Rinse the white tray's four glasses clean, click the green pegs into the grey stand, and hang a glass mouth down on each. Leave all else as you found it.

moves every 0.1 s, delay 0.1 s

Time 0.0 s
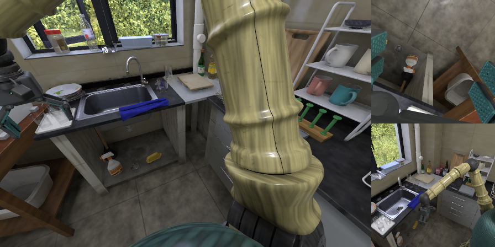C538 R396562330500600500424500436112e509463330 E460539

hold
R500499500
R500496500e500496500
R500492499e500492500
R500489499e500488500
R500486500e500486500
R500482500e500482500
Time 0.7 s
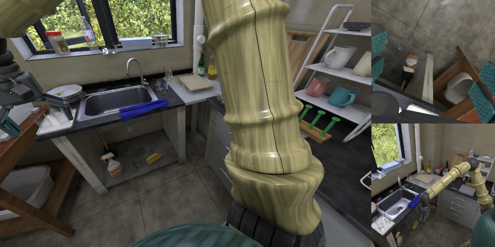C538 R396562330500600500424500436112e509463330 E460539

R500478500e500479500
R500476499e500478499
R500475499e501478499
R500476500e501478499
R500476500e500478500
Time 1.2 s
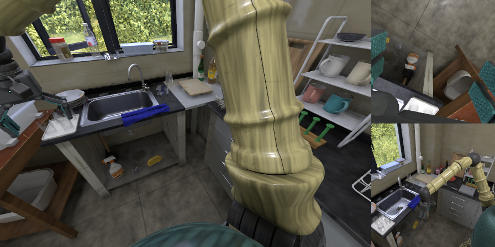C538 R396561330500600500424500436112e510463330 E460539

R500479500e500479500
R499480500e500480500
R500481500e499480500
R500479499e500479500
R500478499e500479500
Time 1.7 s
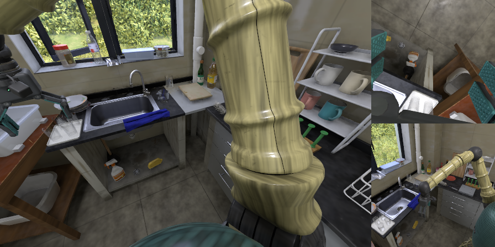C538 R396560330500600500424500436112e510463330 E460539

R500479500e500480500
R500481500e500480500
R500481500e500480500
R500480499e500480500
R500480499e500480500
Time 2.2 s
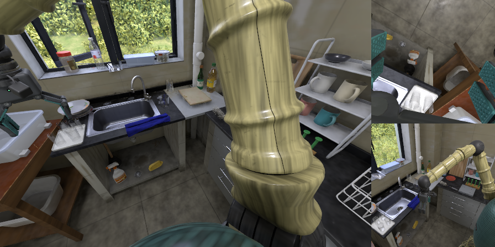C538 R396560330500600500424500436112e510463330 E460539

R500478500e500479500
R500479500e500479500
R500480500e500480500
R500480500e499480500
R499479500e500479500
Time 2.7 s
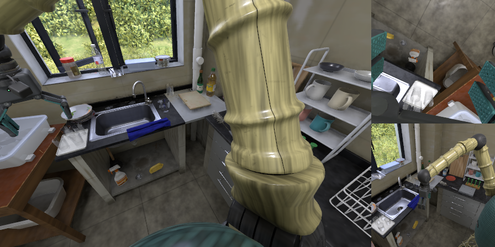C538 R397560330500600500424500436112e510463330 E460539

R500479499e500479500
R500480499e500480500
R500479500e500480500
R500480500e500480500
R500480500e500480500
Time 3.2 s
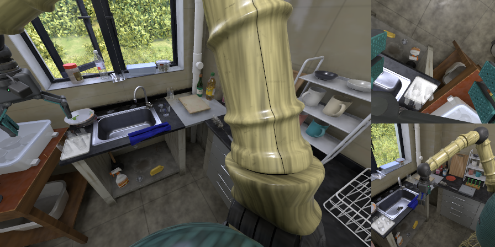C538 R396560330500600500424500436112e510463330 E460539

R500481500e499480501
R500479499e500479500
R500480499e500479500
R500479500e500479500
R500478500e500479500
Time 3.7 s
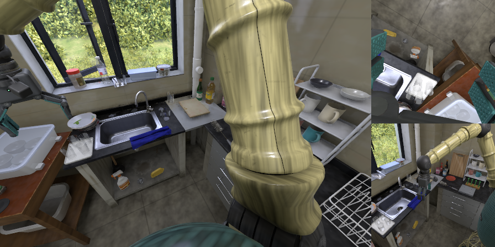C538 R396560330500600500424500436112e510463330 E460539

R499478500e500479500
R500480499e499480500
R500480499e500480500
R500481500e500480500
R500483500e499481501
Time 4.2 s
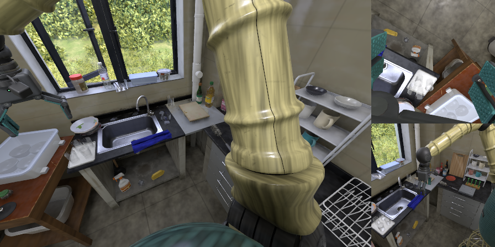C538 R396560330500600500424500436112e510463330 E460539

R500487500e498482502
R500491500e499488501
R500495500e500494500
hold
hold
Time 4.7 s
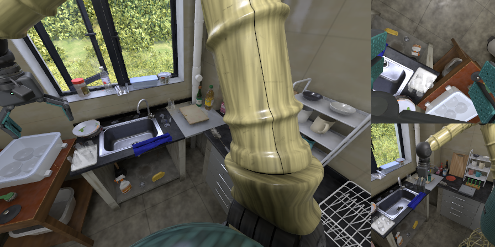C538 R396562330500600500424500436112e509464330 E460539

hold
B501500500
B507500499
B516500497
B526500495
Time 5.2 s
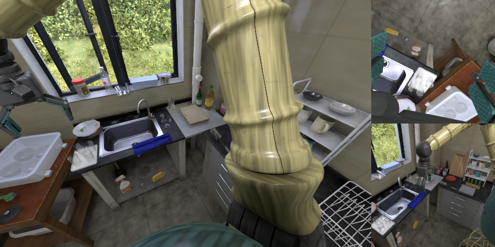C538 R396562331500600500424500436112e509464331 E460539

B535500494
R498501502 B542500493
B549500491
B555499490
B560499489
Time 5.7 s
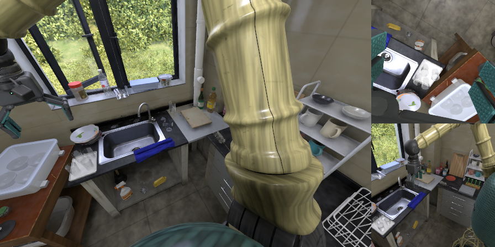C538 R396562330500600500424500436112e509464330 E460539

B563499490
B564499490
B563499490
B562500491
B558500491
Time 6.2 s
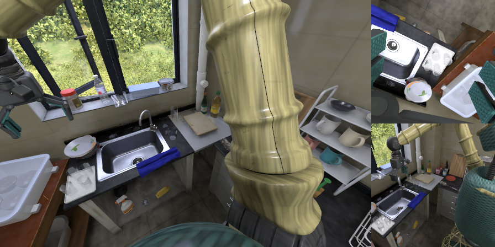C538 R396562330500600500424500436112e509463330 E460539

B553500490
B546500491
B540500493
B531500494
B521500496
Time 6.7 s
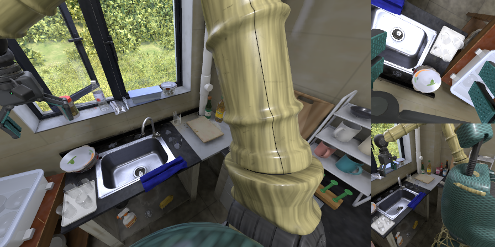C538 R396562330500600500424500436112e509463330 E460539

B511500498
hold
hold
hold
hold
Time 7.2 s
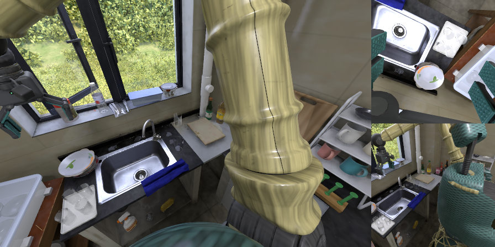C538 R396562330500600500424500436112e509464330 E460539

hold
hold
hold
hold
hold
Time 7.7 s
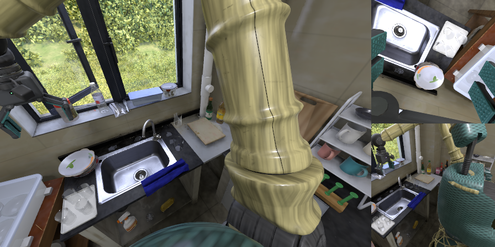C538 R396562330500600500424500436112e509464330 E460539

hold
E508504
E531515
E558528
E574536
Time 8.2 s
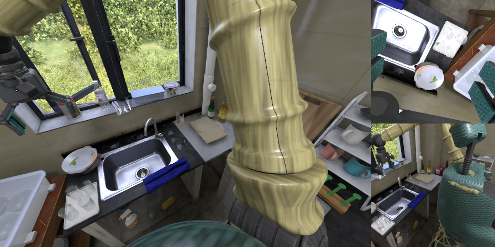C540 R403561338500600500420500441112e516463330 E464541

E568533
E544522
hold
hold
hold
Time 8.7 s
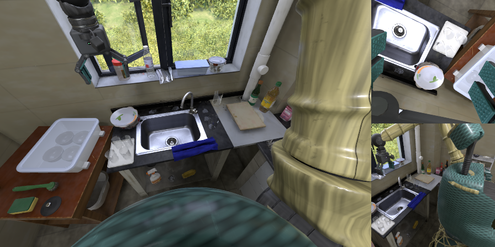C548 R436559362500600500406500465112e542460325 E480549

hold
hold
hold
R511510508500506502460
R523521517500513505460
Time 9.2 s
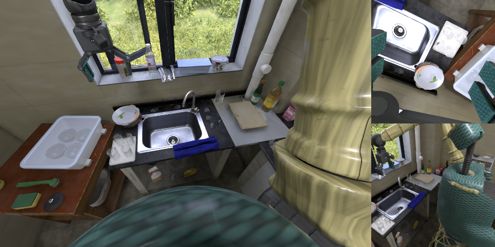C548 R437559363500600500406500466112e544460325 E480549

R534530525500520508460
R541535530500524509460e531503505
R543538532501525510478e532504506
R542539532501525510500e528504505
R542538531501525509500e523504504
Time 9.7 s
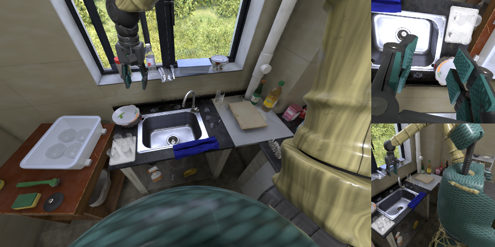C548 R454575376486599502401486501050e556462327 E480549

R543539532501526509500
R544539532501526509500
R544539532501526509500
R544539532501526509500
R543539533501525509500
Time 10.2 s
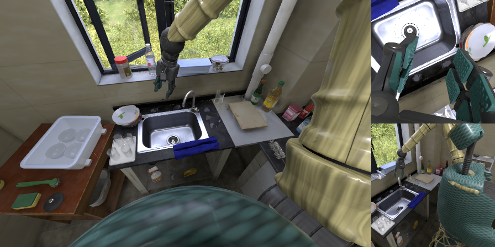C548 R477597394472595512416470546050e566465331 E480549

R543539533501525510500
R544539533501526509500
R545539533501526509500
R543539532501526509500
R543540533501526509500
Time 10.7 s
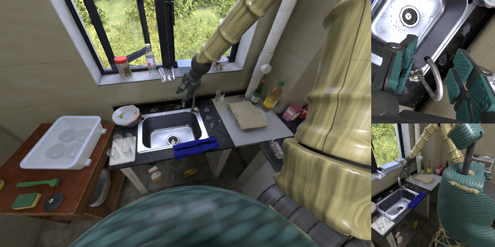C548 R500618411465590527453458577050e570472340 E480549

R544540533501526509500
R544540533501526509500
R544539533501526509500e514532525
R543539533501526509500e515534525
R542540532501526509500e515538525
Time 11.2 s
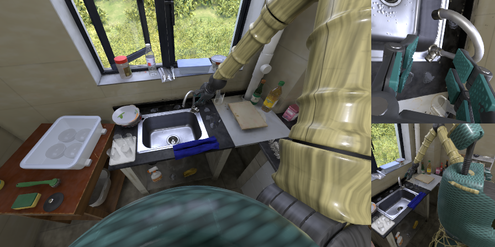C548 R523640429467584544502454589050e578488353 E480549

R536543532501527510500e509541526
R525547532501527510500e500545529
R503549528501518506500
R484548522501507502500
R474538514
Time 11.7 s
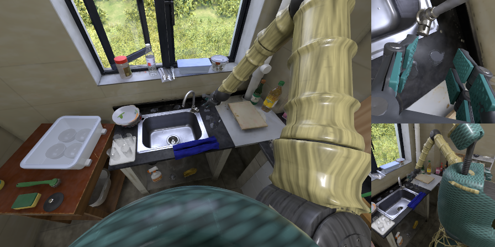C548 R537667447477579557548458577050e579515371 E480549

R475526508
R484513503
R493504500
hold
R499499500
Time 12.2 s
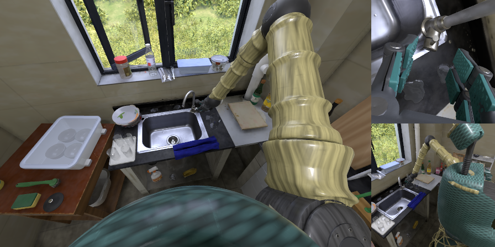C548 R530676450477579557548458577050e573522375 E480549

hold
hold
R499499500
R498499500
hold
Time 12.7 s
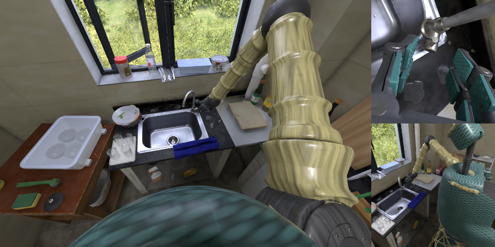C548 R530676450477578557548458577050e573522375 E480549

hold
hold
R495511507500501500480
R491523514e484523511
R490529517
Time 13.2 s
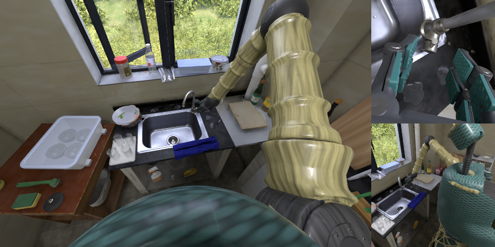C548 R528678452477578558548458577047e571524377 E480549

R492524516
R496513509
R498503502
hold
R499499499500500500470
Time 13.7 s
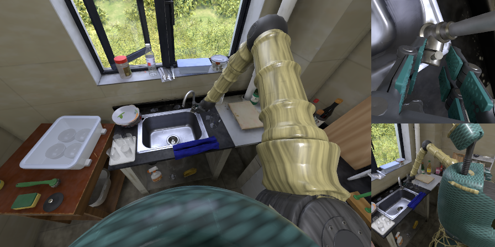C548 R525688458477579558548458577030e567534380 E480549

hold
hold
hold
hold
hold
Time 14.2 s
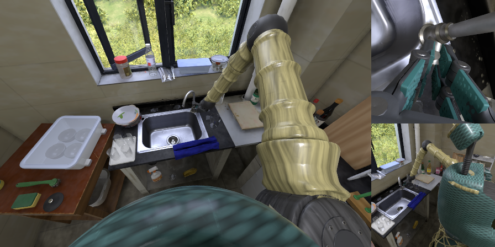C548 R525687458477578558548458576009e567534380 E480549

R498501497506500496500
R496503494513500491500
R494504493516499489500
R494504493516499489500
R495505494516500489500e450515503
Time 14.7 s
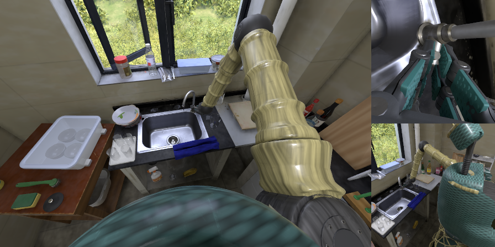C548 R525689456485570570543441568009e554535381 E480549

R496505494517500489500e451520502
R496505495517500489500e459526502
R496505495517500489500e463529501
R497506496517500489500e464531500
R497505497516499490500e468532499
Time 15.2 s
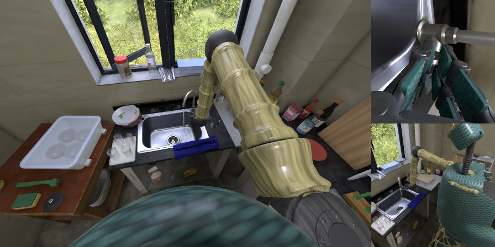C548 R523692454497548588529416547009e531546382 E480549

R498503498510500494500
hold
R499498500
hold
hold
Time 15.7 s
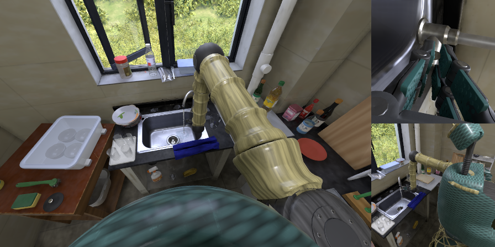C548 R522694453501535594521408534009e522554382 E480549

hold
R499498500502499499525
hold
R499498500501500500500
hold
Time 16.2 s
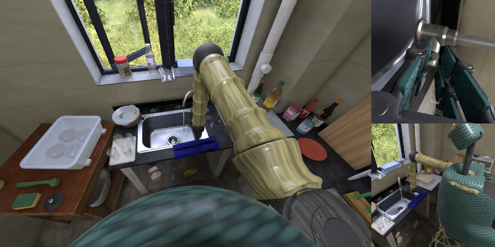C548 R522693453500534594520408533033e522554382 E480549

hold
hold
hold
hold
hold
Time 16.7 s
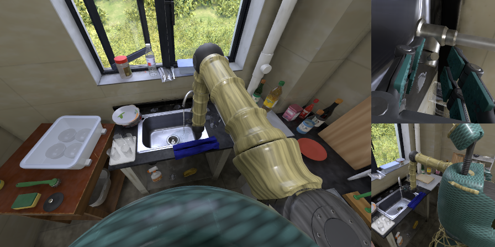C548 R522693453500534594521408533034e522555382 E480549

hold
R501500500
hold
R501500499
R500500499
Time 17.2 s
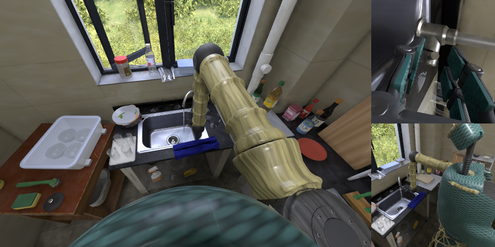C548 R522693453500534594521408533034e522555382 E480549

hold
R499497496
R499487482
R498477468499499503500
R492472461495497511500e514462496
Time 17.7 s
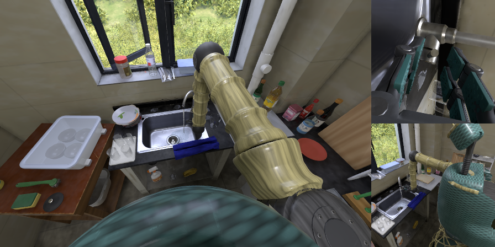C548 R522690448500534594521408534034e523549381 E480549

R488473459491496519500
R484475460488495526500
R481478461487493529500
R478481463487492530500e566478498
R473483462487491529539e564487497
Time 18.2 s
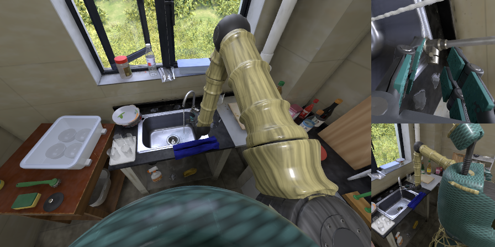C548 R515678428479545587547427550034e542533380 E480549

R466487461488490525500e552496497
R459492459490488520500e536505499
R451498460492486515500e515512502
R445504462493485512500e500517505
R442508462494484511500e491522507
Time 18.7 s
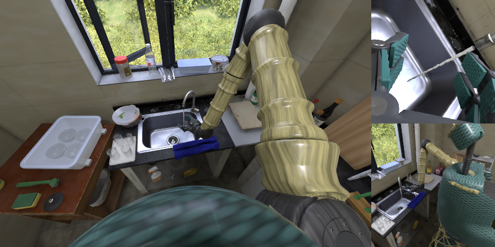C548 R493673405443546568558464573073e561533381 E480549

R441508463494484511500e488523508
R442509463494484510500e485525508
R443509463495485510500e481528507
R443509463495485510500e479529506
R442508463494485510500e478530505
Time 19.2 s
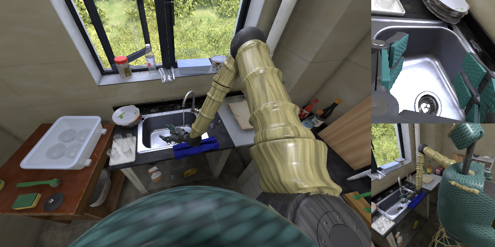C548 R463677386420539545541481589073e552547384 E480549

R442508463494485510500e475531504
R445509463495485510500e473532503
R447508465495485510500e474530502
R452506469495487509500e474528500
R463506475496490506500e479523499
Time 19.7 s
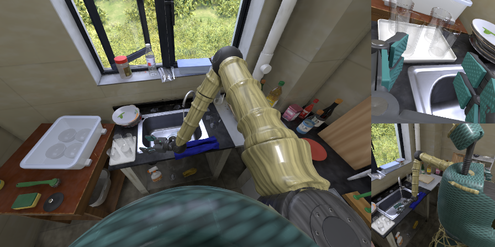C548 R436681368406528521520495598073e540560386 E480549

R474504482498493504500e485515499
R488501492
hold
R500500500
hold
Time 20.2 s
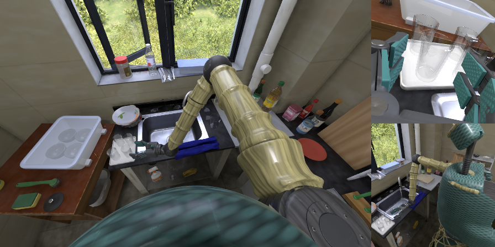C548 R425683361403523510511499599073e533567385 E480549

hold
hold
R487505503499500501500
R474510506
R467513506
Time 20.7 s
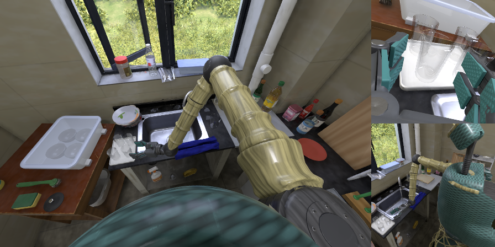C548 R422684361403522510511500599073e532568385 E480549

R467513505
R470511502500500500500
R475509502
R486506501e487504497
hold
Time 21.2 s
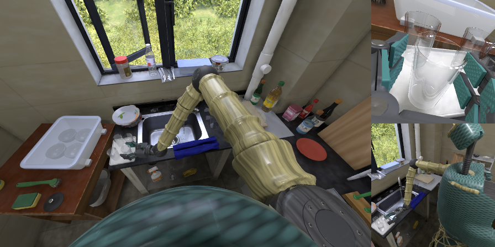C548 R406690364403522510510501599073e521576383 E480549

R500499500
hold
hold
R500501499500500500469
hold
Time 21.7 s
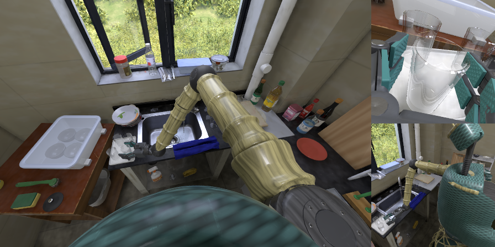C548 R405690364403522510510500599073e519575382 E480549

R500500500
hold
hold
hold
hold
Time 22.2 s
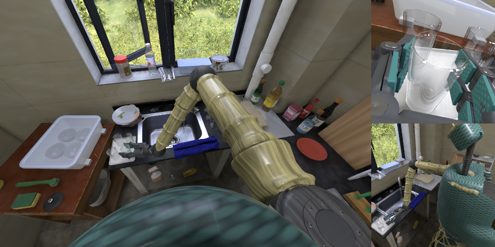C548 R405690364403522510510501599055e520575382 E480549

hold
R503486500
R508475501
R519477503
R531487506500500500500
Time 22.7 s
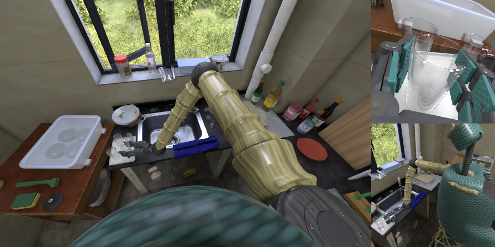C548 R407684364403522510511501599055e522570383 E480549

R544494515500502500500e535488506
R553498523500506500500e539492505
R556501529500515500500e544498505
R554503534500523500500e542508505
R552502539500527501500e539509502
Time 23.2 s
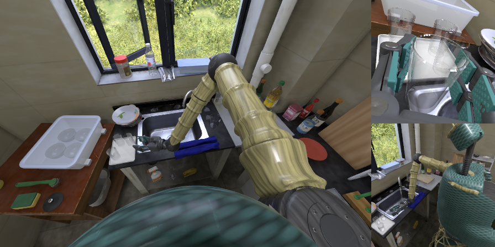C548 R430682373405523521521501598055e541565386 E480549

R552505540500527500500
R552504541501527500500
R552503541501527500500e530510499
R553504539500527500500e526510498
R552503539500527500500e525511497
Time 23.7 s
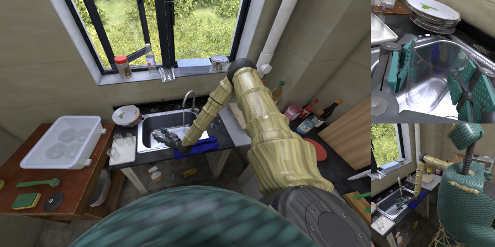C548 R461684397428522566568501574055e563571386 E480549

R552504539500528500500e525512497
R553504540501528499500e523510497
R551504541501528499500e519511497
R546503544500526500500e514510497
R532505548500518500500
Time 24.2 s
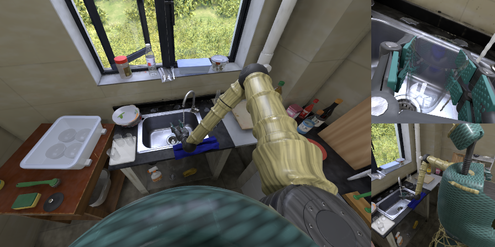C548 R486686416464523590593500537055e573575385 E480549

R518504553500509500500
R507502547500503500500
R502502535
R500500518
R499499506
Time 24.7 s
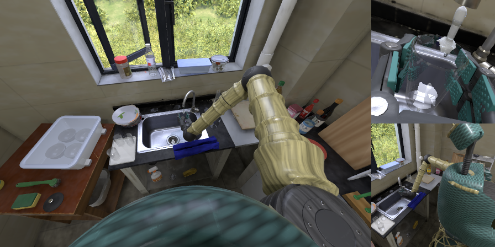C548 R496688440479523595598500521055e576576384 E480549

hold
hold
hold
hold
hold
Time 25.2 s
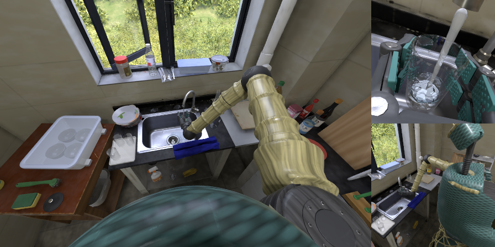C548 R496688442479523595598500521056e576576384 E480549

R499499499
hold
hold
hold
hold
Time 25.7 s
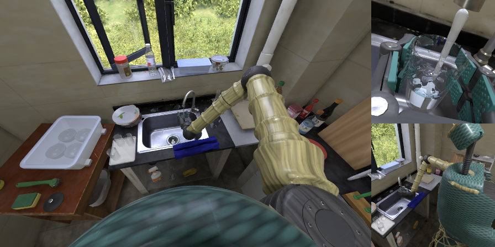C548 R495688442479523595598500521056e576576384 E480549

hold
hold
hold
hold
hold
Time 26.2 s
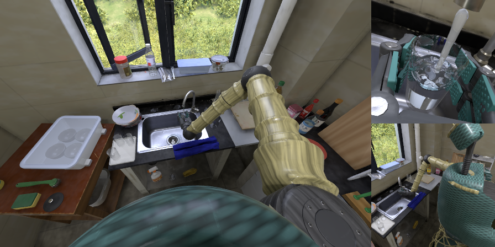C548 R495688442479523595598500521056e576576384 E480549

hold
hold
hold
hold
hold
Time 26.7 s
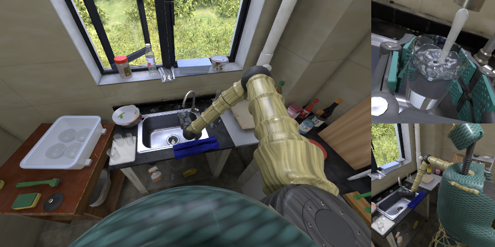C548 R495688442479523595598500521056e576576384 E480549

hold
hold
hold
hold
hold
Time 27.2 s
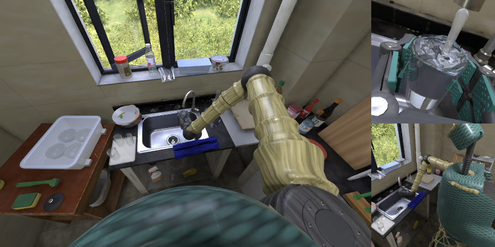C548 R495688442479523595598500521056e576576384 E480549

hold
hold
hold
hold
hold
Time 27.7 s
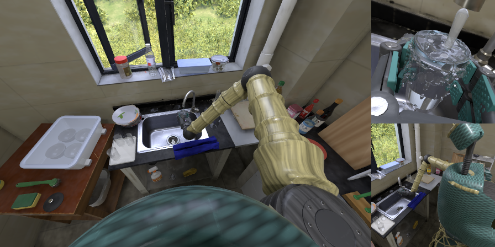C548 R495688442479523595598500521056e576576384 E480549

hold
hold
hold
hold
hold
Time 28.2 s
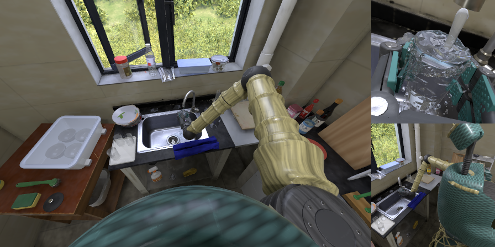C548 R495688442479523595598500521056e576576384 E480549

hold
hold
hold
hold
hold
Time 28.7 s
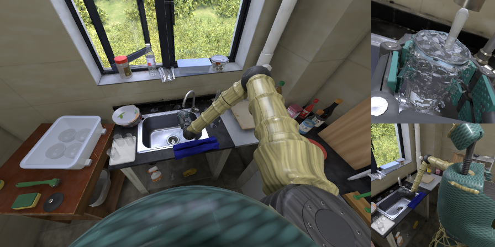C548 R495688442479523595598500521056e576576384 E480549

hold
R500499497501500498500
R500497485503497488500
R500495473505494476500e480482504
R497493472507493468500
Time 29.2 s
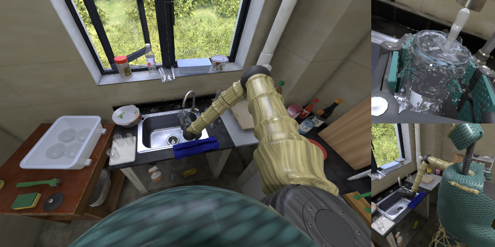C548 R495688439479523595597492523056e574575384 E480549

R493494479508492464500e455476505
R491496487508492462500e449475504
R492497493508492461500e446477501
R492497496508492461500e443480498
R492498496508492461500e442481495
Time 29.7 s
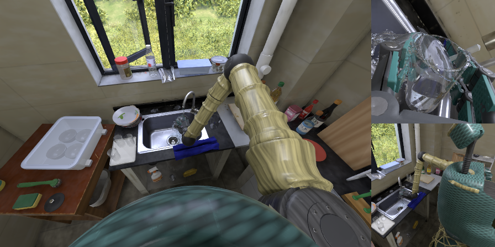C548 R493687430479522595567433531056e552564386 E480549

R490495498508492461500e440480492
R490497497508492461500e442484490
R489496498508492462500e441486487
R489497498508492462500e438488483
R489497497508492461500
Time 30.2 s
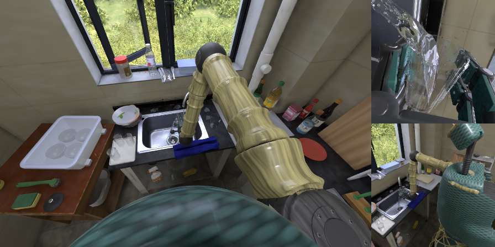C548 R488685428479522595494403522056e515553380 E480549

R489496497508492461500
R489496498508492461500
R490497498508492461500
R490498497508492462500e462499480
R490498497508493464500e486498492
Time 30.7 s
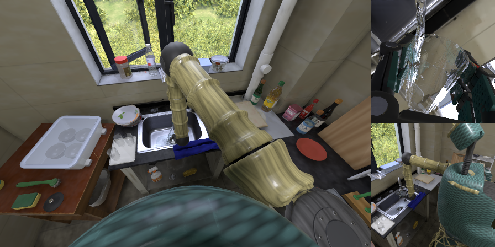C548 R483683427479523595434425503055e491550369 E480549

R494499499505495478500e500499500
R499499500502498493500e502499501
hold
hold
hold
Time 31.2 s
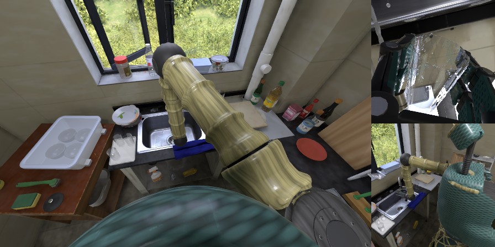C548 R481683426479522595413451492055e487550367 E480549

hold
R500500500
R499500500500500499500
hold
hold
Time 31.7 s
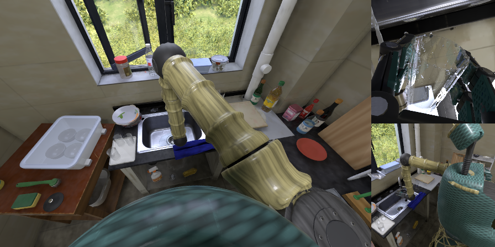C548 R481683426479522595413451492055e487550367 E480549

hold
hold
R501499500
R501499499
hold
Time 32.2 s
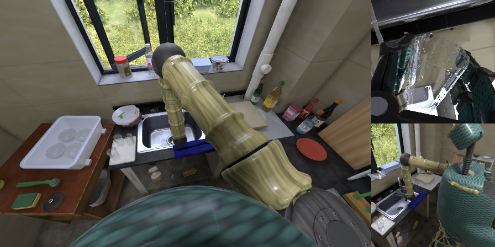C548 R481683426479523595413452492055e487549367 E480549

hold
R500500500
hold
hold
hold
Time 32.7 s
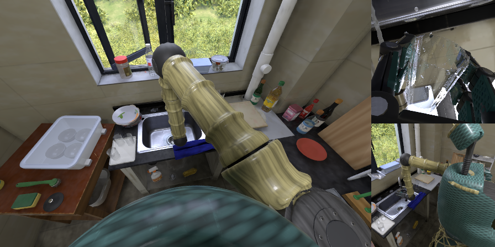C548 R481683426479523595413452492055e487550367 E480549

hold
R510497492496505520500
R521495485492509540500
R527493482490510547500
R527494482490510548500
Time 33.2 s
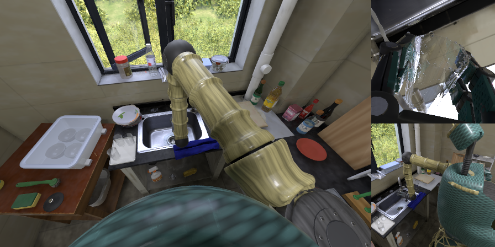C548 R487682422480523595436423505055e508548377 E480549

R524493482491510548500
R523493481491511548500e582511518
R525494481491511548500e580515512
R526494482491510547500
R526495482491510547500
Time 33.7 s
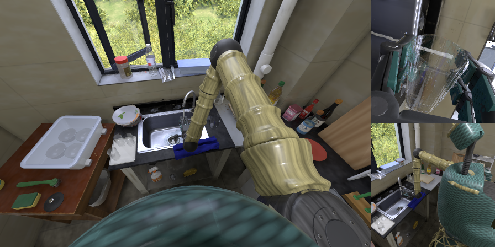C548 R500678412481523595521406527055e552555386 E480549

R525494483491510548500
R529495483492511547500e582528489
R535496483493511544500e577525484
R545498482494512539500
R556499484496513532500
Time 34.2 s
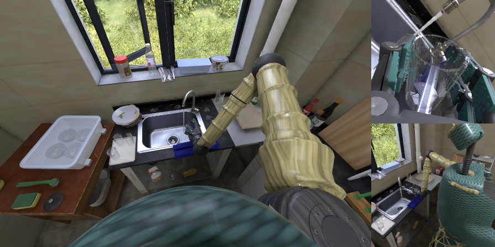C548 R516675404482523596587459526055e595567379 E480549

R563501487498513526500
R566502492498513524500e569509464
R564503500499510518500
R562504509
R561504517500501501500
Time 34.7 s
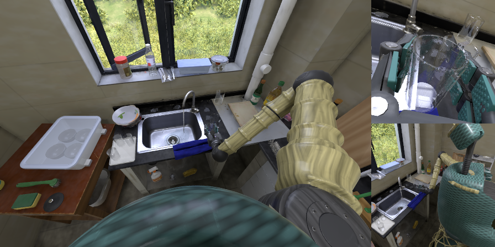C548 R546677400492522597600499508055e624572365 E480549

R561504521
R560504522e540489462
R559504522e535493463
R549507519e527496471
R537512514e514503484
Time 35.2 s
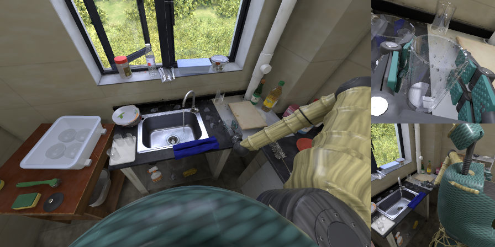C548 R579679411492522597600501508055e648566344 E480549

R523517509e499507501
R509523504e490509513
R500521501e486510517
R498516498e488508515
R499509498
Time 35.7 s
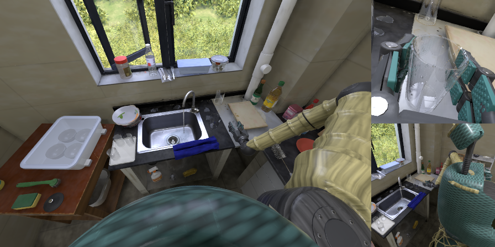C548 R590690416493522597600500508055e647570345 E480549

hold
hold
hold
hold
R499500500500500501521
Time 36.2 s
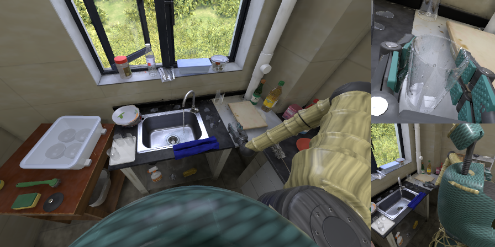C548 R590692416493522597600500507055e646571347 E480549

hold
R499500499500500500500
hold
hold
hold
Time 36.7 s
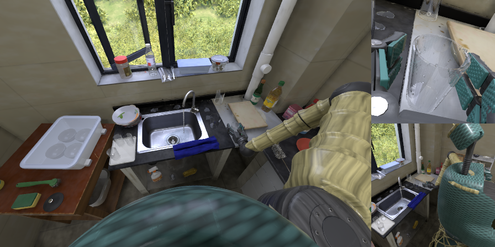C548 R590692416493522597600501507077e646571347 E480549

hold
R501483493
R501468486
R501465483
R499470485
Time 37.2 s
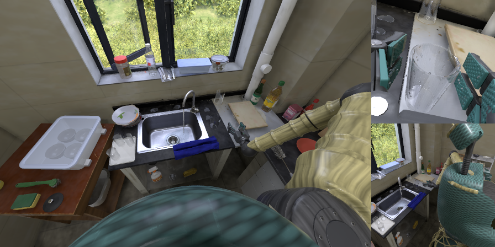C548 R590685412493522597600501507077e652568339 E480549

R495475488e530505456
R483482489500498500500e520509470
R471489487500495500500
R455495488501493499500
R442499488501492499500
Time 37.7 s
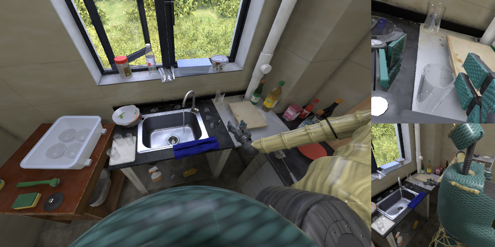C548 R583674406490523597599501510077e662569326 E480549

R434502487500491500500
R433501486500491500500
R433501484500491500500e454504548
R434502485500491500500
R435503487500491500500
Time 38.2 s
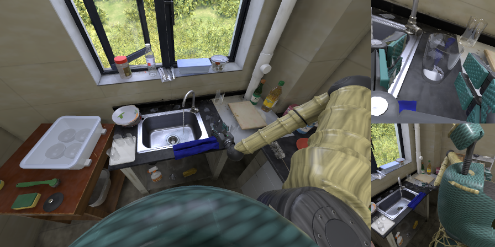C548 R551674398475522594597500525077e640568353 E480549

R436503487499491500500e450508538
R434501485499490500500
R434501486500490499500
R434502487500491500500
R435503489500491500500
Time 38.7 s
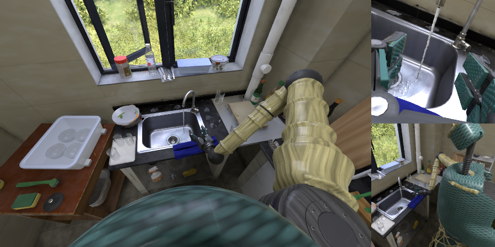C548 R516675391460523589591500541077e613573372 E480549

R435503490500488500500e449505521
R433503490500484500500e449500518
R433504492500482500500e453496515
R433505493500481500500e454494513
R433505495499480500500
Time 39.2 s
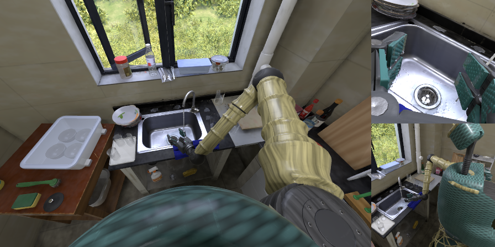C548 R480678385440522577579500561077e585577382 E480549

R433506495499480500500
R433505496500480500500
R435505496500480499500e454492505
R437505496500480499500e456494503
R440505496500481499500
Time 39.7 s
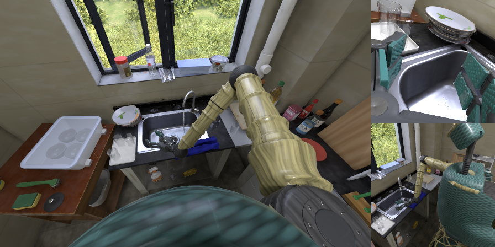C548 R444681382417522551552500585077e560575386 E480549

R452504497499485500500
R466503499499489500500e475499501
R482501500e486496500
R494500501500498499500e497497500
Re501498500
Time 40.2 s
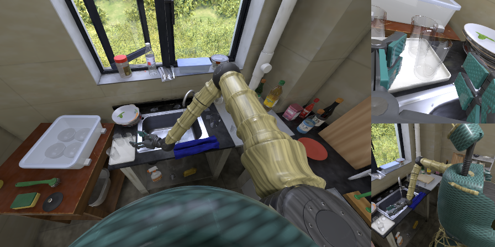C548 R421682380407522530531500595077e544574386 E480549

hold
hold
R500499501
hold
R500499501
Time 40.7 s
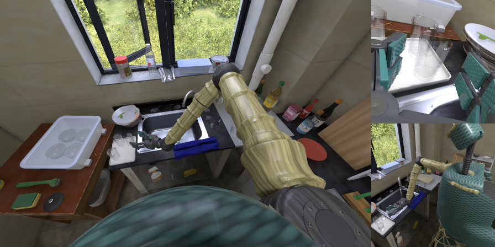C548 R421683380407523530531500595077e545575386 E480549

hold
hold
hold
R487504502
R475509506
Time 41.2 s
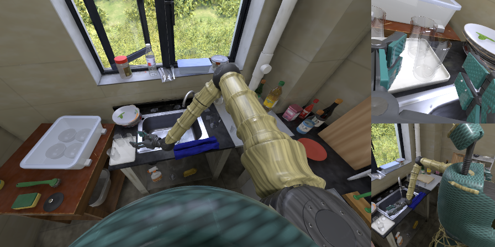C548 R421683381407523530531500595077e543576386 E480549

R468513508
R468513509
R472512509
R477509508
R487506504
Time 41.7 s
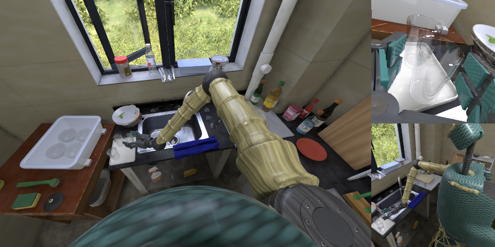C548 R406689385407523530530500595077e533582385 E480549

hold
hold
hold
R500500500500500500466
hold
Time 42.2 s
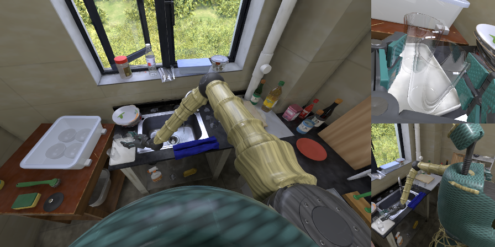C548 R403690386407523530531500595077e530584384 E480549

hold
hold
hold
hold
hold
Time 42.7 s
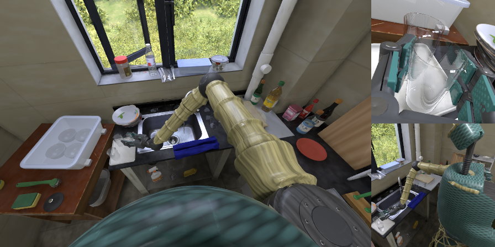C548 R403690386407523530531500595056e530584384 E480549

hold
hold
hold
R500500499
hold
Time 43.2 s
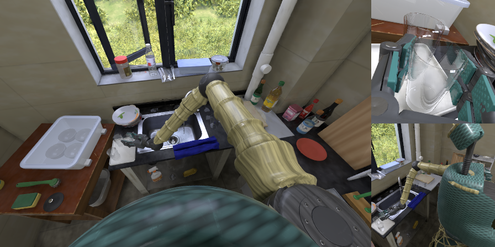C548 R403690386407523530531500595056e530584384 E480549

hold
hold
R504487499e503486502
R509475500e508477503
R521476504e520478504
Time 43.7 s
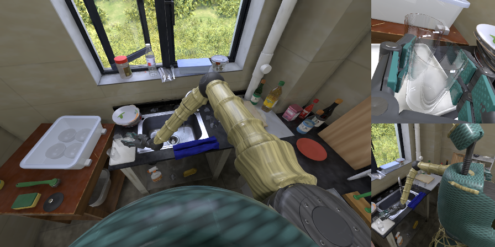C548 R403688385407523530531500595056e530582384 E480549

R534486508e530486504
R549496514500505501500e539493504
R558499521500511501500
R562502524500517500500
R562501526501522500500e538504499
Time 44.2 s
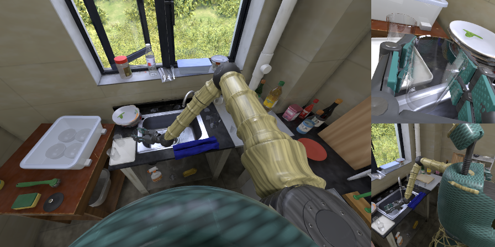C548 R424682392410523537538500592056e547574386 E480549

R563504526501525500500e534506499
R563505527500526500500e534509497
R563506527500526500500e534512496
R562502528501526500500e529508496
R563505526501526500500e530512495
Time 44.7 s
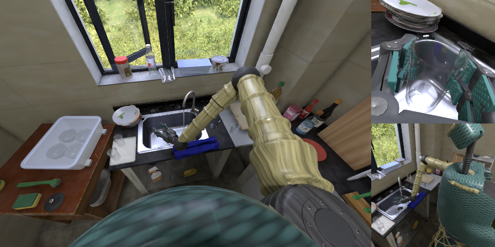C548 R457685406434523571573500568056e567578385 E480549

R562503526501526500500e528509495
R561504529500526500500
R555504532500524500500
R539503541501517500500
R522504547501509500500
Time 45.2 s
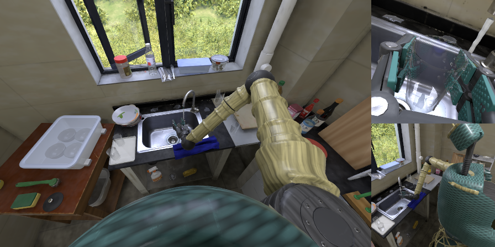C548 R490685422472523593596500529056e582581383 E480549

R508504545
R502502536
R499500520
hold
R499499500
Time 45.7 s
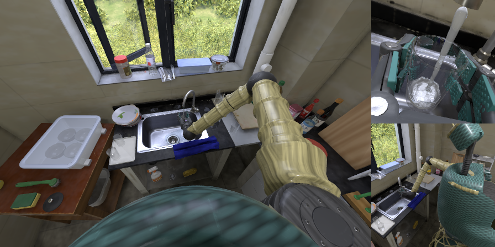C548 R496687442479522595598500521056e583582382 E480549

hold
hold
hold
hold
hold
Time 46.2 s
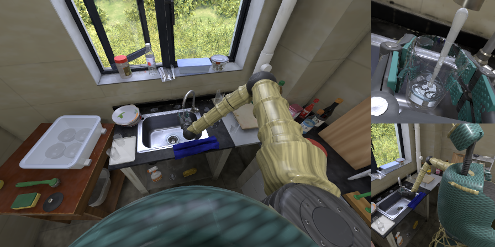C548 R495687442479522595598500521056e583582382 E480549

hold
hold
hold
hold
hold
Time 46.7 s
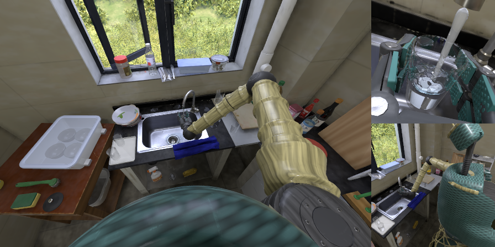C548 R495687442479522595598500521056e583582382 E480549

hold
hold
hold
hold
hold
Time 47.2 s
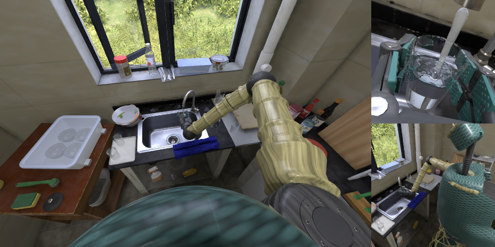C548 R495687442479522595598500521056e583582382 E480549

hold
hold
hold
hold
hold
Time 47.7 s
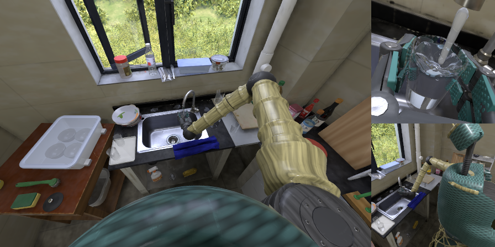C548 R495687442479522595598500521056e583582382 E480549

hold
hold
hold
hold
hold
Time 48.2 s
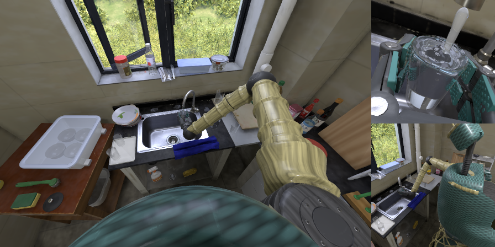C548 R495687442479522595598500521056e583582382 E480549

hold
hold
hold
hold
hold
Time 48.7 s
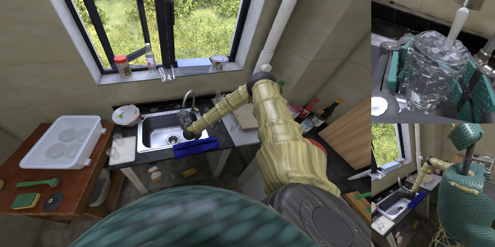C548 R495687442479522595598500521056e583582382 E480549

hold
hold
hold
hold
hold
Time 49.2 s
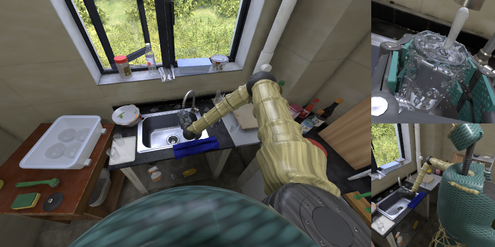C548 R495687442479522595598500521056e583582382 E480549

R500499497500500498500
R500497484502497488500e491487503
R500494472504495477500
R496493472507493468500
R493494479508492463500
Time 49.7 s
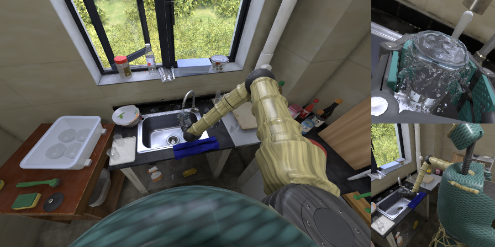C548 R496687435479523595595483525056e579578383 E480549

R492495488508492462500
R492497493508492461500e451474505
R492497496508491461500e446475504
R491496497508492461500e446475501
R489494497508492461500e442476498
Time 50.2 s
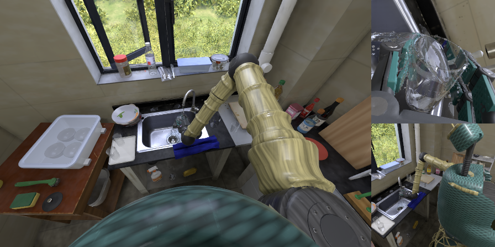C548 R492684429479523595556423531056e557564386 E480549

R490498496508492461500
R490496499508492461500
R490497499508492461500
R489497498508491461500
R489497497508492461500e437488482
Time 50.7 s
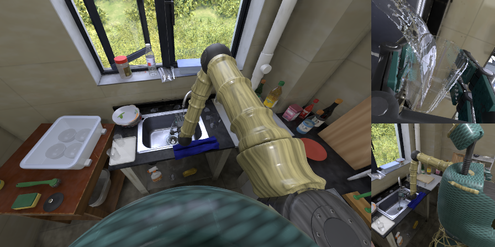C548 R487684428479523595487403520056e527555383 E480549

R489496497509492461500e437490479
R489496498508492461500e439493476
R489497498508492461500e440495473
R490497498508492464500e446498473
R493498498505495477500e466501482
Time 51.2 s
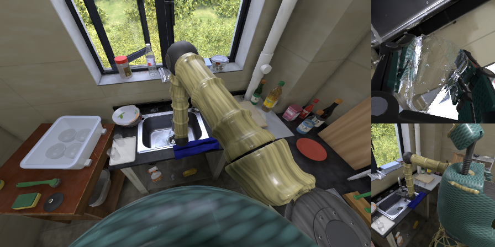C548 R482683426479522595420440496056e490550368 E480549

hold
hold
hold
hold
hold
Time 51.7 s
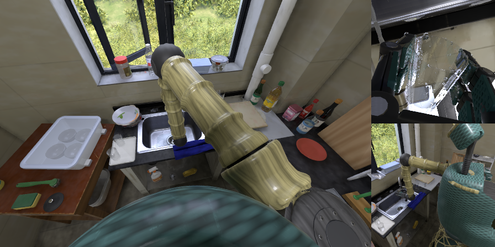C548 R481683426479522595413451493056e486550367 E480549

hold
hold
hold
hold
R510497492496505520500
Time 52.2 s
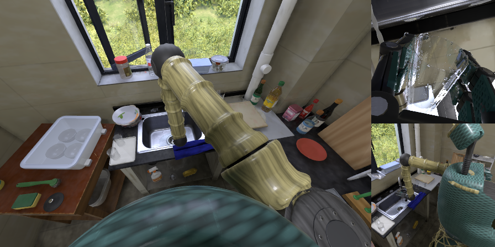C548 R481683426479522595413451493056e486550367 E480549

R521495484491510540500
R529493482490511549500
R528493482491510549500
R525493482491510548500e578507522
R523493481491510547500
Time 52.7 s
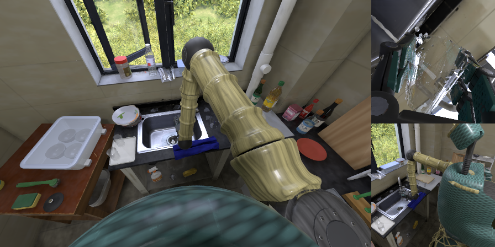C548 R490681419481523595460409514055e516549379 E480549

R524494481491510547500
R526494482491510547500
R526495482491510548500e585522502
R525494482491510548500e583525495
R528495480491511547500e582525490
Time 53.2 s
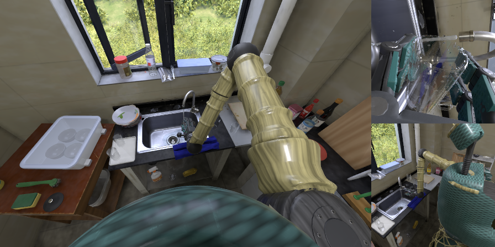C548 R503677409480523595547417530055e560557385 E480549

R536496476493511543500e579526485
R545497473495511536500e574525480
R554500469497511528500e568522477
R558501469498511523500
R561501471498512522500
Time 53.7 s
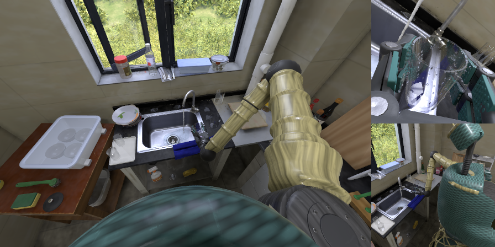C548 R525675397484523596594473522056e600569377 E480549

R564503478498511518500
R565503490499506511500e560495461
R566504502500503505500
R564504511
R562504514
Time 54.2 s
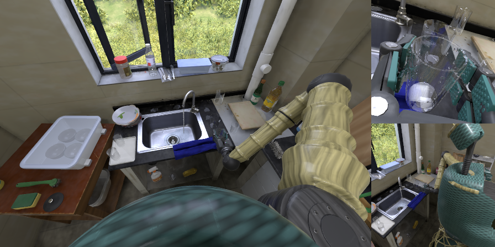C548 R559677389492522597600500508056e634570357 E480549

R559504514e541485457
R554505513e532488463
R544509512
R533514509
R518519505
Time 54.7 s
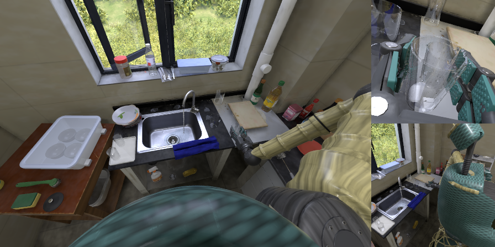C548 R589680397492522597600500508056e654564337 E480549

R506523501
R500520500
R499514499499500500500
R499507499
hold
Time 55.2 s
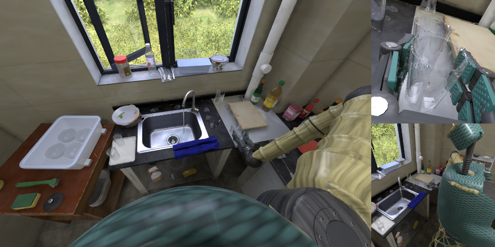C548 R594691398493522597600500508056e652570340 E480549

hold
R499501499500500500521
hold
hold
hold
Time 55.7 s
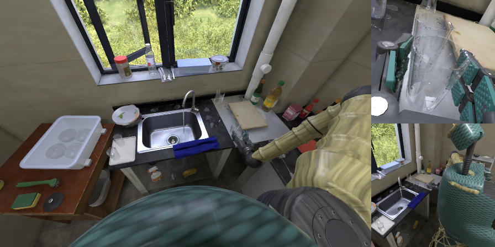C548 R594691398493522597600500507069e651571341 E480549

hold
hold
R500499500
hold
hold
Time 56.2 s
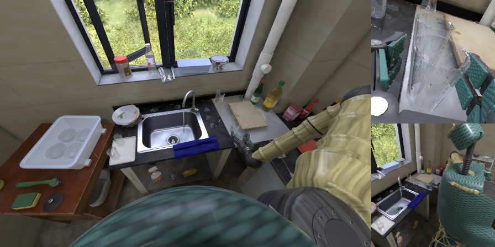C548 R594691398493522597600500507077e651571341 E480549

hold
hold
R499499499
hold
hold
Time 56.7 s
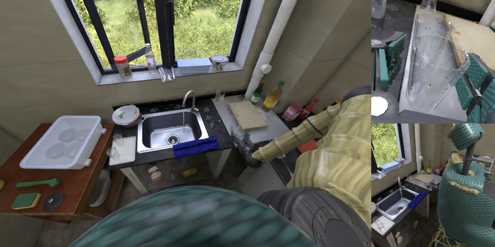C548 R594691398493522597600500507077e651570341 E480549

hold
R500488495
R501477490e524490468
R500473487500500500500e522487469
R500477487e505480492
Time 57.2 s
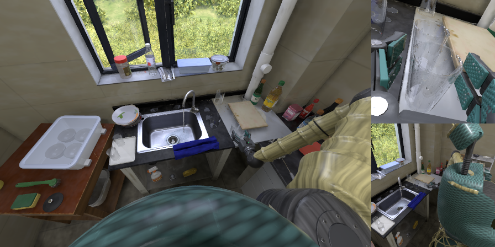C548 R594687396493523597600500507077e657568334 E480549

R498479491e491472511
R494477492e493475507
R488477490501499499500e498481501
R476484490501497500500e499497501
R462494495500495500500e497510506
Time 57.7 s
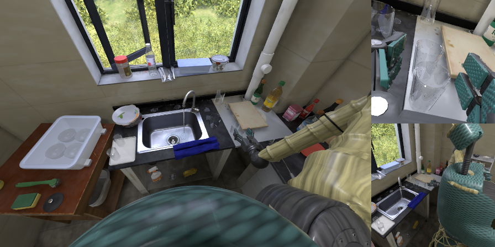C548 R592675390492523597600500509077e656557333 E480549

R453501499500494500500e492516514
R451502499500493500500e482515524
R445501498500492500500e471512535
R441501498500492500500e461510543
R436502498500491500500e454510546
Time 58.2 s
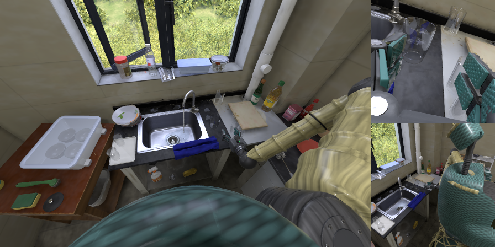C548 R568674388481523596598500519077e648563344 E480549

R434503498500491500500e453509544
R433502497500491500500e451512540
R433502497499491500500e449509537
R432501497499490500500e446508534
R432503496500490500500
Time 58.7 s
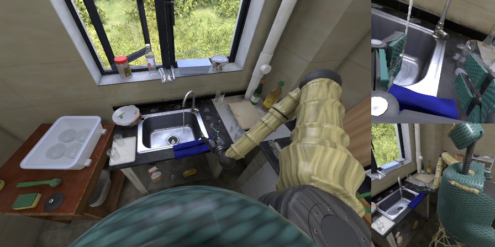C548 R530675387466523591594500535077e616571370 E480549

R433501495500491500500
R435502492500491500500e448510523
R435502489500491500500e446509521
R435502487500490500500e447509517
R435503484499490500500e447509514
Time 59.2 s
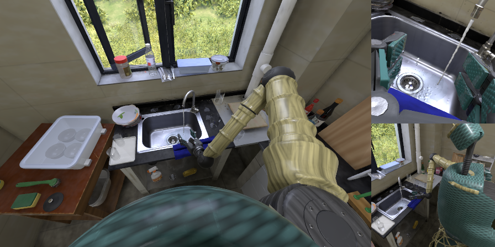C548 R498676383453523585587499549077e593575380 E480549

R437504481499490500500e447511511
R438504478500491500500e447510510
R438504477500491500500e447511507
R438503476500490500500e447509504
R438505475500490500500
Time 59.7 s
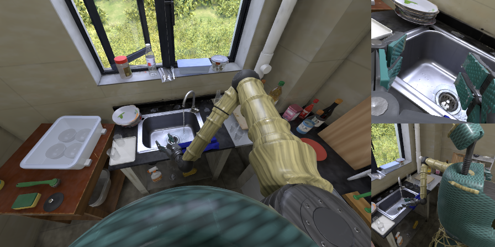C548 R464678373439523576578500563077e564581386 E480549

R439505475500491500500
R438504475499490500500e450508497
R439504475499490500500e450506495
R440504475500491500500e451507493
R442504476500491500500e454505492
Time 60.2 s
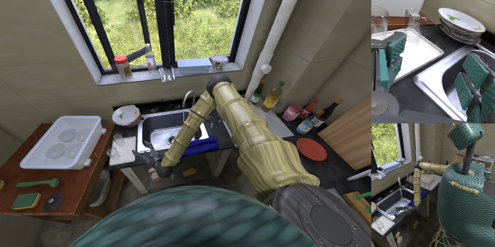C548 R430681360427523564566500575077e536587384 E480549

R444503478500491500500
R454503482500493499500
R468503486499495499500
R483501492499496500500
R494500498
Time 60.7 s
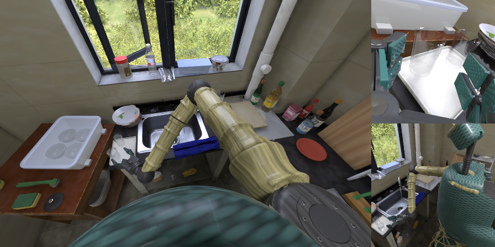C548 R404683349419523554556500583077e516591380 E480549

hold
hold
hold
hold
hold
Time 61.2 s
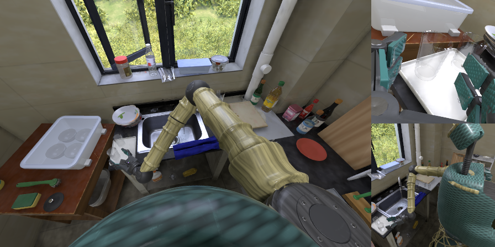C548 R402683348418523552554500584077e515590380 E480549

hold
hold
R489505507
R477510515501500500500e485503495
R471513519
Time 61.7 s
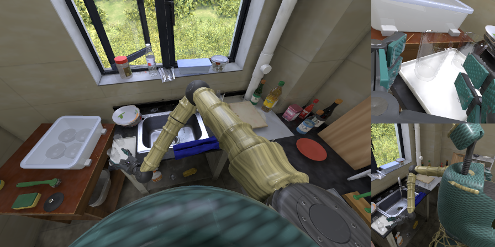C548 R401684349418523552554500584077e514591379 E480549

R471513519
R475512516
R479510513
R488506507
R496502503
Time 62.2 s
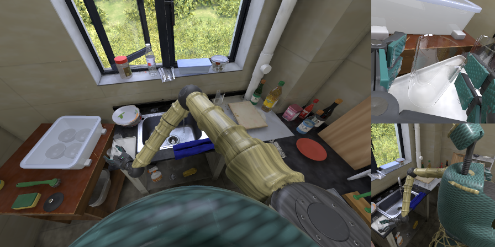C548 R387690358418522553554499584077e506595376 E480549

hold
R501499500500500500466
hold
hold
hold
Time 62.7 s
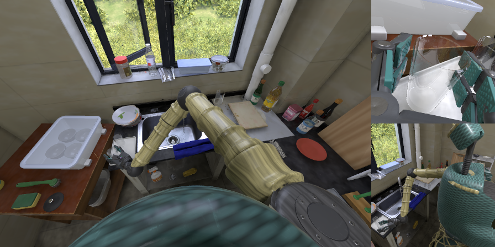C548 R386690359418523553554499584055e506595376 E480549

hold
hold
R503487499
R508475499e506479506
R520477503e516479509
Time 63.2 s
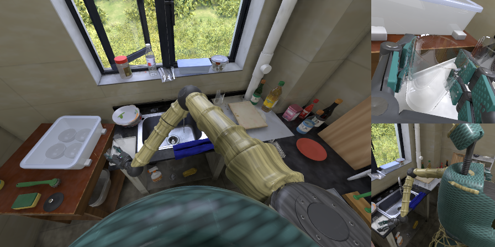C548 R386689359418523553554499584055e507594376 E480549

R533488507e527486511
R548495511500500501500e539489513
R559498514e546489513
R564499517e554488513
R564500520500501500500e555490510
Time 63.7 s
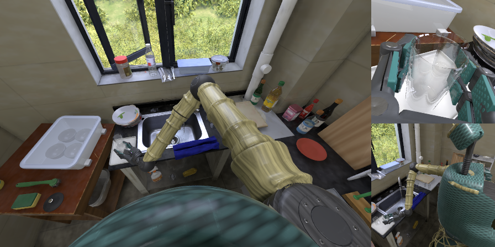C548 R407682363418523553554500584055e523584382 E480549

R561500527500507500500e551493507
R558502533500513500500e545498504
R556504538500516500500e541504501
R554504540501517501500e540505500
R554504542501518500500e539504499
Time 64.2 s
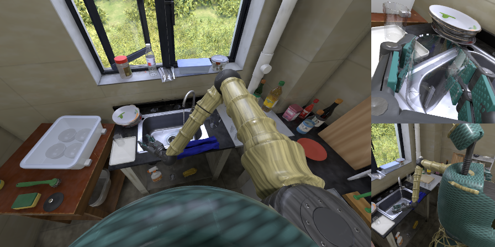C548 R439682379427523564566500575055e549581386 E480549

R554504542500518500500e536504497
R554504542500518500500e535504496
R554504541501518500500e533502496
R554504541500518500500e533502495
R554504542500518500500e530500495
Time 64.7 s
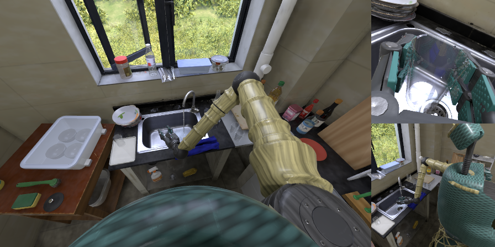C548 R468685401451522584586500550055e569583385 E480549

R553504543500519500500
R549503544500517500500
R536503551501512500500
R521504555501507500500
R509504549
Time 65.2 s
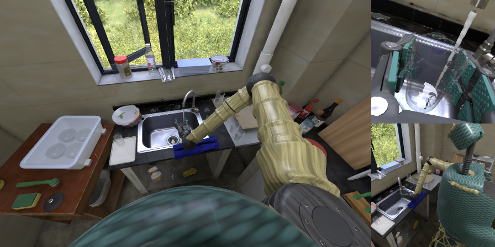C548 R493686425477522595597501524055e583583382 E480549

R502502536
R499500520
hold
R499499500
hold
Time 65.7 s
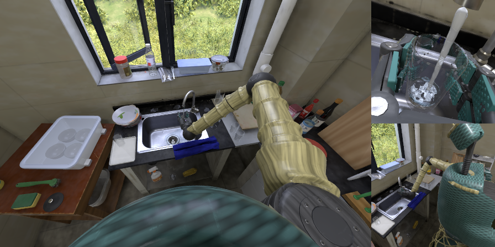C548 R495688442480522595598500521055e583583382 E480549

hold
hold
R499499499
R498499499
hold
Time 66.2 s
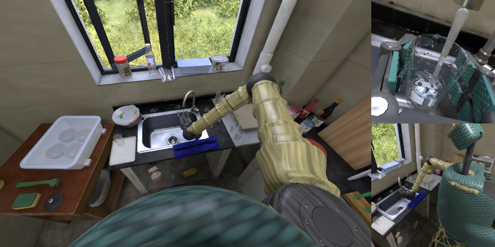C548 R495688442480522595598500521055e583583382 E480549

hold
hold
hold
hold
hold
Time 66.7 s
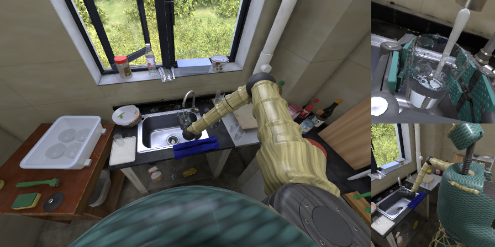C548 R495688441480522595598500521055e583583382 E480549

hold
hold
hold
hold
hold
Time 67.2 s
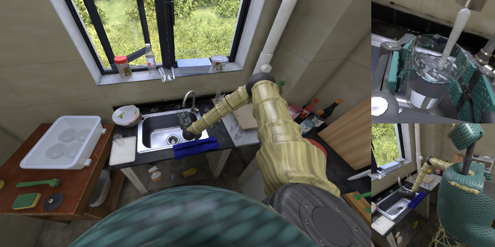C548 R495688441480522595598500521055e583583382 E480549

hold
hold
hold
hold
hold
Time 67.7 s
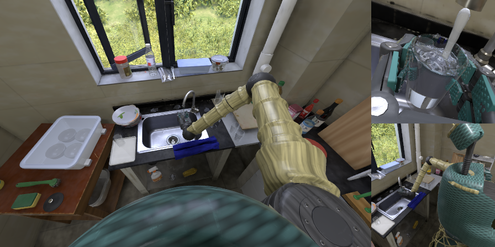C548 R495688441480522595598500521055e583583382 E480549

hold
hold
hold
hold
hold
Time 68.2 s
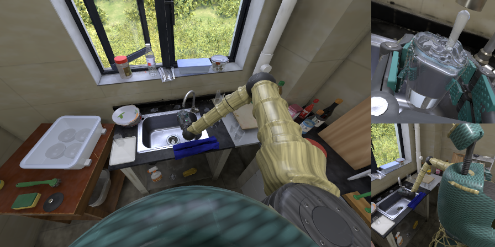C548 R495688441480522595598500521055e583583382 E480549

hold
hold
hold
hold
hold
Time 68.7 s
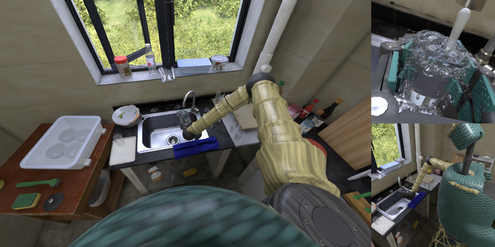C548 R495688441480522595598500521055e583583382 E480549

hold
hold
hold
hold
hold
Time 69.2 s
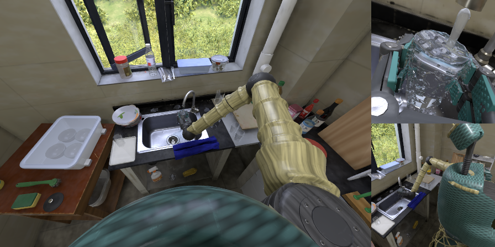C548 R495688441480522595598500521055e583583382 E480549

hold
R500499497500500498500
R501497485502497488500
R501494473505494476500e485480505
R498494472506492467500e472475507
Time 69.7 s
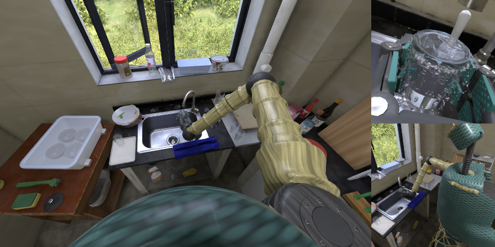C548 R495688439479522595597493523055e582581382 E480549

R494494479507492463500e462475508
R492496487508492462500
R493498493508492461500
R492496497508491461500e447474503
R491496497508491461500e443475501
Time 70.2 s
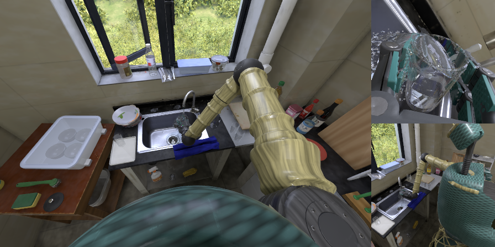C548 R493686429479523595568433531055e563568386 E480549

R490496497508492461500e442479498
R489495498508492461500e440479495
R490499497508492461500
R490497498508492461500
R490497498508492462500
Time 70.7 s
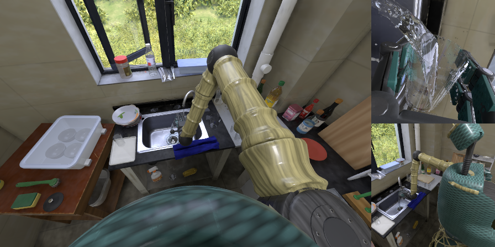C548 R488684428479523595501403523055e533556384 E480549

R490497497508492461500
R490497498508492461500e437489479
R489497498508492461500
R489497498508492461500
R490497497508492464500
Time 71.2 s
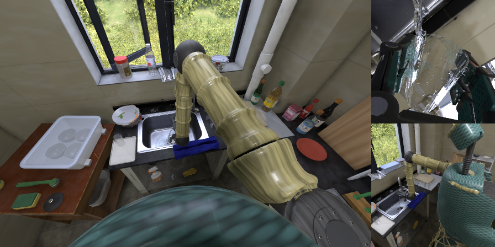C548 R483683427479523595429430501055e496550372 E480549

R494498498505495478500
R497499499502499492500
R500500501
hold
hold
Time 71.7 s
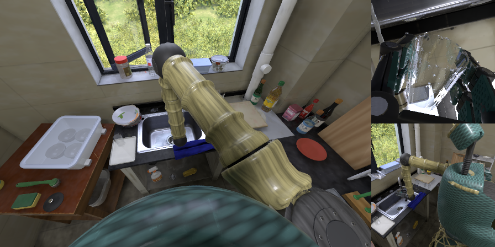C548 R481683426480522595413451493055e487550367 E480549

hold
R501499498499501503500
R511497492496505520500
R521494485492509538500
R526494482490510547500e572498530
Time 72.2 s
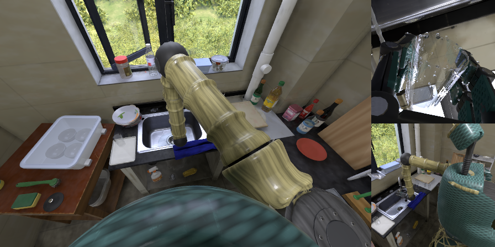C548 R483682425480522595419441497055e493549370 E480549

R527494481491510549500
R525494480491510549500
R525493481491510549500
R525493481491510549500e586514513
R526494481490510549500e585519506
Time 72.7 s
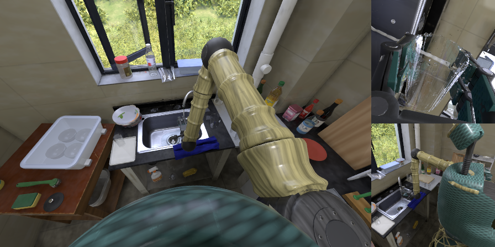C548 R497679414480523595505403524055e544553385 E480549

R526494481490511549500e586522500
R526495482491511549500e587527494
R532495483492511547500e583527488
R540496483494511543500
R550498482495512537500
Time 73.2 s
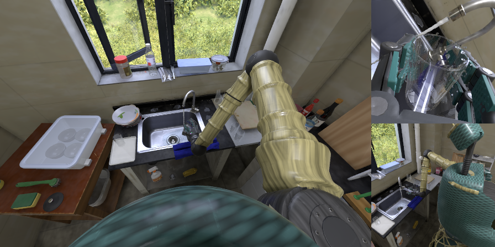C548 R510676406481523595577443529055e580562383 E480549

R560500483496513530500
R566502490497513524500e571511467
R568505497498512521500e567506464
R565506507499508514500e560500462
R561507517499504506500e549493465
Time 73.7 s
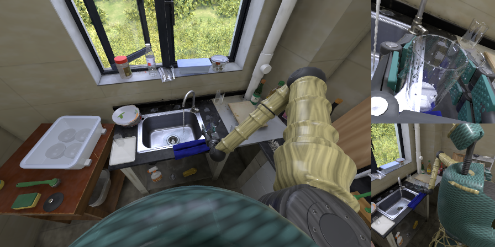C548 R545677400492522597600497509055e626570364 E480549

R552511520e535493473
R540515517
R524520511500500499500
R511524505
R502523500
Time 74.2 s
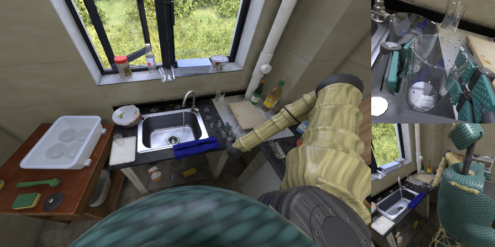C548 R567684409493522597600499508055e636570356 E480549

R499517499
R498509499
R499503499
hold
hold
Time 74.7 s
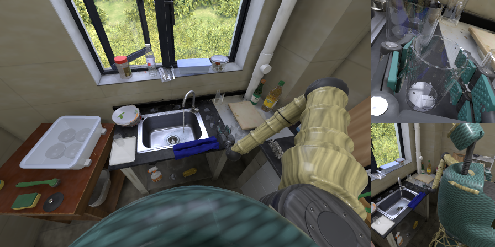C548 R568691409493522597600499507055e632575359 E480549

R500500499500500500521
hold
R499500500
hold
hold
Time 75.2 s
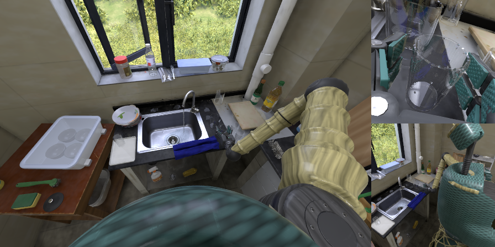C548 R568692409493522597600499507076e632575359 E480549

hold
R501484492
R501468484
R500459480e525476477
R495461481500499500500
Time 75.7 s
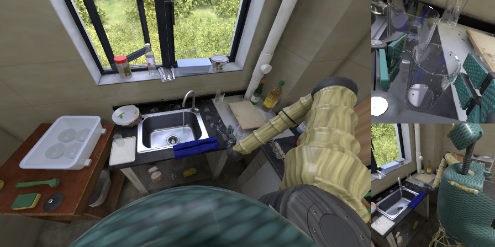C548 R568685405493523597600499508076e637571355 E480549

R482473485500497500500
R468487489500494500500
R452497490501492500500
R440501489501490500500e459506536
R435502487500489500500e453507537
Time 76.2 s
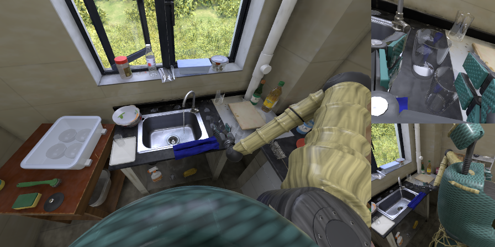C548 R555674398485523596599499515076e637567355 E480549

R435502487500488500500e454507533
R435502487500488500500e454508530
R435502487500488500500e453509527
R435503488500488501500
R435503488499488501500e451507522
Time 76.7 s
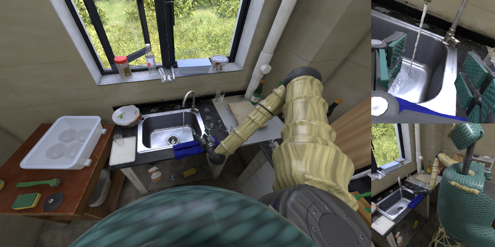C548 R521675391466522591594499535076e611571373 E480549

R435502489499488500500
R435503489500489500500
R436504490500490500500
R436503491500490500500e449505513
R436504491500489500500e448502511
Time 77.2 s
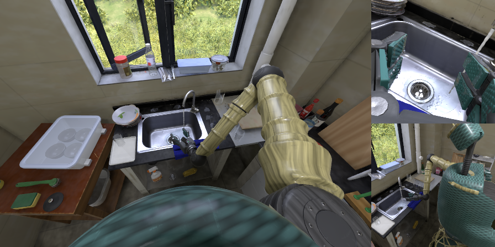C548 R486676385448523583585500553076e584576383 E480549

R435504492500489500500e450503508
R435504492500490500500e451503506
R436504492499491500500e451505503
R436504493499490500503e454504501
R436505493500490499500e455502500
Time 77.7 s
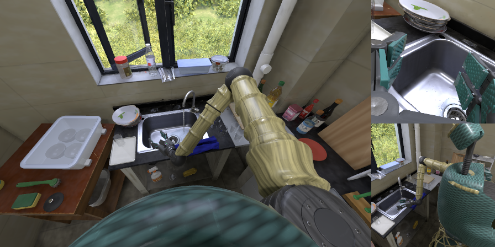C548 R447680379433522571572500569076e551580386 E480549

R436504493500490499500e454501498
R437504492500490500500e455503496
R438504493500490500500e458502495
R444504494499491500500e463503494
R456503495499493500500e470503494
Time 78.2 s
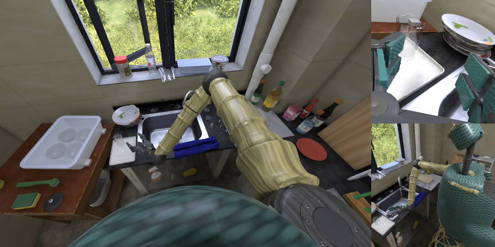C548 R414682375421522558559500581079e527582384 E480549

R470502496500495499500
R485500499
hold
R501500501
hold
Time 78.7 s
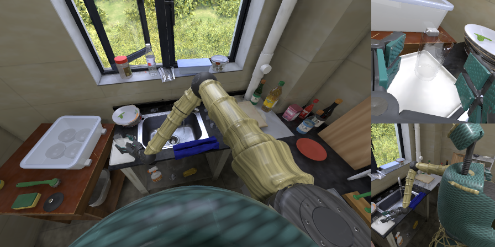C548 R402683374418523553554500584079e522582382 E480549

R500500500
hold
R500500500
hold
hold
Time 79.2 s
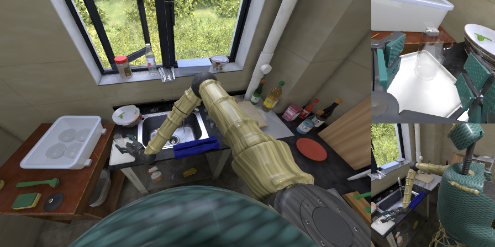C548 R403683374418523553554500584079e522582382 E480549

R490504507500500501500
R478507515
R472510518
R472512518
R476512516e483510494
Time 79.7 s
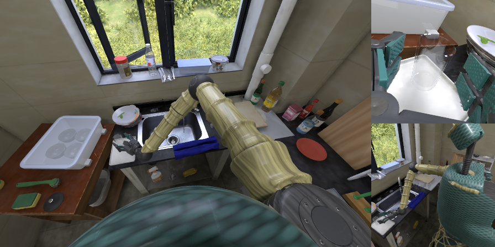C548 R393686380418522553554500584079e516587380 E480549

R480509513e483506494
R488505507e489504496
hold
hold
hold
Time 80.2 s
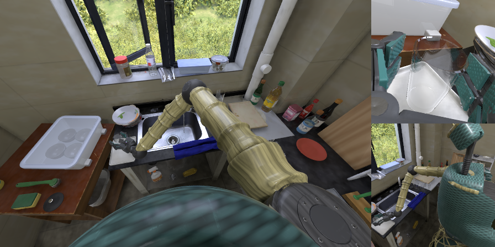C548 R386690385418522553554500584079e511589379 E480549

R500500500500500500463
hold
hold
hold
hold
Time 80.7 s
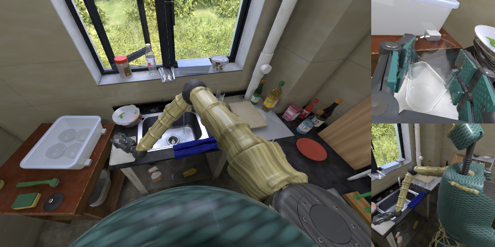C548 R386690385418522553554500584056e511589379 E480549

hold
R503487499
R509475499
R521476503
R534487507
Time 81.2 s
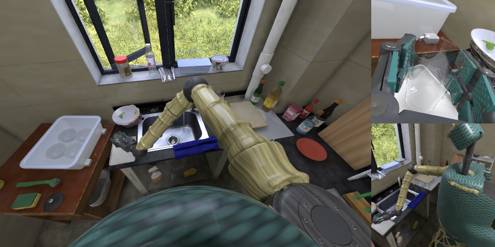C548 R389683385418522553554500584056e516583381 E480549

R550495513e542487511
R560498516e548489510
R565499518500503500500e553490509
R566500519500507500500e550494506
R565503522500512500500e545500503
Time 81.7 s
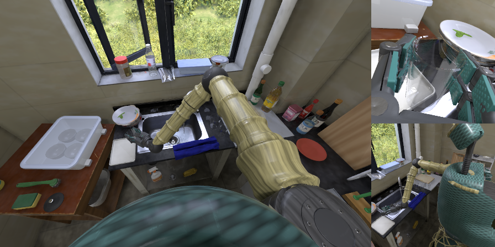C548 R415681391419523554556500583056e536577385 E480549

R564503525500517501500e540504501
R565506525500519500500e540506500
R564506525501519500500e538506499
R564504526501520500500e535507497
R565505526500520500500e536507496
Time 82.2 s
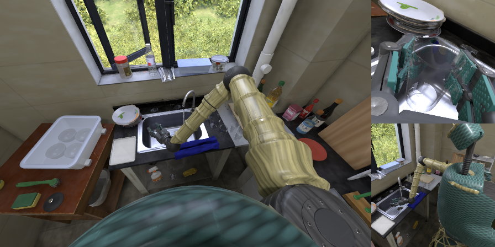C548 R449683404437523574577500564056e558578386 E480549

R564505525500520500500e536507495
R565506525500520500500e535508494
R563505528501520500500e531506494
R557505530501519499500e527506494
R541505539500513499500e517501496
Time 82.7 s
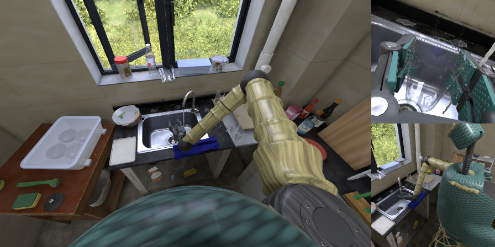C548 R483686418467523592594501534056e577581384 E480549

R524505547500507500500
R509503545
R503502537
R500501521
hold
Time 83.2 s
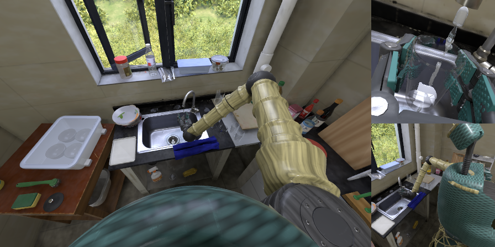C548 R495688440479522595598500521056e582581382 E480549

hold
hold
hold
hold
hold
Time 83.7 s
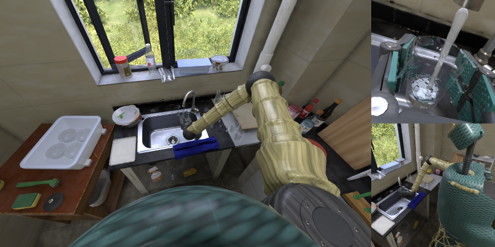C548 R495688442479523595598500521056e582581383 E480549

hold
hold
hold
hold
hold
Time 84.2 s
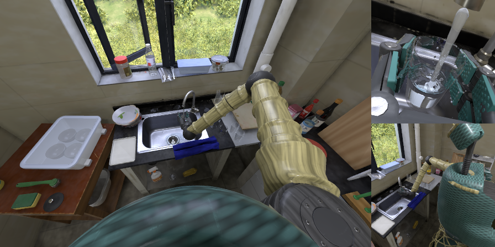C548 R495688442479523595598500521056e582581383 E480549

hold
hold
hold
hold
hold
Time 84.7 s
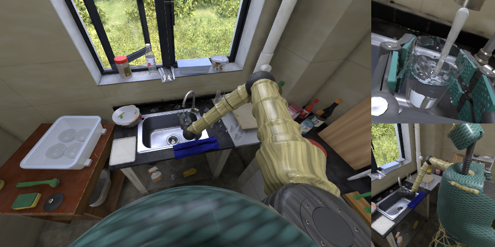C548 R495688442479523595598500521056e582581383 E480549

hold
hold
hold
hold
hold
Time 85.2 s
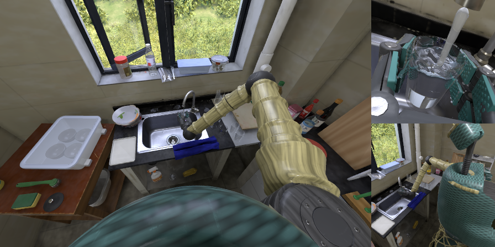C548 R495688442479523595598500521056e582581383 E480549

hold
hold
hold
hold
hold
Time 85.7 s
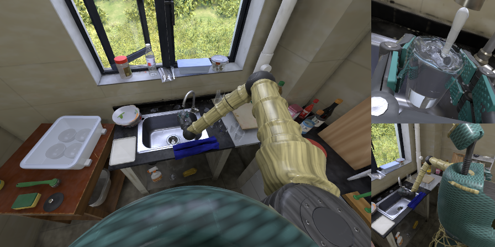C548 R495688442479523595598500521056e582581383 E480549

hold
hold
hold
hold
hold
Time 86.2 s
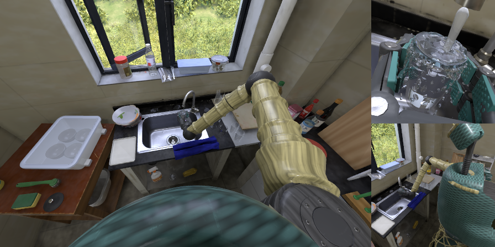C548 R495688442479523595598500521056e582581383 E480549

hold
hold
hold
hold
R500498497500500498500
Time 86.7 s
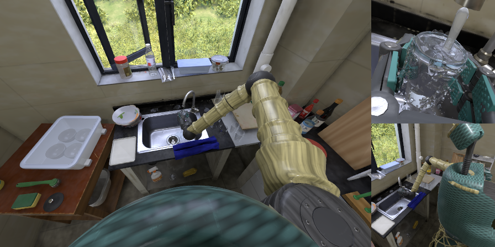C548 R495688442479523595598500521056e582581383 E480549

R501497485503498488500
R500495473505495477500
R497494472507493468500
R493493479508492463500e461474508
R492495487509491461500
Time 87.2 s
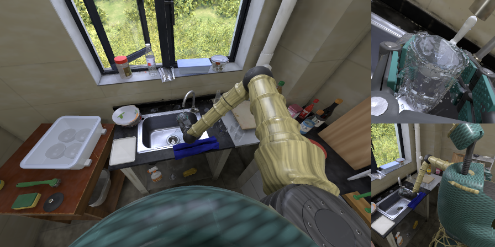C548 R495687433479523595592470527056e576576384 E480549

R492496493508491461500e450473505
R493497497508492462500e448474503
R492496497508492461500e445477500
R490496497508492461500e443480497
R490497498508492461500e441481494
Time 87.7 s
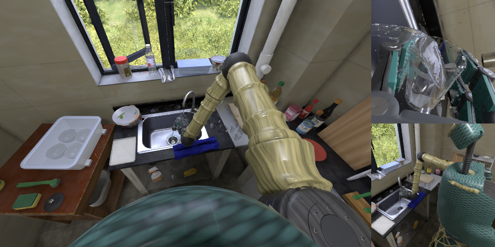C548 R491686429479522595544415530056e549563386 E480549

R490495499509492461500
R490496498508492461500
R490496498508492462500
R490497498508492461500
R489497498508492461500e437490478
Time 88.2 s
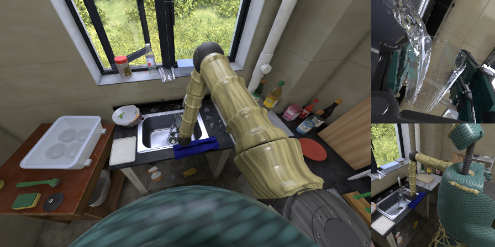C548 R486684427479522595473405516056e519553381 E480549

R489496498508492461500e438492475
R489496498508492461500e441497473
R490497498508492464500e447499473
R494498499505495477500e465500481
hold
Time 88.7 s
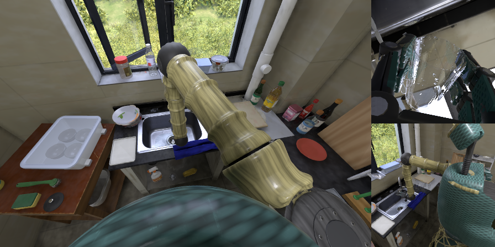C548 R481683426478523595417445494056e489550368 E480549

hold
R500500500
hold
hold
hold
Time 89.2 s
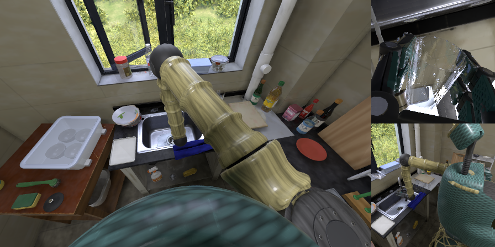C548 R481683426479523595413451493056e485550366 E480549

hold
R511497492496505519500
R521494484492509538500
R527493482491511547500
R527493482491511549500
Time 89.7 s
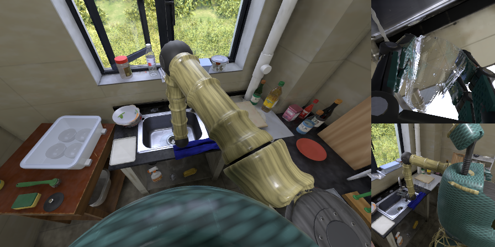C548 R485682423480523595429430502056e498548372 E480549

R525493482491510548500e580507524
R524493482491510547500e579510518
R525493482491510548500e583514514
R526494482491510547500e584517509
R526495482491510547500e584522503
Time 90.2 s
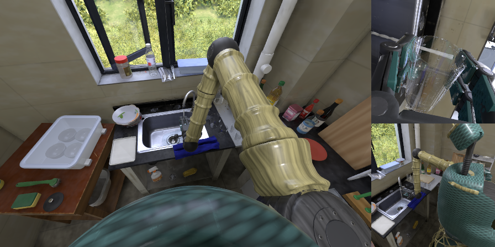C548 R498678413480523595512404526056e540551385 E480549

R525495482491510547500e583525497
R527494480491510546500e582525491
R532495478492510544500e579525486
R541497474494509536500
R550498470496507527500
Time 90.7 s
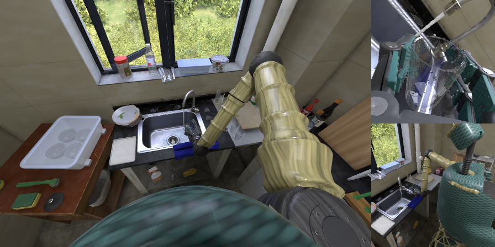C548 R515676402480523595586458528056e591566381 E480549

R555500468497506521500
R556502469497506520500e565511470
R559503475498505518500
R561504484498504514500
R561507497499503508500e553491463
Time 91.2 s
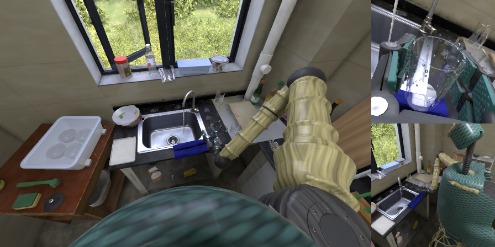C548 R542677388482522596598492520056e620570368 E480549

R559508509e542486467
R548512513
R535516510500501500500
R520521505
R508524502
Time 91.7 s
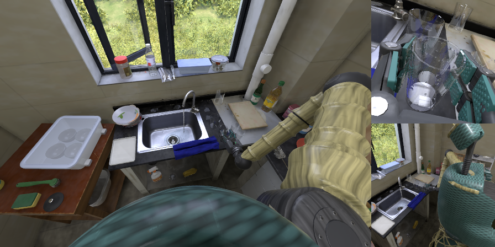C548 R569682391482522596598500518056e640567353 E480549

R501521501
R499515500
R499508499
hold
hold
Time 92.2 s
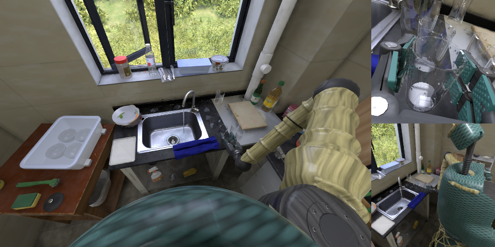C548 R572691393483521596598500518056e637573356 E480549

hold
R499504499499500500520
hold
hold
hold
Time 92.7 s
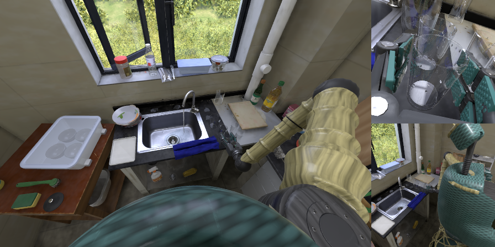C548 R572692392483522596598500518070e636574356 E480549

hold
hold
hold
hold
R502483492e510487492
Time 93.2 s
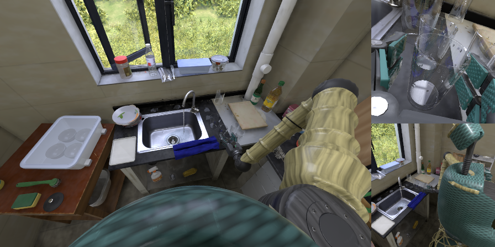C548 R572692392483522596598500518076e636574356 E480549

R503466485
R501459482
R498463485500500498460e520474479
R490472499500498489460e496474501
R479482515501496477460e472474525
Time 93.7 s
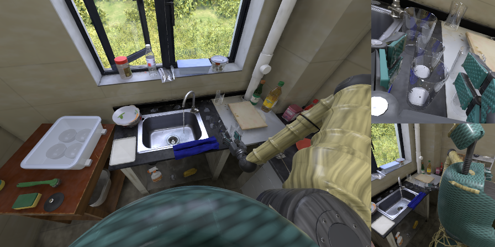C548 R572677386483523596598499518076e645563347 E480549

R467488528501494468474e466484529
R460491533500494462500e475495521
R458491536500493458500e476498520
R458492537500492457500e473502521
R457494539500492457500e470504523
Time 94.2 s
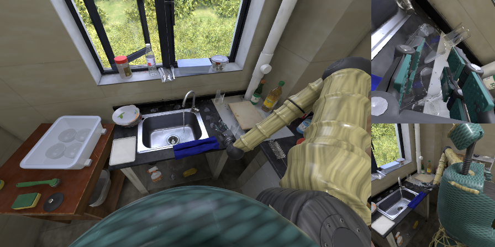C548 R556670399489530595579445527034e632556359 E480549

R458497538499493458500e466507524
R461504540499494466500e456504528
R463512542500495477500e447502530
R465522545500497487500
R469532546
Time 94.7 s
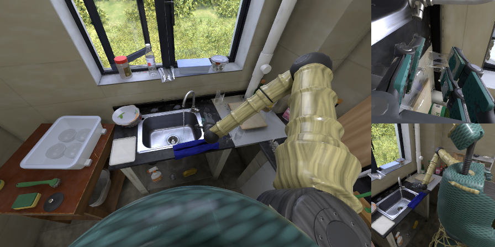C548 R534671421500534594524409533034e609558373 E480549

R476534542
R483530537
R490524533
R496520530
R499517527
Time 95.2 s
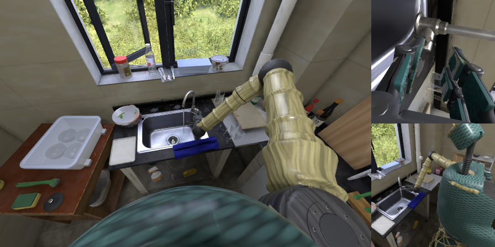C548 R522687443501534594520408533034e589569381 E480549

R501515525
R501509516
R501503506500499501466
hold
R501499499500500500500
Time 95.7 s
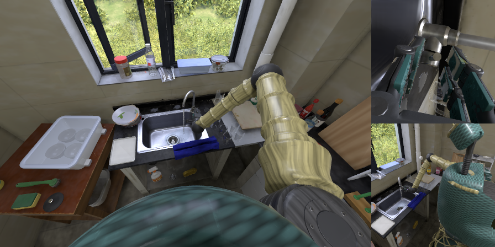C548 R522694453500534594521408533031e585573382 E480549

hold
hold
hold
R501497501494500504500
R501494502488501508500
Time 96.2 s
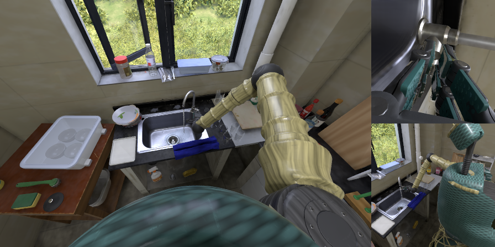C548 R522694453500535594521409534009e587572382 E480549

R502493504486501509500
R503493504486500509500
R503494504486500509500
R503495504486500510500
R503495504486500510500
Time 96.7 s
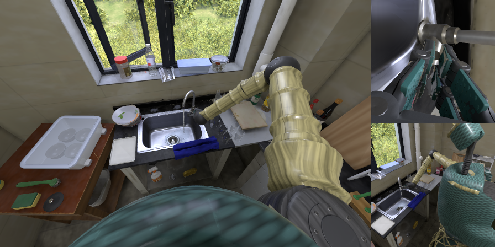C548 R523691455493556582534424555009e596564379 E480549

R503496505486501509500
R504497505485501509500
R504498505485500509500
R504498504485500509500
R504499504486500509500
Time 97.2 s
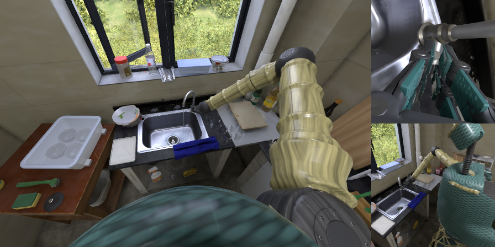C548 R525688458481575563546450573009e600552377 E480549

R502500503491500506500
hold
R500502499
hold
R500502499499500500525
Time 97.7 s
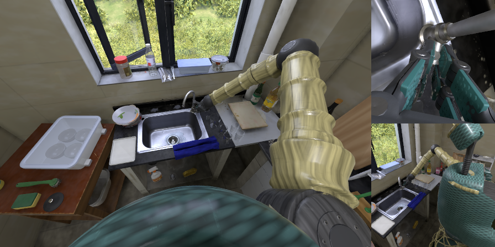C548 R525687459475580555549461578009e598549376 E480549

hold
hold
hold
hold
hold
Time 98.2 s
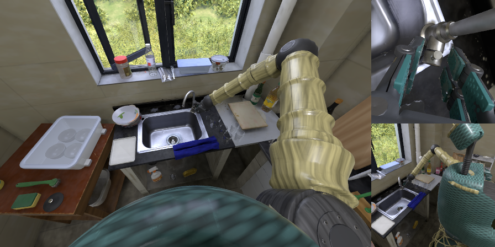C548 R526688458475580555549462578034e598549376 E480549

hold
R501497498
R504484489
R507470479499499499516
R506465473496492497500
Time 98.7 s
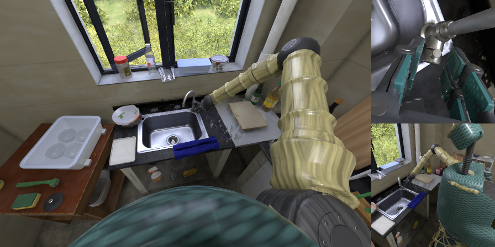C548 R526685456475580554549462578034e600547375 E480549

R502468473494485495500
R499475479492481493500
R498482485492481492500
R497485488492481492500
R496484485490478492500e421460497
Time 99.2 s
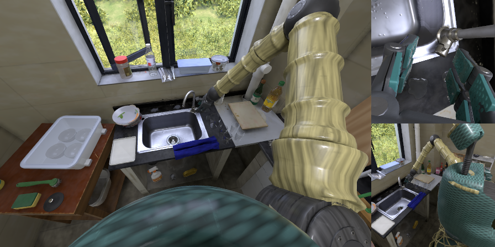C548 R528671445470587540525467591050e585519371 E480549

R496482482489476491500e426468494
R495481477487471488500e427474491
R492478470485464486500e424478489
R491477466486459485500e432481486
R492479465493456486500e451481484
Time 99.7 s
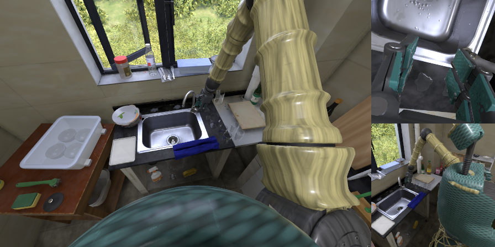C548 R525661433475597507472486595050e548503367 E480549

R493483466499455489500
R494485466504453492500
R493488468506454493500
R492490469506457494500
R493493475505467495500
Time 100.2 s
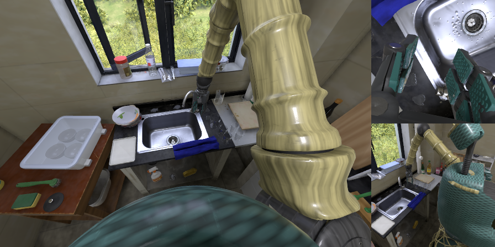C548 R522652416495600496410497543050e533491357 E480549

R496496487502484498500
R499499497500496499500
hold
R500500500500500500500
R499499499
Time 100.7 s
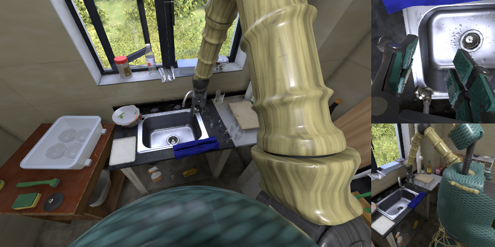C548 R520651409500600500401500514050e531487353 E480549

hold
hold
hold
B500500496
B500500489
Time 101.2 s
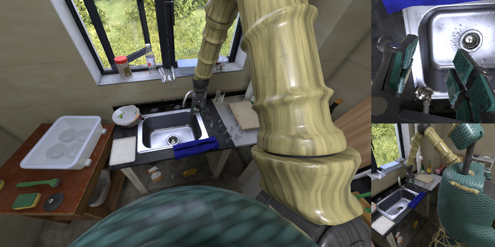C548 R520650409500600500401500514050e532486353 E480549

B500500481
B500500473
R502500500 B500500465
B500500457
B500500450
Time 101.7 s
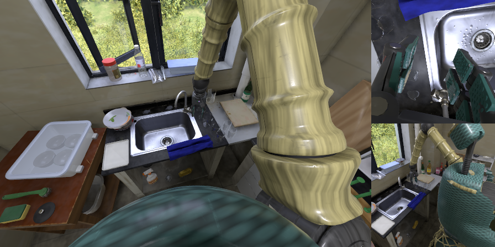C548 R521650409500600500401500514050e531487353 E480549

B500500444
R501500499 B500500438
B500500432
B500500427
B500500423
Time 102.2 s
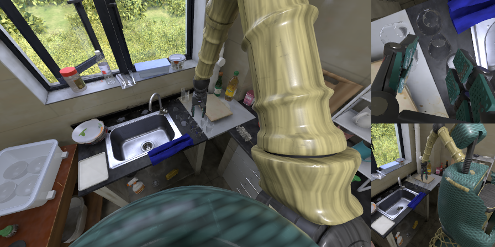C548 R521651409500600500401500514050e532487353 E480549

R501499500 B500500420
B501500418
B501500416
B500500416
B500500416
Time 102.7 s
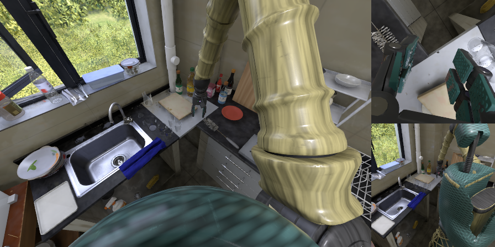C548 R521651409500600500401500514050e536486352 E480549

B500500417
B500500419
B500500421
B500500426
B500500430
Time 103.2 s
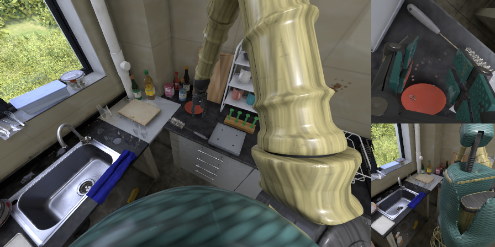C548 R521651409500600500401500514050e532487353 E480549

R499499499 B500500435
B500500440
B500500446
R498500500 B500500454
B500500461
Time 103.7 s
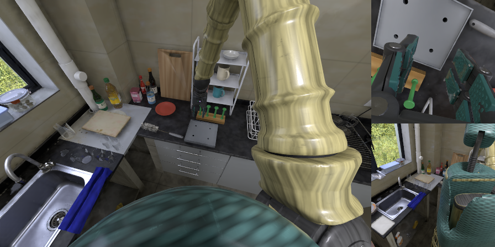C548 R521650409500600500401500514050e532486353 E480549

B500500468
B500500476
B500500484
R498500500
hold
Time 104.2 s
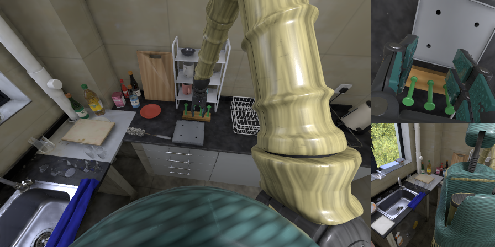C548 R521650409500600500401500514050e531487354 E480549

hold
hold
R500499499
hold
hold
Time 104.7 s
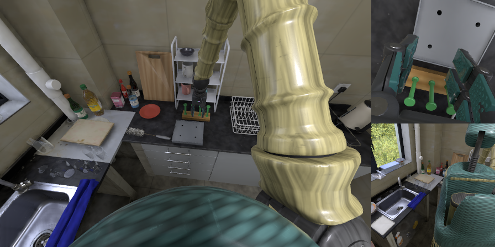C548 R520650409500600500401500514050e531487353 E480549

R506503511500513500500
R514507523500526500500
R519511531500533500500
R521512533500537500500
R521511534501538500500
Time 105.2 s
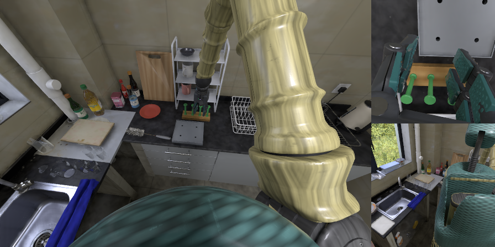C548 R525653417500600500410500544050e529491357 E480549

R520510533501538500500
R520511533501538500500
R521511533501538500500
R521511533501537500500
R520511532501536500500
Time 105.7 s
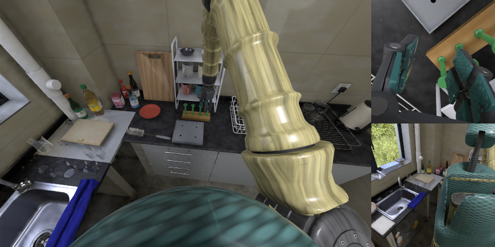C548 R538660437500600499468501595050e522508366 E480549

R517509528501532500500
R513507522501524500500
R507503512501514500500
hold
hold
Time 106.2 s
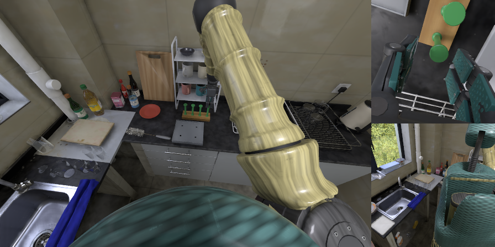C548 R545664449500600499511501599050e520518370 E480549

R499499499
R499503500500499500496
R498519502
R496536504
R497548503
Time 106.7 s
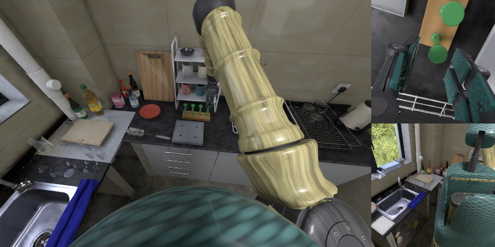C548 R544669450500600500511500599046e520524374 E480549

R499550502
R500546499
R500536498
R499520499
R499506499
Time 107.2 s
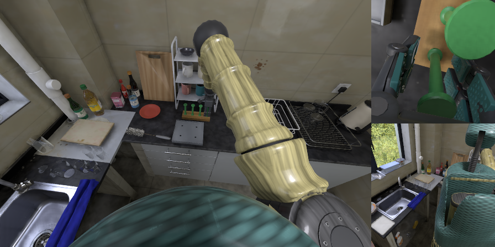C548 R543692450500600499511501599046e522540379 E480549

hold
hold
hold
R500500500500500500460
R500500500500500500460
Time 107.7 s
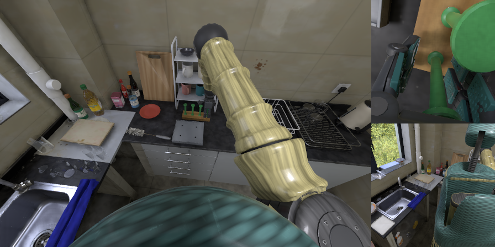C548 R543692450500600500511500599046e522540379 E480549

R500500500500500500460
hold
R499499499
hold
hold
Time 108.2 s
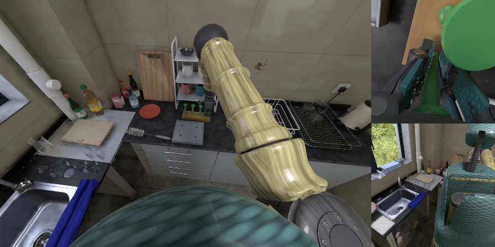C548 R543693450500600500511500599013e522540379 E480549

hold
R500485500
R500471499
R497468492
R494476483
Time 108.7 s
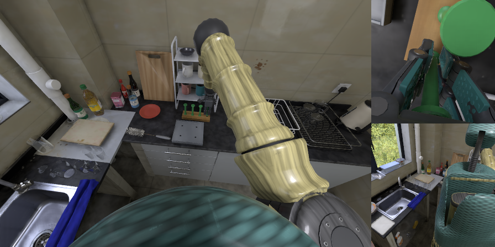C548 R543687450500600500511500599013e521535377 E480549

R490487471
R486497459
R483501450
R482501445
R480501442
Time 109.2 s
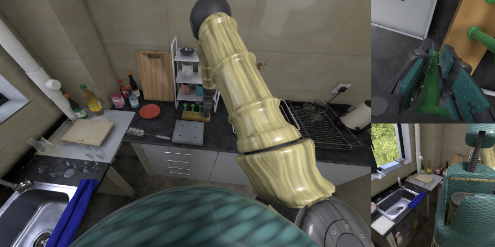C548 R537681432500600501511499599013e518521371 E480549

R480502443
R482502446
R484502450
R487501460
R490500472
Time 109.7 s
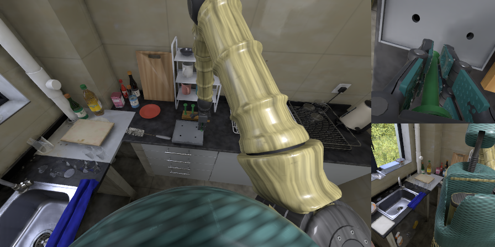C548 R528682403500600500511499599013e517510366 E480549

R495500485
R498501495
hold
hold
R489504503
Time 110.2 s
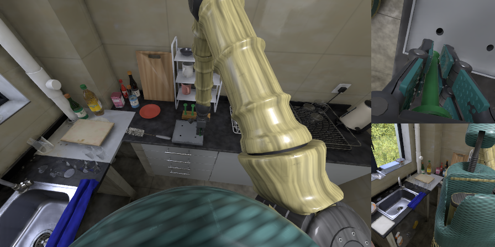C548 R525682395500600500511500599013e517508365 E480549

R479509504501501500500
R479512504
R485511503
R494511501
R499512500
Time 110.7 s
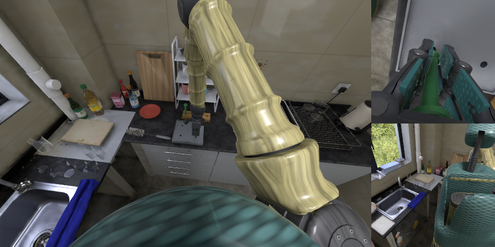C548 R518686397500600500512500599013e510513365 E480549

R500512500
R499512500
R499513500
R500513500
R500512500
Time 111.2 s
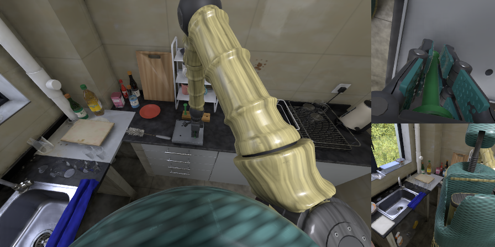C548 R517692397501600501512499599013e510518368 E480549

hold
hold
R499503500
R499498500
R499497500
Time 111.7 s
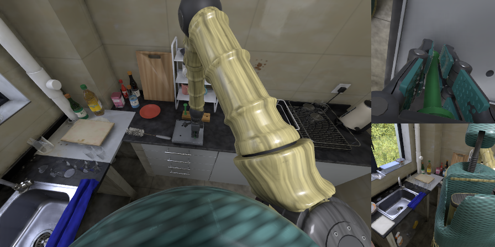C548 R517692397500600501512499599013e510518368 E480549

hold
hold
R499497500500500501533
hold
hold
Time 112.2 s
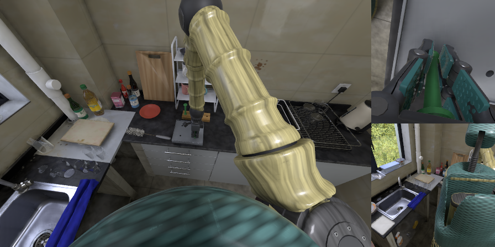C548 R517692397500600500512500599013e511518368 E480549

hold
hold
hold
hold
hold
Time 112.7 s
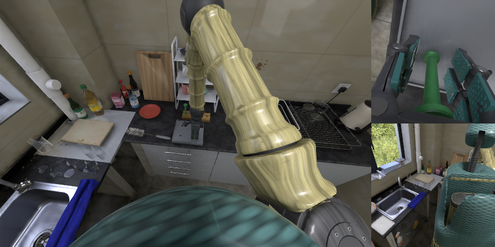C548 R517692397499600500512500599046e512517368 E480549

R500483500500500500504
R500465500
R500450500
R500445499
R500451503
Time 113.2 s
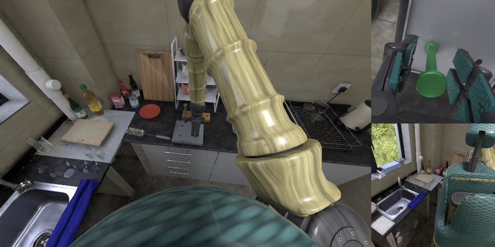C548 R517679397499600501512500599050e510506361 E480549

R501464509
R505480523
R508492536
R510500548
R511502557500500499500
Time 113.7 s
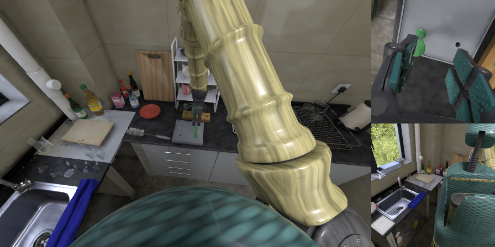C548 R519662406499600500512500599050e506497354 E480549

R513502561
R513502560
R513502558
R512502555
R509502544
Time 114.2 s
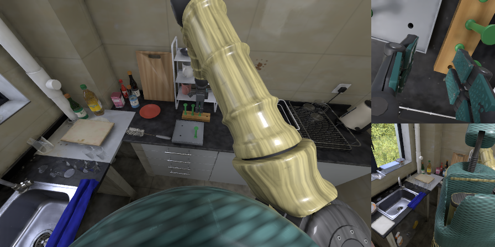C548 R526663437500600499512501599050e507512364 E480549

R506501531
R502500516501500500500
hold
hold
hold
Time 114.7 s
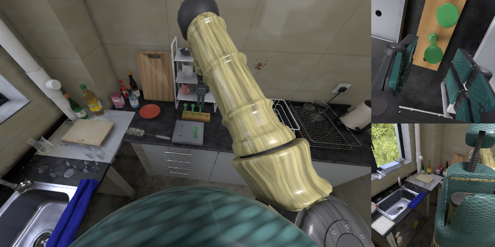C548 R529664452500600500512500599050e510521369 E480549

R500518500500499500496
R500538501
R500551500
R500551500501500501500
R500544499
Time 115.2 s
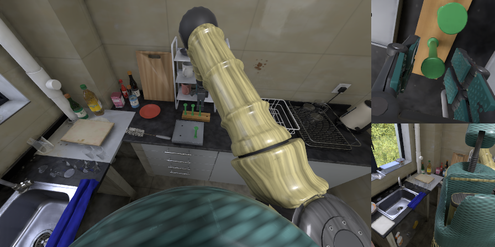C548 R529677452500600499511501599046e510530373 E480549

R500534499
R499520499
hold
hold
hold
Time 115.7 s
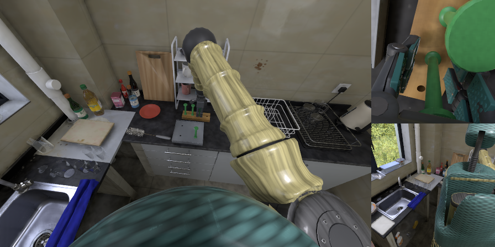C548 R529693452500600500511500599046e513542377 E480549

R500499500500500500460
R500500500500500500460
R500500500500500500460
R500500499500500500475
hold
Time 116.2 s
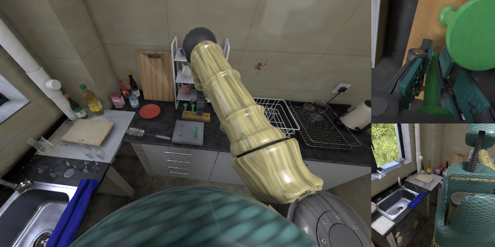C548 R529692452500600500511500599013e513542377 E480549

hold
hold
hold
R499484500
R499470499
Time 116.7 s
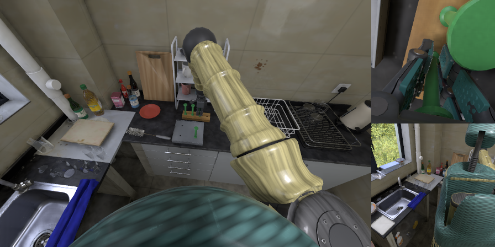C548 R529692452500600500511500599013e512540376 E480549

R499467492
R499477482
R498489469
R497498458499500499500
R497502450
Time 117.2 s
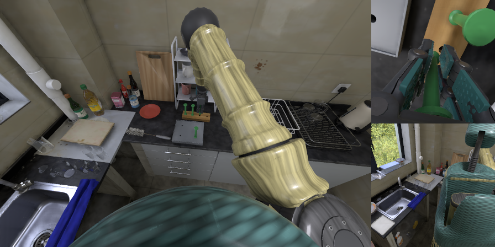C548 R528681442499600501511499599013e511525371 E480549

R496502448
R497502456
R498502468499501500500
R499502484
hold
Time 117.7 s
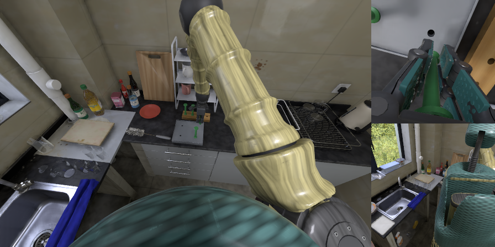C548 R527682420500600500512500599013e511517368 E480549

hold
R500499500
hold
hold
R490506501
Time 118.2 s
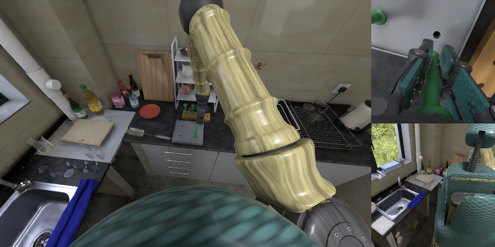C548 R527682420500600500512500599013e511517367 E480549

R481511502
R483513502
R490512501501499500500
R497511500
R500511500
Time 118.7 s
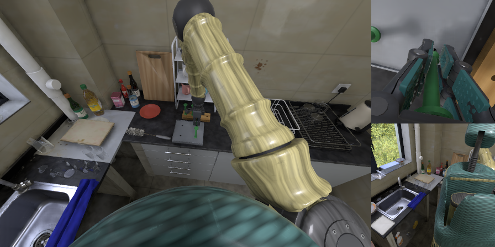C548 R521687421501600500511500599013e507522368 E480549

R500511500
R500512500
R500513500
R500514500
R500512500
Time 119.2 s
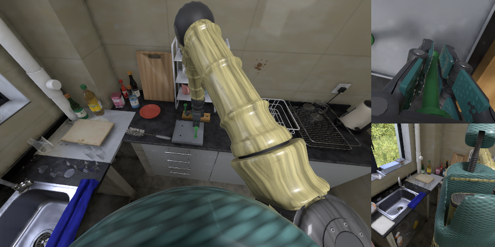C548 R520692421500600500511500599013e507526370 E480549

hold
hold
R500504499
R500498499
R500497499
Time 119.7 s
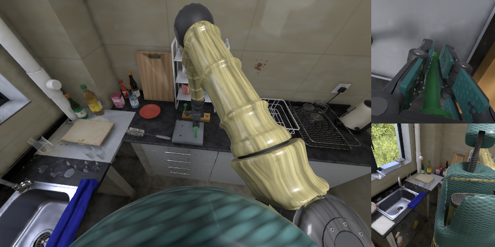C548 R520692421500600501511499599013e507526370 E480549

hold
hold
R500497500500500500533
hold
hold
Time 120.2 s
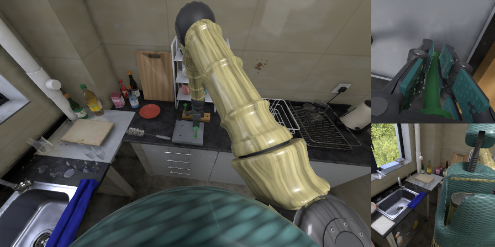C548 R520692421500600501511499599015e508525370 E480549

hold
hold
hold
hold
hold
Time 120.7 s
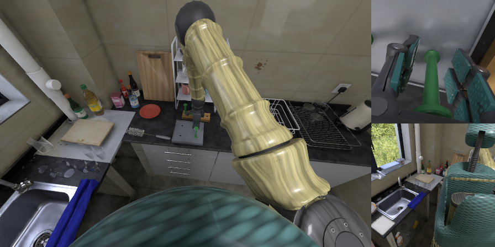C548 R520692421500600501511499599046e508525370 E480549

R500482499500500500504
R500463499
R499447500
R499443500
R499451505
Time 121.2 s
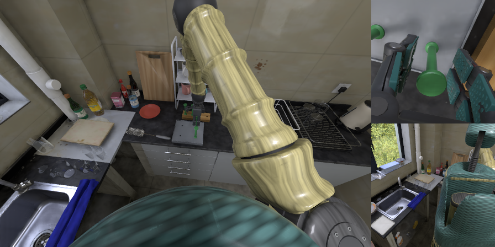C548 R520675421500600501511499599050e506510362 E480549

R498467511
R495484527
R491496542499500500500
R488502553
R488504556
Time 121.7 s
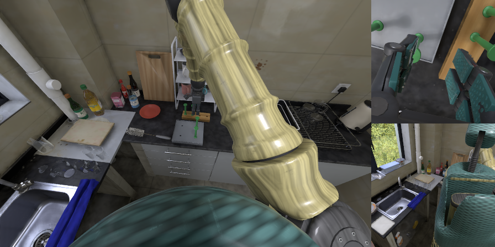C548 R518663431500600500511500599050e503509360 E480549

R490503547500500500500
R493502535
R496501518
hold
hold
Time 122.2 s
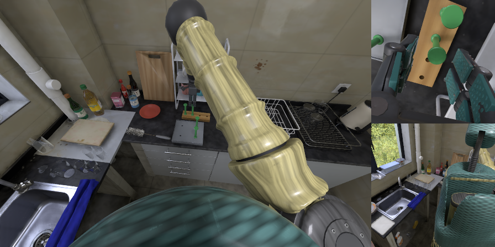C548 R514664453500600499511501599050e501523366 E480549

R500499499
hold
hold
R500518503500500500496
R501537505
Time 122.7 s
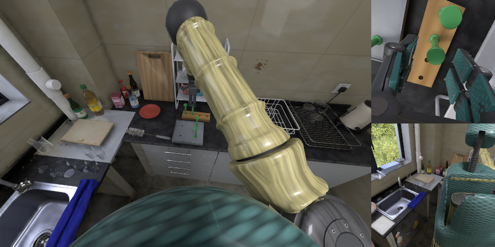C548 R514664453500600500511500599050e502523366 E480549

R501550504
R501551502
R500545499
R499536498
R499520499
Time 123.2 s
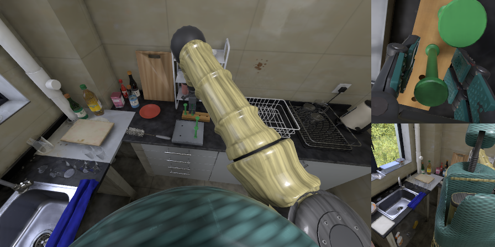C548 R514687454500600499511501599046e503541373 E480549

hold
hold
hold
R499499500501500500460
R499500500500500500460
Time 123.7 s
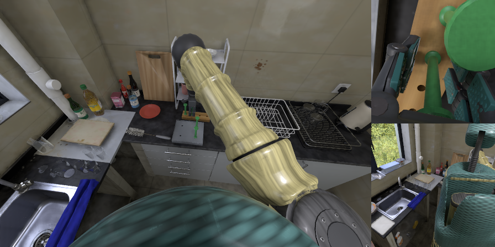C548 R514693454500600500511500599046e504545374 E480549

R500500500500500500460
R501500500500500500468
R500499500
hold
hold
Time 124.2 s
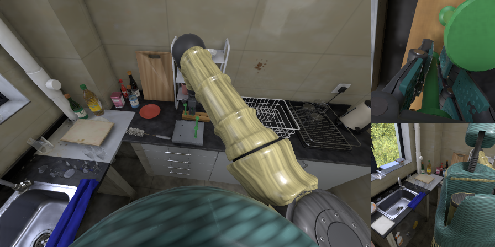C548 R514693454500600500511500599013e504545374 E480549

hold
R500485499
R500470498
R497467493
R495477483
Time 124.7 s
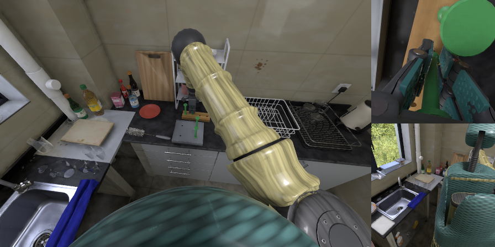C548 R514687454500600500511500599013e503540373 E480549

R490488470
R487497458
R484501448
R482501443
R483501443
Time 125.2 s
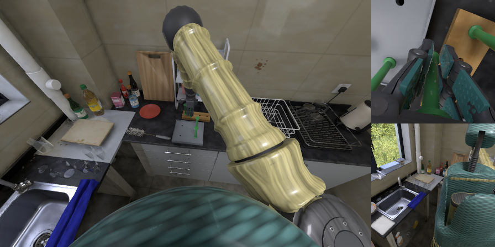C548 R508681436500600501511499599013e498526366 E480549

R483502444
R483502446499501500500
R485502449
R487501459
R491501471
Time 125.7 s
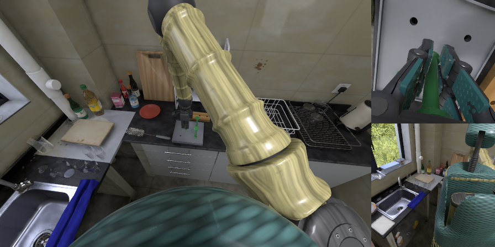C548 R499682407500600500512500599013e492514357 E480549

R496501485
R498501495500500500500
hold
hold
R490504502
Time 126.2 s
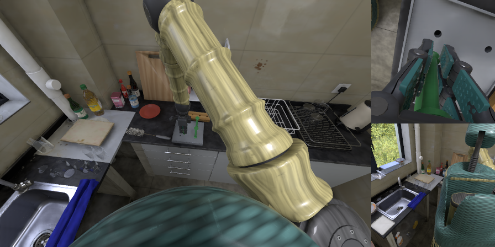C548 R497682399500600500512500599013e491512355 E480549

R480510504
R481512503
R488511502500499500500
R495511501
R500512500
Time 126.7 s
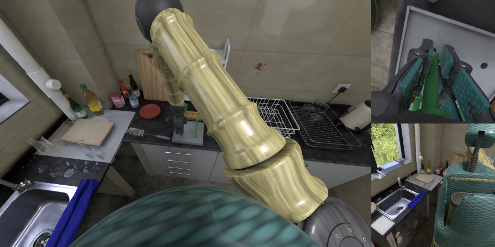C548 R490687400500600500511500599013e486519355 E480549

R500512500
R500511500
R500513500
R500514500
hold
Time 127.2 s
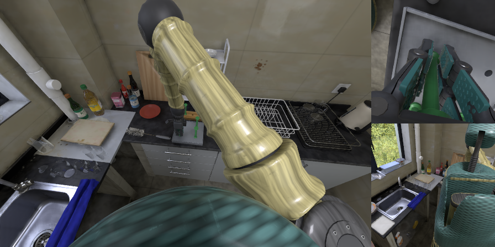C548 R490692401500600500511500599013e486522358 E480549

R500508500
hold
hold
R500502500
R500497500
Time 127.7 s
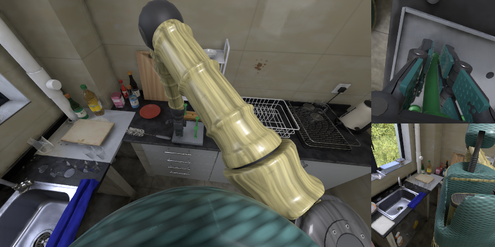C548 R490693401500600500511500599013e486523358 E480549

R500496500
hold
hold
R500497500500500500533
R500497500
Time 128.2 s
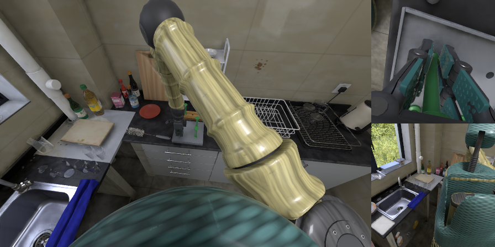C548 R490692400500600500511500599013e486522357 E480549

hold
hold
hold
hold
hold
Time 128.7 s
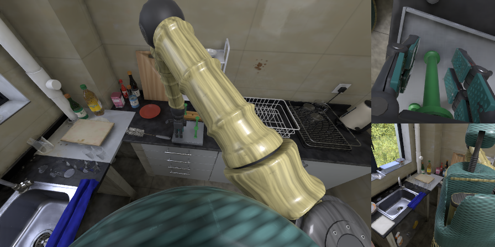C548 R490692400500600500511500599046e486522357 E480549

hold
R499483500500500500504
R499465500
R500450500
R501446499
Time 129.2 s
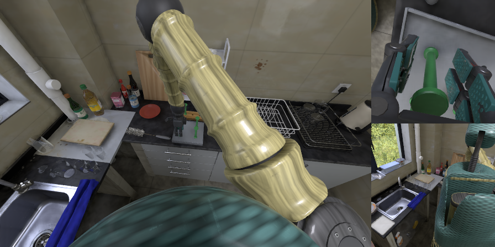C548 R490685400500600500511500599050e486516353 E480549

R501451503
R501464508e504476485
R503479521e508491499
R506492536e507507510
R508500549e506519518
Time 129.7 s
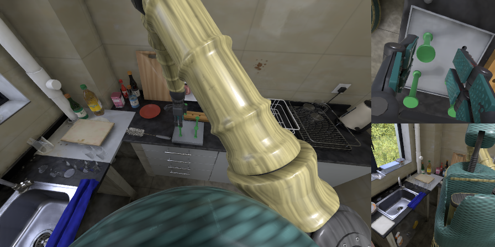C548 R491662407500600500511500599050e488502347 E480549

R509502557e507525522
R510502561e509528525
R510502560e511530525
R510502559e512531524
R509503555e512532523
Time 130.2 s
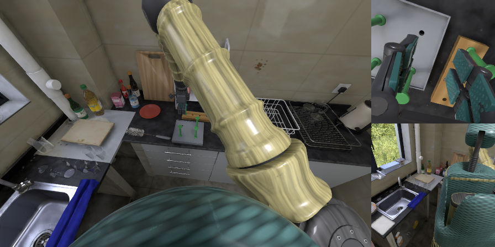C548 R495663434500600499511501599050e491514356 E480549

R507502544e511525518
R505501531e509519513
R502500516e505509506
Re502502502
hold
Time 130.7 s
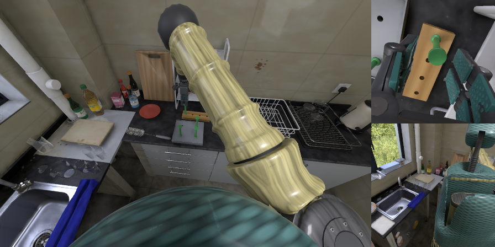C548 R499664455500600499511501599050e496526365 E480549

hold
R500518502501500500496
R500537505
R500550504
R500550502
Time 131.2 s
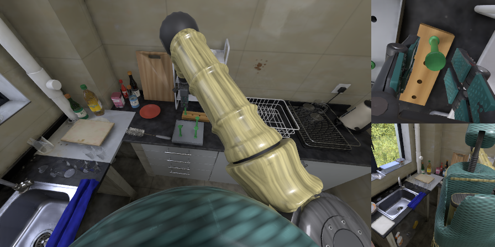C548 R499672456500600500511500599046e497532368 E480549

R500545499
R500536498
R500520499
hold
R499499500
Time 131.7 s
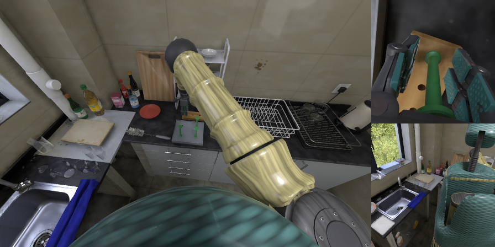C548 R499693456500600500511500599046e498549372 E480549

R499499499500500500460
R499500499500500500460
R500500500500500500460
R500500500500500500468
hold
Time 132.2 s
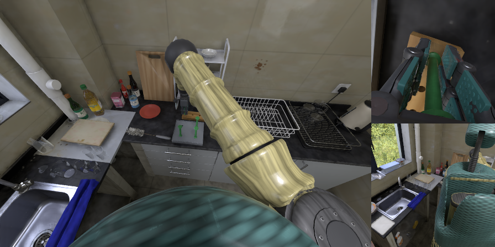C548 R499693456500600500511500599013e497549372 E480549

R500499499
hold
hold
hold
R500484500
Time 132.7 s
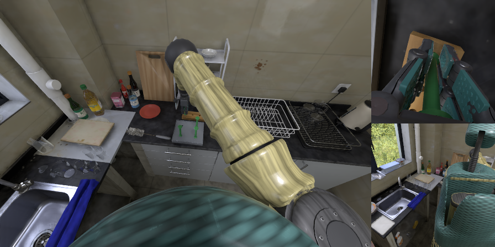C548 R499693456500600500511500599013e497548372 E480549

R500470498
R500468492
R500477482
R500489468
R500498455
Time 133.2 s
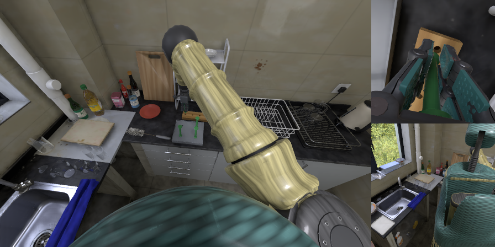C548 R499681453500600501511499599013e496537369 E480549

R500502448
R500502447
R501502456
R501502468
R500502483
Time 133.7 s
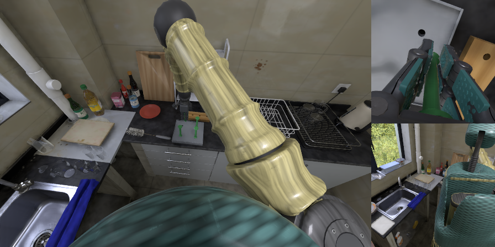C548 R499682428500600501511499599013e494523363 E480549

R500500494
hold
hold
R490506502
R481511503500501500500
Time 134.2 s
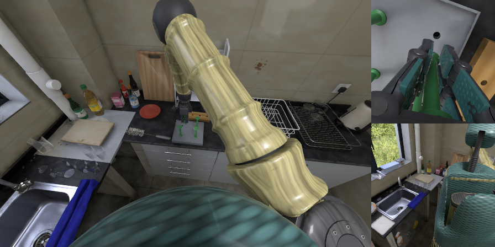C548 R499682423500600500511500599013e494521362 E480549

R482513502500501499500
R489512501
R497511500
R500511500
R500512500
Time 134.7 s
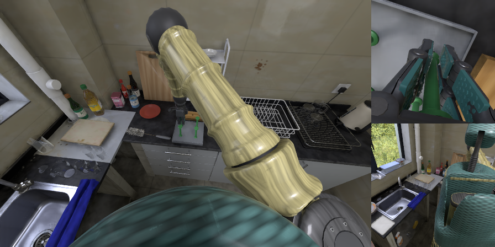C548 R493688424501600500512500599013e489528362 E480549

R500512499
R500513499
R500514499
hold
R500509499
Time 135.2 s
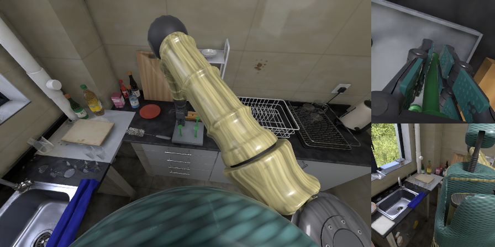C548 R493693425501600500512499599013e488532363 E480549

hold
hold
R500503499
R500498499
R500497499
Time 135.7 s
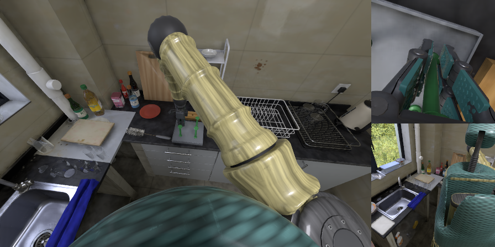C548 R493693424501600500512500599013e488531363 E480549

hold
hold
R500497499500500500533
hold
hold
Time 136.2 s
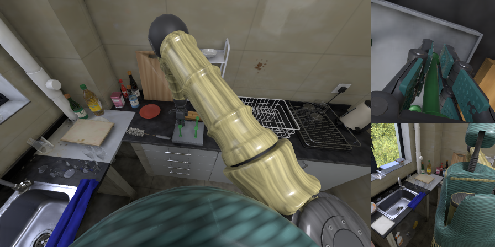C548 R493692424500600500512500599014e489531363 E480549

hold
hold
hold
hold
hold
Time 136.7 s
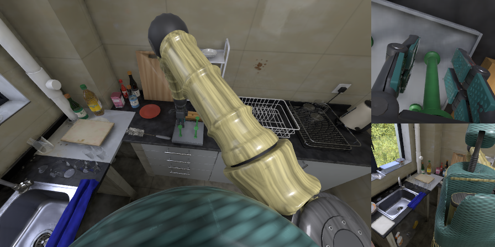C548 R493692424501600500512500599046e489530363 E480549

R500482500500500500504
R500463500
R499445501
R499439499500500500528
R495444498501500501500
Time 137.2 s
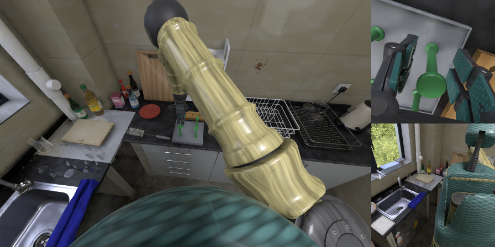C548 R493678424500600501512499599050e489520358 E480549

R487454497504501503500
R471470493511503507500
R457481488517504511500
R455489484516504513500
R459495485513503513500
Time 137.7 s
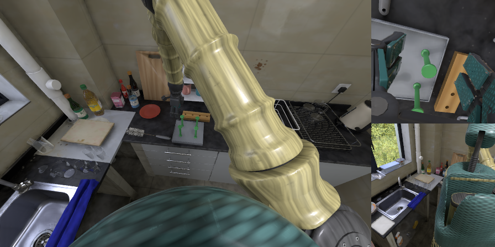C548 R479657420489597519517483597078e497496348 E480549

R460499485511503513500
R459502483509502514500e569508534
R458502480509502515500e569521538
R453503476509502517500e564534540
R447504471508501520500e560550543
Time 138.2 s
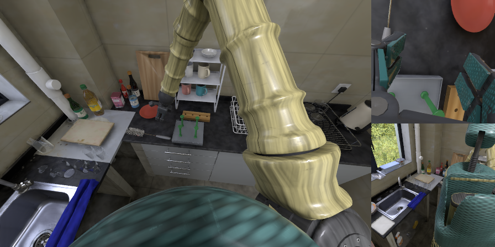C548 R459656412470588536527471592078e521498360 E480549

R443505468506500523500e555565544
R441506467504499524500
R441506467503498524500
R441508466502498524500e522587529
R443509462500497524500e513588522
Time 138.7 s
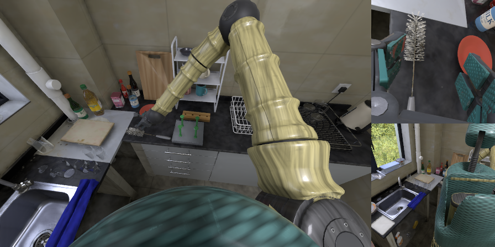C548 R429658395441567544538475589078e542529379 E480549

R446510458499496524500e508588516
R453510453498494523500e504589509
R458511448498493523500
R463512444499492522500
R468511443500492520500e494579492
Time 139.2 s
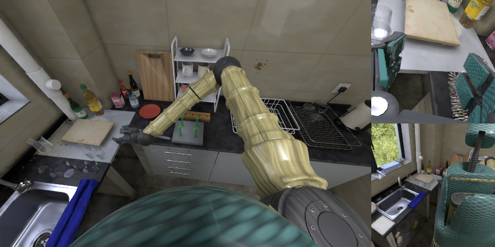C548 R403663372416540537538493592078e543573386 E480549

R472512439501490519500e491573488
R475514437503489518500e489571484
R479521443504489516500e488567481
R482528453503491514500e486560479
R485533468502494510500
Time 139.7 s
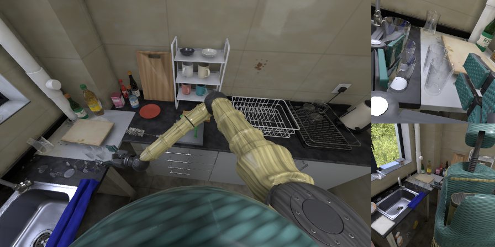C548 R388670341403510522523500597078e537609380 E480549

R488534483
R494524494
R498511498500499500500
hold
hold
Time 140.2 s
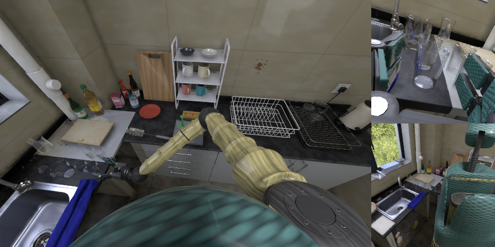C548 R383683332401501517517500599078e532625373 E480549

R488504506500494500495
R475508512500490500500
R468511511500492499500
R466513505
R469512502
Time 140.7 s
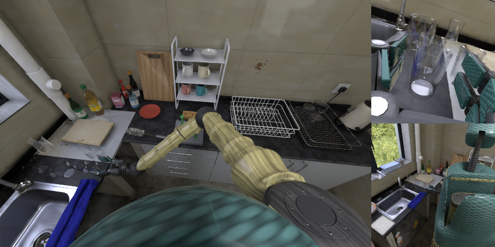C548 R375686336400502507507500600073e526624372 E480549

R475510501
R485506501
R495503500500500500500
hold
R501500500
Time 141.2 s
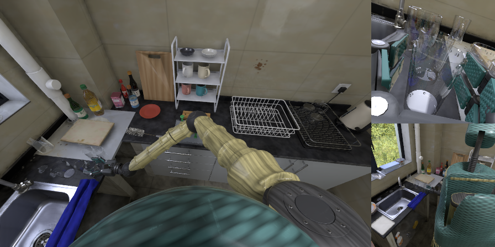C548 R364691337400502506506500600073e517627368 E480549

R500500500500500500469
hold
R500500500
hold
hold
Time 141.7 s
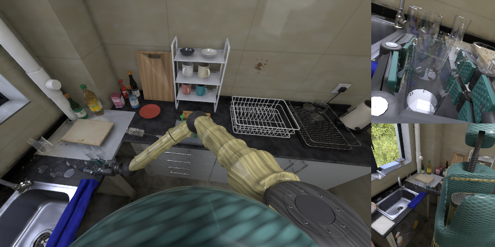C548 R364691337400502506506500600056e517627368 E480549

hold
R502481500
R506462500
R513448501
R519446504501500500500
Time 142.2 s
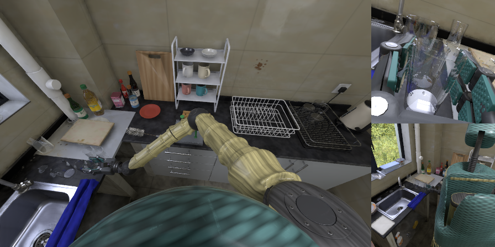C548 R365683337400502507507500600056e519622371 E480549

R527453518508502498500
R534464532515505496500
R539473543519506496500
R542479547521506495500
R543483546529505493500
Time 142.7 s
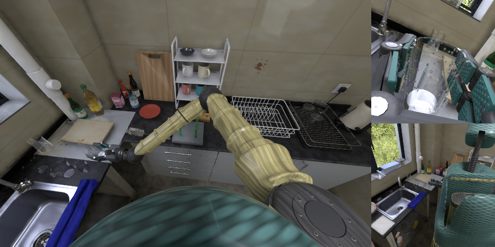C548 R381661349401505513512481597056e533598382 E480549

R543485544538504490500
R545486543542504488500
R547488542543504487500
R550490541542503486500
R553491540541502485500e516445497
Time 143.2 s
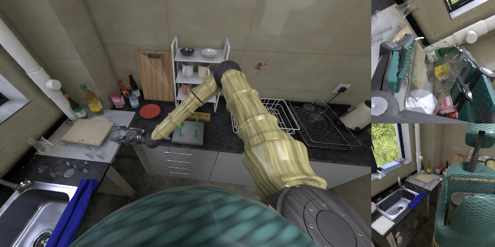C548 R405653372404509526510423563056e546569386 E480549

R555492538540502484500e515448495
R556493536540502484500e513453493
R558495534540502483500e513458492
R560496532540501482500
R561498529538501482500
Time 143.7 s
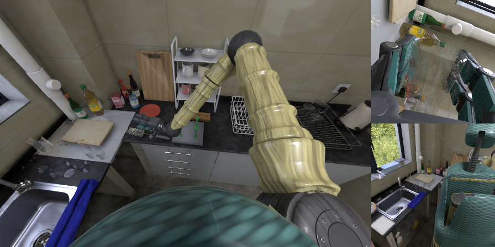C548 R435649392408512536484401494056e554543384 E480549

R563500527537501481500
R563501523536500480500
R565502521536500479500
R565504517533501480500
R565505514530501481500
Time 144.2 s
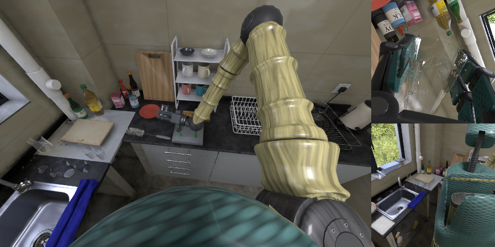C548 R472650406413516547453443432056e561526378 E480549

R567507511529500480500
R567509507527500481500
R566510503520502485500
R565511501513504489500e517504500
R565513499507506493500
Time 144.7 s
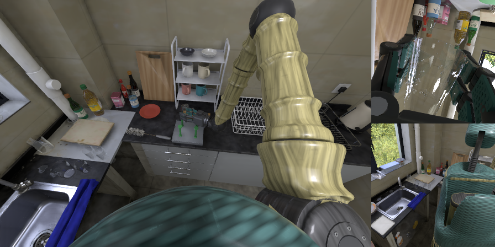C548 R504654410419519555443492418056e565523377 E480549

R562514497502507496500
R551513496499506498500
R536509497499504499500
R519505498
hold
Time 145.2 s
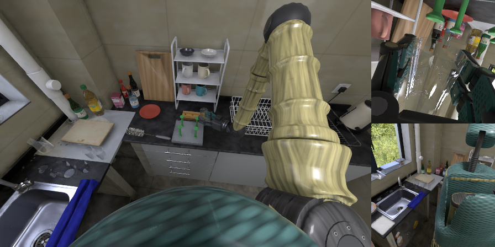C548 R532660409426522564435500424056e577527376 E480549

hold
hold
R489502510501500502500
R478505520503500503500
R471507526503501503500
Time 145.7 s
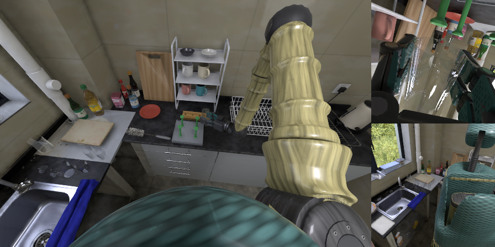C548 R532661411426521564434500425056e578529377 E480549

R470507526503501503500
R477508520503500503500
R485511512502500502500
R493516505
R498522501
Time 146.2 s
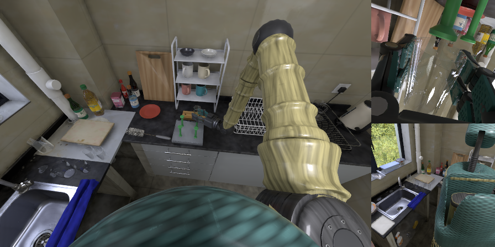C548 R519667422426514566434500425056e572540381 E480549

R502527497
R504530495
R505530495
R503525496
R502518497
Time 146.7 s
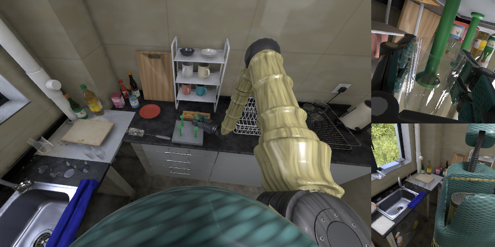C548 R521681421426514566434500425056e571553384 E480549

R500512498
R500506500
hold
hold
hold
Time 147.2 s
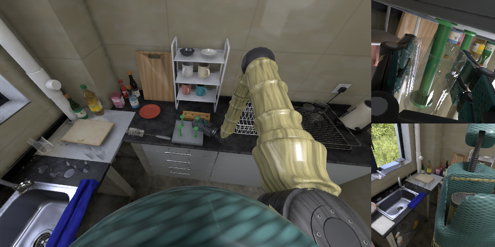C548 R521687421426514566434500425056e571559385 E480549

R499499499
hold
R499499499
hold
hold
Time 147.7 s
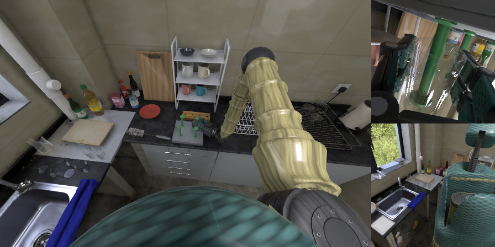C548 R521687420426514566434500425056e571559385 E480549

hold
R500499499500500500520
hold
hold
hold
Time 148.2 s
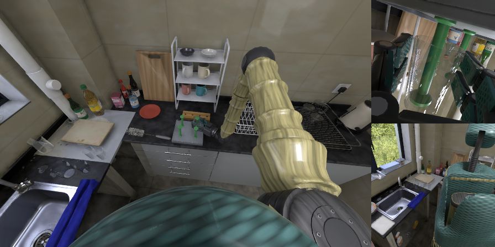C548 R521687420426514566434500425073e571558385 E480549

hold
hold
hold
hold
R500500500
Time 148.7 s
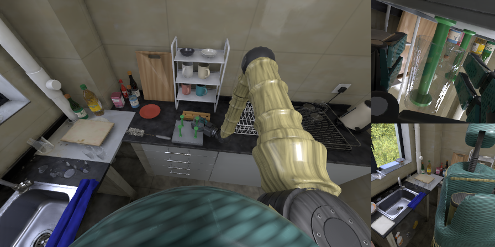C548 R521687420426514566434500425076e571558385 E480549

hold
hold
hold
R509487491
R519472483
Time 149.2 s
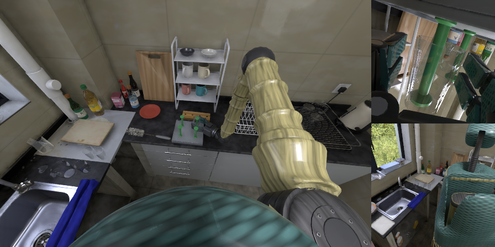C548 R521687420426514566434500425076e571559385 E480549

R523456479
R521446480
R513445485
R503450489499500502503
R485464495490499509500
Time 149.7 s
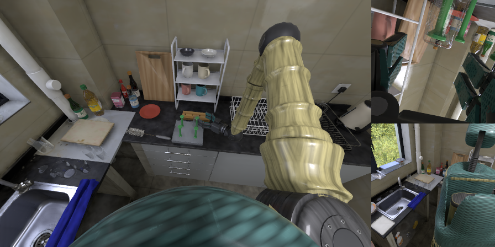C548 R531665411426514566433500425076e579536379 E480549

R467478500480499518500
R450489503473499524500
R439494504470499526500
R434497502469499526500
R433498498469498524500
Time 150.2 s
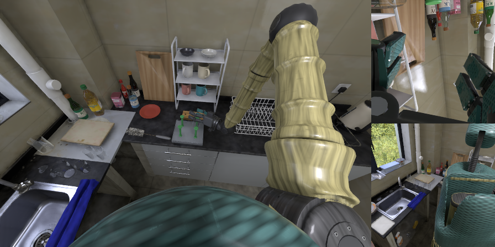C548 R512653411421513560442452434079e581528376 E480549

R433499494469498522500
R434499492470498521500
R434500489470498520500
R434501486470498519500
R434502482470498519500
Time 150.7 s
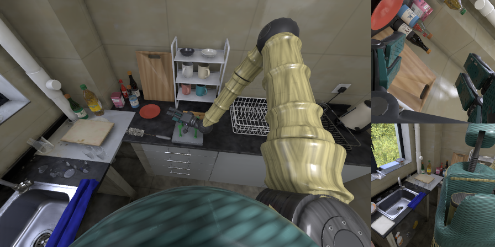C548 R477653408415511551473407475079e575537380 E480549

R436503479470498518500e477525509
R437504477470497517500
R438505474470497516500
R440506471469497516500
R440507469468497515500
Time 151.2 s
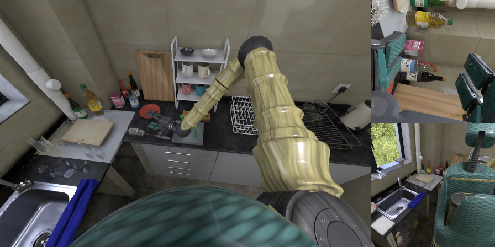C548 R443654397410509543504404529079e563551385 E480549

R442507466468497515500
R443508464467497515500
R445509461467496514500
R447509460468496513500e471540499
R448510457469496511500
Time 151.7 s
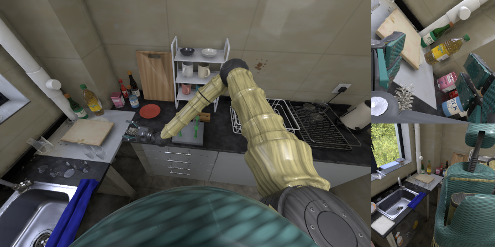C548 R412658379406507533523442578079e550573387 E480549

R449512455470496510500
R451513453471495510500
R454513453475495509500
R457514451485494506500
R458517451495493503500e457526486
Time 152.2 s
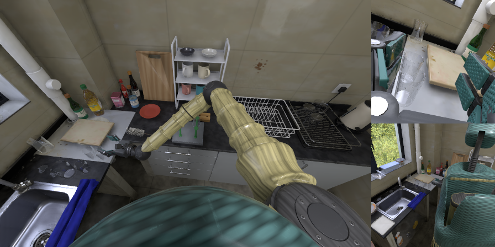C548 R386664356403504523522495597079e533596383 E480549

R460525455500493501500
R465532464500494501500
R476535478
R487531491
R495519497
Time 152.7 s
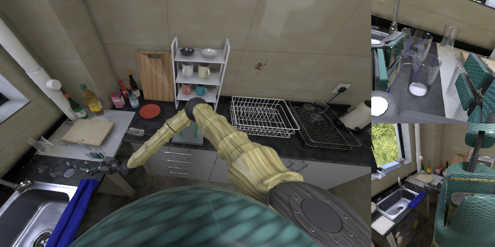C548 R367678336401502512512501599079e514612374 E480549

R498507499
hold
hold
hold
hold
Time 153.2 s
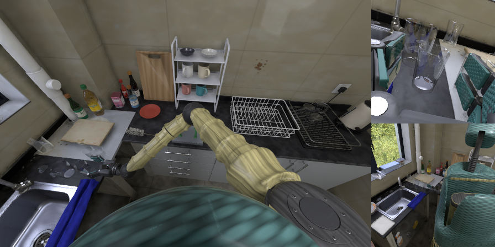C548 R366684335401502512512500599079e512616372 E480549

hold
R501500501
hold
hold
hold
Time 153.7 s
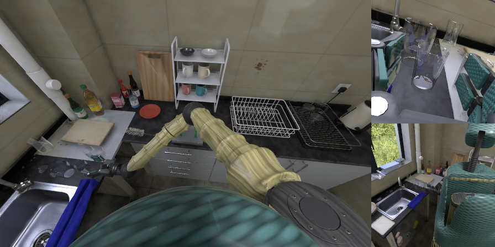C548 R366684335401502512512500599079e512615372 E480549

R487505502501500500494
R474509505
R467512505
R467512505
R471511503
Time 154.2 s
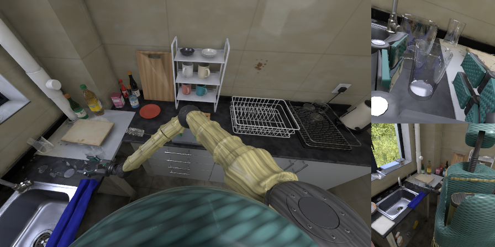C548 R355688337401501512512500599073e503619366 E480549

R476510502
R486506502
hold
hold
hold
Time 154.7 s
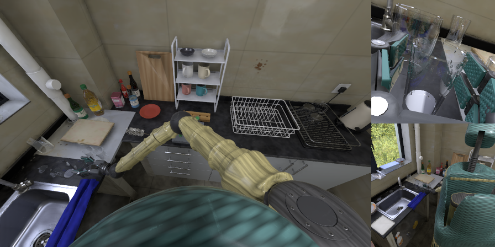C548 R347691338401502512512500599073e497622363 E480549

hold
R500500499500500500469
R500500500
R500500500
hold
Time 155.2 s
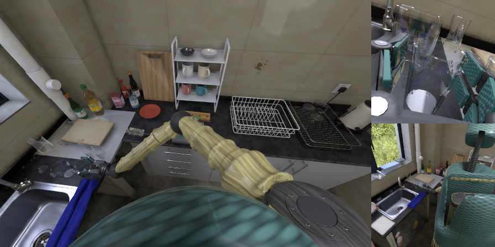C548 R347691338401502512512500599055e497622363 E480549

hold
hold
hold
hold
R502482499
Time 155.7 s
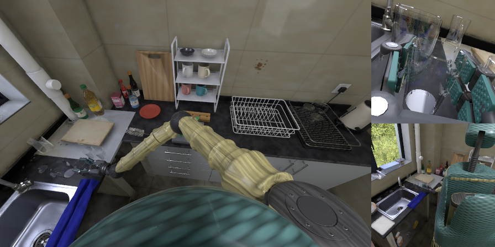C548 R347691338401502512512500599055e497622363 E480549

R505464499
R512450500
R520447501501500500500
R533453508507503498500
R543462515513505496500e526451523
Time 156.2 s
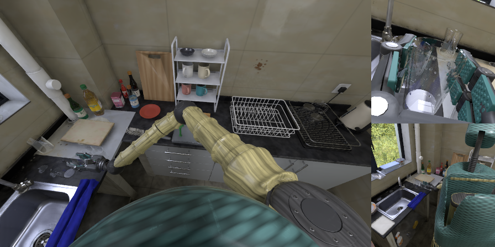C548 R352673338401502513513499599055e503609371 E480549

R550472522517507495500e527452520
R553478527521509494500
R551483528528508490500
R545485528534506487500
R541486530538505485500
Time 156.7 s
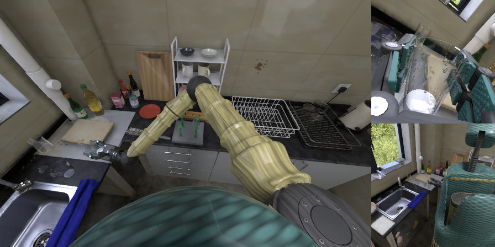C548 R378658349404506527523463590055e517583381 E480549

R540488530539505484500e496439498
R543489529539505483500e492439494
R546490529538505481500
R549492527538505480500
R552493526537504479500
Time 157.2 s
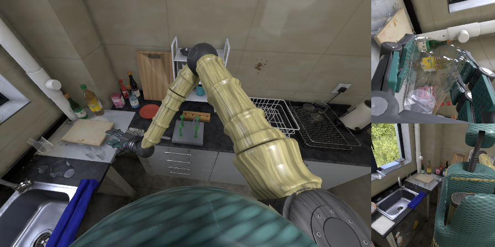C548 R401652365409511540508409542055e517551380 E480549

R556494525537504478500e487454484
R558495524537504477500e483459482
R559497522536503476500e481465482
R561498521534503475500e479470482
R562500519533503474500e476479482
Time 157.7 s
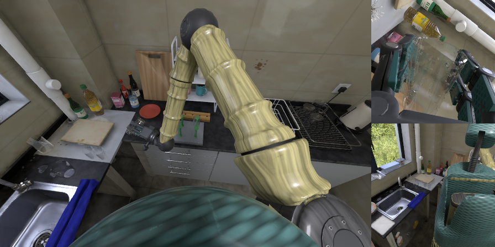C548 R432649378417514553470408477055e510528372 E480549

R563502517532503474500e475488484
R562503514529503476500e477496488
R563503511526503476500e479502491
R564505509523503477500e481507494
R564506506521503478500
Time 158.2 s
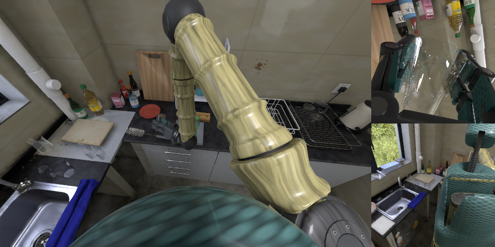C548 R465651386426518565435454439055e499521364 E480549

R564508502520503479500
R565510499518503481500e513525517
R564513496510505488500e533526525
R564515494503507495500e536527525
R561515491499507498500
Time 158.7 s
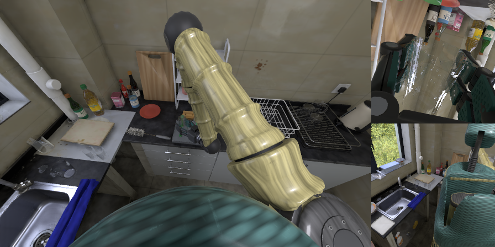C548 R500655387436520575424499435055e502532370 E480549

R556514489499507499500
R544512490499506499500e547519519
R533509493499505499500e556509516
R519504497e540501509
R506501498
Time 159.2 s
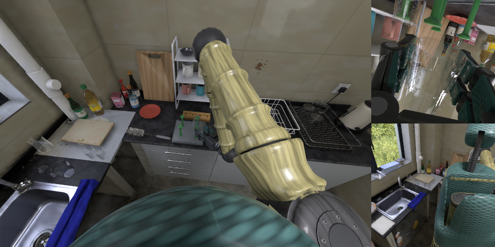C548 R527663382447523582416500445055e527543381 E480549

hold
hold
hold
hold
R501500500
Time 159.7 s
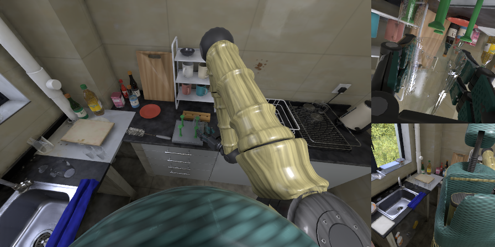C548 R528663382446523581417500445055e528543381 E480549

hold
R500499499
hold
R501500500
hold
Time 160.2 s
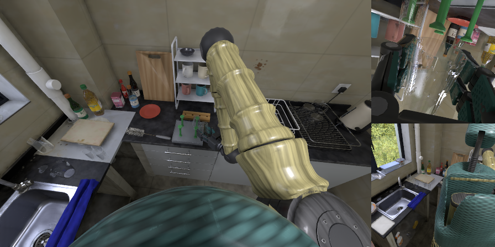C548 R528663382446523581417500445055e528543381 E480549

R495500506501500501500e511498501
R487501518503500502500e523495502
R482502530504500503500e518494501
R479503535504500503500e504496500
R478504532504500502500
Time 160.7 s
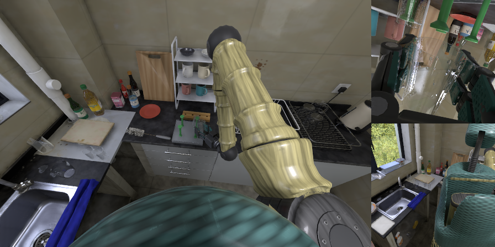C548 R524663389446518582416500445055e534541382 E480549

R483506523503500501500
R490511513
R498517504
R501525498
R502530495
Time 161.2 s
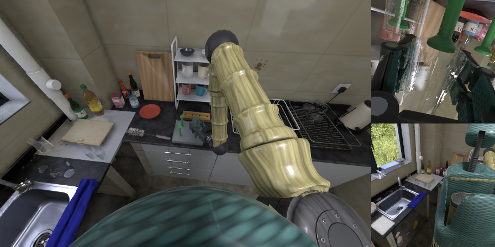C548 R517669400445514583417500445055e532546383 E480549

R502532494
R503529494
R503522496
R501516498
R500509499500500500500
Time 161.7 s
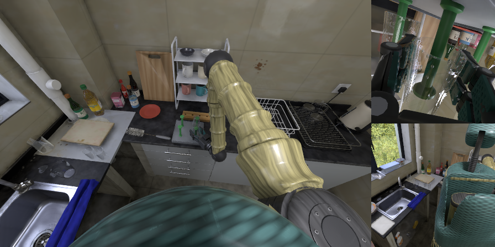C548 R518685397445513583417500445055e533564385 E480549

hold
hold
hold
hold
R499500500
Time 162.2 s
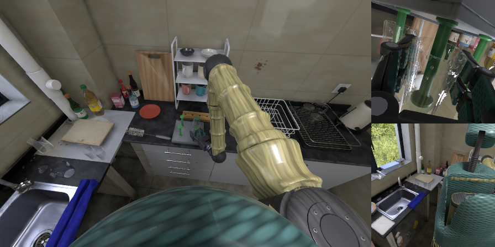C548 R518687397445513583416500445055e533565385 E480549

R498499500
hold
hold
hold
R499499499500500500521
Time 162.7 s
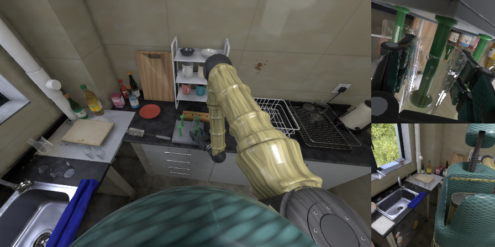C548 R518687397446513583416500445055e533565385 E480549

hold
hold
R500500500
hold
hold
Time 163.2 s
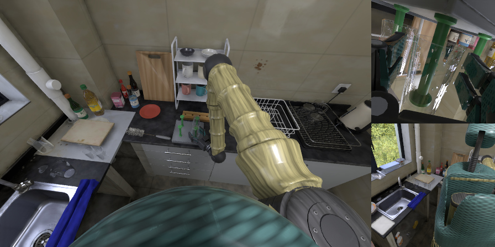C548 R518687397446513583416500445076e533565385 E480549

hold
R507487489
R514472478e528478502
R517457474e532466500
R517448476e535455497
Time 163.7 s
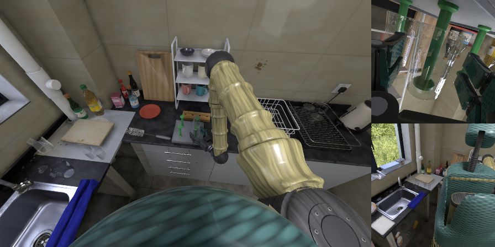C548 R521681392446514583416500445076e538561385 E480549

R510446481e550450493
R500450487499499503503e564452489
R484464495493498513500e554464489
R467479502486496524500
R450490507481495532500
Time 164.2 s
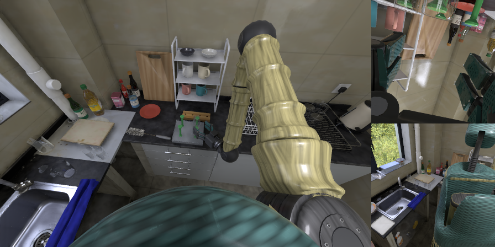C548 R522656384444513582417491445079e562537382 E480549

R440496508478495536500
R437498506475494536500
R437499504474493535500
R437500501473493534500
R437501498473492533500
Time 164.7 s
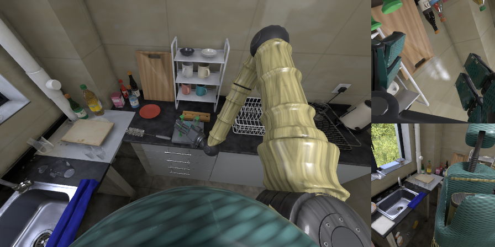C548 R492653387431506573448426458079e572543382 E480549

R436502494471491532500
R439503492470491531500e492532506
R440504490469490530500
R442506488469490529500
R443508486468489528500
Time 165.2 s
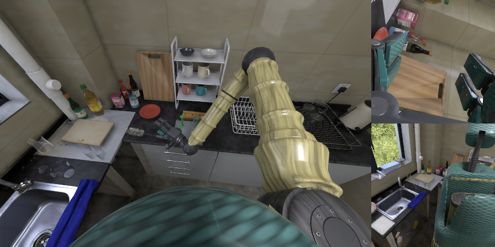C548 R460654384421499561505400504079e570561385 E480549

R445509484467488527500
R447509483466488525500
R448510482466488524500
R448511480466487523500
R448513478465485522500
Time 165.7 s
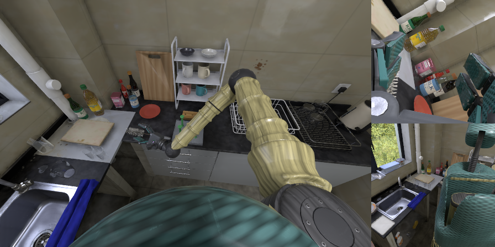C548 R431659376412491547540433563079e562583386 E480549

R448514476465484521500
R448516475466484519500
R447518473476484515500
R446521471488485510500
R451529474495488507500
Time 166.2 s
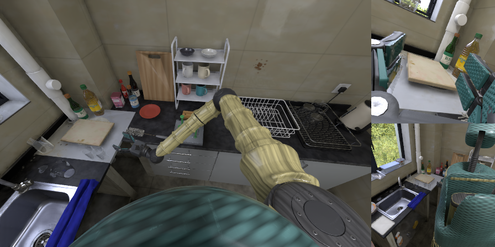C548 R403667364406482530531495595079e546604382 E480549

R458536480499491504500
R472537488500495502500
R484531495
R494520499
hold
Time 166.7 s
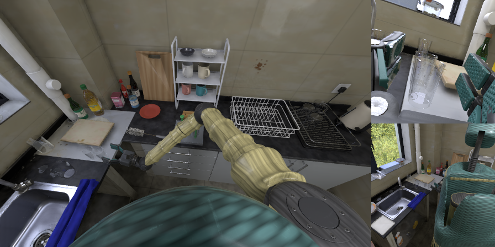C548 R385684355405475517518501598079e525620374 E480549

hold
hold
hold
hold
hold
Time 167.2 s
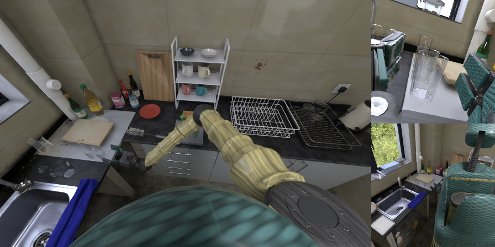C548 R385685355405476517518501598079e525620374 E480549

R500500500
hold
hold
R487502504501500500500
R474504509
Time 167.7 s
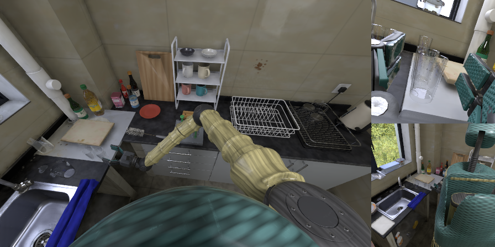C548 R385685355405476518518501598079e525620374 E480549

R467508509
R467511507
R470511505
R476509504
R486506502
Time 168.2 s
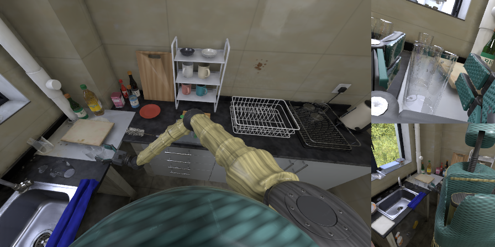C548 R369690359405475517518500598079e511624368 E480549

hold
hold
hold
hold
R499500499500500500463
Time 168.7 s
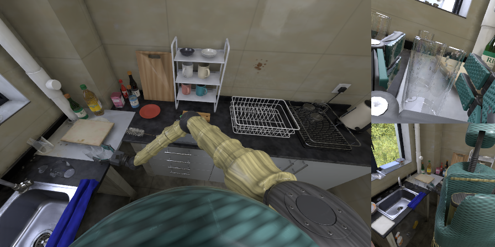C548 R366691360405476517518500598079e508625366 E480549

hold
hold
hold
hold
hold
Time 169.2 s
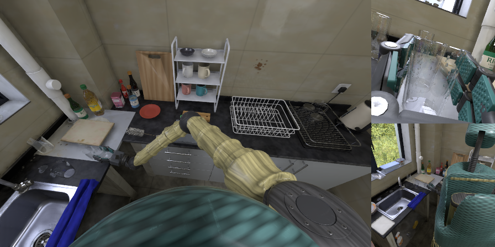C548 R366691360405476517518500598056e508625366 E480549

R502482500
R505464500e515477516
R511451501e522468521
R516449502501501499500e525466521
R518454517505508496500
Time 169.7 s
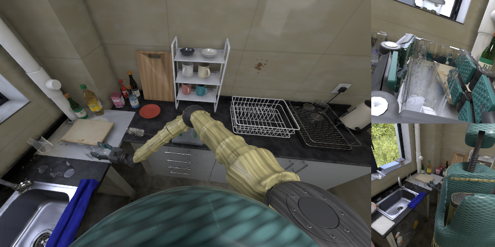C548 R368679360404476518518500598056e513617372 E480549

R519465534509516492500
R519474549512523489500
R520479557514527487500
R522485556516527483500
R524487552518526478500
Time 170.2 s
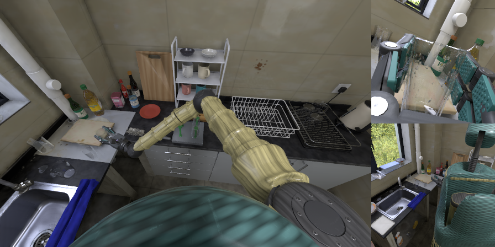C548 R378661379411486544546479586056e525602380 E480549

R526488547520525474500e493458506
R528488543521524471500
R530489540521523469500
R532490537520523468500
R534492534517521466500
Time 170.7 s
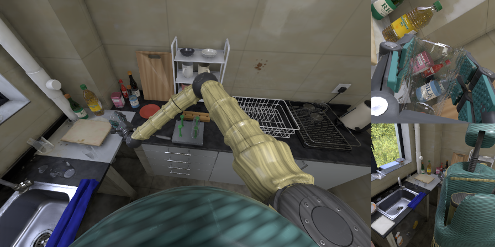C548 R394654406437500578550423540056e521577382 E480549

R536492533513520464500
R538492530510519462500
R540493527508519462500
R541495524506519462500
R542496521504519461500
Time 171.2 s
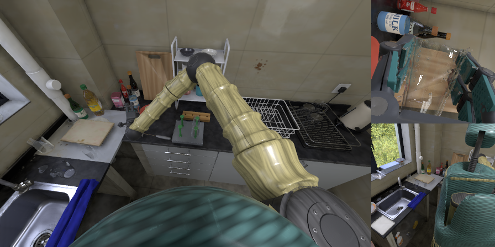C548 R412651421467511594503401513056e516561381 E480549

R542497517499517460500
R544498514494516459500
R544500510491516460500
R545501506490515461500
R545503501486515462500
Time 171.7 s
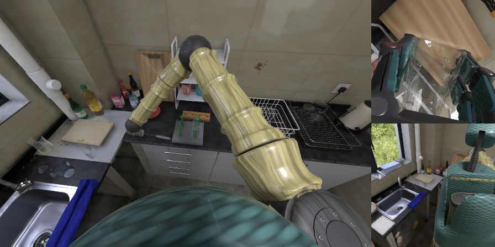C548 R435650430508523597440424523056e509546377 E480549

R547505498481516464500
R547507492478516467500
R548509486476517471500e505502502
R546512478479524482500e512513507
R543514474484531494500e515518509
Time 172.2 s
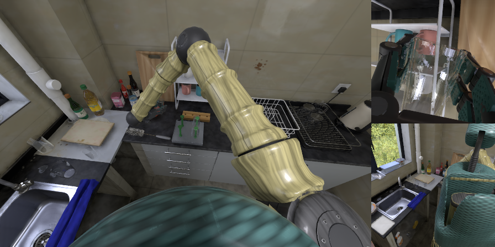C548 R460653427550535579420486558056e508541375 E480549

R535514475490530501500e508510505
R526512479494526504500e506505503
R513506486497516503500e504503502
R504502495
hold
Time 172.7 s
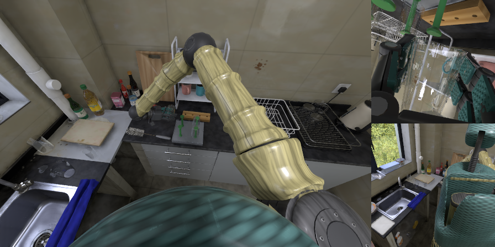C548 R477659416578547542453501588056e514546378 E480549

R500500500
R502500501
R513503507502500499500
R526506513502500497500
R535508517502500496500
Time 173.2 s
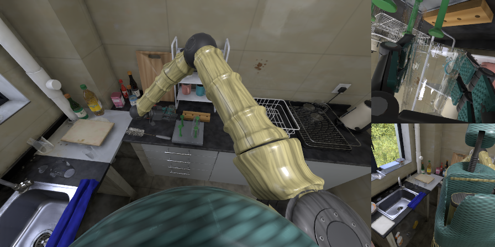C548 R479660417579546541454500589056e515546379 E480549

R535509518503500496500
R529510515503500497500
R519511510502500498500
R508515504
R502522500
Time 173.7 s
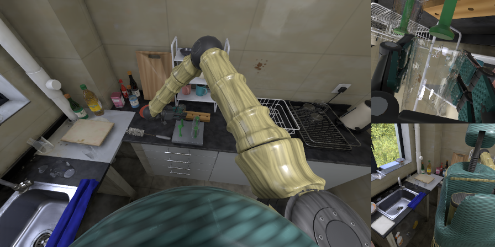C548 R495666425581539543454499589056e520549381 E480549

R497528498
R494531497
R493530496
R494525497
R497519498
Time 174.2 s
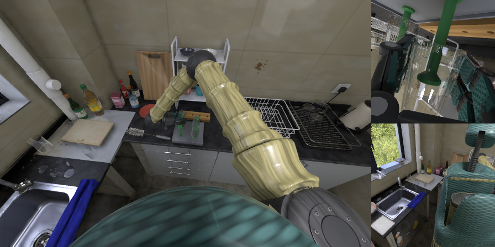C548 R494680424582539542454500589056e516561381 E480549

R499513499
R500506500
hold
hold
R500500499500500500520
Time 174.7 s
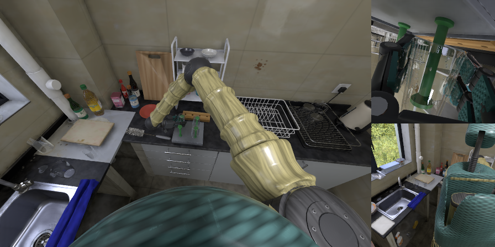C548 R493686424581539543454499589056e514567381 E480549

hold
hold
hold
hold
hold
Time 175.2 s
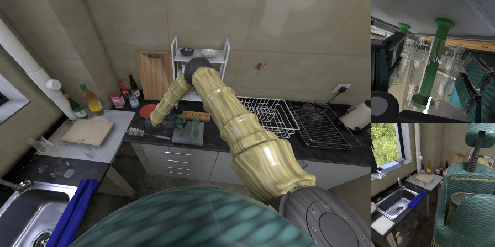C548 R493687424581539543454499589076e514567381 E480549

R489488495
R477473489
R471457486
R473448486e486459491
R476445491e483452487
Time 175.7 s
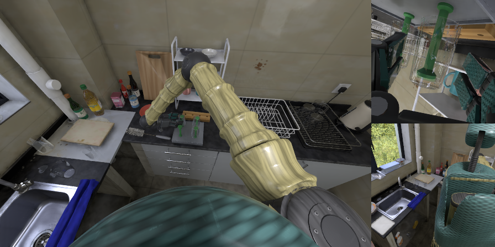C548 R486676420581539543453499588076e511559379 E480549

R477449496502500501503e485458487
R475463505513496508500
R473480513526492517500
R470492518533490521500
R466497520533489523500
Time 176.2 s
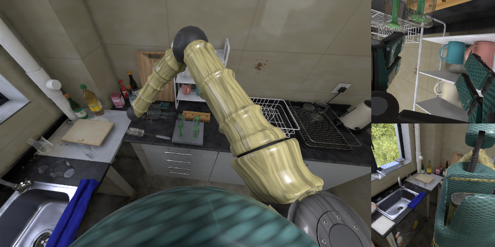C548 R472655420573540556450476583079e505539373 E480549

R461500517530488527500
R459501514526487532500e499502500
R457502509523486534500e501506502
R455503505521485534500e499510502
R451503501517485537500
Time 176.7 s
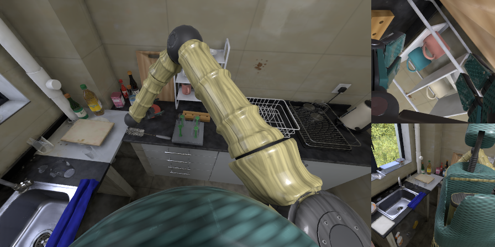C548 R451654428540532586467418546079e500539372 E480549

R450504496511485538500
R451505491508484539500
R451505487506483540500
R450506482501483540500
R450507477497483539500
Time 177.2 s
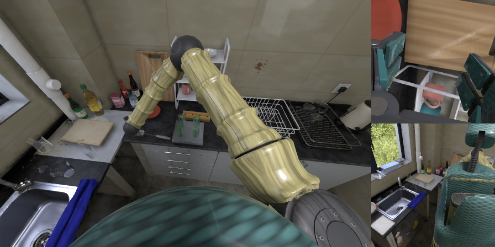C548 R425655425495525597524406525079e503548375 E480549

R452508472494482539500
R453509468491481539500
R454510463488480537500
R454511458485479534500
R457511453482478531500
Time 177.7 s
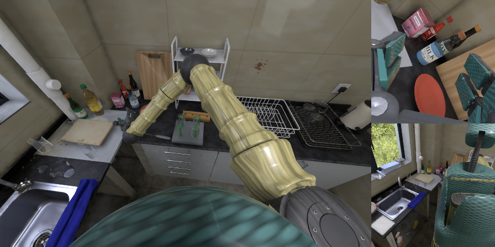C548 R399659409450518585567446551079e511565380 E480549

R460512448481476529500e515542503
R465513445484475524500e509539500
R468513442488474518500
R472514440493473511500
R475516440498473506500
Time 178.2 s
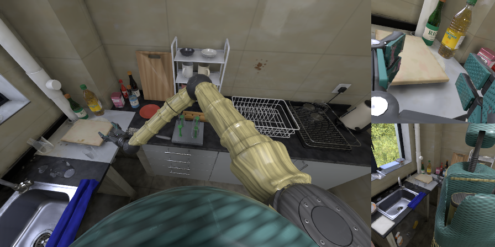C548 R379665382415508552552497585079e516586381 E480549

R479524447501476504500
R481531457502480503500
R485535473501488502500
R490531489
R496520496
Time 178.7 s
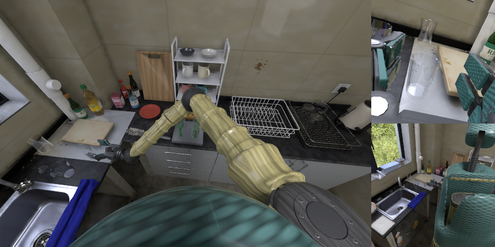C548 R368678358402501519519500598079e510599376 E480549

R499507499500499499500
hold
hold
R488505503
R475510507
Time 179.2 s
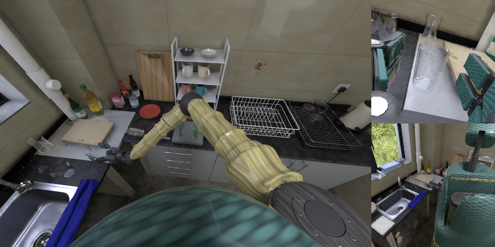C548 R366683357401502517517500599079e509603375 E480549

R468513507
R467514507
R471512506
R476510504
R486505502
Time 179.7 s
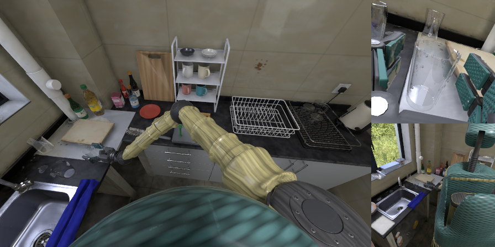C548 R350690361401502517517500599079e495611366 E480549

hold
R500500500
hold
R500501500500500500463
hold
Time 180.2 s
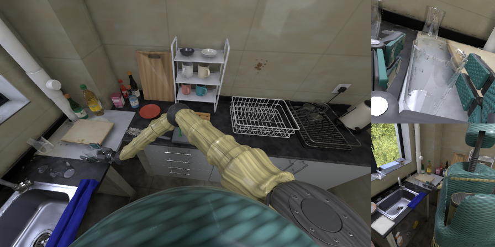C548 R347691361401502517517500599079e494612365 E480549

R500500499
hold
hold
hold
hold
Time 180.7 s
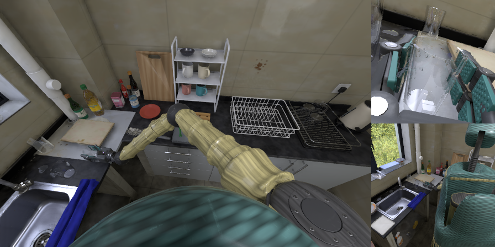C548 R348691361401502517517500599056e494612365 E480549

hold
R502481500
R506462500
R513449500e514457520
R522446500502501500500
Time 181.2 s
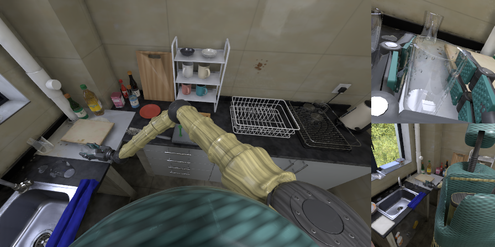C548 R349684361402502517517500598056e496606368 E480549

R534451507510506497500
R545461515518512493500
R550471520525515489500e514444511
R549479520529515486500e504444505
R545484518533512483500
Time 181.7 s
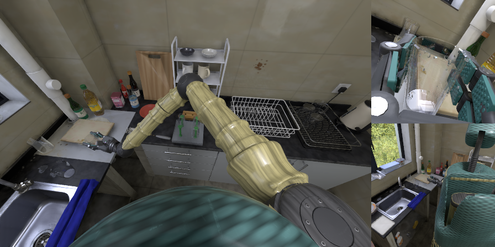C548 R370660367406506535532470590056e507572378 E480549

R541487516536510480500e486444492
R539489515537510478500e477449486
R539490515537510477500e477452484
R541491514535509474500e475452480
R543493513533509472500e472453476
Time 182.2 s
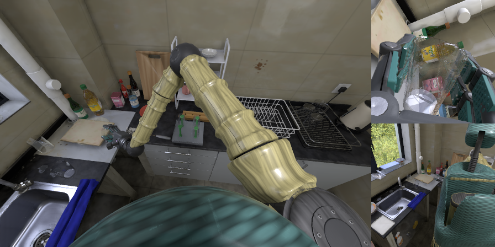C548 R393653375417509555520413544056e498545372 E480549

R544493512532509471500e470457473
R545495511531508470500e468465471
R546497510530508468500e480475480
R547498509528508467500e488484486
R549500508526507466500e497489493
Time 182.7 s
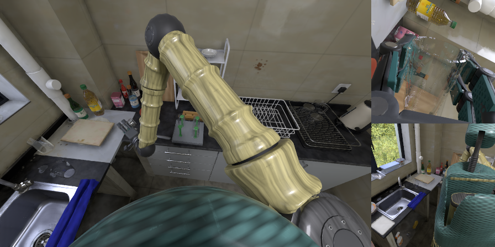C548 R415651380431514571475403494056e487530362 E480549

R551501507525506464500e504494499
R553503506524507463500e501497499
R555505505522507463500e496499497
R559507503519507462500e500503501
R563509501516508463500e498505501
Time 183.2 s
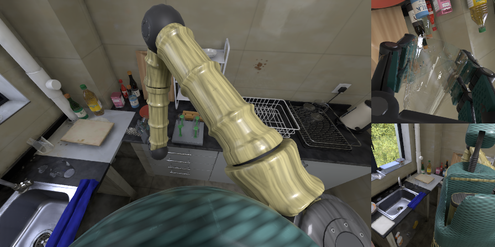C548 R442652384450518584422449464056e486525359 E480549

R567512500512510468500e492510499
R566513498508511476500
R563513496503513487500
R560513495500515495500
R550511496499513498500
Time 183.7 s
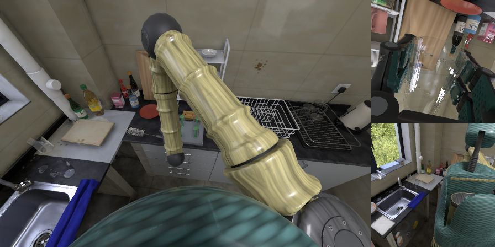C548 R477659383475521594403499474056e486531361 E480549

R537508497499509499500e505511506
R520504497500505500500e496506500
R505501498
hold
hold
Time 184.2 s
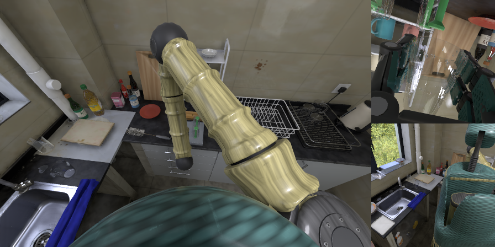C548 R493662382488523597401500488056e490536365 E480549

R499501516502500500500
R497502531504500500500
R496503540504500501500
R497504540504501501500
R498506533504501500500
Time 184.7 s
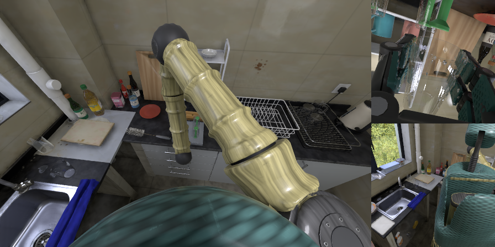C548 R492664393488518598401500488056e491537366 E480549

R499508522503500500500
R499514510
R500521501
R500528496
R500532494
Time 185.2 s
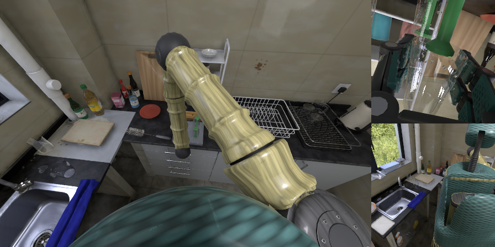C548 R491670403489514598401500489056e491544368 E480549

R500531493
R501526493
R501519496
R500513499
R499507500
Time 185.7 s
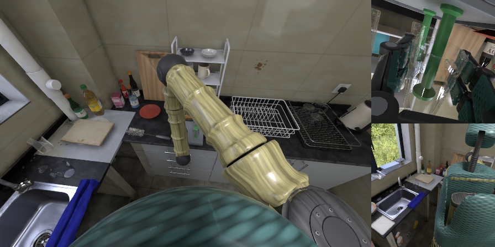C548 R491685401489514598401500489056e490560370 E480549

hold
R500500499
hold
R500500499500500500520
hold
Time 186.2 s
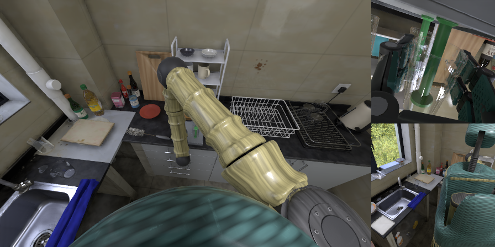C548 R491687401489514598401500489056e489562370 E480549

R500500500
hold
hold
hold
R501490487
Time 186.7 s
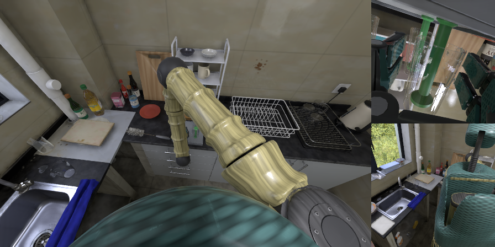C548 R491687401489514598401500489076e489562370 E480549

R502480472499500500500
R499472462497503500500
R495471458494507500500
R486473459487513500500
R478476462482519501536
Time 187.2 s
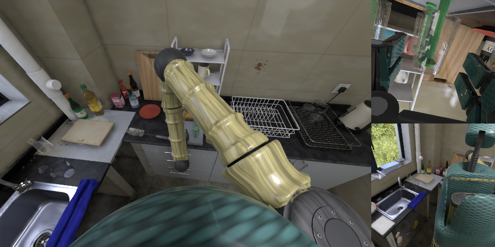C548 R491677386494519598400500494076e488552368 E480549

R474477463479521503500
R474478463479521504500
R478481469482517504500
R482486477486513503500
R490493488492508502500
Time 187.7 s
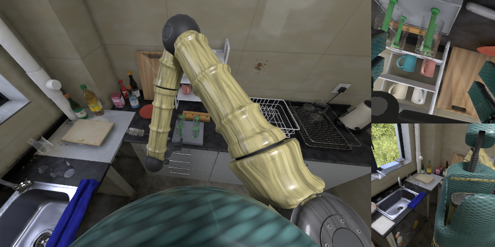C548 R479665366523552582404499528112e499531368 E480549

R496498496
hold
hold
hold
hold
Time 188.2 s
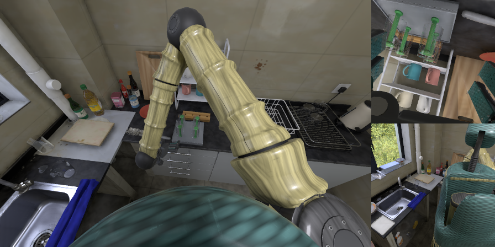C548 R476663363528558577406500535112e502529369 E480549

hold
hold
hold
hold
hold
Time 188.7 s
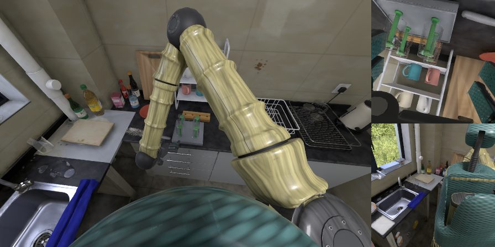C548 R476663363528558577406500535112e502529369 E480549

hold
hold
hold
hold
hold
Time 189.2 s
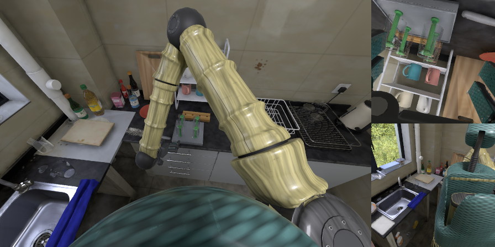C548 R476663363528558577406500535112e502529369 E480549

hold
hold
hold
hold
hold
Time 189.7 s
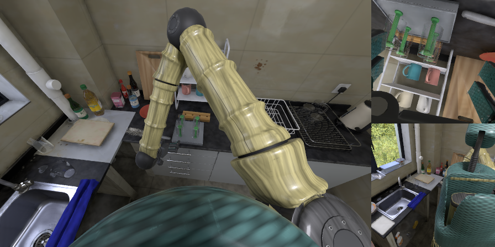C548 R476663363528558577406500535112e502529369 E480549

done
